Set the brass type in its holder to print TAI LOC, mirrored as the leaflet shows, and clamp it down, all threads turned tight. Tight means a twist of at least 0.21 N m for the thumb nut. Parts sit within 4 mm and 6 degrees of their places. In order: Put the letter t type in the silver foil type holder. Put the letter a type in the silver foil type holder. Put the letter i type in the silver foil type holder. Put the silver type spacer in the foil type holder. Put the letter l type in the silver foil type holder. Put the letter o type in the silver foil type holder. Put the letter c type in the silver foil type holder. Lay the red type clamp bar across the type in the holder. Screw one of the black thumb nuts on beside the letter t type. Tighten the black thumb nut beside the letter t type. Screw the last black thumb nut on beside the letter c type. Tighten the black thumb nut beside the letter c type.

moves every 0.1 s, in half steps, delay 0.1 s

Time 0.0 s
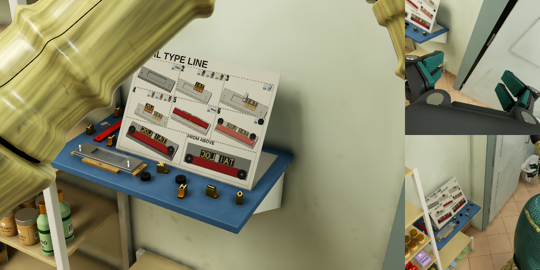C529 R591610370526543586597490476112e529492379

hold
R498500500 B500500503
B500500510
B500500520
R499500506 B500500529
B500500539
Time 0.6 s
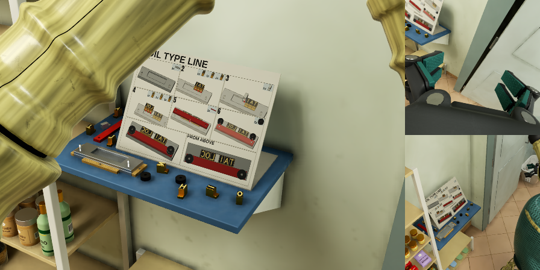C529 R590611381521543588598491482112e528492386

B500500548
R497498504 B500500555
B500500562
B500500569
B500500573
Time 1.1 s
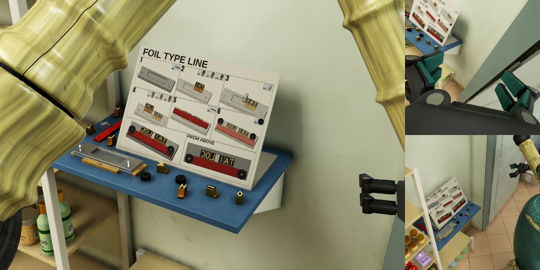C529 R581611419504543590600491500112e520492409

B500500576
R498498502 B500500580
B500500581
B500500580
B500500579
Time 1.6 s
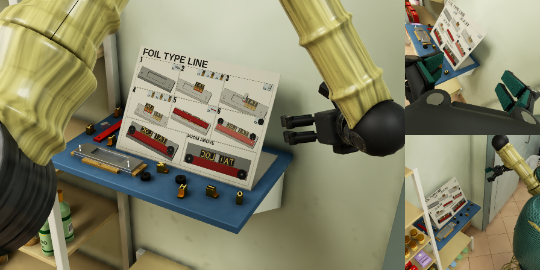C529 R551611478475543586594491532112e494492451

B500500576
B500500572
R500500498 B500500567
B500500561
B500500553
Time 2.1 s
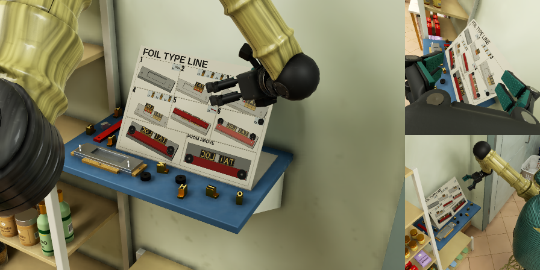C529 R514611516453543577582491556112e466492475

R501498496 B500500546
B500500537
B500500527
R502500498 B500500517
R505500497 B500500508
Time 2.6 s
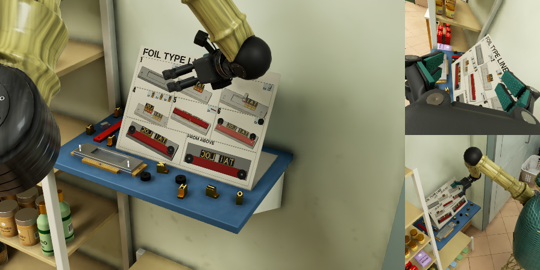C529 R493610529444543571575490565112e451492483

hold
hold
hold
hold
R498494500
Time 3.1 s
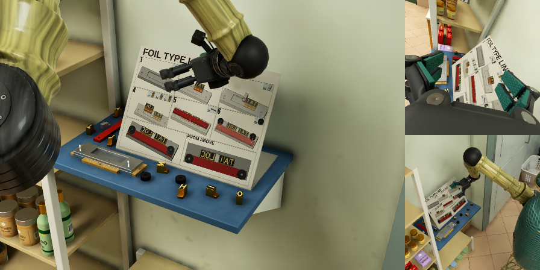C529 R493611530443543570574491566112e450492484

R500490500
R500486498
R496484499
R487488504
R481496507
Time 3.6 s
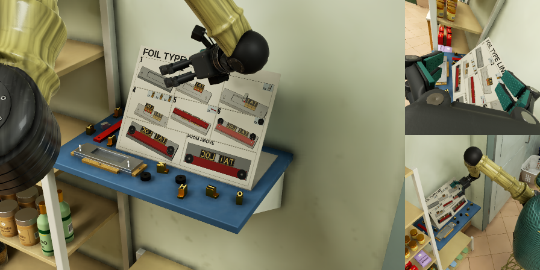C529 R492608530443543570575491566112e449490483

R485500506e514480484
Re549462467
R498498498e562458461
Re563460459
Re565464457
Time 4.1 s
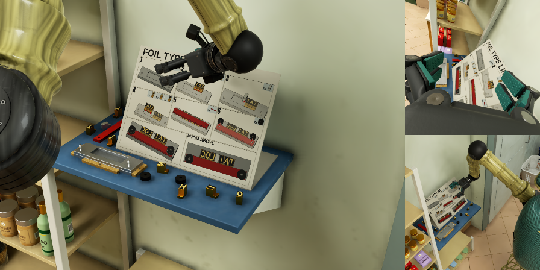C529 R490608531443543570575490566112e456484477

Re567468455
Re567472455
Re567476455
Re569480454
Re570484452
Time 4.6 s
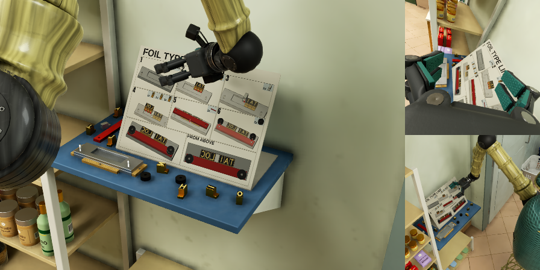C529 R490608531443543570575490566112e478475462

Re570488450
Re572490450
Re572494450
R498498500e570500450
Re570504450
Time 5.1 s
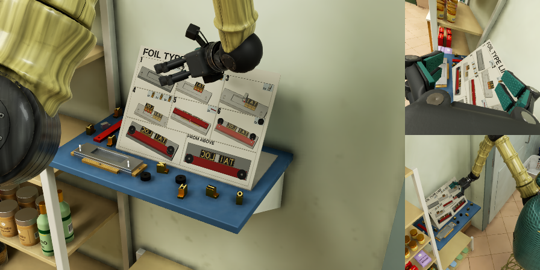C529 R490608531444543570575490566112e494473452

Re568508449
Re568512449
Re568516449
Re568518451
R498500500e566524451
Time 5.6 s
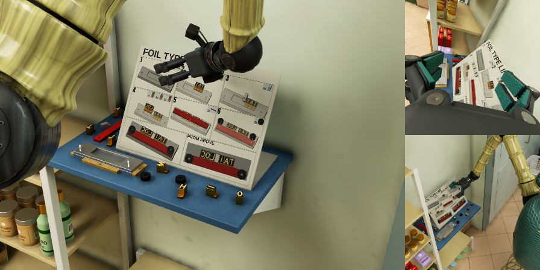C529 R490608531444543570575490566112e517476435

Re564528451
Re562530450
Re562532452
Re559536454
R498498500e557538454
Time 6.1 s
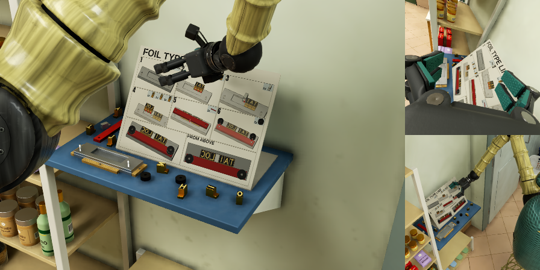C529 R490608531444543570575490566112e531483424

Re553542455
Re551542459
Re548544461
R498498500500498500500e544544464
Re539544465
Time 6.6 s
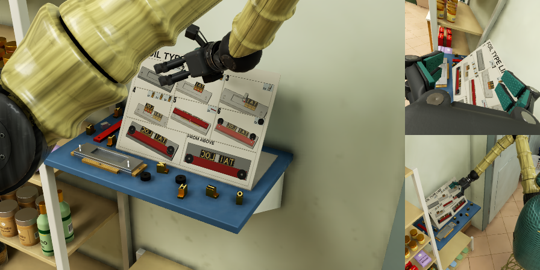C529 R490608531443543570574490566112e548497410

Re533538470
R485500504500500500460e527536484
R449498517500500500460e533556497
R424498525500500500460e542582506
R436500521500500500460e540582504
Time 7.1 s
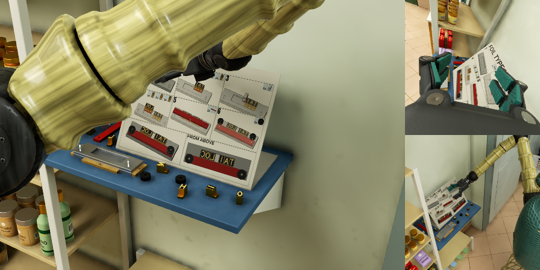C529 R483607533443543570574491566079e555507407

R458500514500500500462e533574499
R464498509e531578496
R460498510
R460498512
R464500513
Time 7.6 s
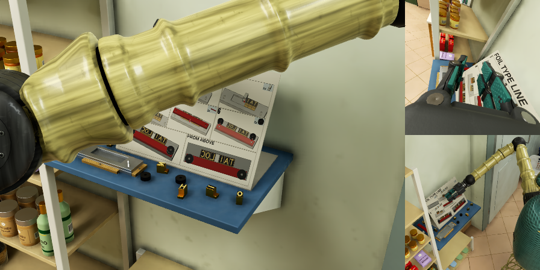C529 R470608538443544570574491566034e566535407

R468500511
R468502509e506550517
R468502509e501534520
R468502509e497522524
R468504511e494512527
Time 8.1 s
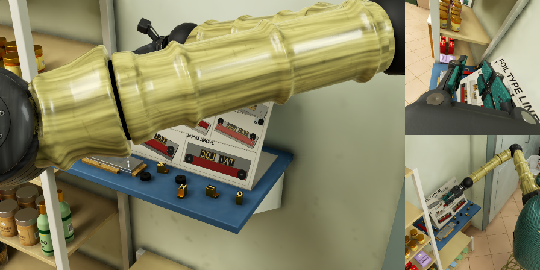C529 R462608541443544570574491566034e568547411

R466504511e494510529
R466506511e489506535
R466506511e491504531
R464506511500502500500e489504535
R453518515496504499500e483498550
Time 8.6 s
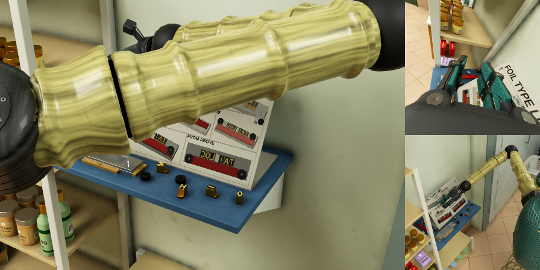C529 R452610544443543570575491566034e565549421

R440530522492506499500e467490576
R433538527490508501500e459484585
R431544530486514500500
R427560532476526498500
R424572535466536497500
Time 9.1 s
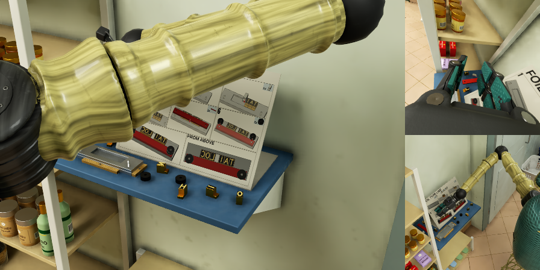C529 R435622552452553570582499557034e552546446

R425578544464542497500
R436582553466550497500
R447584561466556495500
R458584569469560493500e361506619
R483590586473570492500e361524607
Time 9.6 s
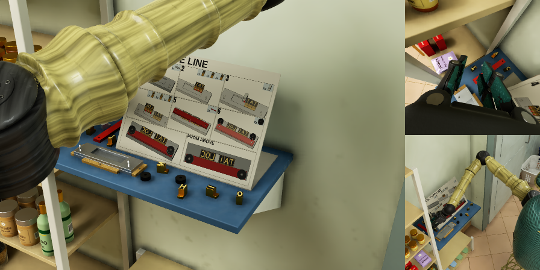C529 R419642566482574565598509518034e528544474

R506592596477576489500
R515572579485562490500
R515548551495542491500
R513522522499522494500
R507508505
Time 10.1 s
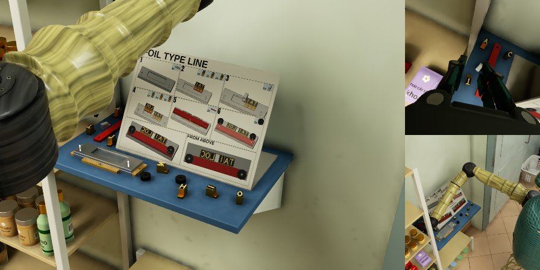C529 R420662585520582553593500464034e495552496

hold
hold
hold
hold
R504500499
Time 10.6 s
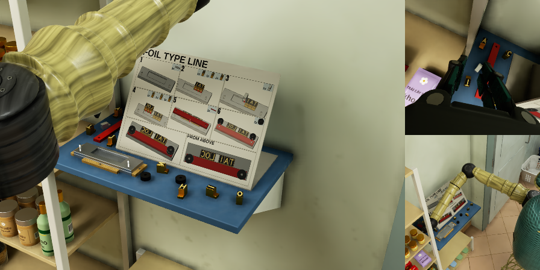C529 R420662585520582553593500464034e494552497

R502500500500502500492
R500502500
R500504500
R500516498
R500530498
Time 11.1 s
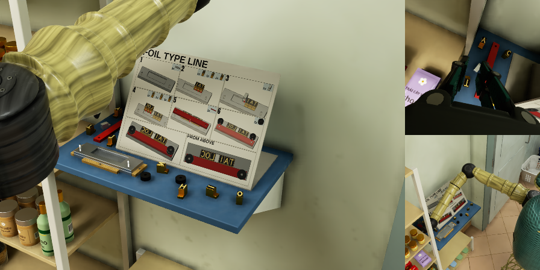C529 R421663585521582553593500463026e494552497

R498538498
R498540500
R500532500
R500518500
hold
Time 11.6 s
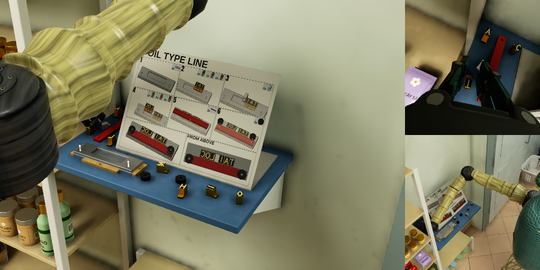C529 R421672585521582553593500463026e491557498

hold
R498500498
hold
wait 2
R496500499e504506499
R496500499502500500474
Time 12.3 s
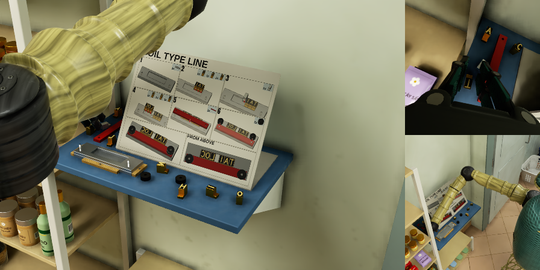C529 R421673585521582553593500463026e491558498

hold
R498500498
hold
hold
hold
R500492500
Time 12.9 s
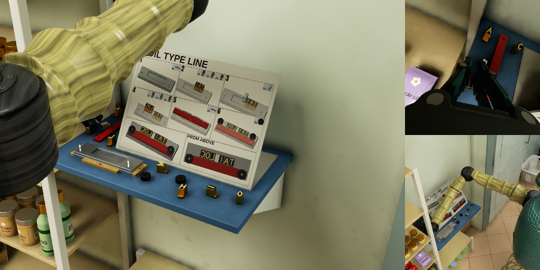C529 R420673585521582554593501463014e491558498

R501480496497504504500
R506464489496518514500
R511454477494534525500e543490480
R519464466490552539500e561504473
R523480457485570548500e563516471
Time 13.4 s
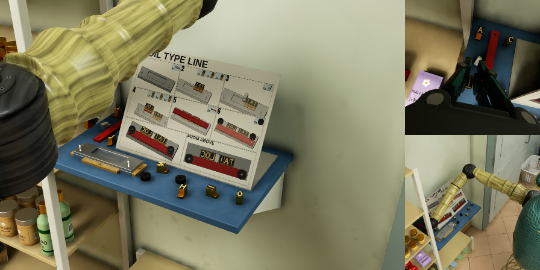C529 R422665581518586547584512447014e497555496

R525494453483580548500e559520470
R525500451479586545500e555528472
R526500449476588541500e550530473
R528498449474590537500e547522472
R528502448471594530500e540518474
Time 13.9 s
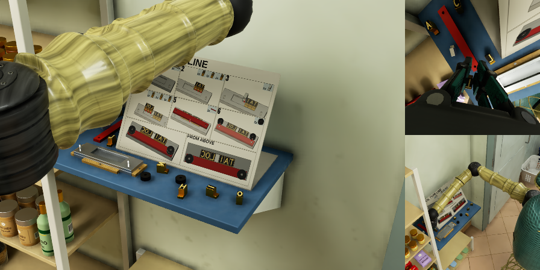C529 R430664567504598519505518402014e515562486

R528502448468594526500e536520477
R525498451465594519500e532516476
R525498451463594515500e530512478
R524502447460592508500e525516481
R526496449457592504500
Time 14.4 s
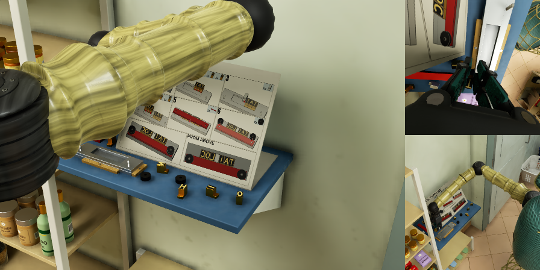C529 R437663553490599489426485434014e524566480

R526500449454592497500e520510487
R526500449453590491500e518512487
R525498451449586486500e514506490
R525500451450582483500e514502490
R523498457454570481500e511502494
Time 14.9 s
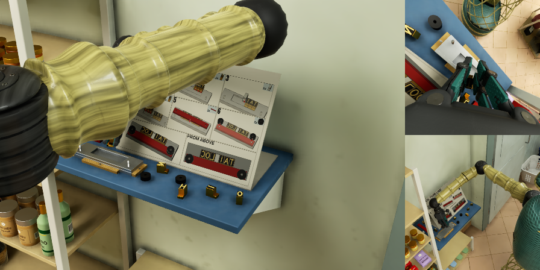C529 R443663541478590463402481510014e528567477

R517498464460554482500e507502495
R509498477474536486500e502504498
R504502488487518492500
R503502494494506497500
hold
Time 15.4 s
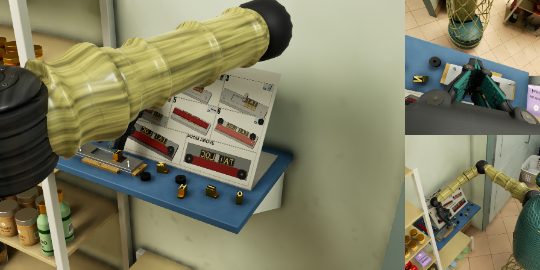C529 R447663535472582450412499548000e530567475

hold
R498500500
R498500500500500500527
R496498501
R490498503
R483498506500502498500
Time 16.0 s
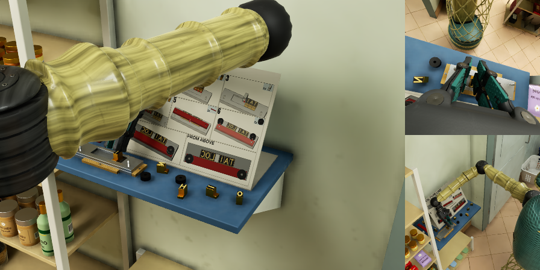C529 R446663535472582450412500548027e529568476

R485500506
R489500504
R496506501
R500514500
R500524498
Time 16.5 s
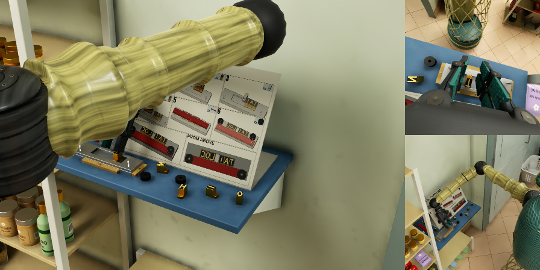C529 R444665536473582450413500549027e527568477

R498530498
R498526500
R498516500e498514502
R498506500
hold
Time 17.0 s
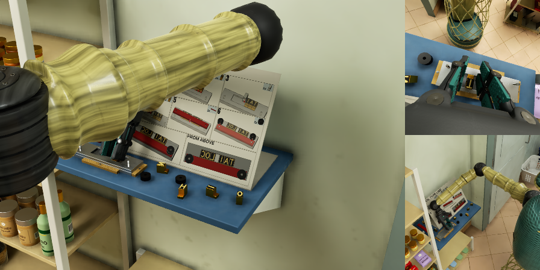C529 R444671536473582450413500548027e526571478

R500500500
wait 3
R498500502
R496498501500498502473
R496498501
hold
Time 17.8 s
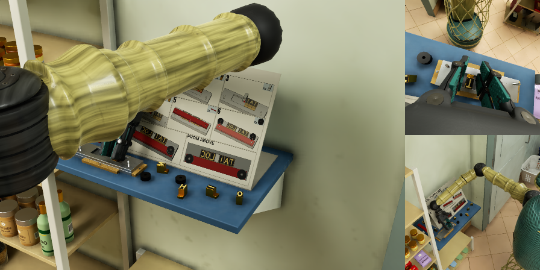C529 R444671536472582450412500548014e526571479

hold
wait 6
R500498498
R503498496
R507498495
R509498493
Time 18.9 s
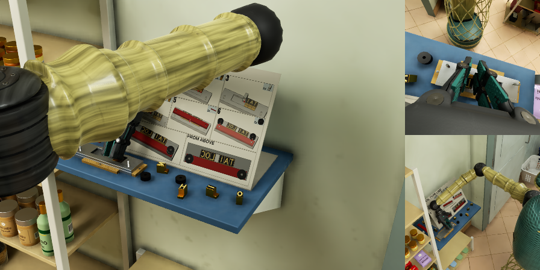C529 R444671536472582450412500548014e526571478

R511498492
R511498492
R509498493
R505498497
hold
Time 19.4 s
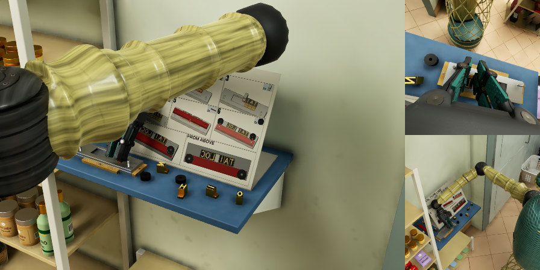C529 R447670534472582450412499548014e528570476

hold
R500500500500500498510
R500498500500500498508
R498498498500500500500
hold
hold
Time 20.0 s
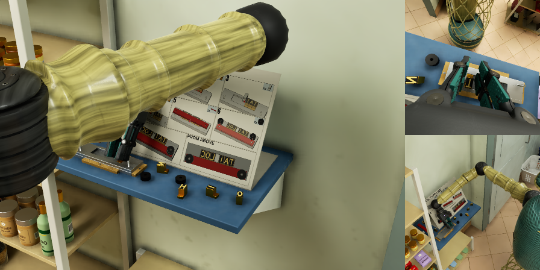C529 R447670534473582450412500548022e528570476

hold
R500490500
R498478500
R495462503504496501500e507484495
R490452511510488503500e505482497
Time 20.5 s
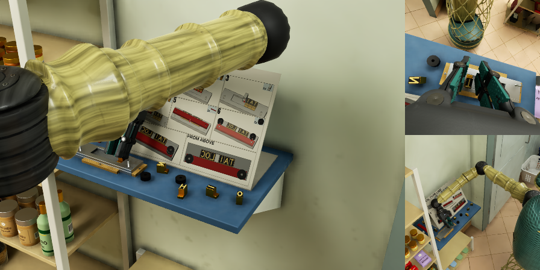C529 R447667534473582450412500547022e529569476

R476462525521470509500e495484503
R462480539534450513504e482488515
R450496553545430513500
R443498568551416512500e459492532
R444498577551408508500e452490535
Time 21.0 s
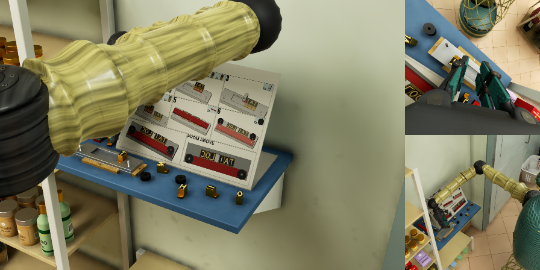C529 R437661547485594469402482493026e522565481

R454500578548406503500e453490533
R467498586545402497500e451488533
R480500592542402488500e453488530
R492498594539402481500e456482526
R504498596534400475500e458486524
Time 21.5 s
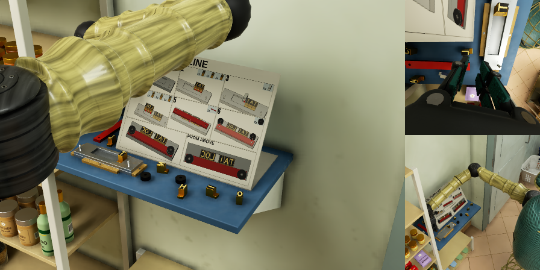C529 R429661568502600499440500420026e512563488

R512498595531402468500e458482522
R515498593528404462500e456478522
R517500591523406453500e454484522
R521496594520408446500e450484523
R521498592515412442500e446484522
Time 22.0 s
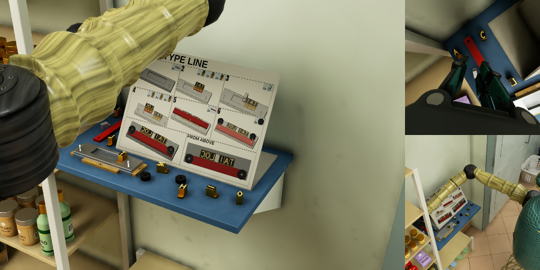C529 R433660596523590536540525412026e496558496

R520496586511420439500e444488522
R516496571508436447500
R513500552506452456500
R508500531504472472500
R504506513502488488500
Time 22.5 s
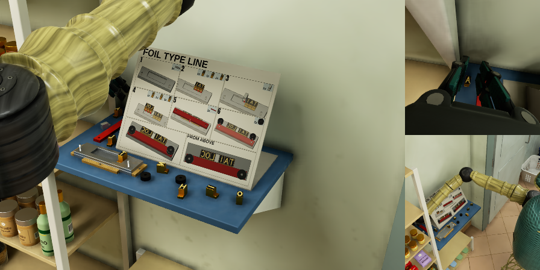C529 R437660612533576556585502447026e486555500

R503514505503496496500
R502522502
R500520500e500518502
R498514498
hold
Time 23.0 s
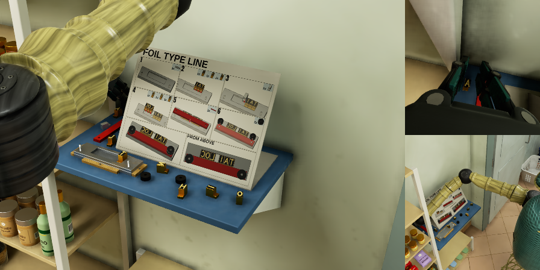C529 R437665613534574558586500449026e483558501

hold
hold
R498506500
R498514498
R498526498
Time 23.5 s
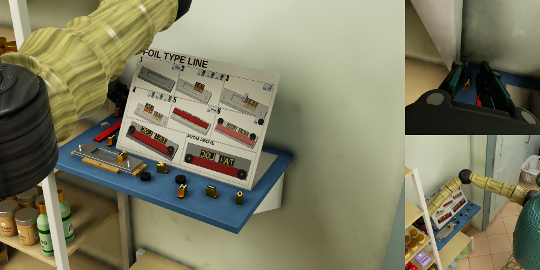C529 R437666613534574558586500449026e483559501

R500534498
R500530498
R500518498
R500508498
hold
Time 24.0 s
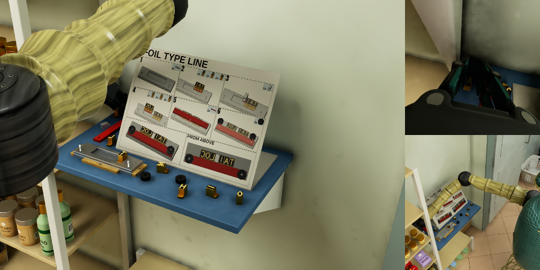C529 R437672613534574558586500449026e481562502

hold
R498498500
Re504504499
hold
hold
hold
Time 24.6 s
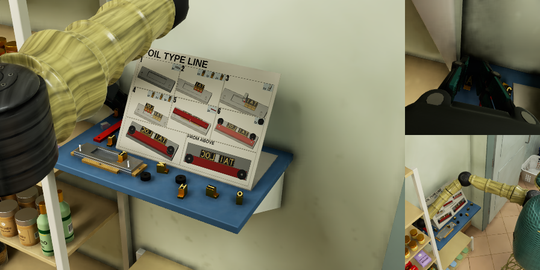C529 R437673613534574558586500449026e482563502

R500498500500500500474
hold
hold
hold
R498500500
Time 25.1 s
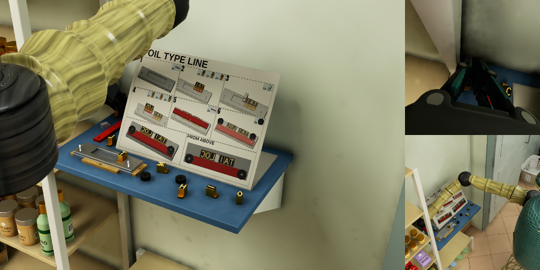C529 R437672613534574558586500449014e482563502

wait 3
R499490496
R496476489
R489450468e524460489
R483432439e537444483
R476438405e544440478
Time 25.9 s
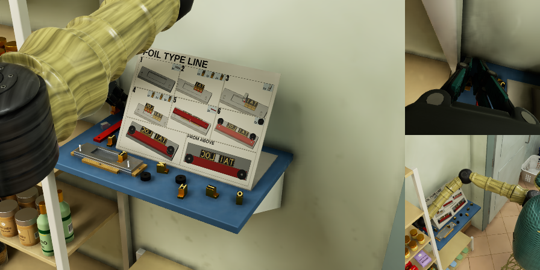C529 R435663606534574558586501450014e487555500

R473458381498500500500e544446476
R481482368498498500500e544460476
R496496362e550470473
R516502361498500500500e559480468
R530500365498500500500e566484463
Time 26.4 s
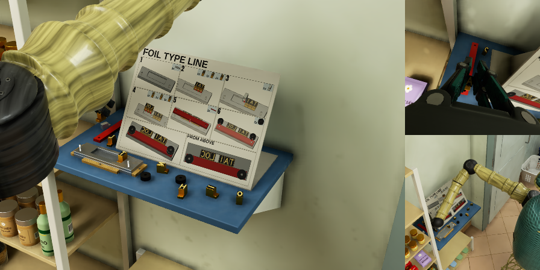C529 R432658574533574559587501451014e497545494

R540502377498498500500e569488460
R544502393e562492461
R533502424e543496472
R521506455e522502485
R509516479e511510496
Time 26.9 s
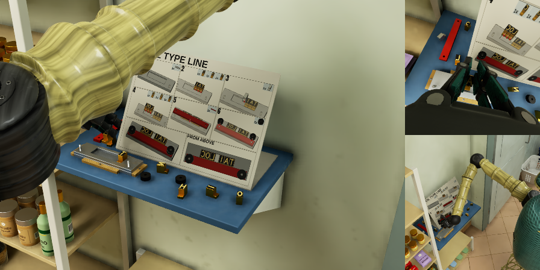C529 R442658546532574559588501452014e515543484

R503526492
R500530498
R500528500
R498520500
R498510498
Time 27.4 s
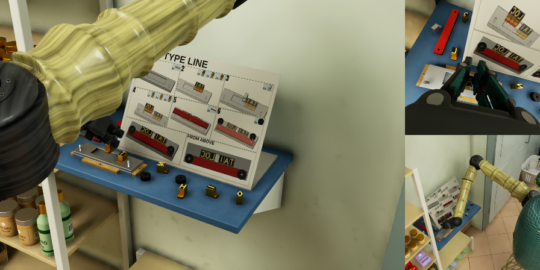C529 R443665546532574559588500452014e514546485

R498504498
R498502498
R498502500
R500502500
hold
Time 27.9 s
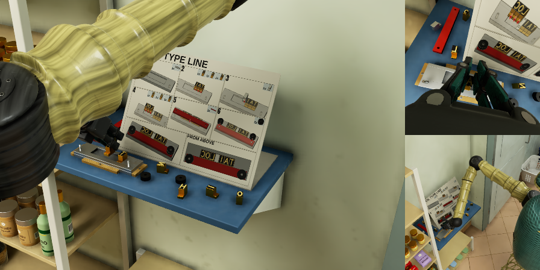C529 R442666545532574559588500452014e513547486

hold
hold
R500500500
R502502500
R504502501
R506502499
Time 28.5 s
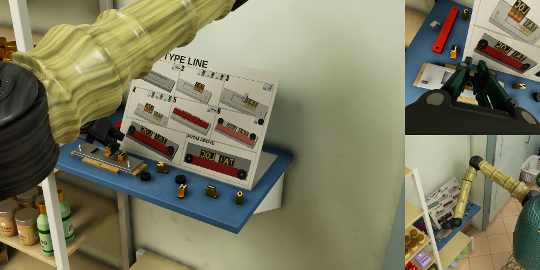C529 R443667546532574559588500452014e514547485

R504502499
R500504500e504510499
R500508500
R500510500
R500508500
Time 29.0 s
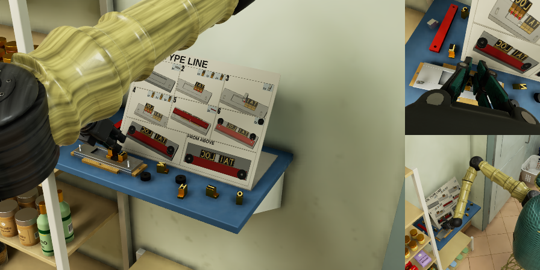C529 R444669545532574559588500452014e514549485

R498508500
R498508500
R500508500
R500500500
hold
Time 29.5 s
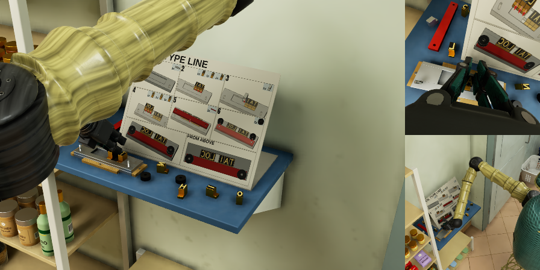C529 R444670546532574559588500452014e514550486

hold
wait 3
R500500500500500500510
R500500500500498500508
hold
hold
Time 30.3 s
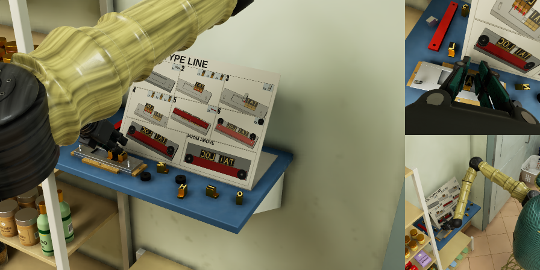C529 R444670546532574559588500452022e514550486

hold
hold
R498490500
R500480500500502500500
R502464498502504502500
R507454493501508508500e526478477
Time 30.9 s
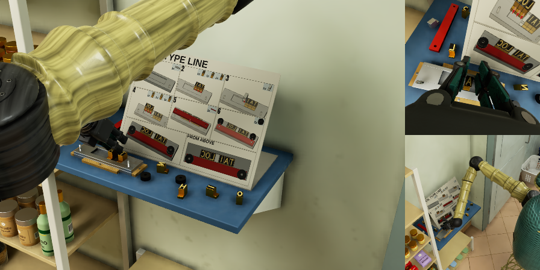C529 R444668546532574559588500452022e514548485

R518462485499522522500e552494461
R534478477497538536512e575512446
R549494467495556548500e589526432
R559500458494570556500e593534421
R563502455492578557500e594536411
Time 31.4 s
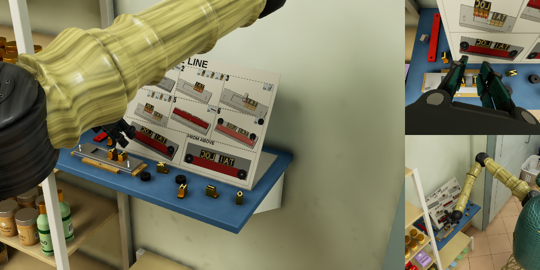C529 R453661539526585547562523425034e535550469

R563500455488582555500e586534410
R563502455483586548500e571528417
R563502455481588544500e560528420
R563502455478592537500e551524427
R564502453475592533500e545522430
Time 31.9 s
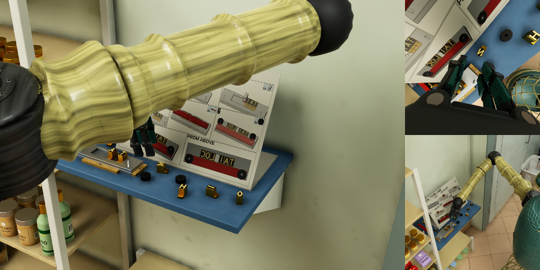C529 R468661528511597523486524404034e551557450

R563500455472592528500
R563500455467592521500
R563498457463594515500
R561502454460594510500e520514459
R564502453457592504500e518518462
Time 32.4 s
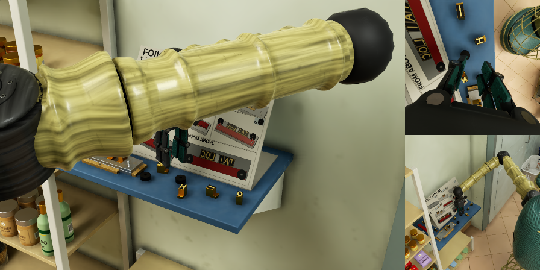C529 R486661516494600493414491450034e561561433

R564500453456588498500
R559500456454584493500
R554500460453578491500
R543500468461560490500
R532500476471540490500
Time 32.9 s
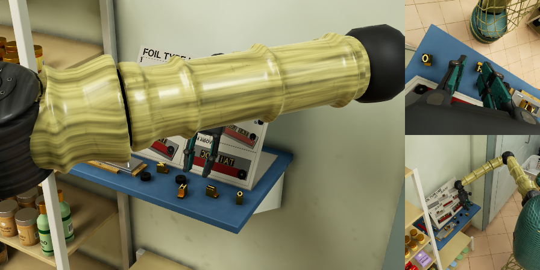C529 R502661504477591465406489534034e565564424

R516502488483520493500
R505508497492508497500
R500518500
R498522498
R498518498
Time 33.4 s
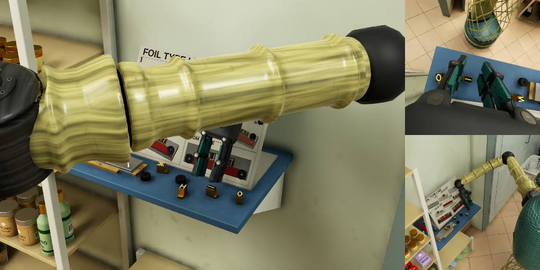C529 R507663501473587457415500553034e565564424

R500510500
R500504500
R498500500
hold
hold
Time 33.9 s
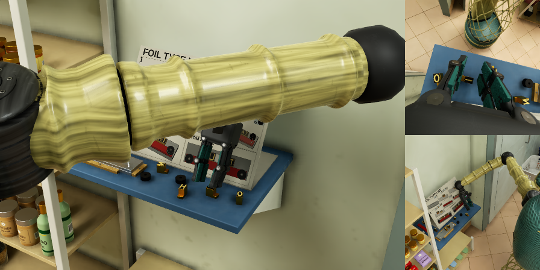C529 R507666501474587457415500552034e565564425

R498504500
R498512502500498500500
R498522502
R498530500e496514512
R498526498
R498516498
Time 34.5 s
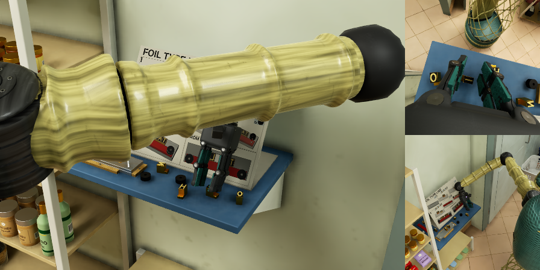C529 R507672501474586457414500552034e564566427

R498506500
hold
hold
hold
hold
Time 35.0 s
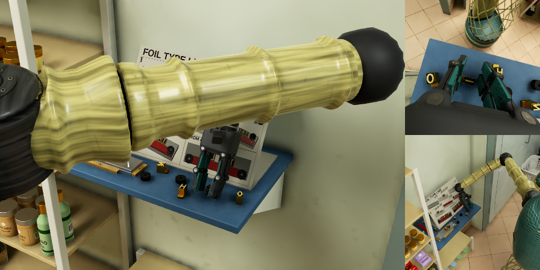C529 R507673501474587457414500552034e564566428

R498498500500500500478
hold
hold
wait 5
R496490501
R489476504502504498500
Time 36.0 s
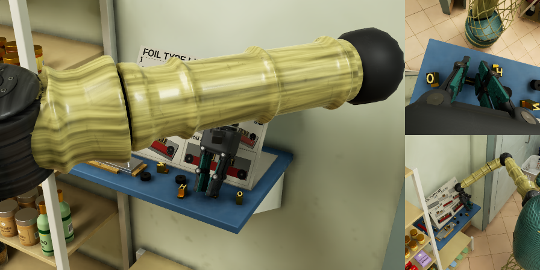C529 R507673501474586457414500552021e564566428

R469452518505518495500
R444434534505532491500
R415440552508548489500
R393460565508562487500
R382480574509570491500e477488549
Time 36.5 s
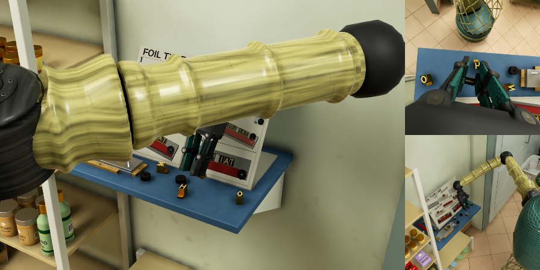C529 R493660510470591470433502574021e562561431

R380492575509572495500e474490553
R380498573508574499500e469488558
R380500575508574503500e465488562
R378500575507574509500e463490561
R380498575506574513500e449470571
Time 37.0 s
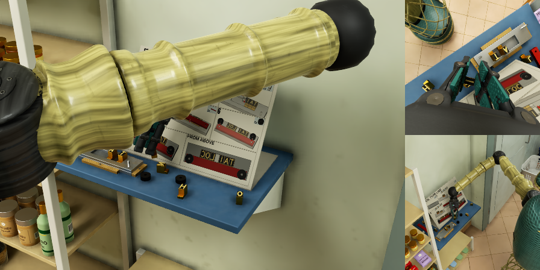C529 R464659528463593495487500599021e555558445

R389498569506568515500e443456572
R402498560504558515500
R427498544502542512500
R456504526503526510500
R482514512501514506500
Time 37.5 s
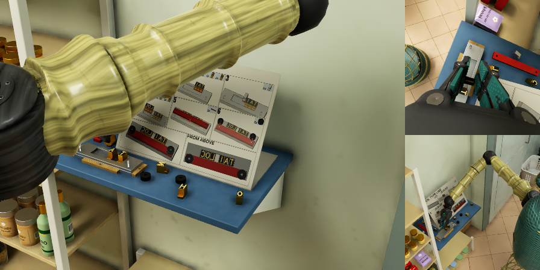C529 R435659546457587522545500590021e539550464

R496526501
R500530500e495518509
R500528500
R500518500
R498510498
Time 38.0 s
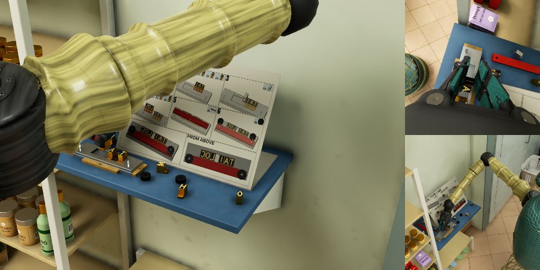C529 R434665547456587524548500588021e537553467

R498504498
hold
R500502500
hold
hold
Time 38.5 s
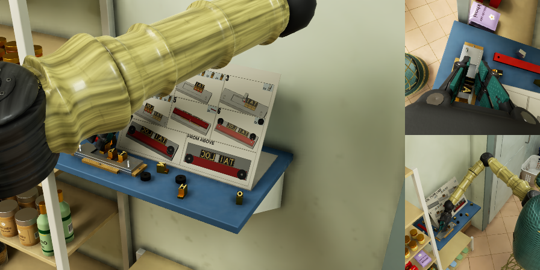C529 R434667547456587524548500588021e537553467

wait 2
R500500498
R502502498
R504502499
R505502497
R503504496500500498500
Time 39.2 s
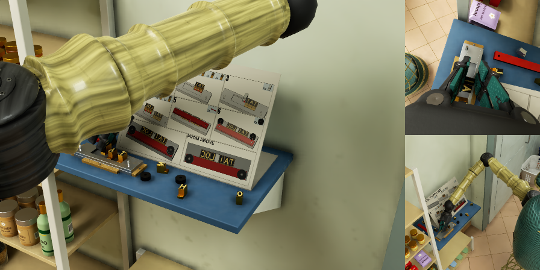C529 R435667547456587524548500588021e537553467

R500506498
R498508500
R498508500
R500508500
R500508500
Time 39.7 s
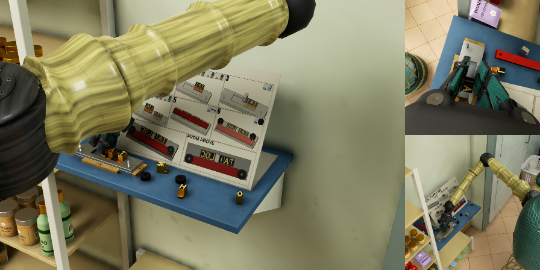C529 R435670547457587524548500588021e537554467

R498510500
R498510500
R498498500
hold
R500500500
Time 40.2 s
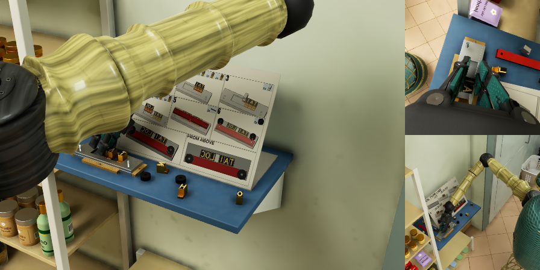C529 R435670547457587524548500588021e536554468

hold
hold
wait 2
R502498498
R505498495
R509498493
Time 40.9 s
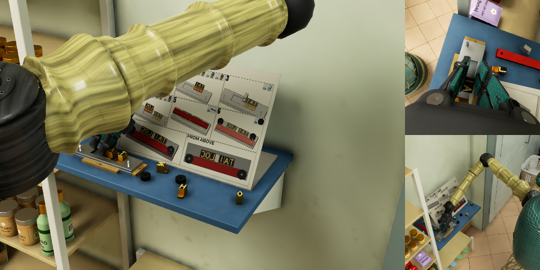C529 R435671547457587524548500588021e537554468

R513498492
R516498490
R513498492
R509498493
R507498495
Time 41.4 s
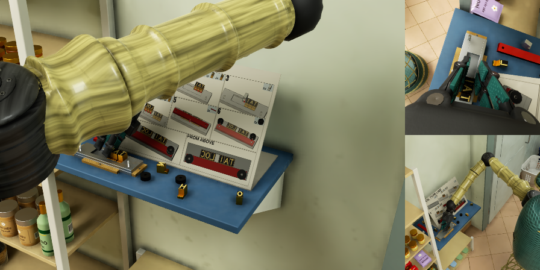C529 R439671544457587524548500588021e540554464

hold
hold
R500500500500500500510
R500500500500500500508
hold
hold
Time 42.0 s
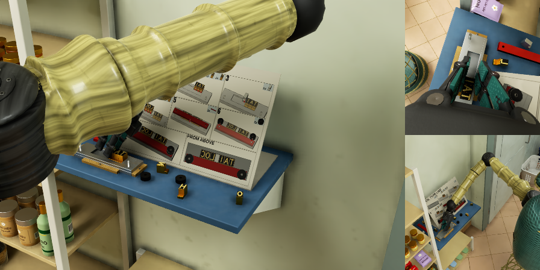C529 R440671544456587524548500588021e540554464

hold
hold
hold
hold
Re498490502
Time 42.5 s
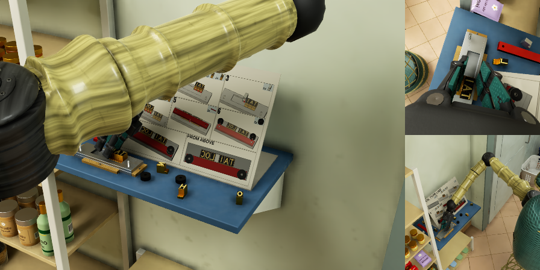C529 R440671544456587524548500588029e540554464

Re484468512
Re470448522
R496498499e464440525
Re462444525
Re460450524
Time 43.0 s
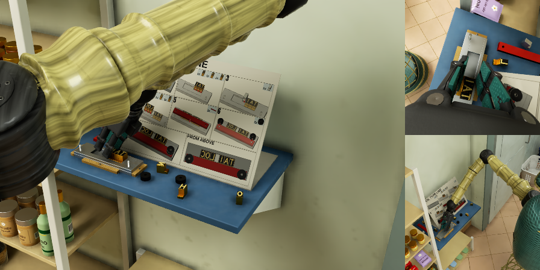C529 R440670544456587524548500588029e535545468

Re460452522
Re463458521
Re467466517
Re478478511
hold
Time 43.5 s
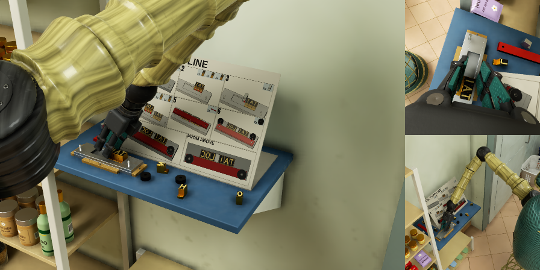C529 R440670544456587524548500588029e524532473

hold
hold
R500492500e496490499
R498482500e492480499
R496468501500496498500e493470495
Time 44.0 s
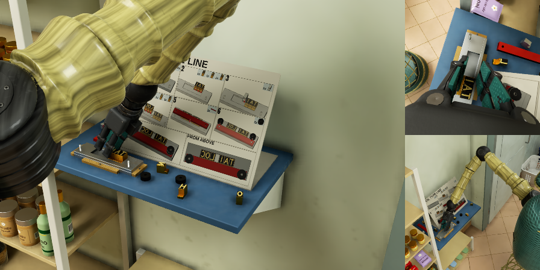C529 R440669544456587524548500588029e523530473

R493460503503490494500e493468493
R488468510508474487500
R479484517513458480505
R471494530516440472500
R468500538519424468500e469524534
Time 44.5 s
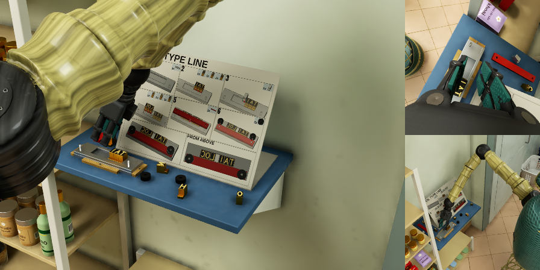C529 R436662548463591520517486597034e518526476

R466500539519416466500e471532534
R470500542517414468500
R473500545515412470500
R475500547512410471500e456532538
R481498550508410475500e459534534
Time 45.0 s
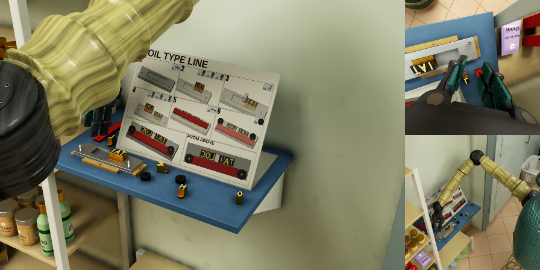C529 R429663559477597510443479579034e510533484

R490500551503410476500e454538536
R497500550501410478500e453534533
R501500551499410482500e455532530
R507498552496410483500e455532528
R511500548494412485500e453534528
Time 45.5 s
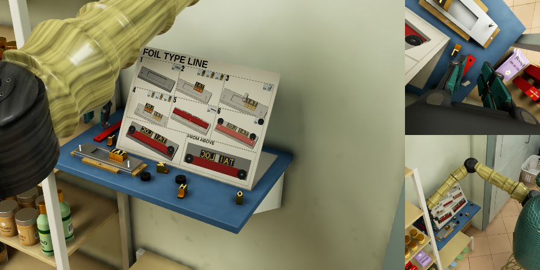C529 R428662574495600497400495499034e496545495

R513500546492414487500e454536526
R516500545490416488500e452530523
R513500536489432490500e457526520
R508498527491450495500
R504502515494472497500
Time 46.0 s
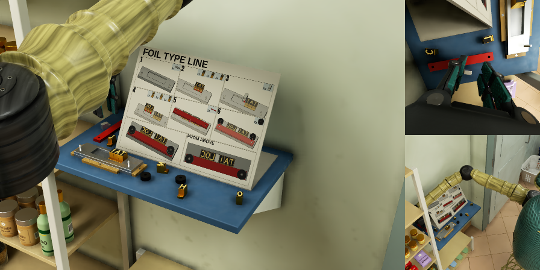C529 R431662585509599488423499436034e485553500

R503506507498488498500
R500516500
R498522498
R498520498
R500512500
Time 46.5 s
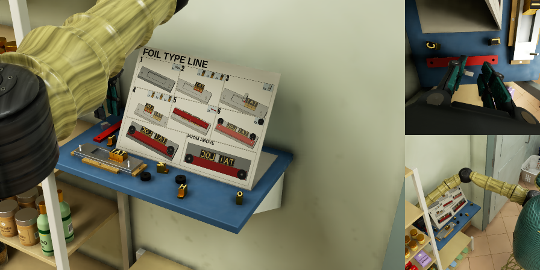C529 R431667586511599488427500432034e482555501

R500504500
hold
R500500500
hold
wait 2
R498504500
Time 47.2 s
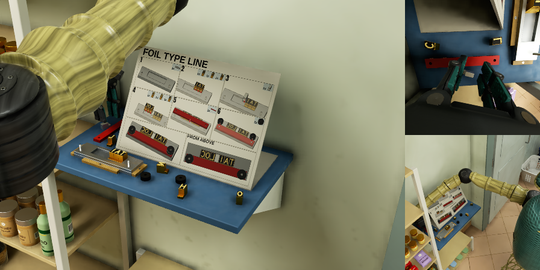C529 R431667586511599488426500432034e482556501

R498512502
R498524502
R498532500
R498528500e500524500
R500516500502498500500e502516502
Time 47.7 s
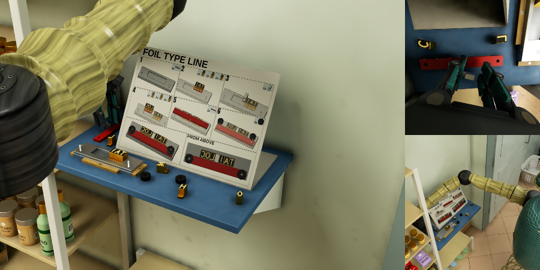C529 R431674586511599488426500432034e481560502

R500506500
hold
hold
R500500500
hold
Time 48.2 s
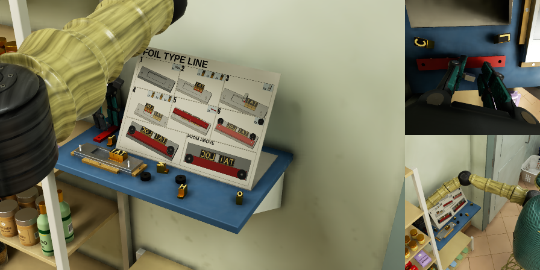C529 R431674586511599489427500432034e481561502

hold
hold
R498498500500500500478
hold
hold
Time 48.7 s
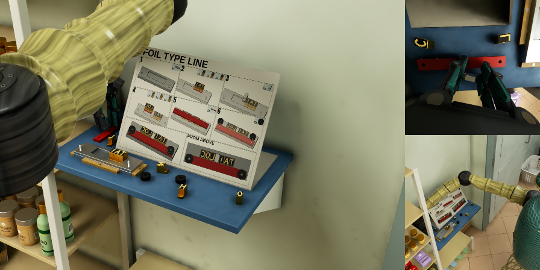C529 R431674586511599489427500432023e481561502

hold
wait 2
R498492498500504500500
R497480495502508500500
R494464487504524499500
R489456478506544499500
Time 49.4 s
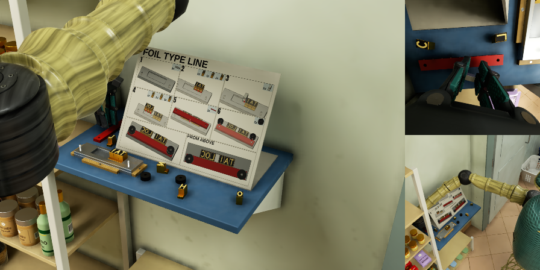C529 R431671585510599489421501439021e482557501

R483466467508564499500e524458487
R478484458510580499500
R477496452510590501500e491426491
R479498450510596503500e454392493
R483496449508598503500e455398489
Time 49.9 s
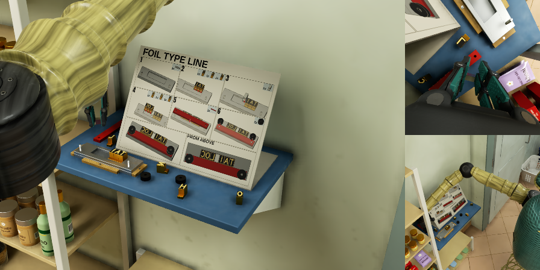C529 R425667574503600494401503510021e481538499

R492494446508598503500e474422486
R502498448505598505500e488436482
R508500449503598507500e490442482
R514500449501598508500e490446482
R517498450501598508500e487444480
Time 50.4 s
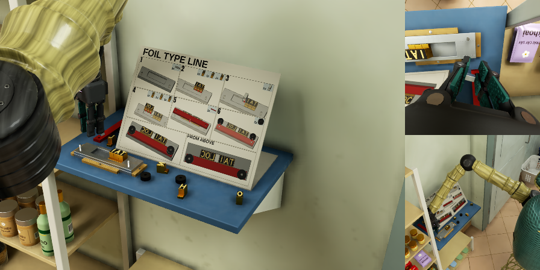C529 R426666560495600501448497586021e476519494

R523496453499598510500
R527498455496596512500
R530500460496590512500
R527500466497580510500e492468487
R520498477497558508500e499480490
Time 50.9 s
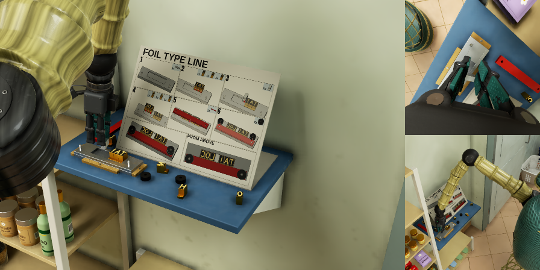C529 R433666549488599507532497595021e473507489

R513500484497536506500
R505502493498518502500
R502502498498506500500
R500502500
R500502500
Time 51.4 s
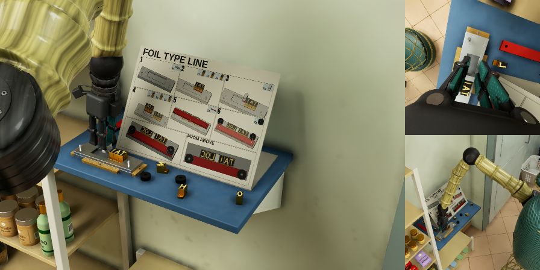C529 R435666547487599507548500587021e472506489

R500504500
R498504500
R498504500
R498504498
hold
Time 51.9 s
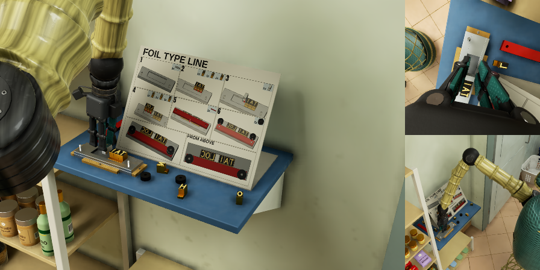C529 R435668547487599507548500588021e472506489

R500502500
hold
hold
hold
R500500498
R502502498
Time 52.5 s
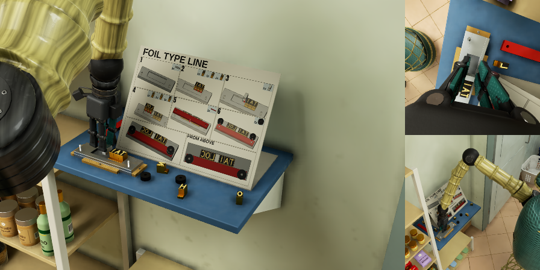C529 R435668547487599507548500588021e472507490

R504502499
R504502499502500500500
R502504498
R500506500
R498508500
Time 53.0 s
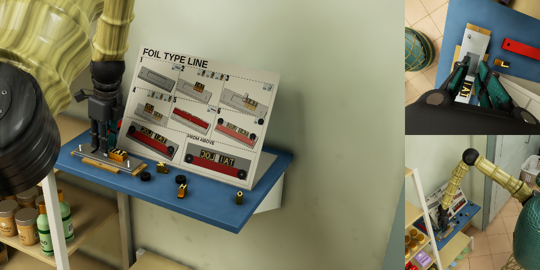C529 R436669546486599508548499588021e472507490

R498510500
R500510500
R500508500
R500508500
R500508500
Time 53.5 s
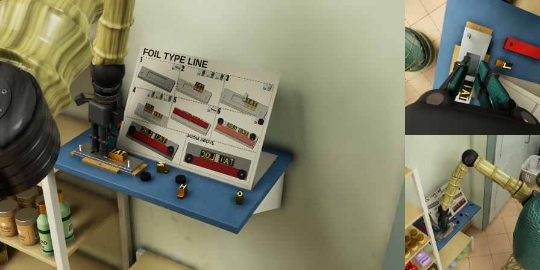C529 R436672546486599508548499588021e472509491

R500500500
hold
hold
hold
hold
hold
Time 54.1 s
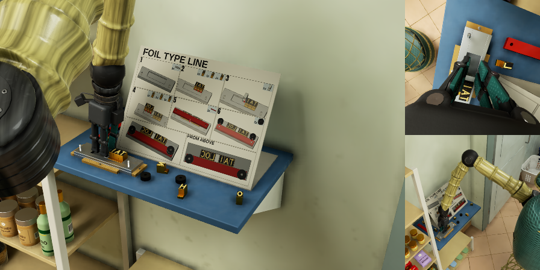C529 R436672546486599508548499588021e471509491

R500500500500500500510
R500500500500500500508
hold
hold
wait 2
R498488500
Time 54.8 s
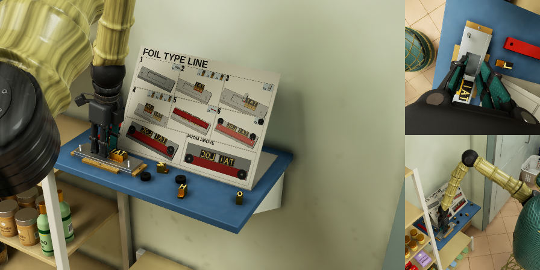C529 R436672546486599508548499588029e471510491

R498476502
R499454508
R497440520498496498500
R491450549497492495500
R487472575495490493505e496520512
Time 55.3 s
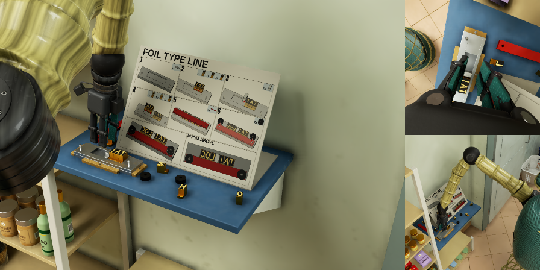C529 R436661550487599507546499589029e472504488

R488490583495490493500
R491500575497490495500
R493508547
R495514521500496498500
R497528506
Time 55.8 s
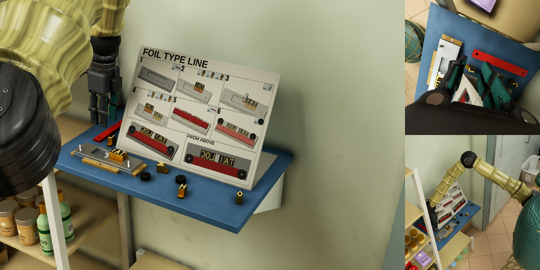C529 R433661567491600503539501592034e469513493

R498536502
R500532500
R500518500
hold
hold
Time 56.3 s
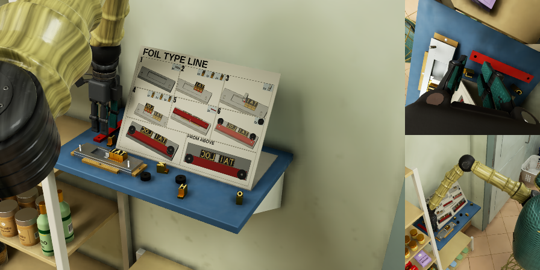C529 R433668568491600503538501592034e468517495

hold
hold
hold
hold
R500504498
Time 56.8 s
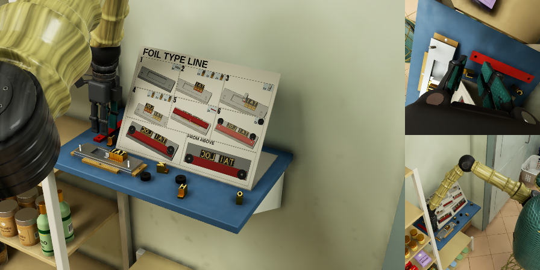C529 R433668568491600503539500592034e468517495

R502512498500502500500
R502524500e503518507
R502530500e505524509
R500524500
R498514500
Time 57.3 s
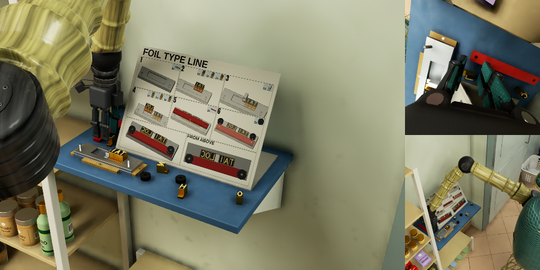C529 R433672568491600503539501592034e468521497

R498506498
hold
hold
hold
hold
R498500500500500500478
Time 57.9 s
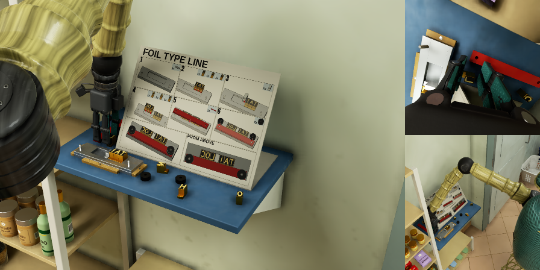C529 R433674568491600503539500592034e468522497

hold
hold
R500498500
hold
hold
R499490496
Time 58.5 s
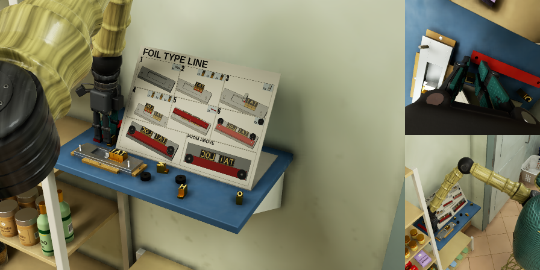C529 R433674568491600503539501592021e468522497

R497478490500502500500
R496458469500506498500
R494446445500508498500
R490452428500510500500e492430469
R491472424498510500500e490444474
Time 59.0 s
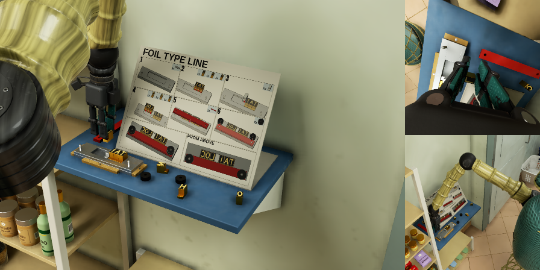C529 R432664557492600505545499589021e466508492

R494490443498508500500e486464484
R497500467
R500508486
R499512496
R500516500
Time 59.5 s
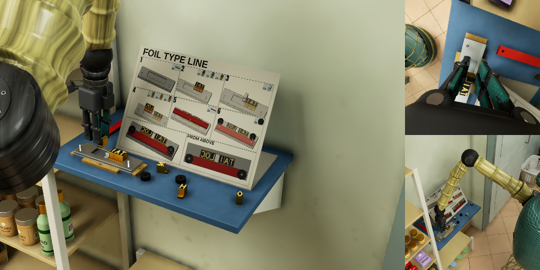C529 R432664548492600504548500588021e464504490

R500516500
R500512500
R498506500
R498502500
R500502500
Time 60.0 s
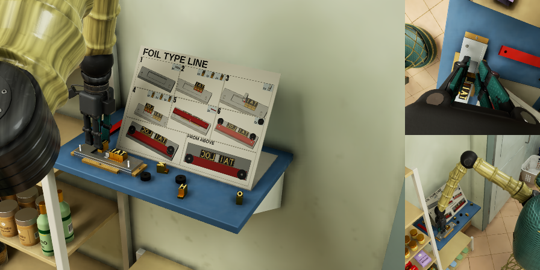C529 R432667549492600504548500588021e463506491

R500502500
hold
hold
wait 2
R500500498
R502502498500502500500
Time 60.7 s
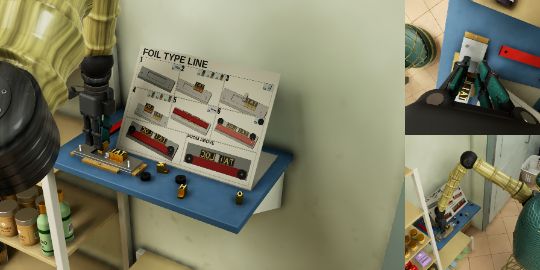C529 R432668549492600504548500588021e463507491

R502502498
R502502498
R500504498
R500506498
R500508498
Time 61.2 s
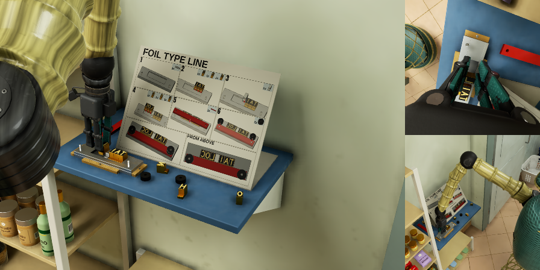C529 R432669548492600504548500587021e463507492

R500508500
R500508500
R500508500
R498508500
R498508500
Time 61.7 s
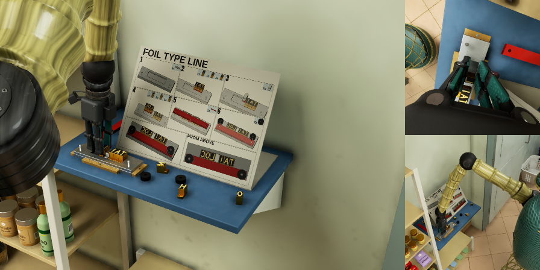C529 R432672548492600504548500587021e462509493

R500508498
R500498500
hold
R500500500
hold
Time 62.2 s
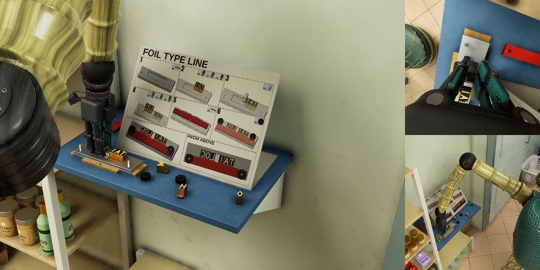C529 R432672548492600504548500587021e462509493

hold
hold
R503498496
R505498495
R505498497
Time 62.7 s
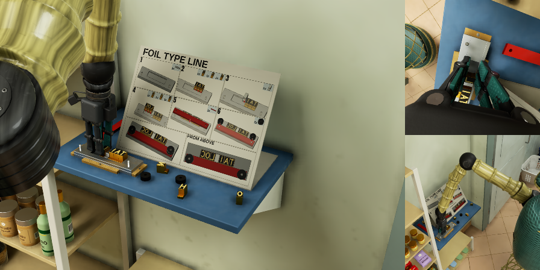C529 R433672548492600504548500587021e462509493

hold
hold
R500498500500500498500
hold
R500500500500500500510
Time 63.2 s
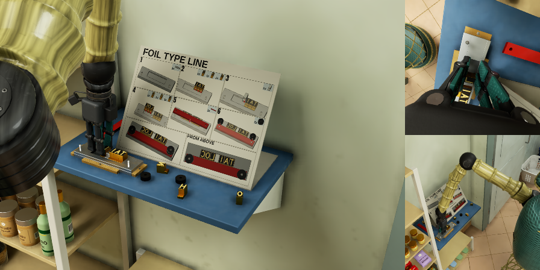C529 R433672548493600504549500587021e462509493

R500500498500500500508
hold
hold
hold
hold
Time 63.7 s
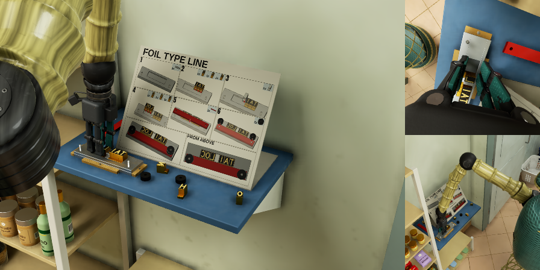C529 R433672548493600504549500587029e462509493

hold
R500490500
R500480500
R503466496500494498500
R511460492501486496500
R533470483501466492500
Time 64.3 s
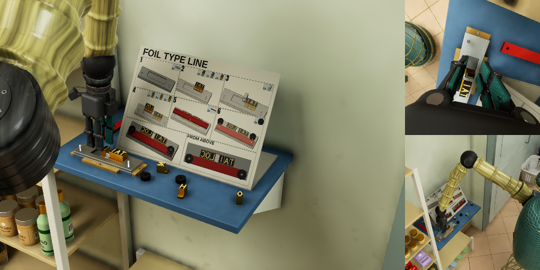C529 R434665547494600504544499590029e463504490

R557486472500444488505e537484483
R575498458496422483500e549490483
R588500454495410481500e547490483
R592498451491404480500e547490483
R594498449487402480500e549492481
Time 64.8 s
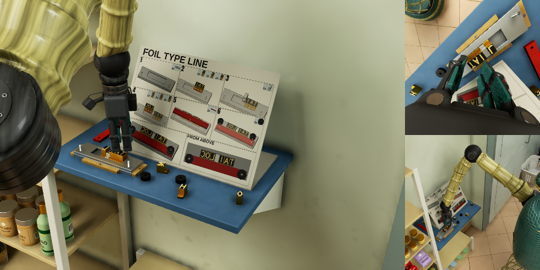C529 R455664536507600501473501596034e475500485

R594500451485402480500e549496481
R596500449481404481500e550496479
R596500451477404480500e549498481
R594500451474406482500e545500480
R594500449470406483500e541500480
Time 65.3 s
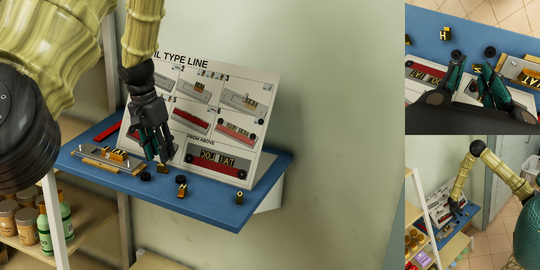C529 R481664523525597497410524535034e489499479

R594498449466406483500e537500481
R596498449464408485500e533500485
R596500449460410486500e526500488
R594500451458410486500e520502491
R592498451456412485500e511500494
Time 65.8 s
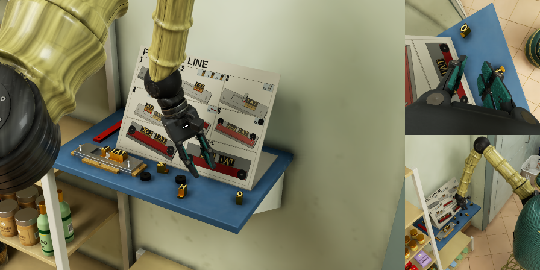C529 R505664511540592494418532453034e497499475

R592498451451416487500e504502499
R590498453451420489500e497502504
R575498460457434490500e493504507
R555498472467452491500
R531500482481472495500
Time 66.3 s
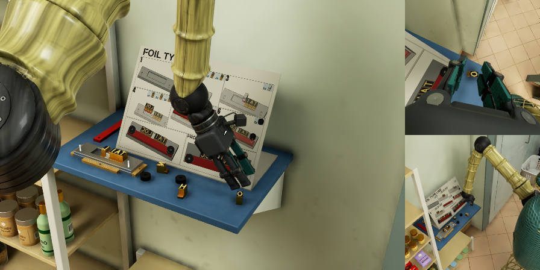C529 R528664499554583491474506404034e500499474

R511500492490488497500
R502504498
R500508500500500500500
R500508500
R500506500
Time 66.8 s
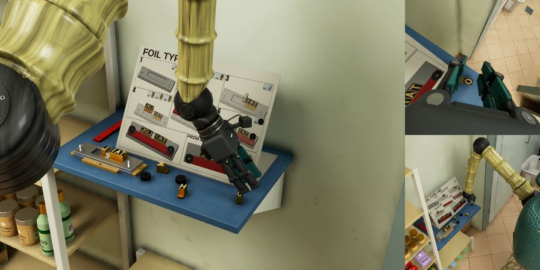C529 R531665497556582490483500401034e498501475

R498502500
hold
hold
hold
R498504498
R496512497500502500500
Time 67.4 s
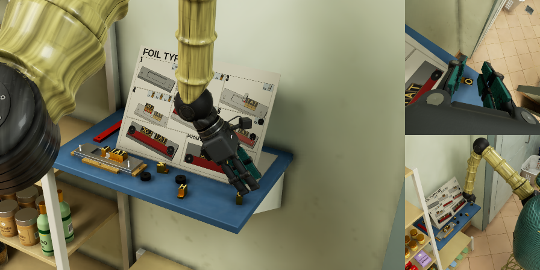C529 R531666497556582490483500401034e498501476

R496524497
R498532498e504530517
R498528498e506526513
R500516500e503516507
Re502508502
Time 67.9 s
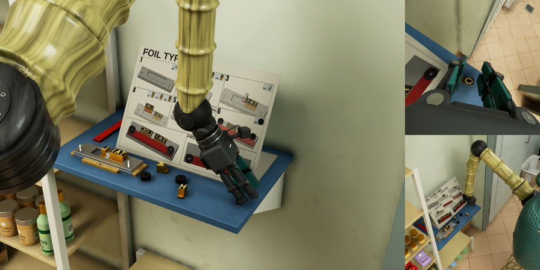C529 R530672497556582490482500402034e499507479

R498500498
hold
hold
hold
R500500500500502500478
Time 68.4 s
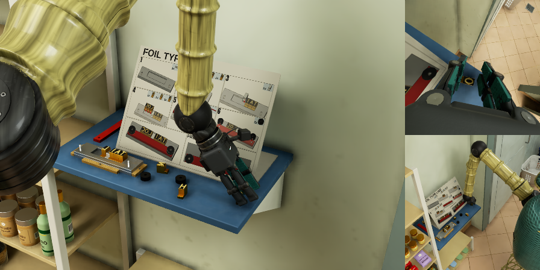C529 R530673497556582490482500402034e499507479

hold
R498498500
hold
hold
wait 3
R496490501
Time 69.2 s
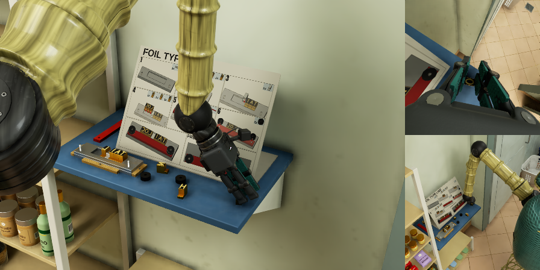C529 R530673497556582489481500402021e499508479

R492476503504504501500
R476452513516520504500e511454465
R456434522527536510500e522438447
R433440533538556516500e529444444
R413460544547572521500e529464452
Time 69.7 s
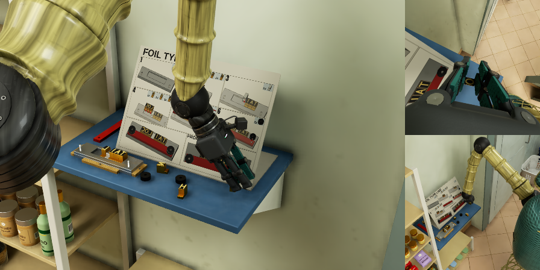C529 R524662501550586492462513408021e502496470

R406480551549582525500e529484466
R403494552546588529500e525496479
R401500552540590532500e522506491
R401500552535592534500e515510496
R399500552531594535500e510512501
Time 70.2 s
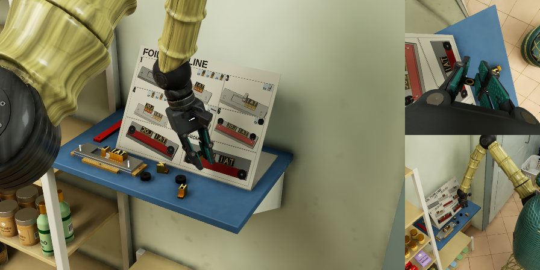C529 R498658514524597501406523473021e507495465

R399500552525594538500e505512507
R399500552519594539500e503514510
R401500552514596541500e500518514
R401500552508596544500e502522514
R399498552503594547500e506528517
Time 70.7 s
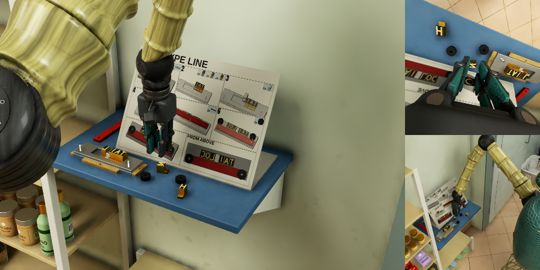C529 R474658527498599511415492552021e506497468

R399500552497592548500e516538516
R402500550491590549500
R403500552484590552500
R404498551482588552500
R412498546479578549500
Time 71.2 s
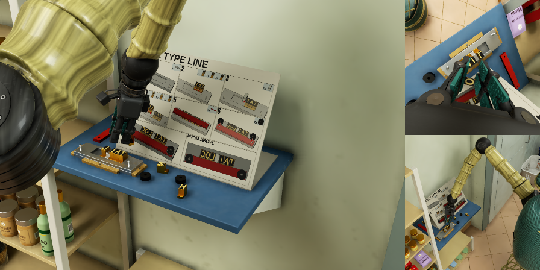C529 R447658541468593520493476597021e508507474

R423500539479564543500
R447502529485544532500
R469506516491526519500
R487516504497512510500
R496526499499504504500
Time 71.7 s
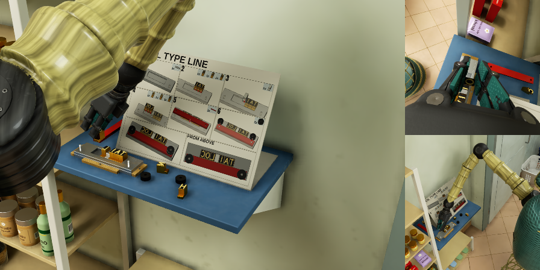C529 R429659550450582527547499588021e512521478

R498530500
R500526500
R500518498
R498508498
R498504498
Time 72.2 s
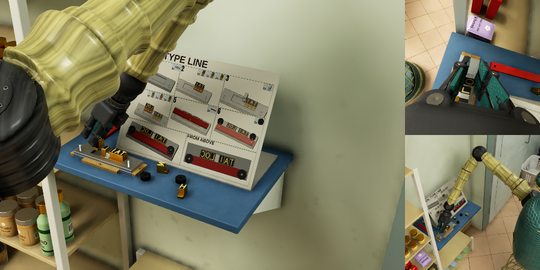C529 R429665550450582528548500588021e513526479

hold
R500502500
R500502500
hold
hold
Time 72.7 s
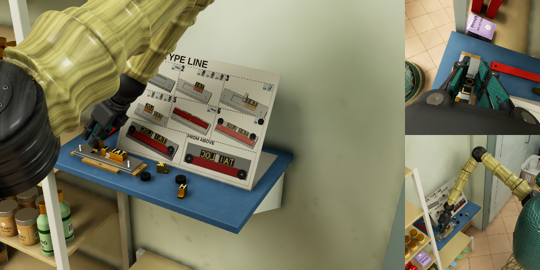C529 R429666550450582528548500588021e513527480

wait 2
R502502498
R505502497
R505502497
R502504498
R500506498
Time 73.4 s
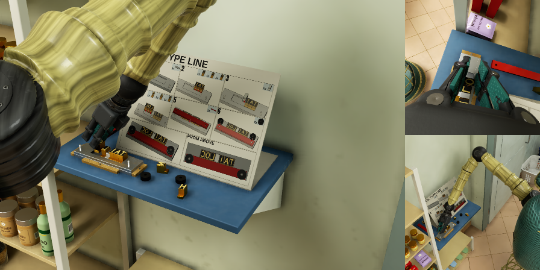C529 R430667549450582528548500588021e514528480

R500508500
R500508500
R500508500
R500508500
R498510500
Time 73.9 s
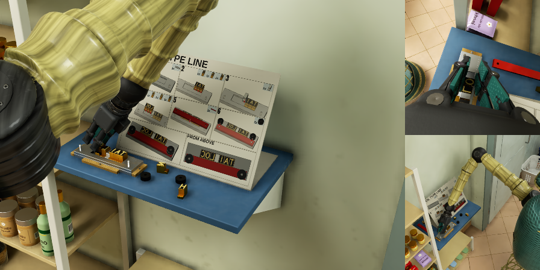C529 R430670549450582528548500588021e514530480

R498510498
R500506498
R500498500
hold
R498500500
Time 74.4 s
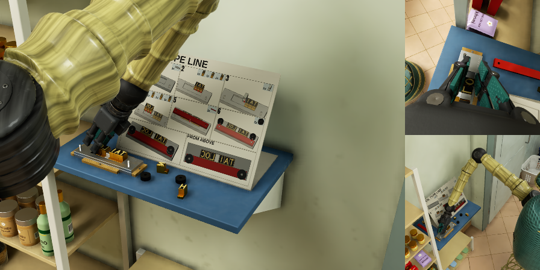C529 R430670549450582528548500588021e514530480

hold
hold
hold
R502498498
R503498496
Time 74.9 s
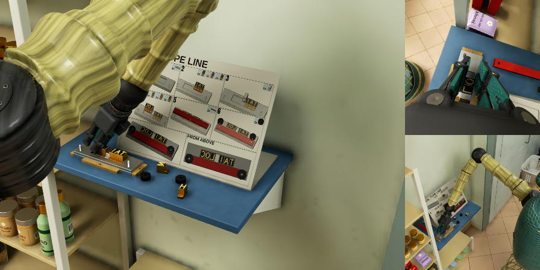C529 R430670549450582528548500588021e514530480

hold
R500498498
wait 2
R500498500500500500510
R500498500500500500508
hold
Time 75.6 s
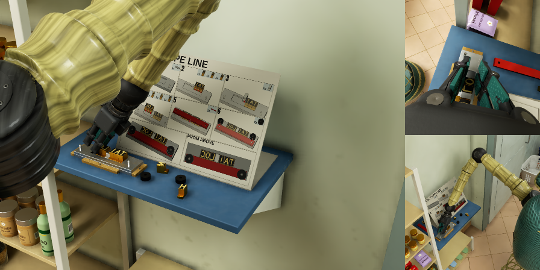C529 R431670549449582528548500588030e515530480

hold
hold
hold
R500492498
R500484498
R498472500
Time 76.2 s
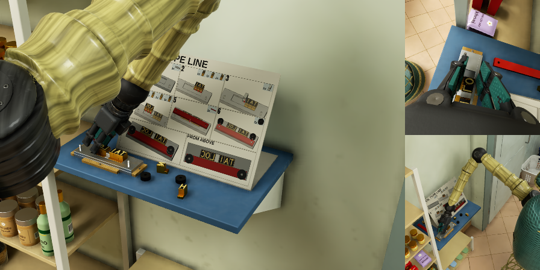C529 R431669549449582528548500588029e515529479

R498466502500500498500
R495470507503494494500
R492480515505486491505
R490486529511474483500
R488486539516462476500
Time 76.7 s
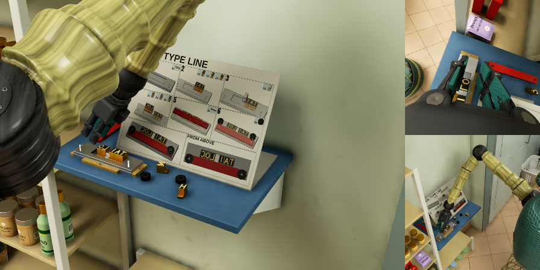C529 R430663551451583527544496590029e512523479

R491488545519450470500
R493494549519444466500
R490502555519440466500e447506531
R487508561517436468500
R496512568515430466500
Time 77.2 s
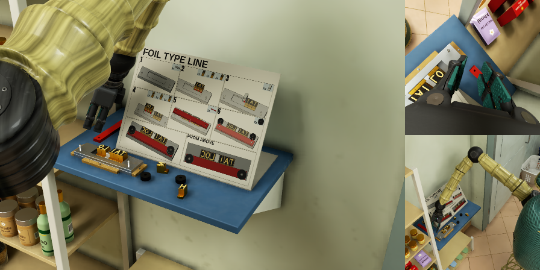C529 R428661563463590521494475597034e497519486

R503510573515426466500
R500510567513422468500
R497512560511418467500
R501514559509416469500e465556529
R507516562504416472500e468564528
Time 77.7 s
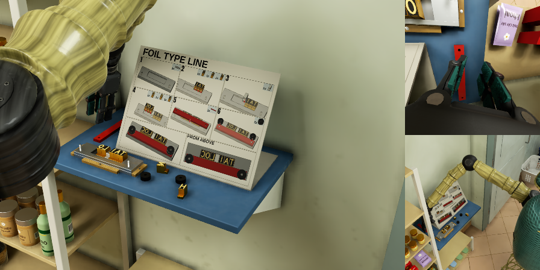C529 R427664582481597512425477562034e487531495

R515516561500416474500e464566527
R522514558498418475500e460562524
R531510549495422477500e460556522
R539506540491424478500e463548517
R540506530489426480500e470544512
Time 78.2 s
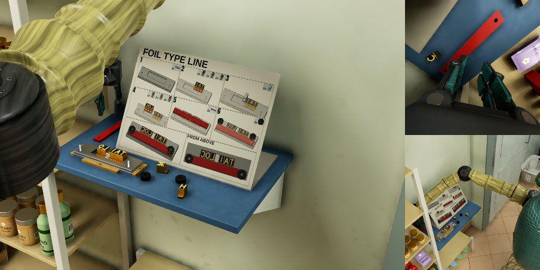C529 R434668598500600501401501483034e476551503

R540510518488430482500
R540512504488432486500
R539510494488438488500
R551498483486458486500
R562486479485480482500
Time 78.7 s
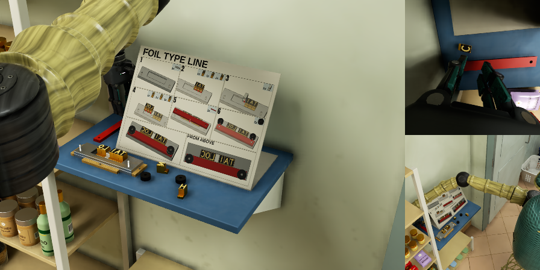C529 R444670601514599495428507431034e473557504

R560478476483500481500e498494500
R546478476483512481500e489506504
R525484483486512484500
R504492488489508490500
R497496493
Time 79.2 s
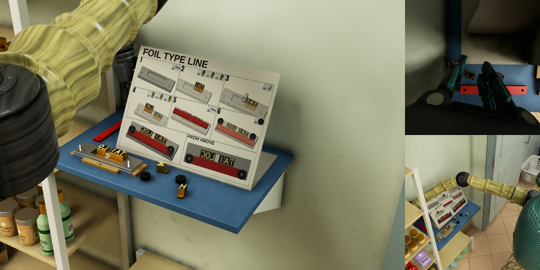C529 R457666596529594481431507428034e471557504

hold
hold
hold
R498504500
R498510500
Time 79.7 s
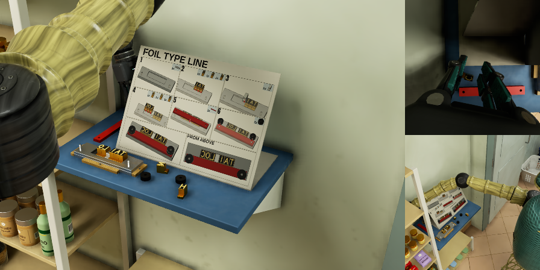C529 R457666595530593478430506429034e470558505

R498520502
R498528502
R498524500
R500514500
R500504500500502500500
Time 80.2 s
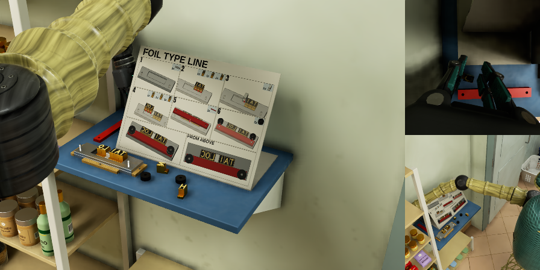C529 R456672595531593478430506429034e468562505

hold
hold
R500500500
hold
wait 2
R500500500500500500478
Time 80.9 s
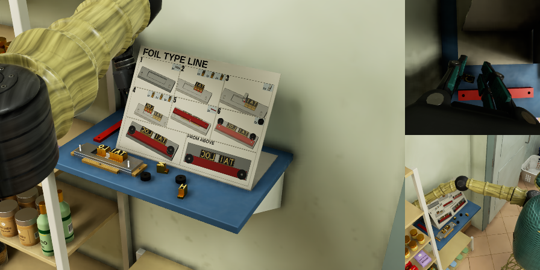C529 R457672595530593477429506429034e468563505

hold
hold
R498498498
hold
hold
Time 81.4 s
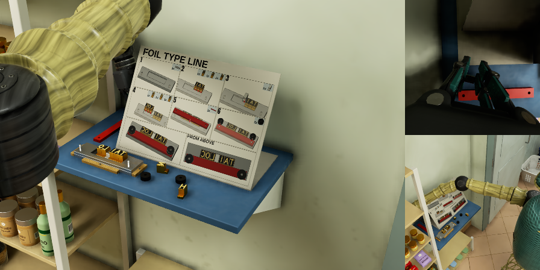C529 R457672595530593477429506429021e468563505

hold
R500490500
R498478500
R498462502504496503500
R495452505505492505500
R486468512508484511500e527470492
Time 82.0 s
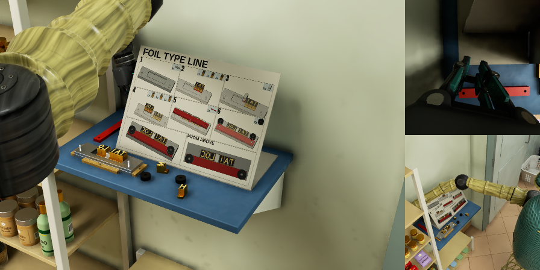C529 R457668595530593479430506429021e469559505

R473496516512476516500e531488492
R461518520513476518500
R448524523513482518500
R446516520514504516500
R447500514514526514500
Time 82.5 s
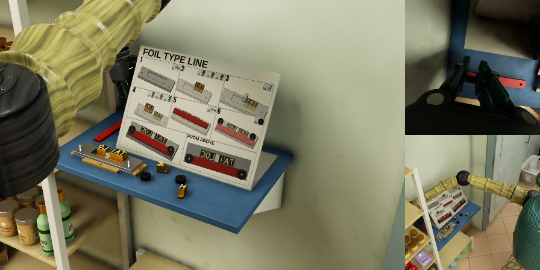C529 R449667600520598493443505418021e474556504

R454490507514546512500
R462488500513558510500
R465492491510562512500e511482496
R464496481510564514500e521478493
R469500475508564513500e520472491
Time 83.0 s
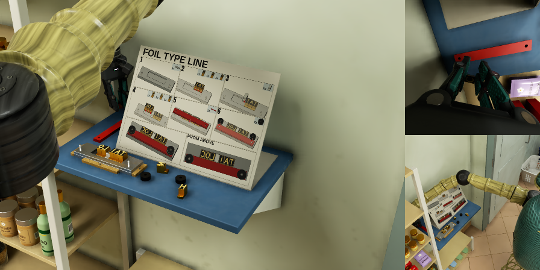C529 R436666601506600500411506455021e475551503

R474500470506564513500e518468490
R477502466504566513500e520472491
R481498467502570514500
R481496463500570514500
R482492459498570514500
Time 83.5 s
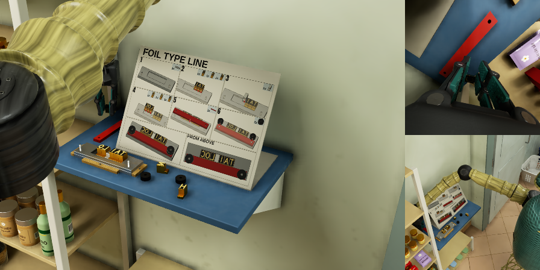C529 R430667594496600504401496511021e478544501

R487490448498570516500e523452483
R497490441499572518500e534448477
R506490444497572518500
R507494451495572518500
R497494453491568517500
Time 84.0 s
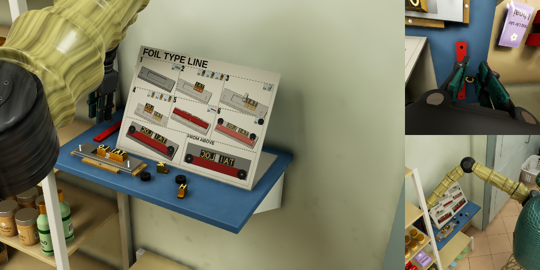C529 R428665580486598510431483570021e484530496

R485494451487564516500e504466486
R481490449486560516500e504468486
R485488449487556518500e504466484
R495492453487556518500e506468485
R502498456487556516500e508474485
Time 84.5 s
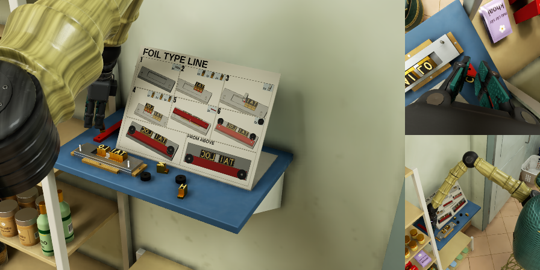C529 R425663565475596512492486599021e485517491

R508504459488554514500e510480487
R508510459488552514500
R504510462488544514500
R499506467490536513500
R497504477493524509500
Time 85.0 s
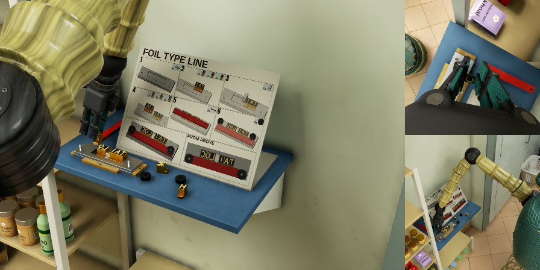C529 R427665555468594515536498593021e487514488

R496504485495514505500
R497504492
R498502498498502500500
hold
R498498500500500500500
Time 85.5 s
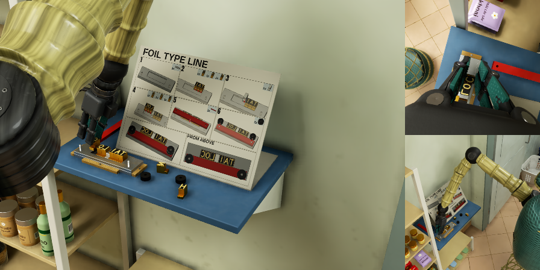C529 R426666552466593515548504588021e487514488

hold
hold
R500500500
hold
hold
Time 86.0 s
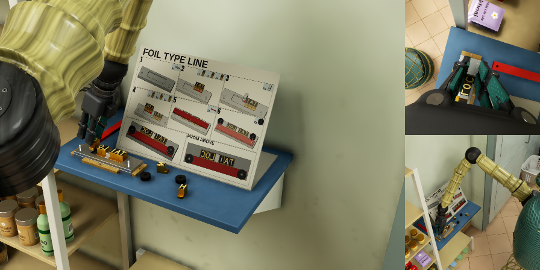C529 R426666552466593515548503588021e488514488

hold
R500498498
R502500498
R505502497
R505502497
R503504496
R500506498
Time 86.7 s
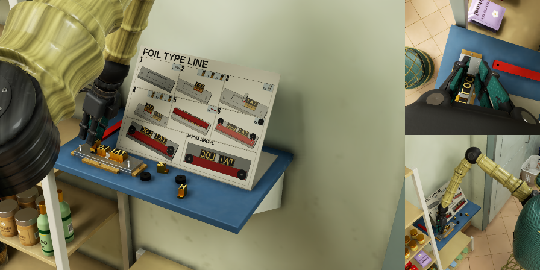C529 R427666552466593515548503588021e488514488

R498508500
R498508500
R500508500
R500508500502502500500
R500508500
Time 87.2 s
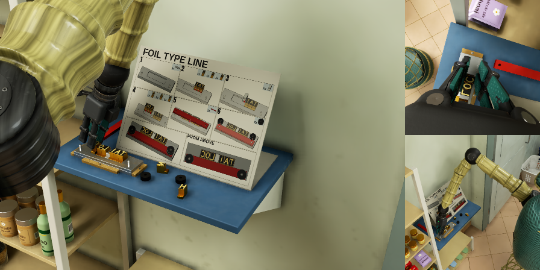C529 R427669551466593515548503588021e488516489

R500508500
R500508500
hold
R500500500
hold
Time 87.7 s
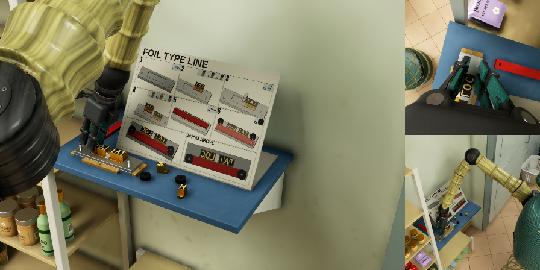C529 R427670551466593516549503587021e488517489

hold
hold
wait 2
R500500500500500500510
R500500500500500500508
hold
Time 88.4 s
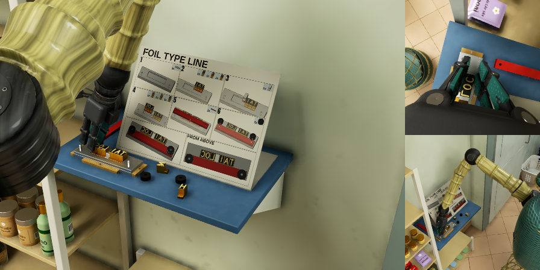C529 R427670551466593516549503587025e488517489

hold
hold
hold
R498492500
R498482500500498498500
R500470502500494498500
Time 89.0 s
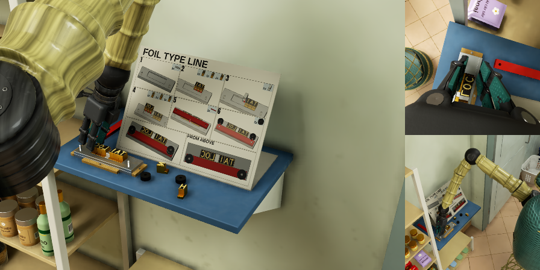C529 R427669552466593516549503587029e488516489

R499464506503488494500
R500474514508468487500
R499490522511448479505
R497500532512428473500e474510514
R496502538512414471500
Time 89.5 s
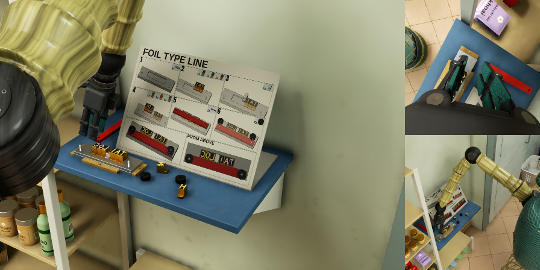C529 R427663555473595513520493598034e484511488

R500500540510408471500
R500500538508406471500
R498500538504406472500e483536522
R496500538500410476500
R499500532499426482500
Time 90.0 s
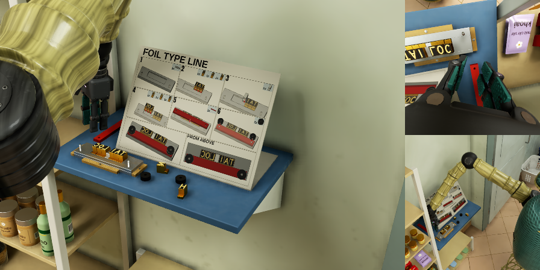C529 R427663567494600502429494570034e478521494

R500500524498446488500
R500502512497468492500
R499506504499486496500
R498516500
R498524500e499518506
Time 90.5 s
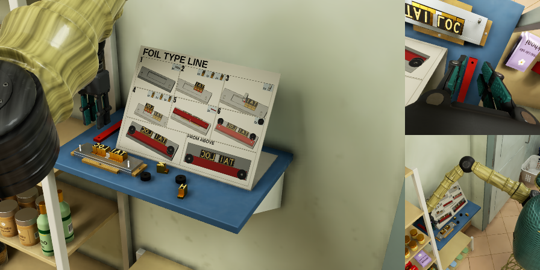C529 R427665571500600499412501548034e475526497

R500520500
R500512500
hold
hold
hold
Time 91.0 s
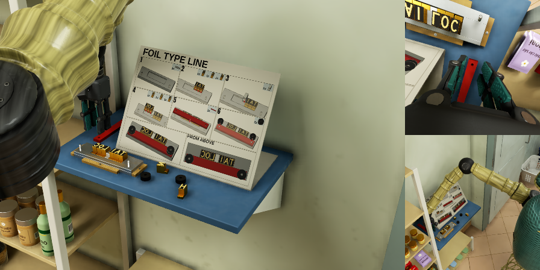C529 R427668571500600499412500548034e475528498

hold
hold
hold
R500502500
R500508500
R502520500
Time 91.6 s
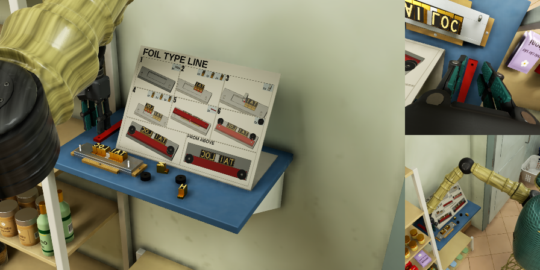C529 R427669571500600500412500548034e475529498

R502530502502498500500
R500536502
R500534500500500500500
R500522498
R500510500
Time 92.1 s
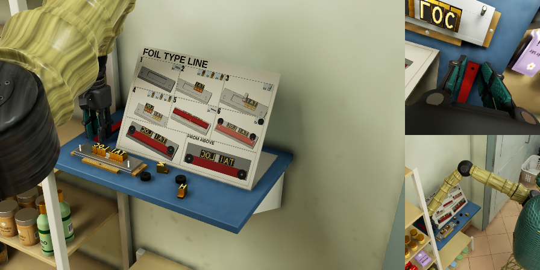C529 R427676571500600500412500547034e474533500

R500502500
hold
hold
R498500500
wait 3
R498500500500500500480
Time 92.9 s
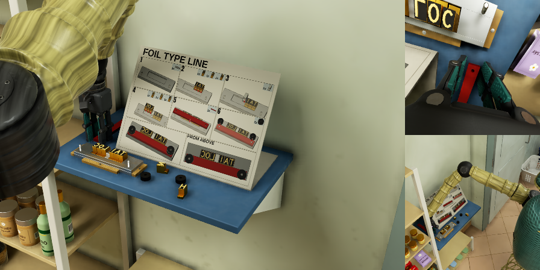C529 R427678571500600500412500548034e473534500

hold
hold
hold
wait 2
R500492498500498500500e513498496
R503478492500494500500
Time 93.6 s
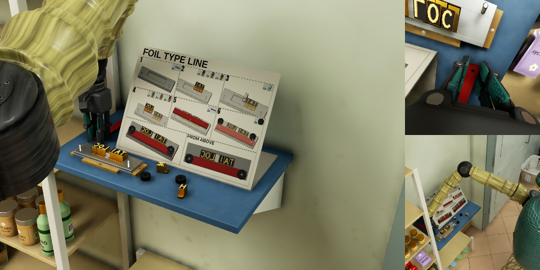C529 R427678571500600500412500548024e473534500

R513448478500478500500
R524420461500458500500
R537406439500438500500e578428449
R550410420500420500500e600434436
R557438413500410500500e605456435
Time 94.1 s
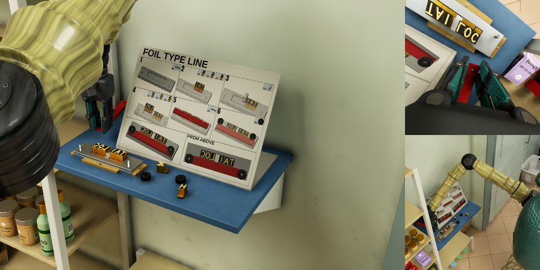C529 R433662563500600501402500519024e485522492

R559466412498404498500e602478438
R558488411498404498500e595494443
R555496413498408498500e589500444
R550500420500416500500e579504447
R542502431500430500500e566506453
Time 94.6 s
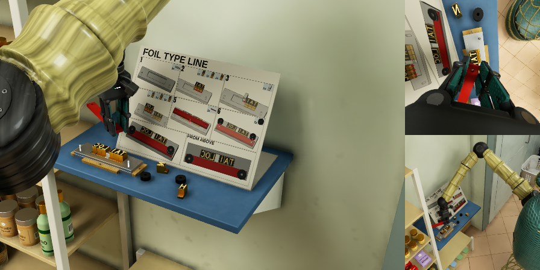C529 R450653537500600501427501431024e516516473

R529510456500454498500e541510472
R516522476498474498500e517514492
R505536491
R500546498500498500500
R500544500
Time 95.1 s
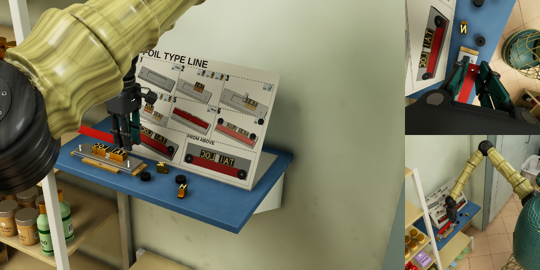C529 R455658529501600500452501412024e521519470

R500532500
R500518500
R498508500
R498504498
hold
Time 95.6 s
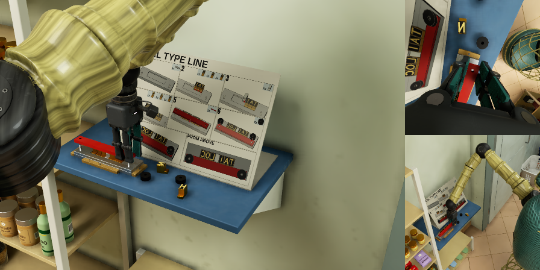C529 R456666529501600501452501412024e519522474

R500502500
hold
hold
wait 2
R498500500
R498502500500500502500
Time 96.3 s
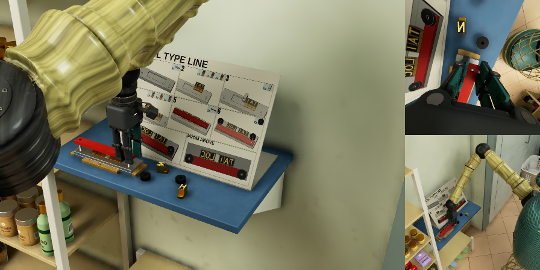C529 R456667529501600501452501412024e518522474

R498502500
R498502500
R498502500e504508501
R498506500
R498508500
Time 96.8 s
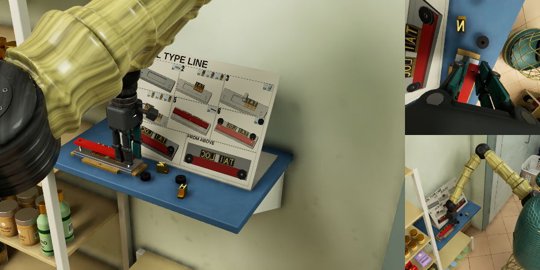C529 R455668529500600500452500412024e519524475

R498508500
R498508500
R498510500
R498510498
R500510498
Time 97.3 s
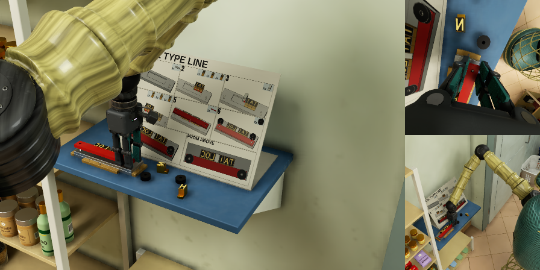C529 R455671529500600500452500412024e518525476

R500508500
R498508500
R498508500
R500508500
R498498500
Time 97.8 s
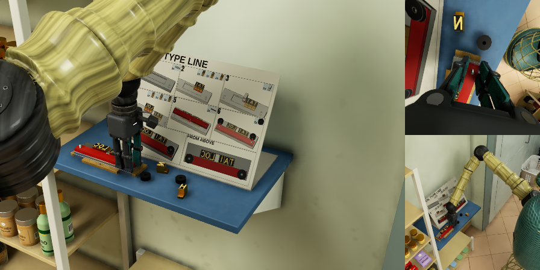C529 R455673529500600501452500412024e517526477

R500498500
hold
hold
hold
hold
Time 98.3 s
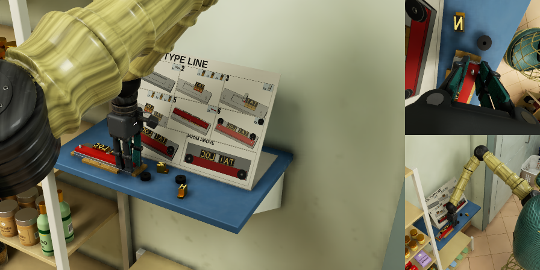C529 R455673529500600501452500412024e517526477

R498500500500500500510
R498500500500500500507
hold
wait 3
R500492498500498500500
R500480498500494500500
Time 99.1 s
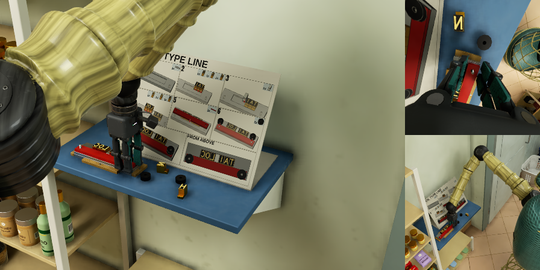C529 R455673529500600501452500412031e517526477

R502462498500480500500
R505452495500462500507e526484472
R509460493500440500500e530494472
R511478492500422500500e530502476
R511492492500412500500e527510482
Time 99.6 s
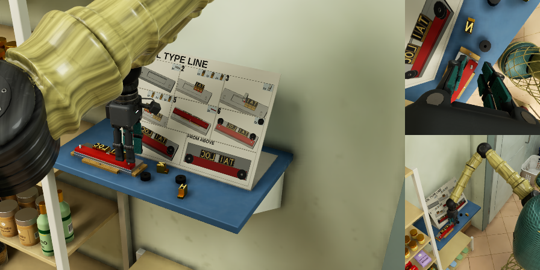C529 R457664528500600501479501402038e522523471

R511498492500408500500e527516484
R514498490500408500500e525514483
R514498490500408500500e525516483
R511500492500408500500e522516485
R511500492500406498500e520514487
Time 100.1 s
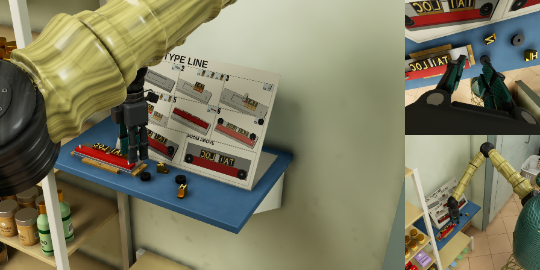C529 R460663526499600500560501420038e530526466

R514500490500408500500e520512485
R512500490500408500500e520510485
R512500490500406500500e518510485
R514500490500406500500e518510485
R512500490500412500500e518510485
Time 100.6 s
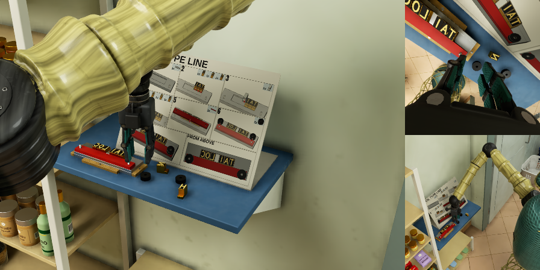C529 R464663523500600500600500505038e536530461

R509498491500418500500e516508486
R509500493500434500500
R507500497500454500500
R502504498500476500500
R500508498500490500500
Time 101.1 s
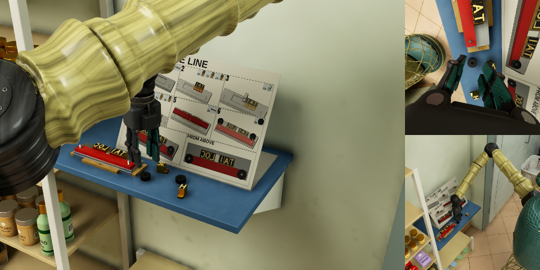C529 R467663521500600500580500559038e538531459

R500516498
R498522500
R498518500
R498510500
hold
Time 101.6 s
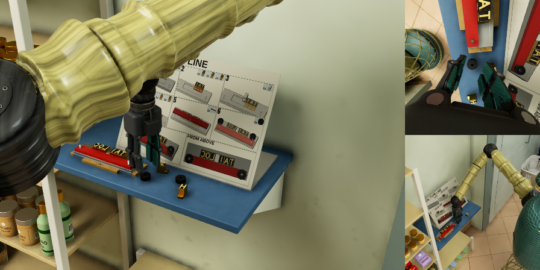C529 R467668521500600500578500563038e537533461

hold
hold
R500506500500502500500
R500514498
R498526498500502500500e499516508
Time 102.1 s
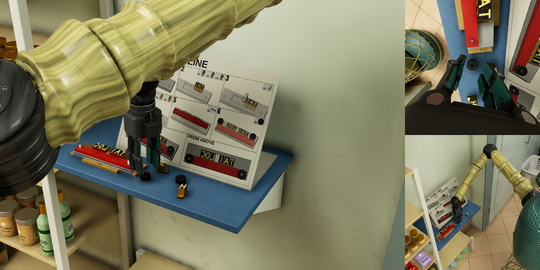C529 R467669521500600500578500562038e537533461

R498534498e496520512
R500528498e497516510
R500516500
R500506500
hold
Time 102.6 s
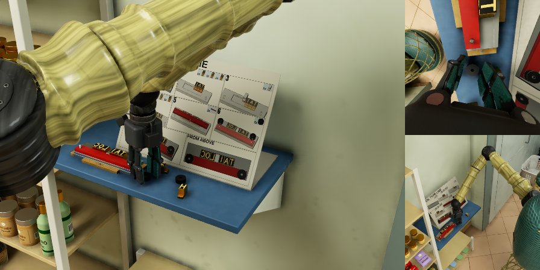C529 R467676521500600500579500562038e536537464

hold
hold
hold
R498498500500500500477
hold
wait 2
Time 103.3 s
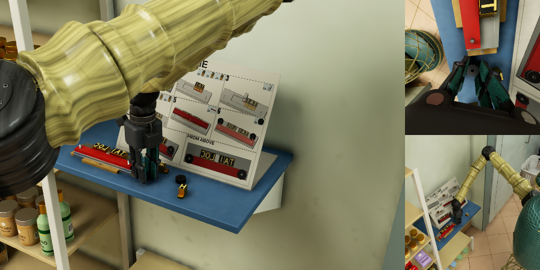C529 R467676521500600500579500562023e536537464

hold
hold
R498490500
R498476500
R491454505500502500500
R482438510500506500500e500470488
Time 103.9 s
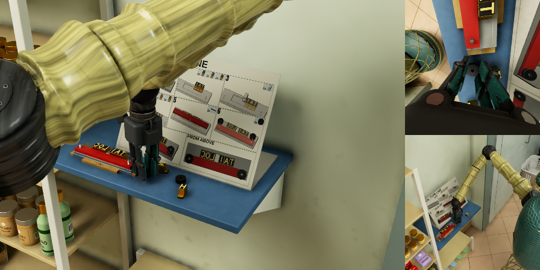C529 R467671521499600500579500561023e537534462

R464448523500512498500e482476510
R451470533500518498500
R452488535500516500500
R462498527500512502500
R480500513500508500500
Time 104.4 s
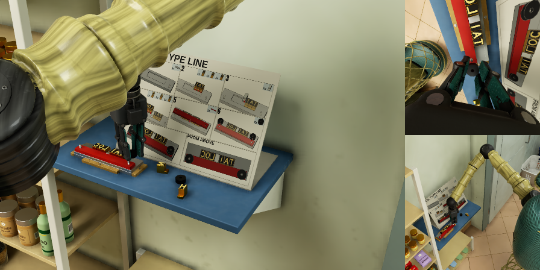C529 R456663529500600500586500551023e529530469

hold
R498500500
R498504500
R500506500
R500504500
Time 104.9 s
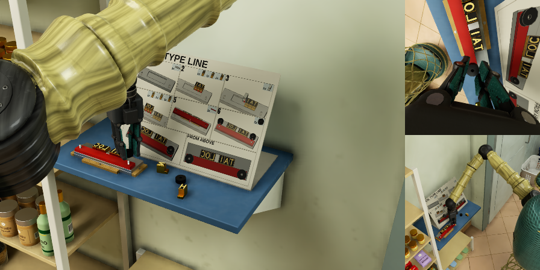C529 R455664529500600500587500549023e528530470

R500504500
hold
R498502500
hold
hold
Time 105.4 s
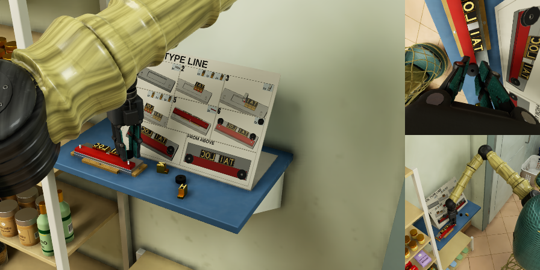C529 R455665529500600500587500549023e527531470

R500500498
hold
hold
R498500500
hold
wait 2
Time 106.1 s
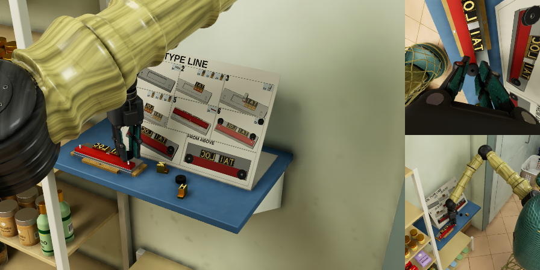C529 R455665529500600500587500549023e527531470

R498502498
hold
R498502498
R500506500
R500510500
R498510500
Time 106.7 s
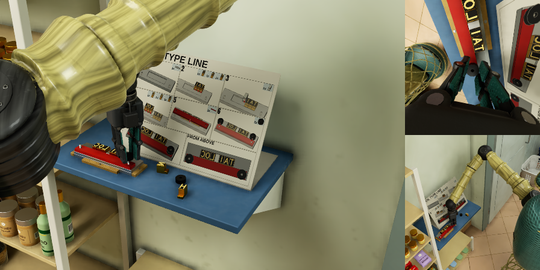C529 R455666529500600500587500549023e527531471

R498510500
R500510500e504510501
R500510500
R498498500
hold
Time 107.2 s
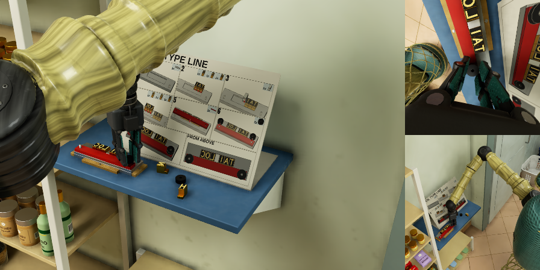C529 R455668529500600500587500549023e527533472

hold
hold
hold
hold
R500500500502524500500
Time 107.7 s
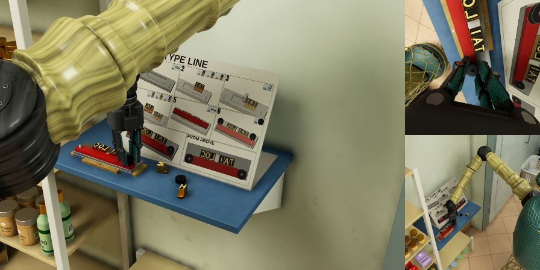C529 R455668529500600500587500549023e527533472

R500500500502552500500
R500500500500576500500
R500500500500592500500e489488504
R500500500500600500500
R500500500500604500500e489488504
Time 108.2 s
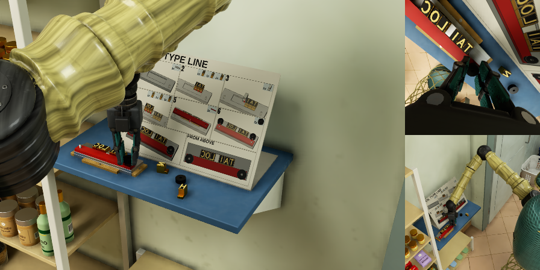C529 R455668529500600501598500479023e524529472

R500500500500604500500
R500500500500604500500e489488504
R500500500500604500500
R500500500500602500500
R500500500500602500500e485484506
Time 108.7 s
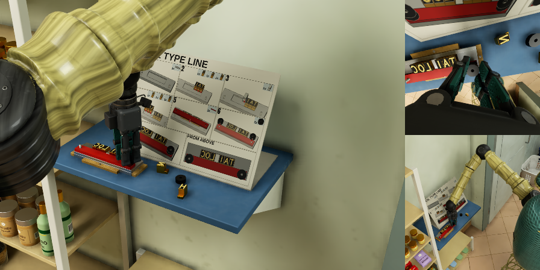C529 R455668529500600501537501407023e520525474

R500500500500604500500
R502500500500604500500
R502500500500602500500e479482507
R500500498500602500500
R500500498500604500500
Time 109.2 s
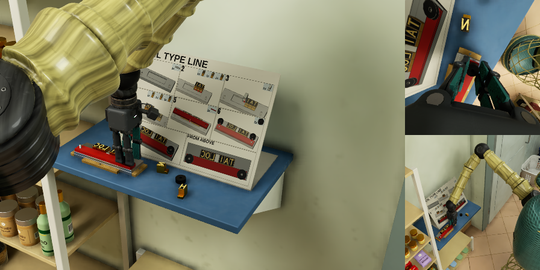C529 R455668529500600501452501412023e516521476

R500500498498604502500e470478510
R500500498498602500500e473480508
R500500498498602500500
R500498498500604500500e456470512
R498498498500604500500
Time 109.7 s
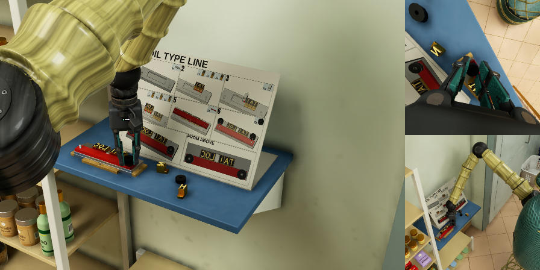C529 R455668529500600501400500500023e505513479

R498498498498602500500
R498498498498602500500e443470514
R498498498498604500500
R498498498498602500500e433472514
R498498498500602500500e433476512
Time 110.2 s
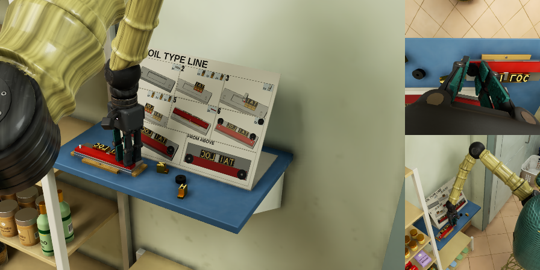C529 R455668529500600501436499577023e492506482

R498498500500604500500
R498498500498604500500
R498498500498602500500e436484511
R498498500498598498500
R500498500498582498500e452492507
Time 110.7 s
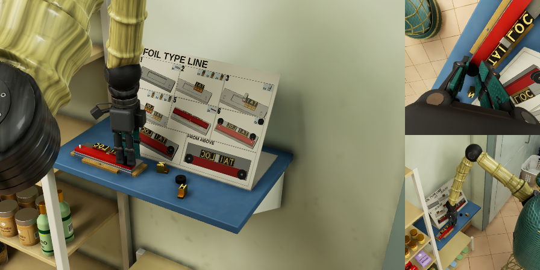C529 R455668529500600501537500593023e471499486

R500498500500562500500
R500498500500534500500
hold
hold
R500498500500500500511
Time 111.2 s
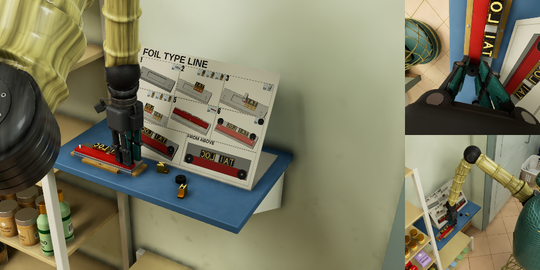C529 R455668529500600500562500578023e466499486

hold
R498500500
hold
R500500500500496500500
R500498500500472500500
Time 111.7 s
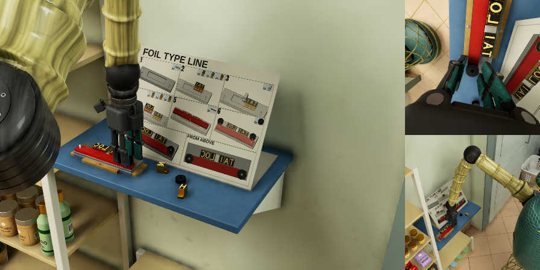C529 R455668529500600500561500579034e467499486

R500498498500444500500
R500500498500416500500e550508493
R500500500500396500500
R500500500500386500500e572518488
R500500498500384500500
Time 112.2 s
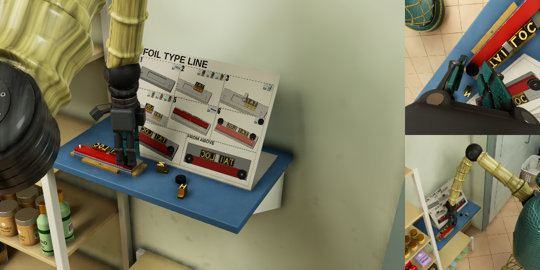C529 R455668529500600500485500599034e480502484

R500500498502384500500e579528485
R500500500502386500500
R500500500500386500500e577536483
R498498500500386500500
R500498500500386500500e565536483
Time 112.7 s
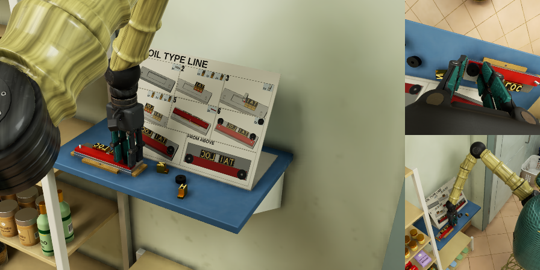C529 R455668529500600500409500542034e497508481

R500500500500388500500
R500500500500392500500e550534487
R498498500500394500500
R498500500500394500500e538528487
R498500500502394500500
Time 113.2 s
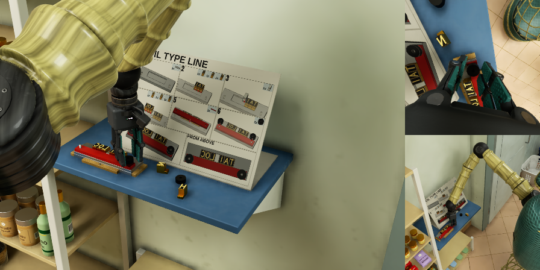C529 R456668529500600500424500435034e513519477

R500500500502394500500e532526489
R498498500500394500500
R500500500500396500500e523522493
R498500502500398500500e521520493
R498500498500400500500
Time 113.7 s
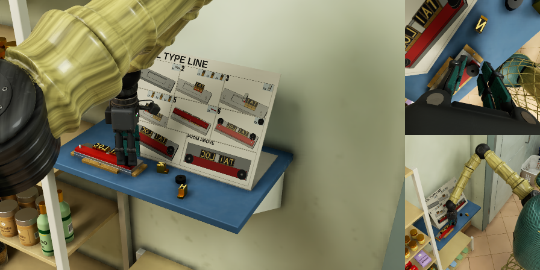C529 R456668529500600500503500400034e519524475

R498500498500400500500e519520493
R498500500500400500500
R500500500500400500500e515516494
R498498500502400500500
R498498500502398500500e513514494
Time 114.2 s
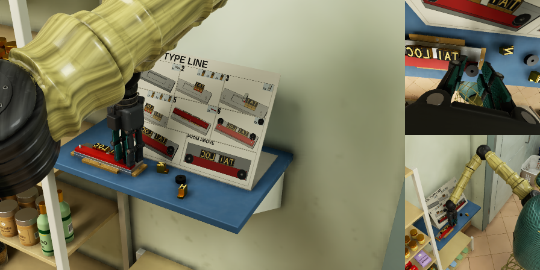C529 R456668529500600500583500444034e523528473

R498498500500398500500
R500500498500404500500e511514496
R498500500500418500500
R498500500500436500500e508512497
R498498500500464500500
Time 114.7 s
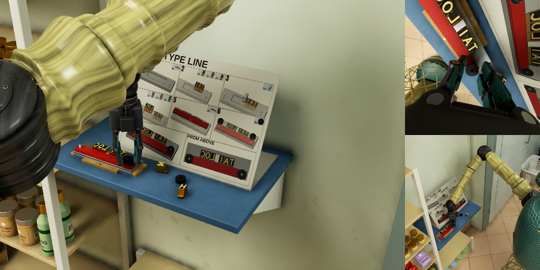C529 R455668529500600500595500532034e526532472

hold
hold
R500500500500500500485
hold
hold
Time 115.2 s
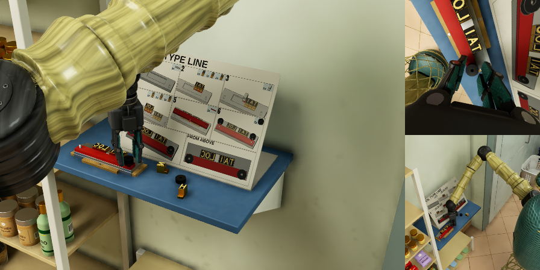C529 R455668529500600500593500537028e527532471

hold
hold
R500500500500516500494
R500500500500540500500
R498500500500566500500e472468512
R500500500500588500500
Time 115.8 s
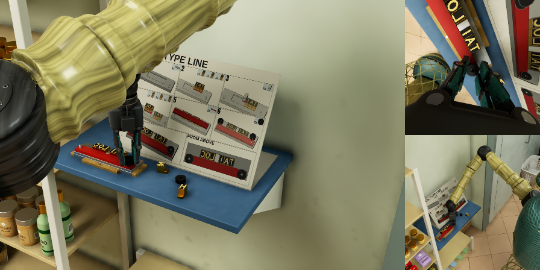C529 R455668529500600500597500524024e526532472

R500500500500600498500
R500500500498604498500
R500500500498604500500
R500500500500602500500e479480507
R500500500500602498500
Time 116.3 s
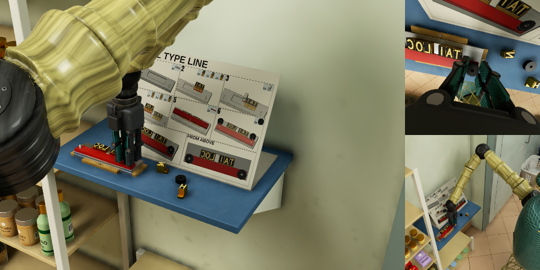C529 R455668529499600500572501430024e517522475

R500500500500604498500e472478510
R500500500500604500500
R500500500498604500500
R500500500498606500500e460470512
R500500500500608498500e458470512
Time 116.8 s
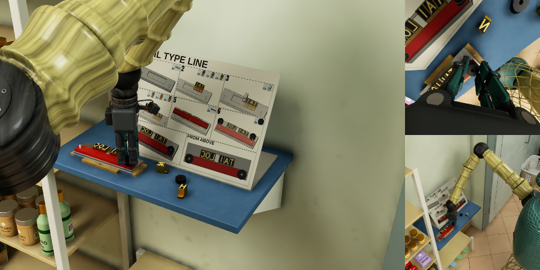C529 R455668529499600500482500402024e509515478

R500498498500608498500
R500498500498608500500
R500498500498608500500
R500498498498608500500e435468515
R500498498498608498500e433470514
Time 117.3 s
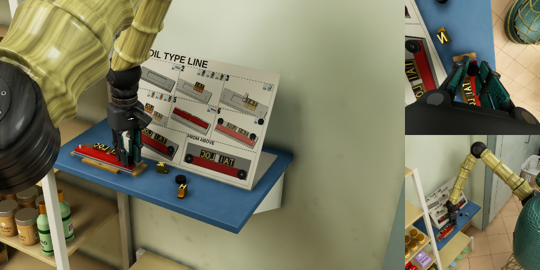C529 R455668529499600500411500455024e497508481

R500498498498608498500
R500498498500608498500
R500498498500608498500e427478514
R500498500498608500500
R500498498498606500500
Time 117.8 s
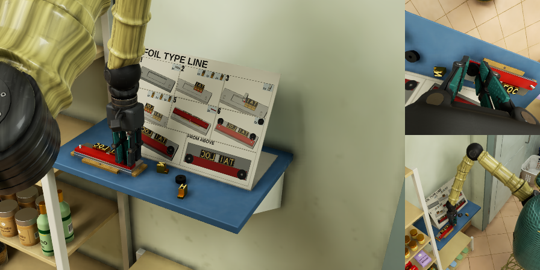C529 R455668529500600501415499553024e479501484

R500498498498608498500
R500498500498608498500
R498498500498606498500
R500498500500606498500
R500498500500602500500e453496503
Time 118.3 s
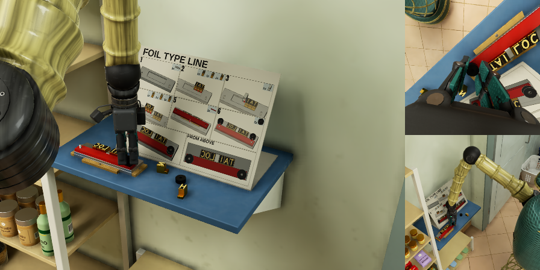C529 R455668529500600500511500599024e459498487

R500498500500584500500
R500498500500558500500
R500498500500528498500
R498498500500508498500
hold
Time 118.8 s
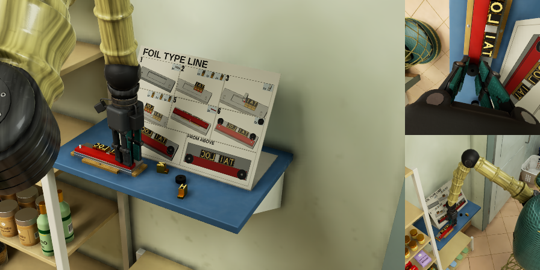C529 R455668529500600501562500578024e453498488

hold
R500498500500524500500
R500498500500552500500e486500502
R500498500500576500500
R500498500500590500500
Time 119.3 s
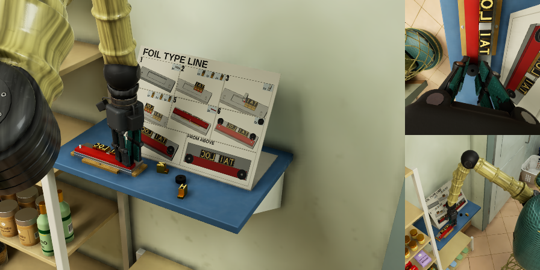C529 R455668529500600501576500565023e451498488

R498498500500584500500
R498498500500564500500
R500498500500534500500
hold
R500498500500502500500
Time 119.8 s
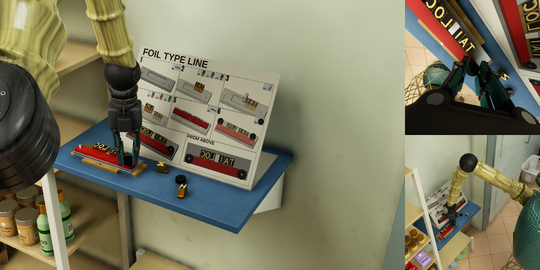C529 R455668529500600501600500507023e442498488

hold
R500498500500500500510
hold
hold
hold
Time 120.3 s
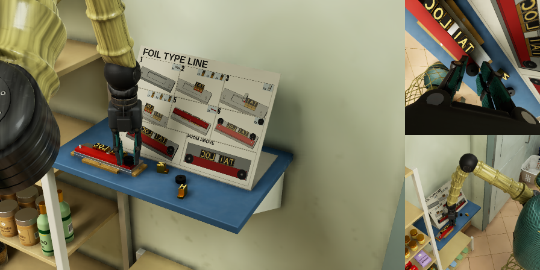C529 R455668529500600501600500506034e442498488

R498500500500496500500
R498500500500472500500
R498500498500444500500
R500500498500416500500
R500500498500394500500
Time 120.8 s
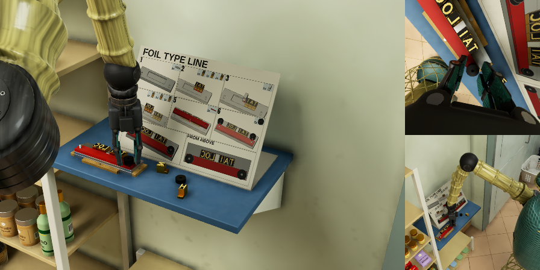C529 R455668529500600501594500535034e447498488

R500498498500384500500
R498498498500382500500
R498500500500384500500e555502494
R498500500500384500500
R500500500500384500500
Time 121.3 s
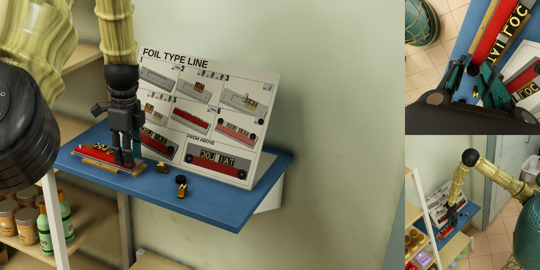C529 R455668529500600500512500599034e461498487

R502498500500384500500e564506493
R500498500500384500500
R500500498500384500500
R500502498500382500500e574518489
R500500500500382500500
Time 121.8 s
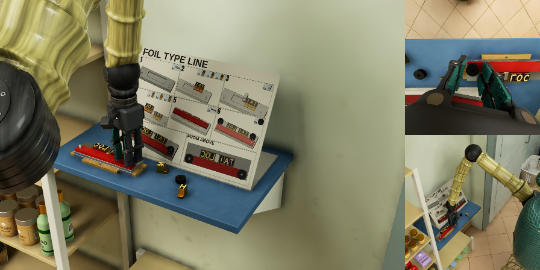C529 R455668529500600500423500563034e474500485

R500500500500384502500
R500500500500384502500e583530484
R500500500502382500500e579534483
R500498500502384500500
R498498500500386500500e565536483
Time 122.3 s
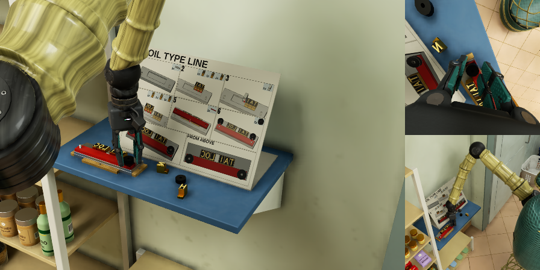C529 R456668529500600500414500448034e499509480

R498500500500388500500
R498500500500390500500e553534486
R498498500500392500500
R500500500500394500500
R500500500502394500500e534528489
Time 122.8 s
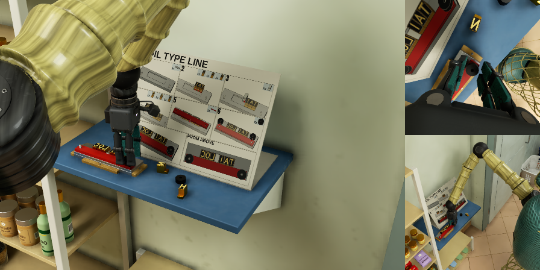C529 R455668529500600500492500400034e511517477

R498500500502394500500
R498500498500396500500e528524490
R498500500500398500500
R498500500500398500500e525524492
R498498500500400500500
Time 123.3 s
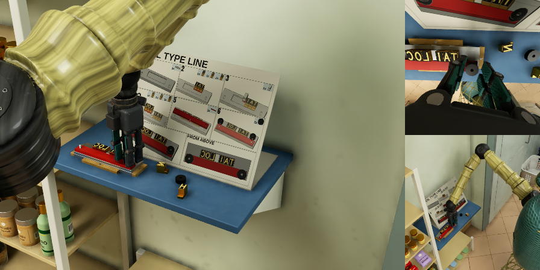C529 R455668529500600501585500447034e520525474

R500498500500412500500
R500500498500430500500e511510496
R498500498500460500500
R498500500500486500500
hold
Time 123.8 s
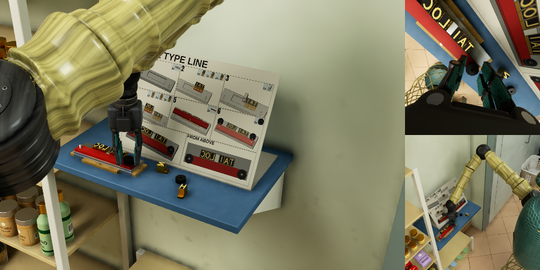C529 R455668529500600500600500506034e522527474

hold
R498498500500500500485
hold
hold
hold
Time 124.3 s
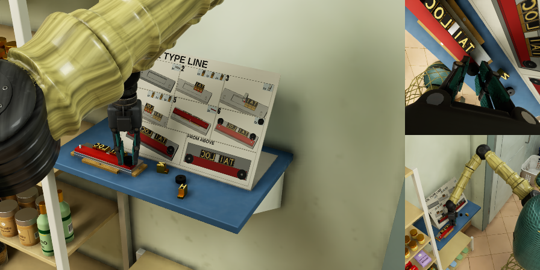C529 R455668529500600500600500506024e522527474

R500500498500504500500
R500500498500524500494
R500500498500548500500e496496501
R500500500500574500500
R500500500500594500500e485486506
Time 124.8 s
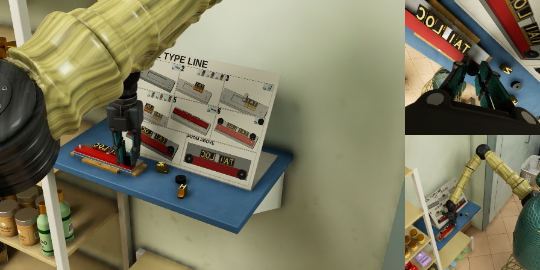C529 R455668529500600500598500481023e521526474

R500500500500602500500
R500500500500604500500e481482507
R500500498500606500500
R500500498500606500500e475478508
R500500498498604500500
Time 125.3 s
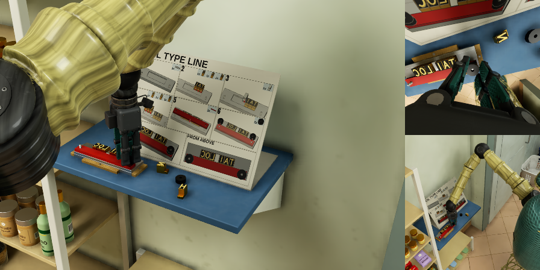C529 R455668529500600501530501405023e515520476

R500500498498604500500e466476511
R500500498498606500500
R500500498498608498500e456470514
R500500498498608498500
R500500498498610500500
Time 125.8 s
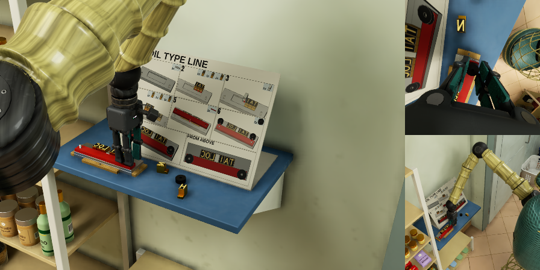C529 R455668529500600501435500424023e504512479

R500500498498610500500e439466515
R500500498498610498500e435468515
R500500498498610498500
R498500498498610498500
R498500498498610498500e423472515
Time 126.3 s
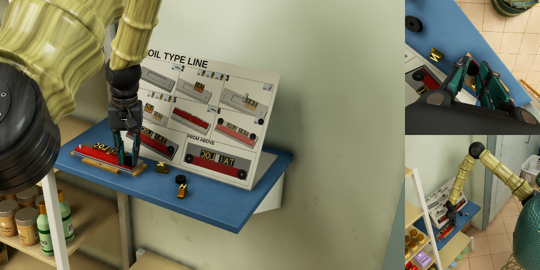C529 R455668529499600500400499507023e491505482

R498500498498610498500
R500500498500610500500
R500500498500608498500
R498500498498608498500e436488511
R498500500498610500500
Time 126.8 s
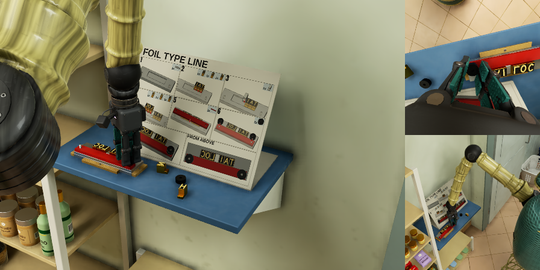C529 R455668529500600501465499594023e468499486

R500500500498610500500
R500500500498610500500
R498500500500610498500
R498500500500610498500e445498504
R500500500498608500500
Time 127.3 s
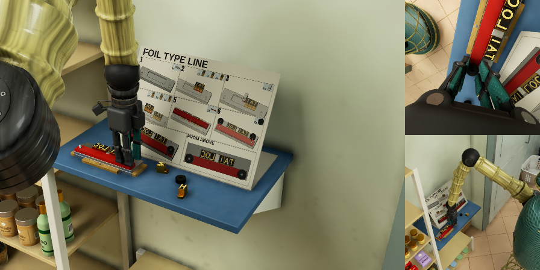C529 R455668529500600501555500583023e456498487

R500500500500608500500
R500500500500598500500
R500500500500578498500
R500500500498550498500e453504503
R500500500500522500500
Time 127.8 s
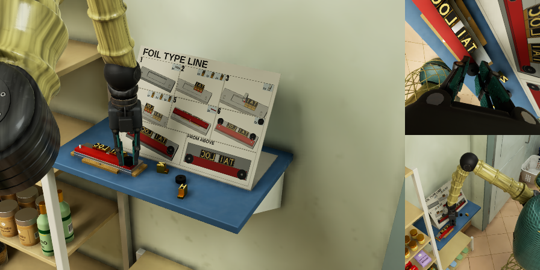C529 R455668529500600501599500512023e444498488

hold
hold
hold
hold
R500500500500500500511
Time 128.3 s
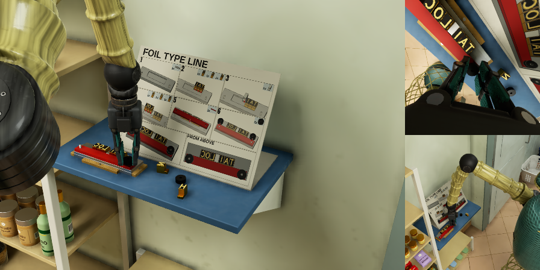C529 R455668529500600501600500506023e442498488

hold
hold
R498498500
R498498500500484500500
R498498500500458500500
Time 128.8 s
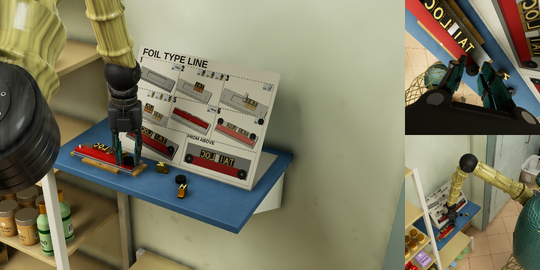C529 R455668529500600501600500507034e442498488

R500500500500430500500
R500500500500404500500
R500498500500388500500
R498498500500382500500
R498500498500382500500e553500496
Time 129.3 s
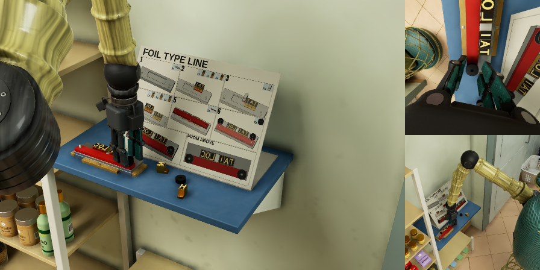C529 R455668529500600500553500585034e452498488

R500500498500384500500
R500500500502384500500
R498500500502384500500e562506493
R500498498500384500500
R500498500500382500500
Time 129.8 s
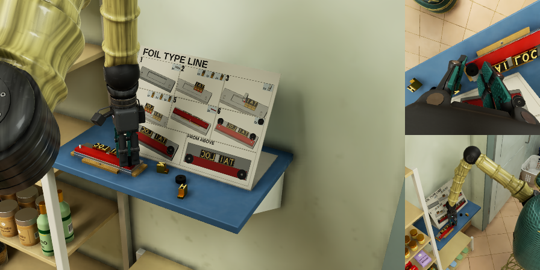C529 R455668529500600501448500585034e468499486

R500500500500382500500
R500500500500384500500e574520489
R500500500500384500500
R502500498500384500500e581528486
R500500498500384500500
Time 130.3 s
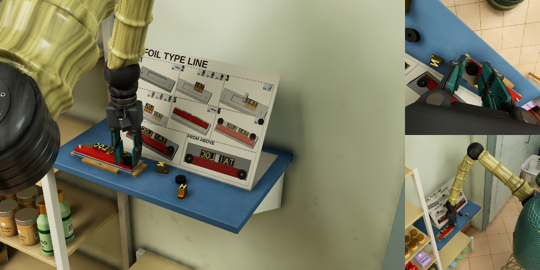C529 R455668529500600500400500490034e488504483

R500500500500384500500e577536483
R498500502502384500500
R500498500502386500500e565536483
R498498500500390500500
R498500500500392500500
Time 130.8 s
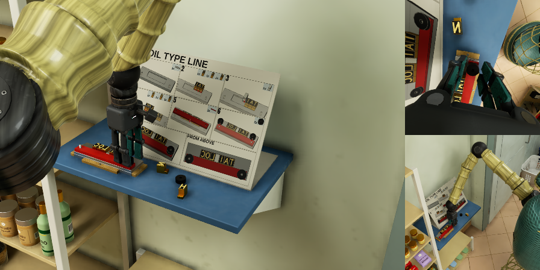C529 R455668529500600500462500407034e506514479

R498500500500392500500e542532488
R498500500500392500500
R500500500500394500500e536528489
R500500500500396500500
R498500500500398500500e528522490
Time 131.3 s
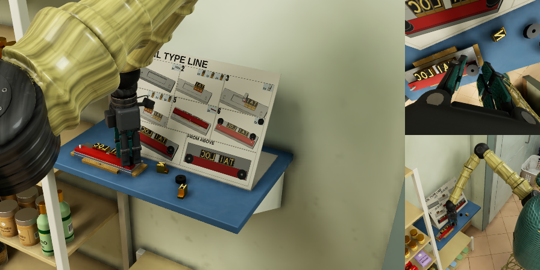C529 R455668529500600500550500413034e515520476

R498500498500398500500
R498498500500398500500e524520491
R498498500500406500500
R498500500500420502500
R500500498500444500500
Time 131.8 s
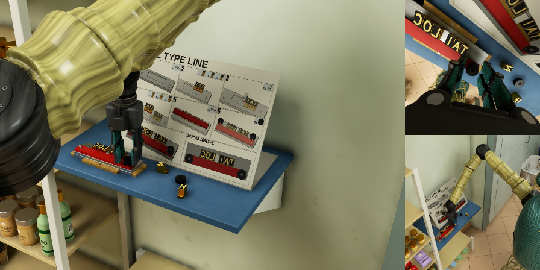C529 R455668529500600500600500494034e521526474

R500500500502474500500
hold
R498500498500500500500
hold
R498498500500500500485
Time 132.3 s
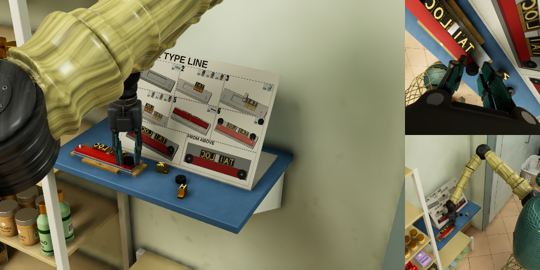C529 R455668529500600501600500506034e521526474

hold
hold
hold
hold
R500500500500500500494
R500500500500510500500e502504498
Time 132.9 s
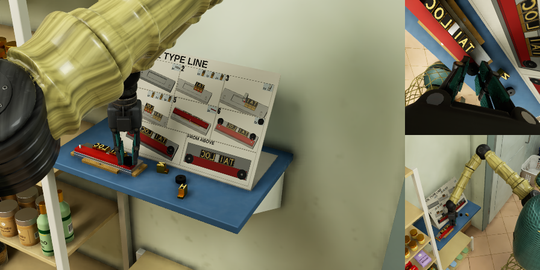C529 R455668529500600501600500506023e521526474

R500500500500534500500
R500500500500560500500e493494503
R500500500500584500500
R500500500500598500500e483484508
R500500500498602500500
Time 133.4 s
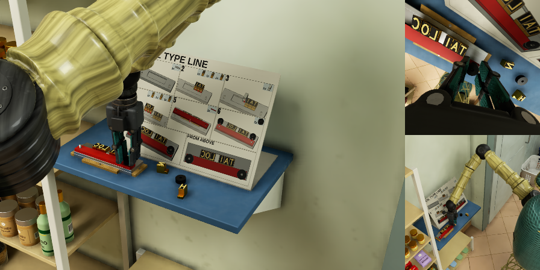C529 R455668529500600501594500465023e520525474

R500500500498602500500e476480509
R500500500500604500500
R500500500500604498500e470476510
R500500500500604498500
R500500500500604500500
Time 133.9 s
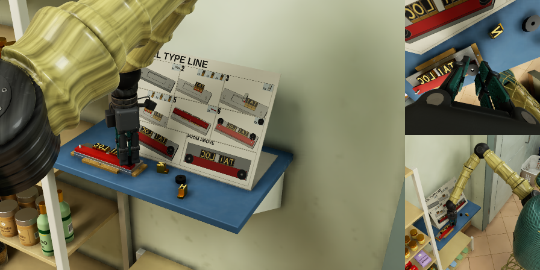C529 R455668529500600501513501401023e512518477

R500500500498604500500e462472511
R500500500498604500500
R500500500498602500500e454470513
R500500500498602498500e447470514
R500500500498604498500
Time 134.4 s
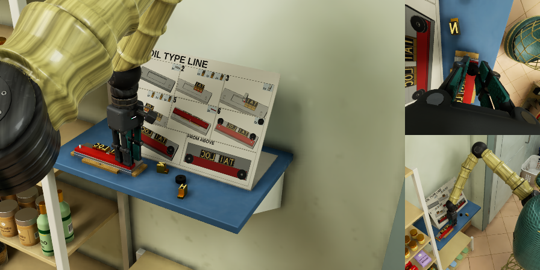C529 R455668529499600501432500427023e503511479

R500500500500604500500e435468515
R500500500500604498500
R500500500498604498500e429472514
R498500500498602498500
R498500500500604498500
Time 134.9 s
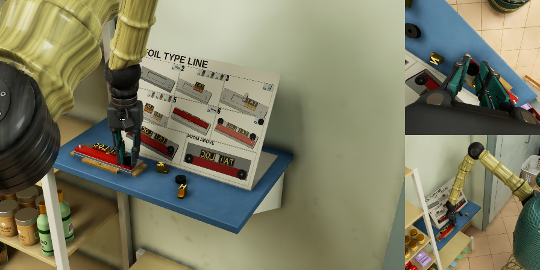C529 R455668529499600500401499516023e486504483

R498500500500604498500e431482512
R498500500498602498500
R500500500498602500500
R498500500500602500500
R498500500500602498500
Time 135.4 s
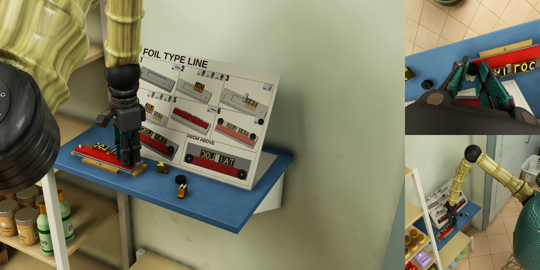C529 R455668529499600500468500595023e466499486

R498500500500602498500
R498500500500602500500e453496505
R498500500500604500500
R500500500500602500500
R500500500498602500500e457502504
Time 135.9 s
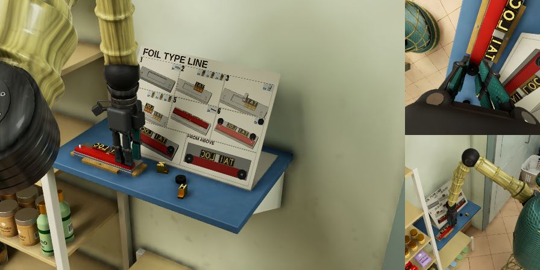C529 R455668529500600501552500585023e454498488

R498500500498602500500
R500500500500594500500
R500500500500576500500
R500500500500550498500e457504502
R500500500500524498500
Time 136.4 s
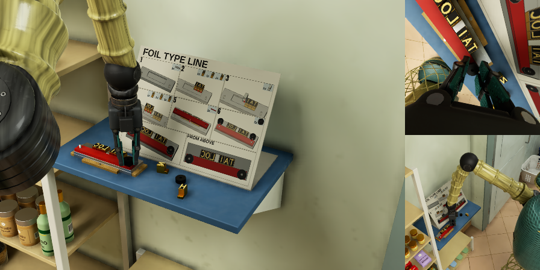C529 R455668529499600500599501513023e443498488

hold
hold
hold
hold
R500500500500498500511
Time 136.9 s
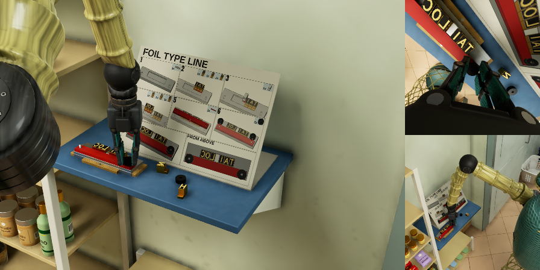C529 R455668529500600501600500502023e440499488

hold
hold
hold
R498498500500492500500
R498498500500472500500
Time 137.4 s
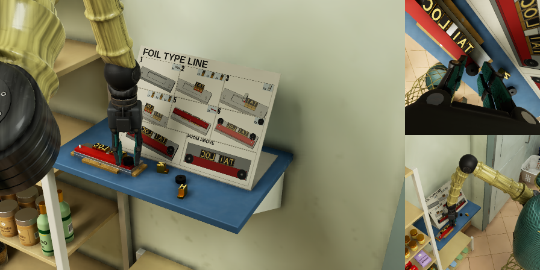C529 R455668529500600501600500504034e440499488

R500500500500448500500
R500500500500428500500
R498500500500416500500
R498500498500412500500
R498500498500420500500
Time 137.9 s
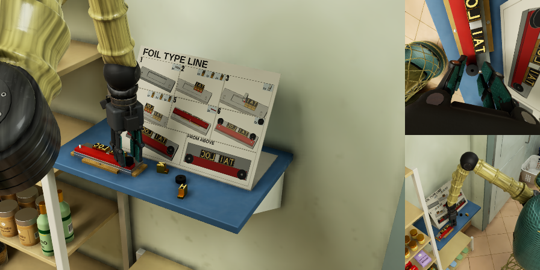C529 R455668529500600500580500560034e446498488

R498500498500434500500
R500500500500456500500
R500500500500480500500
hold
hold
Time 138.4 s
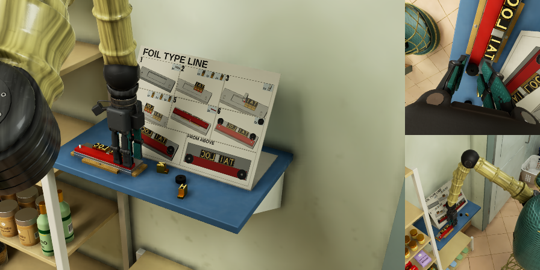C529 R455669529500600500547500588034e452498488

R498498500500502500481
hold
hold
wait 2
R500500498500504500500
R500500498500518500500e500500500
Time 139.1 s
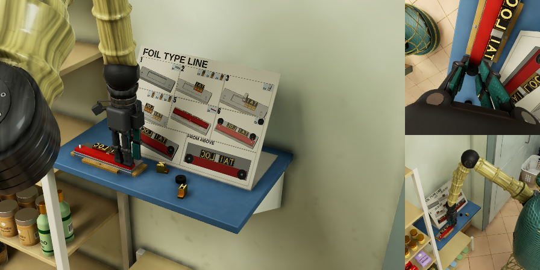C529 R455668529500600500548500588025e452498488

R500500498500542500500
R500500498500556500500
R498500498500556500500
R498500498500550500500
R498500498498540500500
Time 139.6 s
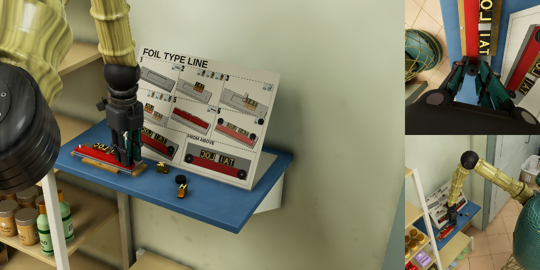C529 R455668529500600501579500562025e448498488

R498500498498534500500
R498500498500528500500
R498500500500518500500
R498500500500508500500
hold
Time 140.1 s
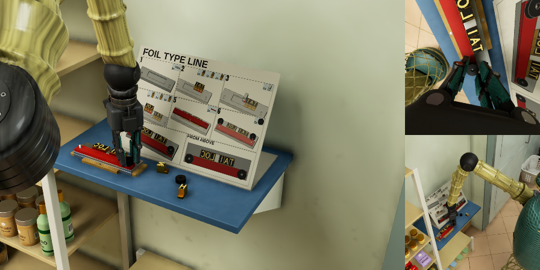C529 R455668529500600500591500541023e444498488

hold
R498500500500526500500
R498500500500550500500e482502501
R498500500500552500500
R498500500500544500500
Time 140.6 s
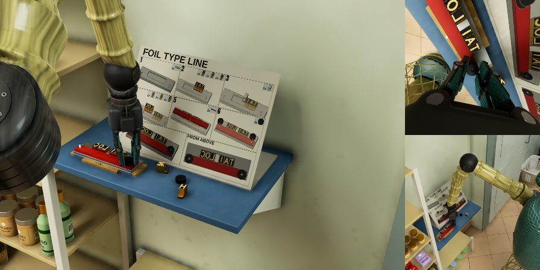C529 R455668529500600500598500519024e441498488

R498500500500534500500
R498500500500524500500
R498500500500514500500
hold
hold
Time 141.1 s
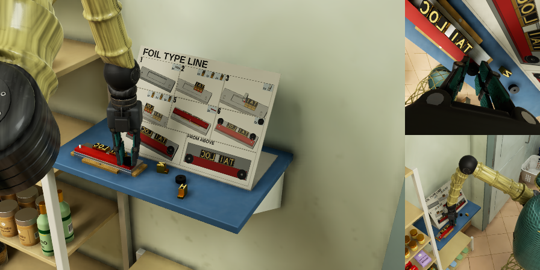C529 R455668529500600500600500497023e438499489

R498500500500502500511
hold
hold
hold
hold
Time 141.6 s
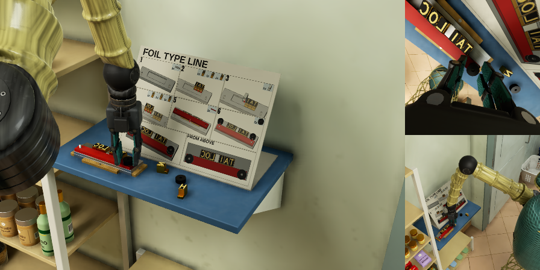C529 R455669529500600500600500495034e438499489

hold
R500492500500498500500
R502482498500492500500
R511472496500474500500
R519470493500454500504
R527480492500432500500
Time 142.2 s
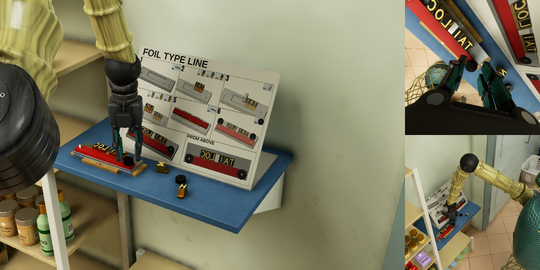C529 R456664528500600500600500509034e439496487

R534492489500416500500
R538500487500406500500
R540500488500402500500
R538498487500402500500
R538498487500404500500
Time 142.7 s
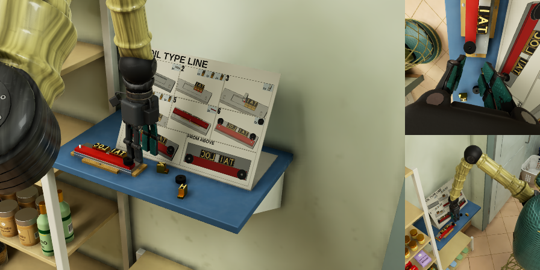C529 R467662525500600500552500586038e461492483

R538500487500404500500e581502484
R538500487500402500500e584504480
R541500486500402500500e582504478
R541498486500404500500
R538498487500402500500
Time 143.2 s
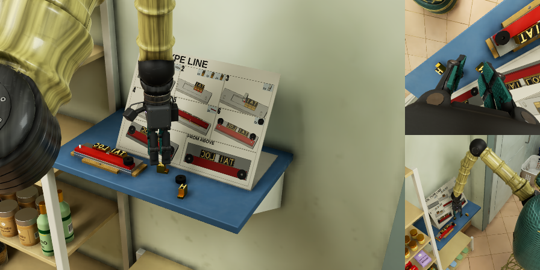C529 R477663522500600500471500596038e479493479

R538500487500402500500
R538500487500404500500e588514466
R536500487500408500500e588516462
R530500490500424500500e572516466
R522500491500444500500e552514473
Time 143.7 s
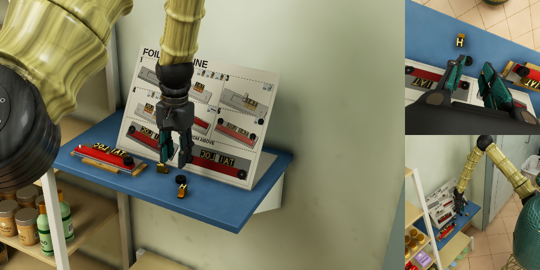C529 R489663519499600500405500532038e506497468

R511502496500466500500
R504508499500486500500
R500518498500496500500
R498524500
R498522500
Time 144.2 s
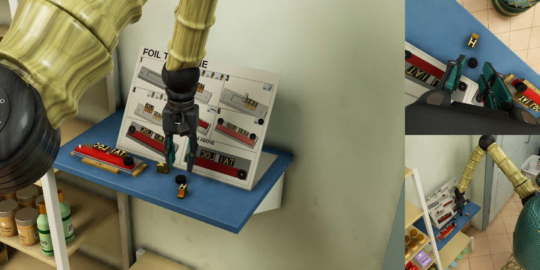C529 R490666518499600500401499516038e510501468

R500512500
R500504500
hold
hold
R498506500
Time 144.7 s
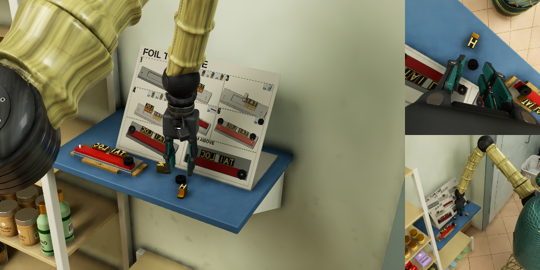C529 R490668518499600500401499516038e509502469

R498514500
R498526500
R498534502500498498500
R498530500
R498518500
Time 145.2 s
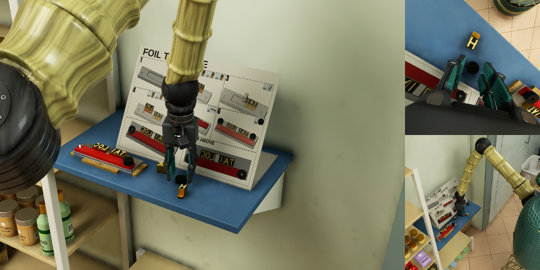C529 R490674518500600499401500515038e507506473

hold
hold
hold
hold
hold
hold
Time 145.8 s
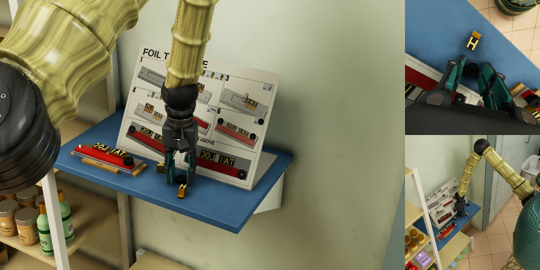C529 R490676518500600500401500515038e506507475

R500498500500500500477
hold
R498498500
hold
hold
hold
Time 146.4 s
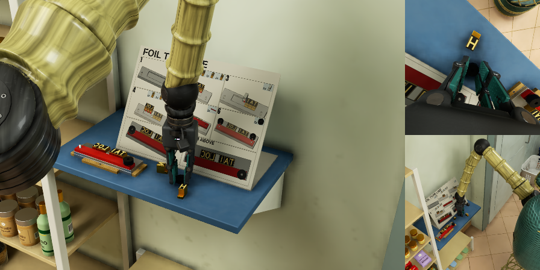C529 R490676518500600500401500515024e506507475

R498490500500498500500e511496492
R496476501502494500500
R485450506502478500500
R470430510500456500500
R455434518498434500500
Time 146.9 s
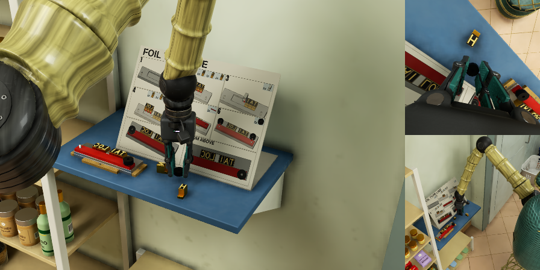C529 R488668519500600501400500503024e508503471

R446452524498418500500e536504475
R441476528500408500500e529522492
R439494527500404502500e519532507
R437500527500404502500e512536516
R437500527502404500500e508536517
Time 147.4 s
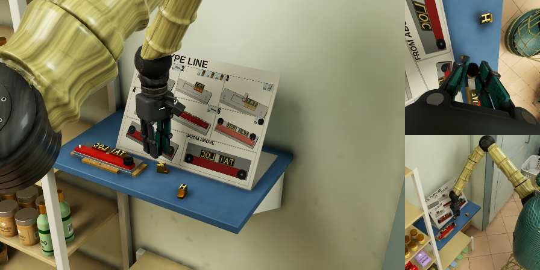C529 R471660527500600499436499423024e515506468

R438498525502404500500e503534519
R438498525502404502500e499534522
R437500527502404502500e495532523
R437500527500402500500e492534525
R438500525500404500500
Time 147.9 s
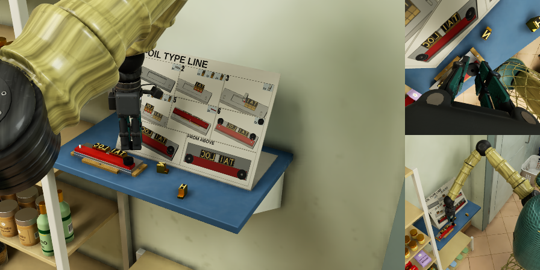C529 R454659534500600500523500403024e514516475

R437500527502404502500
R438500525502404502500e482530526
R438498525502402500500e482532526
R440500525500404500500e480532527
R437500527500404500500e474530528
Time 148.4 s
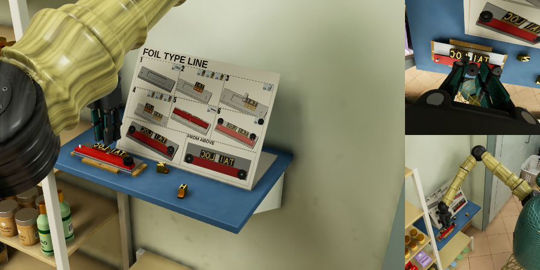C529 R437659541500600500591500459024e508524482

R437500527502404502500e472528528
R440500525502406502500e472528526
R444498522500412500500e472526524
R450500521502424500500e475524521
R465500515502446502500e484516514
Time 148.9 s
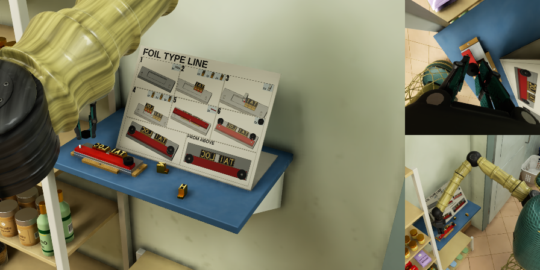C529 R423659547500600500594500534024e501530488

R479502507500468500500e491512509
R492504503500486500500e495510505
R498512500
R500516500
R500516500
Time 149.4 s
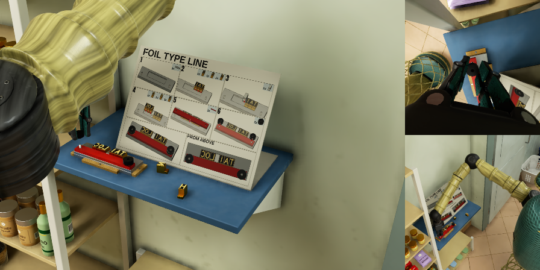C529 R419661549500600500585500553024e498533491

R500512500
R498508498
R498504498
R500502500
R500502500
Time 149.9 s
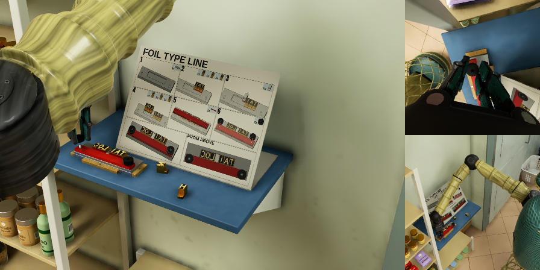C529 R419664549500600500585500553024e497535492

hold
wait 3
R498500500
R498504500
R500504498
R500504498
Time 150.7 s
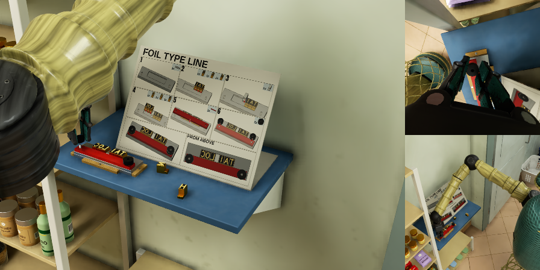C529 R419665549500600500585500553024e497535492

R498506498
R498508498
R498510500
R500510500
R500510500
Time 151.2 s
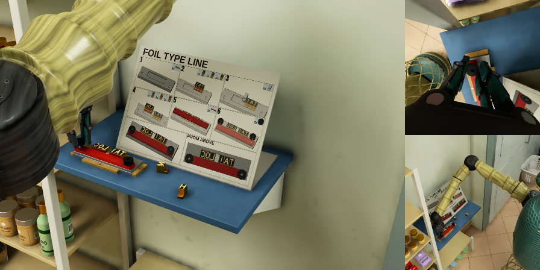C529 R419667549500600500585500553024e497536493

R498510500
R498510500
R500500500
hold
hold
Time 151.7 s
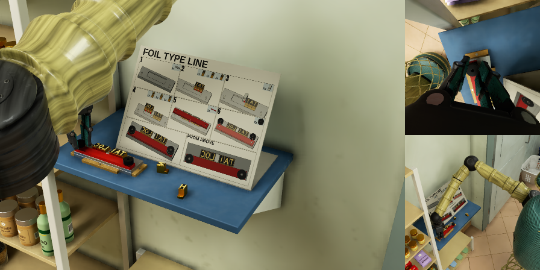C529 R419668549500600500585500553024e496537493

hold
hold
hold
R498500500502524500500
R498500500502554500500
R500500500500578500500e486484502
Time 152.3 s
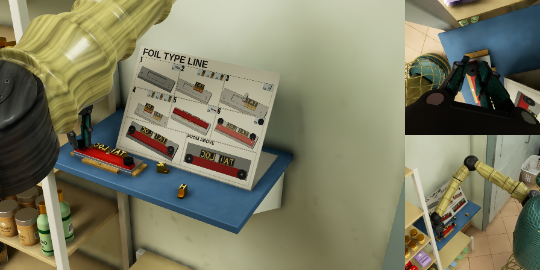C529 R419668549500600500588500547024e496536493

R500500500500594500500
R500500500500602500500e477478503
R500500500500606500500
R500500500500606500500e473474502
R500500500498604500500
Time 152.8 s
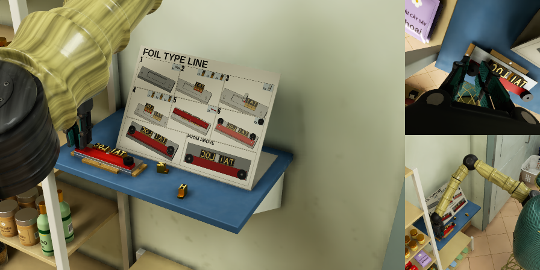C529 R419668549500600501593501462024e490530493

R500500500498606500500e467472503
R500500500500608500500
R500500500500610500500e457466502
R500500498498610500500
R500500498498610498500e447466502
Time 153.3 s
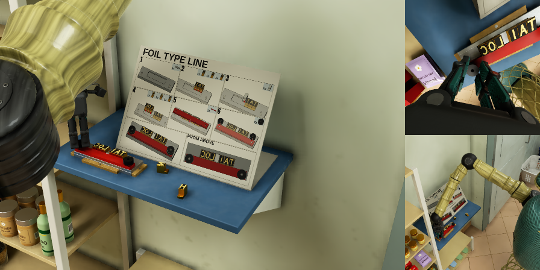C529 R419668549499600501507501400024e478520494

R500498498498610498500
R500498498498610500500
R500498498498610500500
R500498498498610498500e434472498
R500500498498610498500
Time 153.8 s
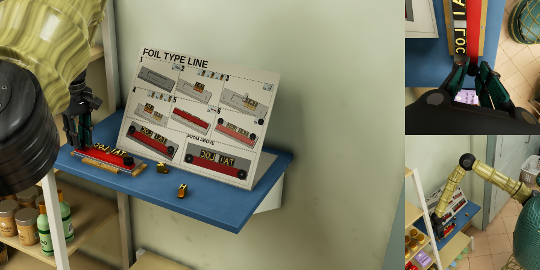C529 R419668549499600501424500436024e465513494

R500500498500608500500
R498500498500608500500
R498500498498610500500
R498500498498610500500e434486494
R498500500498610500500
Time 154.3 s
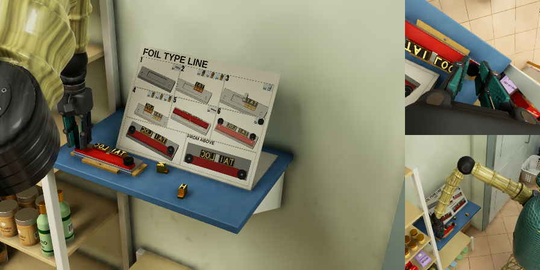C529 R419668549499600501410499543023e443506493

R498500500498608500500
R498500500498610498500
R498500500498610498500e434496492
R498500500500608498500
R500500500500608500500
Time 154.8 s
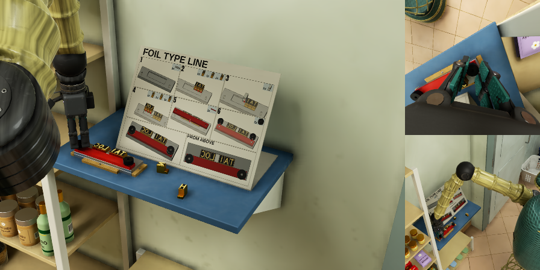C529 R419668549500600501492499600023e426505491

R498500500500608500500
R498500500498610498500
R498500500498610498500e435510488
R498500500500608500500
R500500500500594500500
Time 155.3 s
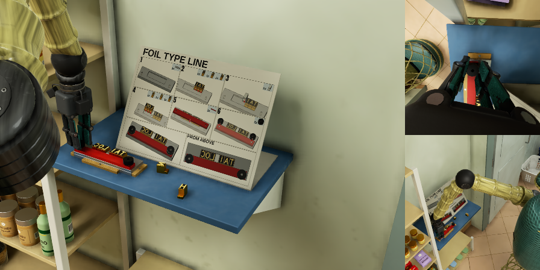C529 R419668549500600500576500566023e412507489

R500500500500574500500
R500500500500544498500
R500500500500516498500
hold
hold
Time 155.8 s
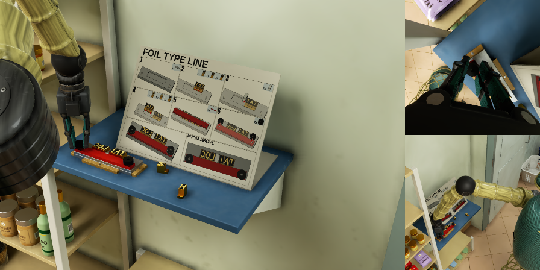C529 R419668549500600500599500514023e402509487

R500500500500500500510
hold
hold
hold
R500498500500492500500
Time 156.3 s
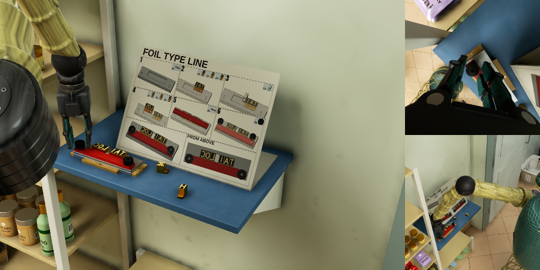C529 R419668549500600500599500514034e402509487

R500498500500468500500
R500498500500438500500
R500498498500410500500
R498498498500392500500
R500498500500384500500
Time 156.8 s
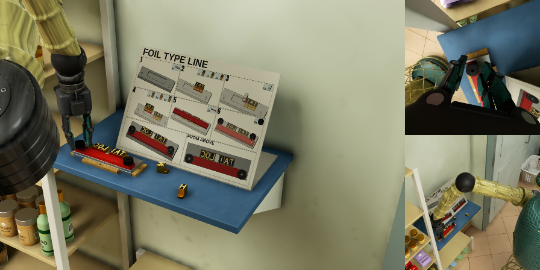C529 R419668549500600500577500563034e412506489

R500500500500382502500
R500500500500382502500e579494512
R500500498500384500500
R500500498500384500500
R500498500500382500500e573504511
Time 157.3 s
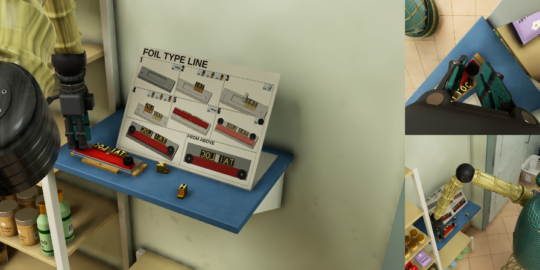C529 R419668548500600500477500597034e430505491

R500500500500382500500
R502500500500384500500
R500500500500384500500
R500498500500384500500e580516506
R500500498500384500500
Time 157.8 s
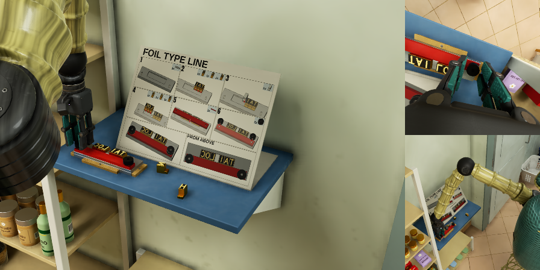C529 R419668548500600500403500522034e450508493

R502500500500382502500
R500500500500384502500
R500500500502384500500
R498500500502384500500e568534502
R498500500500384500500
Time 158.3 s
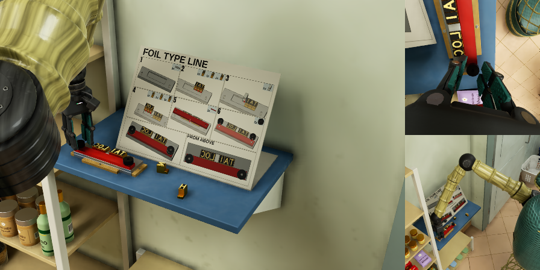C529 R419668548500600501437501422034e470515494

R500500500500386500500
R500500500500388500500e557538498
R498500500500390500500
R498500500500392500500
R498500500502394500500e541532498
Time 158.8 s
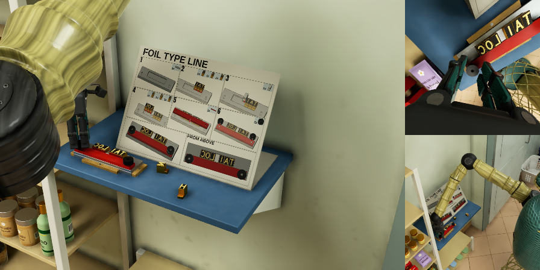C529 R419668549500600500537500407034e484525494

R498498500502394500500
R500500498500396500500e545540495
R500500500500398500500e545544495
R500502500500404500500
R498498500500420500500
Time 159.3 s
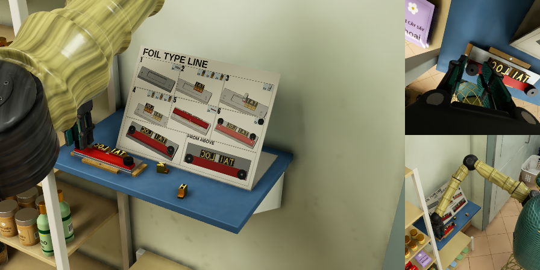C529 R419668549500600501598500480034e494534493

R498500498500444500500e512514498
R498498500500474500500
hold
R500500500500500500500
hold
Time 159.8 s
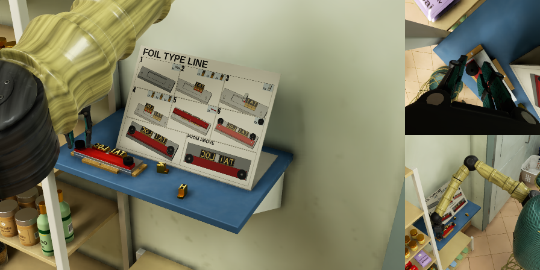C529 R419668549500600500599500514034e496536493

hold
R498500498
R498500498500500500485
hold
hold
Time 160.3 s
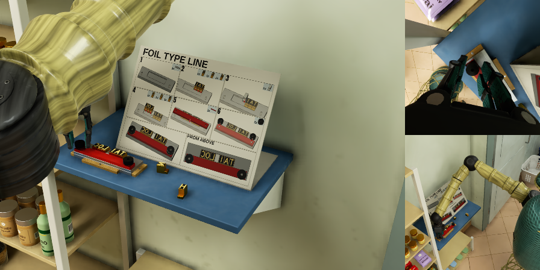C529 R419668548500600500599500514024e496536493

hold
R500500500500512500500
R500500500500534500494
R500500500500560500500e492488501
R500500500500584500500
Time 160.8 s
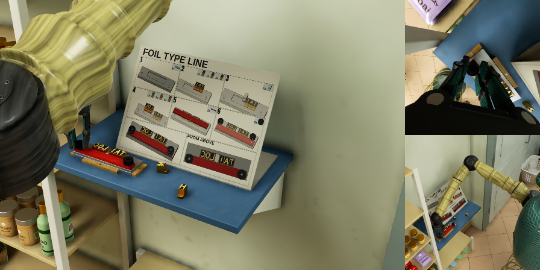C529 R419668548500600500600500496023e494534493

R500500500500598500500e479478503
R500500500500602500500
R500500500500604500500e473474502
R500500500500606500500
R500500500500606500500e467472503
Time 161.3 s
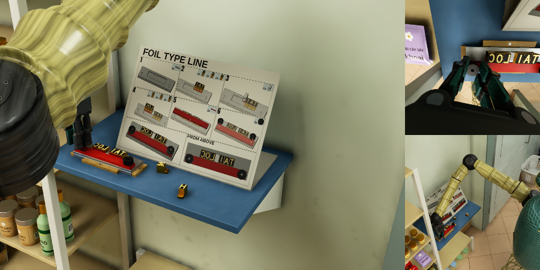C529 R419668548499600501564501423023e489529494

R500500500498608500500
R500500500498608500500
R500500498500608498500e453466501
R500500498498608498500
R500500498498608500500
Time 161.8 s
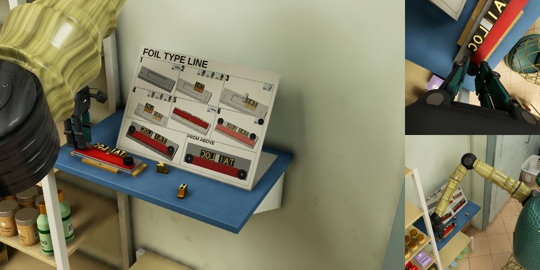C529 R419668548499600501469501405023e479521494

R500500498500608500500
R500500498498608500500e435468501
R500500498498608500500e437472499
R500500498498608498500
R500500498498608498500
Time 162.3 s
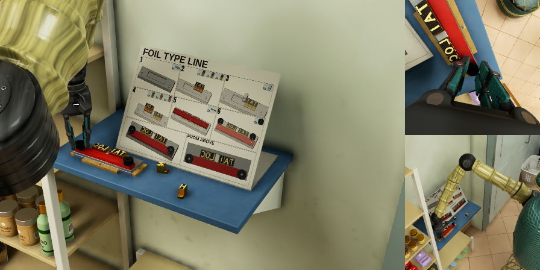C529 R419668548499600501403499477023e463512494

R498500498498608500500e434480496
R498500498498608500500
R498500498498608498500
R498500498498606498500e432488494
R498500498500606498500
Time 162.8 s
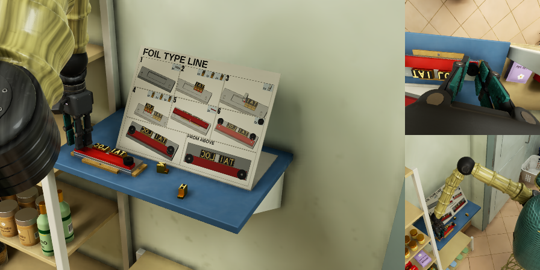C529 R419668549499600500430499572023e444507493

R498500498500608500500
R498500498498608500500
R498500500498608500500e438498493
R498500500498606500500
R498500500500606500500
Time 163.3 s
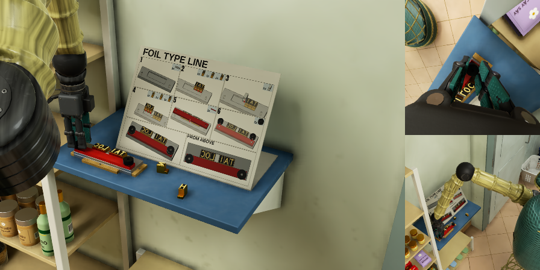C529 R419668548499600501535500594023e424505491

R498500500500608498500e437506489
R498500500498602498500
R498500500500582500500
R498500500500558500500
R500500500500530500500
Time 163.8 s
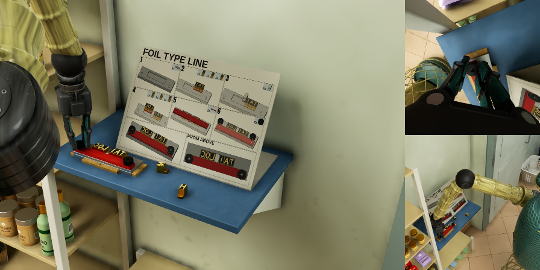C529 R419668549499600501595500532023e411507488

hold
hold
R498500500500498500510
hold
hold
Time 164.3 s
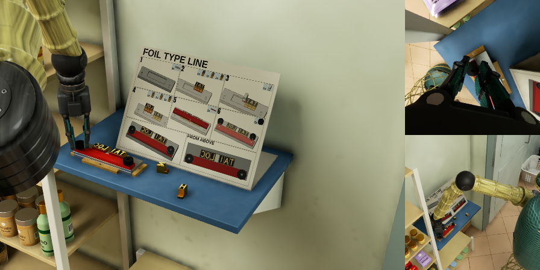C529 R419668549499600501597500524028e410507488

hold
R502498498500492500500
R502498498500468500500
R500500500500438500500
R498500500500410500500
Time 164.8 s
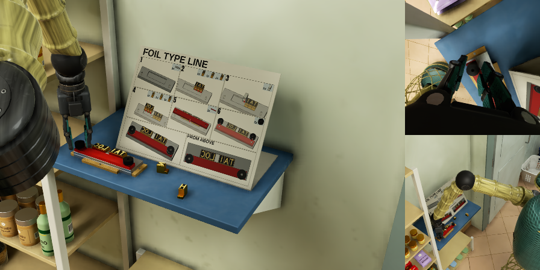C529 R419668548500600500594500535033e412506489

R500498500500392500500
R500498500500384500500e569492510
R500500498502382500500
R500500498502382500500
R500500500500384500500
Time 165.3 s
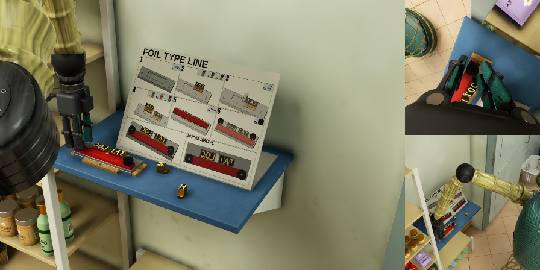C529 R419668548500600501522499598033e427505491

R500500500500384500500e572508509
R500500500500384500500
R500498500500382500500e576512507
R500498500500384500500
R500500500500384500500
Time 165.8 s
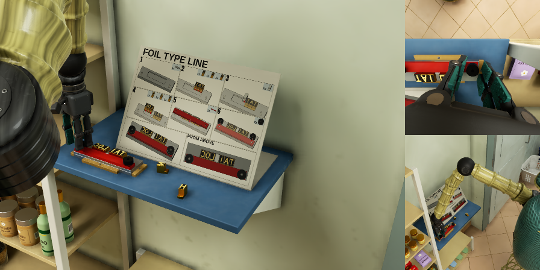C529 R419668548500600500416500554033e450508494

R500502498500382500500e576524505
R500500498500384500500
R502500500502384500500e577532501
R500500500502384500500
R500500500500384500500
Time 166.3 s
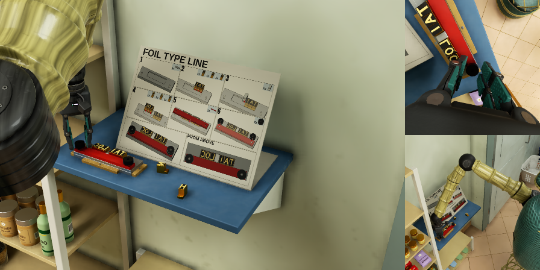C529 R419668548500600501409500458033e466514494

R498498502500384500500e563536499
R498500500500388500500
R500500500500392500500e553536498
R500500500500392500500
R500500498500392500500
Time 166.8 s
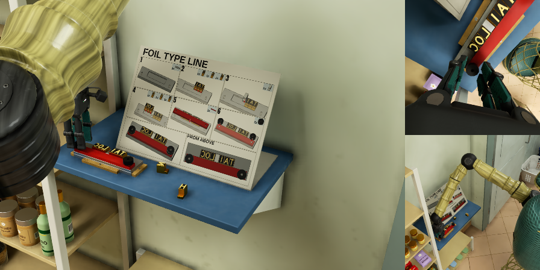C529 R419668548500600500504500400033e484525494

R498500500500394500500e537532497
R496500499500396500500e545542497
R500500500502398500500e543540494
R500500498502398500500
R498500500500398500500e525524496
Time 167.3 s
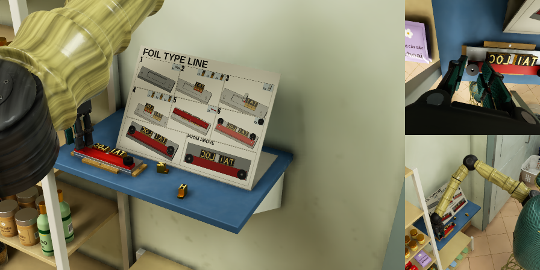C529 R419668548500600501581500441033e493533493

R498500500500402500500
R498500500500416500500
R498500500500434500500e512514498
R500500500500464500500
R500500498
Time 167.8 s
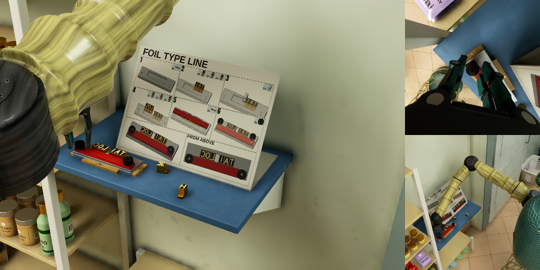C529 R419668548500600501597500523033e498539492

hold
R498498500500500500500
hold
R500500500
hold
R500500498500500500485
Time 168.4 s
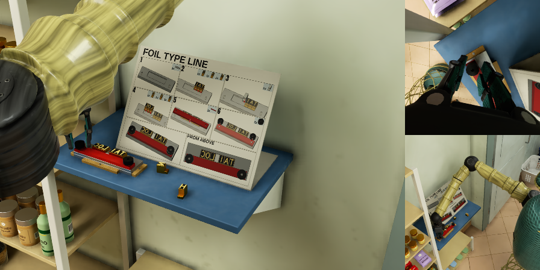C529 R419668548500600501597500525033e498538492

hold
hold
hold
hold
R500498500500516500494
R500498500500540500500
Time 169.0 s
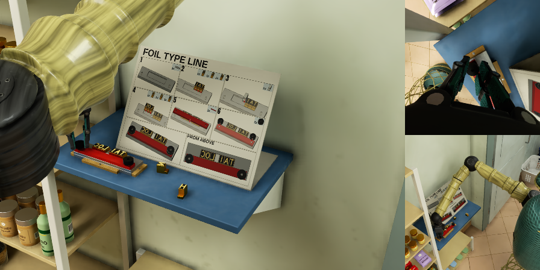C529 R419668548500600501597500525023e498538492

R500498500500566500500e488486502
R500498500500588500500e488486502
R500498500500598500500
R500498500500602500500e479478503
R500498500500602500500
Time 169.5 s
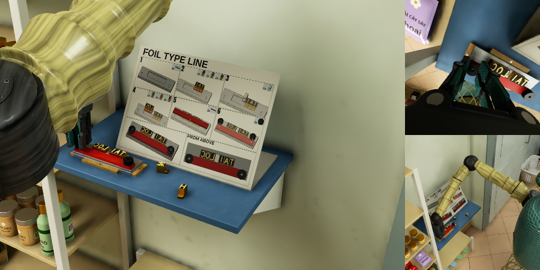C529 R419668548500600501588501452023e494533493

R500498500500604500500e475476502
R500498500498606500500
R500498500498608500500e469472504
R500498498500608500500
R500498498500606500500e463468503
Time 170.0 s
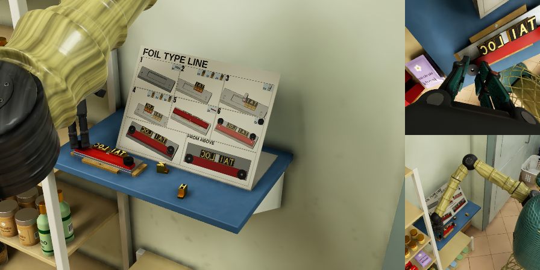C529 R419668549499600500517500401023e488528494

R500498498498606498500
R500498498498606500500e453468503
R500498498498608500500e451468501
R500498498500608498500e447468500
R500498498500606498500
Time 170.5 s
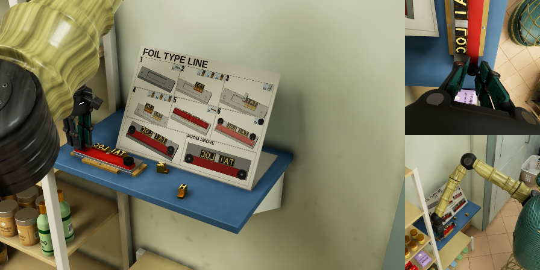C529 R419668548499600500426500433023e476519494

R498498498498606500500
R498498498498606500500
R498498498498606500500e432472498
R498498498498606498500
R498498498498606498500e430478498
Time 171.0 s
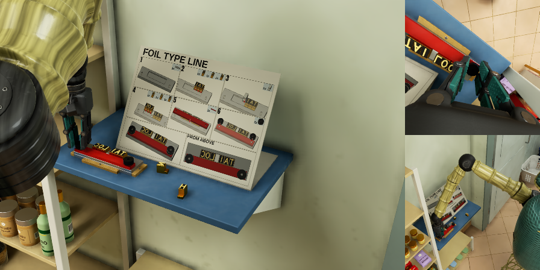C529 R419668548499600500404499528023e460511494

R498498498500606498500
R498498498500608498500
R498498500498608500500e434488494
R498498500498606500500
R498498500500606500500e438494493
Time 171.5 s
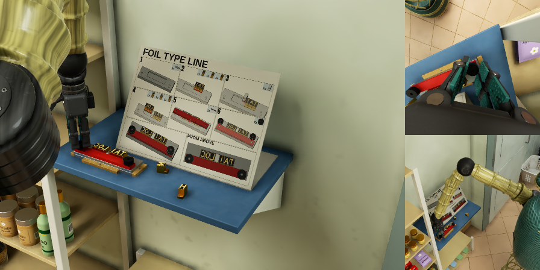C529 R419668548499600500483499599023e438506493

R498498500500606498500
R498498500498606498500
R498498500500604500500e440500493
R498500500500596500500
R498500500500578500500
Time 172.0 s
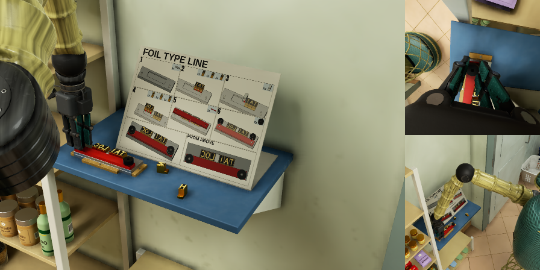C529 R419668548500600500567500574023e425505491

R498500500500552498500e469502493
R498498500500524498500
R498498500500506500500
hold
hold
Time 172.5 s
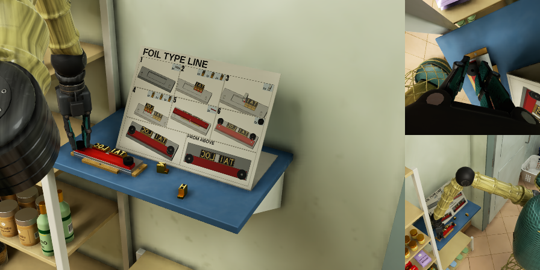C529 R419668549500600501592500540023e418506490

R498498500500498500511
hold
hold
hold
R502502498500486500500
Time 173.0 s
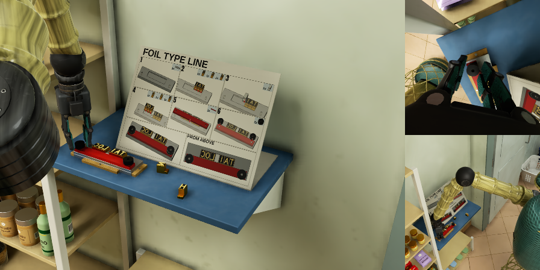C529 R418668549500600501591500541034e418506490

R502500500500462500500
R500500500500432500500
R498498500500404500500
R500498498500390500500
R500498500500384500500e574500509
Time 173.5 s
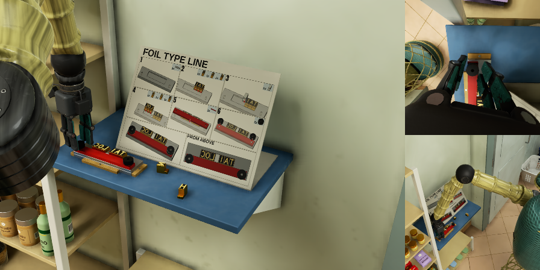C529 R419668549500600500553499585034e428505491

R500500500500382500500
R500500500500384500500
R500500498500384500500
R498500500500382500500e580516508
R500500500500382500500
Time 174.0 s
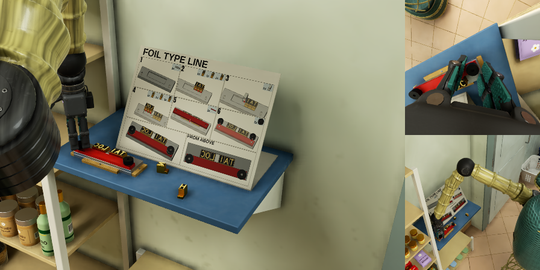C529 R419668548500600501457500590034e443506493

R502500500500384500500
R500500498500384502500
R498498500500384500500e581530502
R500498500500382500500
R502500500500382500500
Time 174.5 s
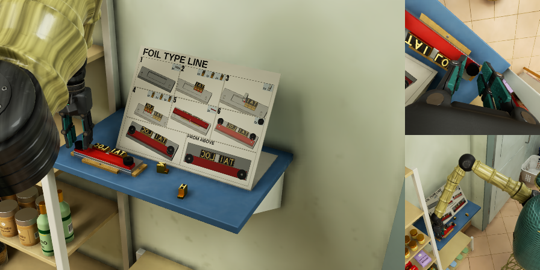C529 R419668548500600501400500502034e465513494

R502500500500384500500
R498500500500386500500e561538499
R498500500500390500500
R500500500500392500500e547532497
R500500500500394500500
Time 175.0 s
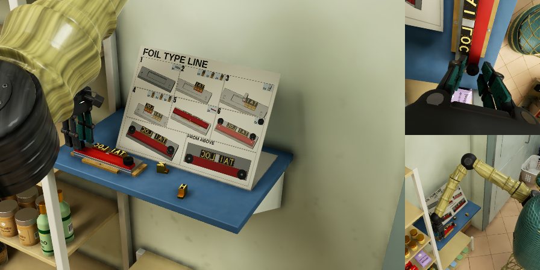C529 R419668549500600500452500412034e481523494

R498500500502394500500e539532498
R498500498502394500500e543536496
R500500498500394500500e545542495
R500500500500396500500
R500500502500398500500e527528496
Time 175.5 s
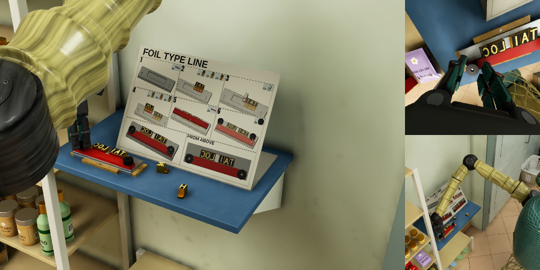C529 R419668548500600500557500418034e494534493

R496500499500398500500
R498500498500398500500e519522497
R498500498500398500500
R500500500500400500500e519522497
R500500500500414500500
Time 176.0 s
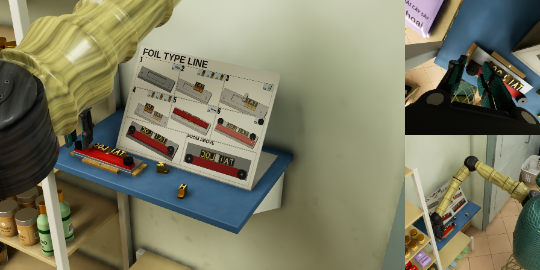C529 R419668548500600500600500501034e499540492

R500500500502434500500
R498500500502462500500
R498498500500488500500
hold
hold
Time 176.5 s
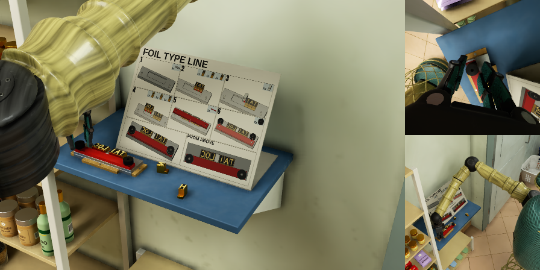C529 R419668549500600501591500541034e500541492

R498500498500500500481
R498500498
hold
hold
R500500500500504500500
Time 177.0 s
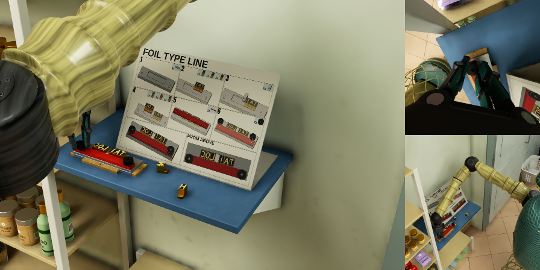C529 R419668548500600501591500541023e500541492

R500500500500524500500e500500500
R500500500500550500490
R500500500500576500500e494492501
R500500500500594500500
R500500500500602500500
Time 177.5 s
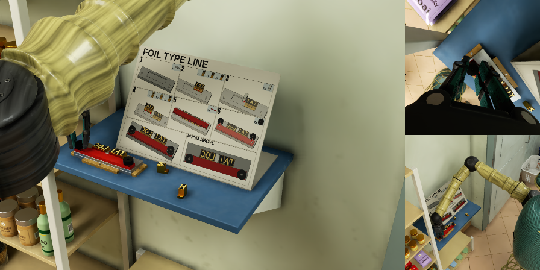C529 R419668548500600501599500488023e498538492

R500500500500604500500e486480502
R500500500500604500500
R502500500500604500500
R502500500500604500500e482478501
R500500500500604500500
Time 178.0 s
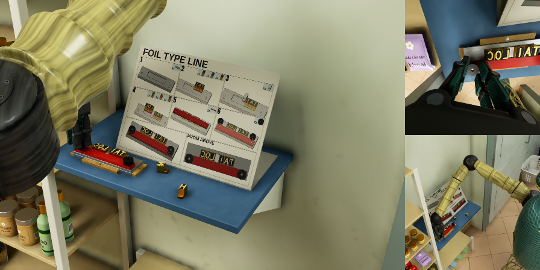C529 R419668549500600501545501411023e493532493

R500500500500604500500
R500500500500604500500e473474502
R500500498500606500500
R500500498498606500500
R500500498498604500500e463470503
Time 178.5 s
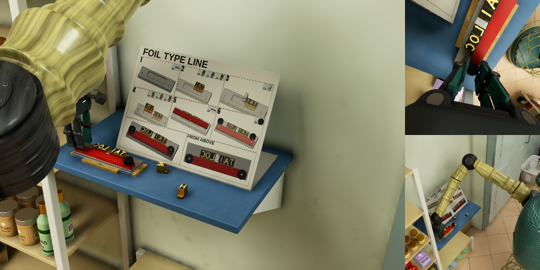C529 R419668549500600501450500413023e484525494

R500500498500604500500
R500500498500604500500e455470502
R500500498498604500500
R500498498498604500500
R498498498498604500500e441468501
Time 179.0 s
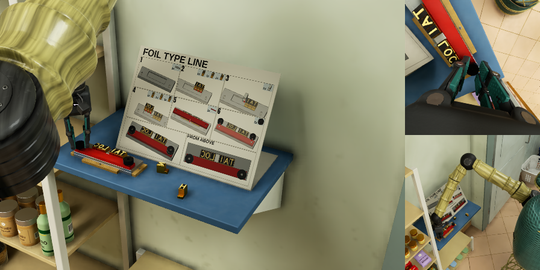C529 R419668549499600501401500484023e475518494

R498498498498604500500
R498500498500604500500e436472499
R498500500500604498500
R498500500498604498500e434478496
R498500500498604500500
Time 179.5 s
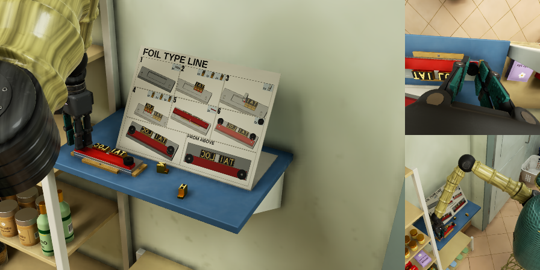C529 R419668548499600501432499574023e458510494

R498500500498604500500
R498500500498602498500
R498500500498602498500e434488494
R498500500500604498500
R498500500500604500500
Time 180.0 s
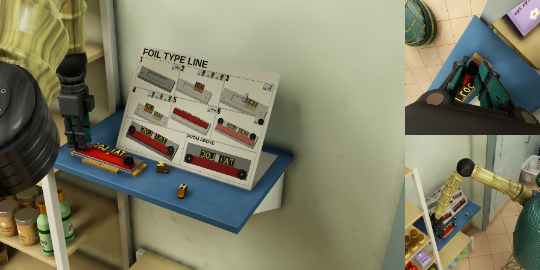C529 R419668548500600500524500597023e441506493

R498500500500604500500e442496494
R498500500500596500500
R498500502500560500500
hold
R498500500500504500500
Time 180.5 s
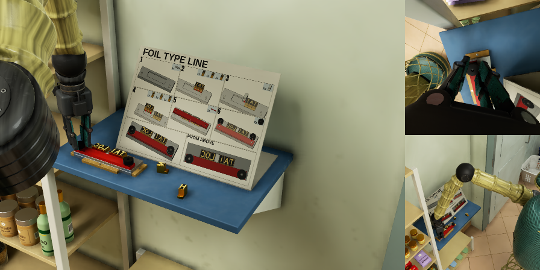C529 R419668549500600501585500553023e426505491

R500500500
hold
hold
R498500500500500500511
hold
hold
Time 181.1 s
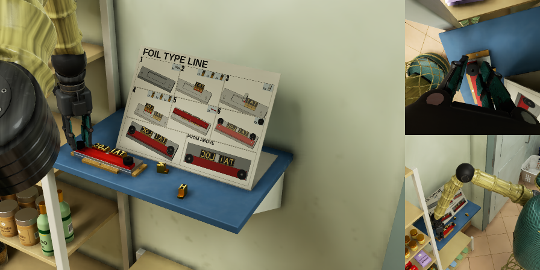C529 R419668549499600501585500553034e426505491

hold
R500498500500488500500
R500498500500468500500
R500500498500446500500
R500500498500426500500
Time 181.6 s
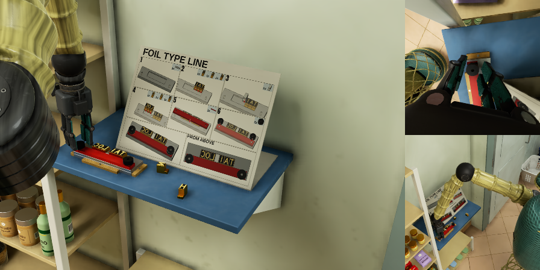C529 R419668549500600501575500566034e428505491

R500500498500416500500
R498500500500412500500
R498500500500420500500
R498500500500436500500
R500500500500460500500e528504502
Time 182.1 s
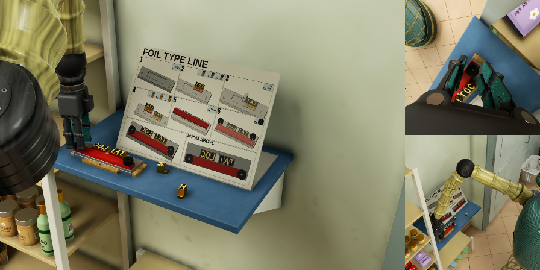C529 R419668548500600500509500600034e439506493

R500498500500484500500
hold
hold
hold
R500500500500500500481
hold
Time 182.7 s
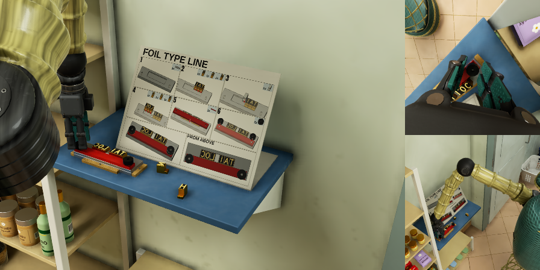C529 R419668548500600500497500600034e442507493

hold
R498500498
R498500498500514500500
R498500498500540500500
R498500498500554500500
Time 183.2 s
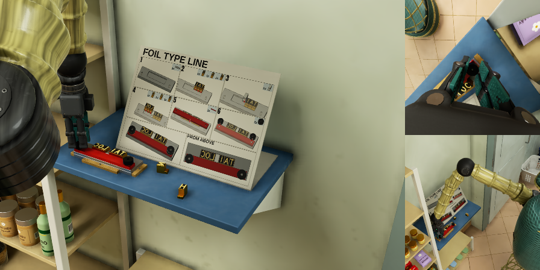C529 R419668549500600500504500600023e440506493

R498500498500554500500e470496498
R498500498500548500500
R498500498500542500500
R498500500500532500500
R498500500500518500500
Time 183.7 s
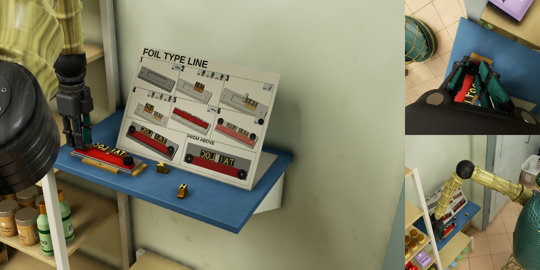C529 R419668549500600501546499589023e433505492

R498500498500510500500
R498500498500510500500
R498500498498510500500
R498500500498508500500
R498500500500506500500
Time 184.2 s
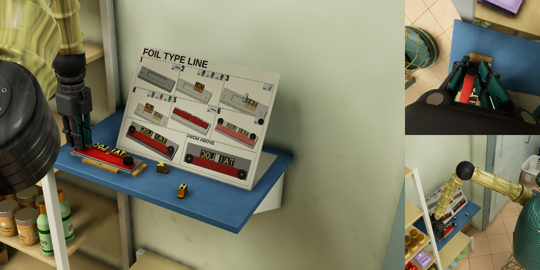C529 R419668549500600501553499585023e431505492

hold
hold
R498500498500502500511
hold
hold
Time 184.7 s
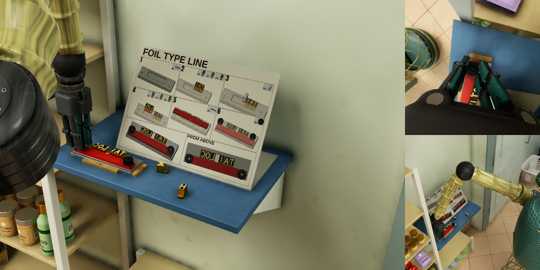C529 R419669548500600500555500584034e431505492

hold
hold
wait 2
R500490498502498502500
R505476495504492503500
R517444480515476508500e567442469
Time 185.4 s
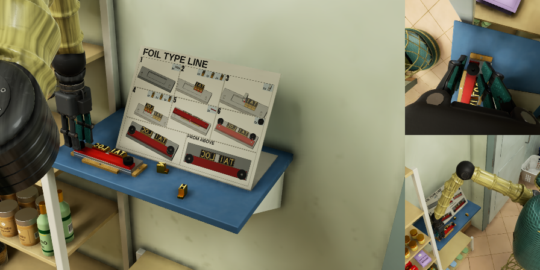C529 R419667548499600501554499584034e432505491

R528416464526456514526
R537406453536442517500
R542410446542434516500
R545424442551430512500
R549444439562424507500
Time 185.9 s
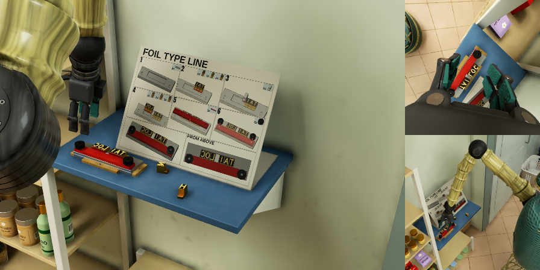C529 R428645537481594527510474596060e460485477

R548462434566424502500e613486450
R543480440561438499500e566500475
R533496454549456497500
R518502476529476498500
R507506493512490498500
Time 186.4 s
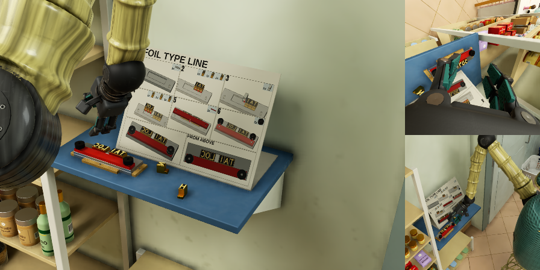C529 R439638522457572555463431562060e483480466

R504510499
R502512498
R500508500
R500506500
R500502500
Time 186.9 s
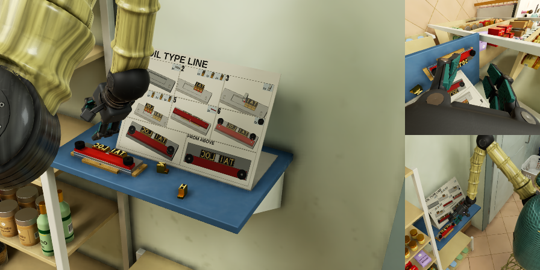C529 R440640522456571556461429559060e484483469

hold
hold
hold
hold
hold
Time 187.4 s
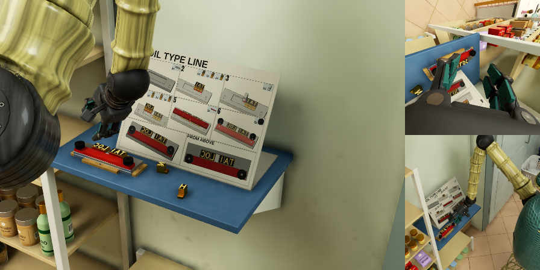C529 R440640522456571556461429559060e484483469

hold
hold
hold
hold
hold
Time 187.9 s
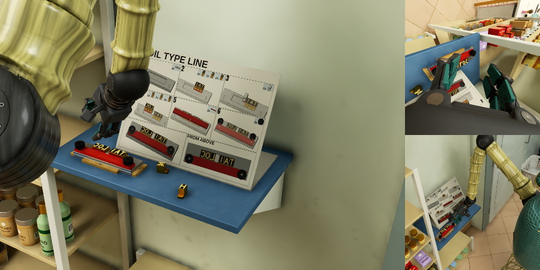C529 R440640522456571556461429559060e484483469

done
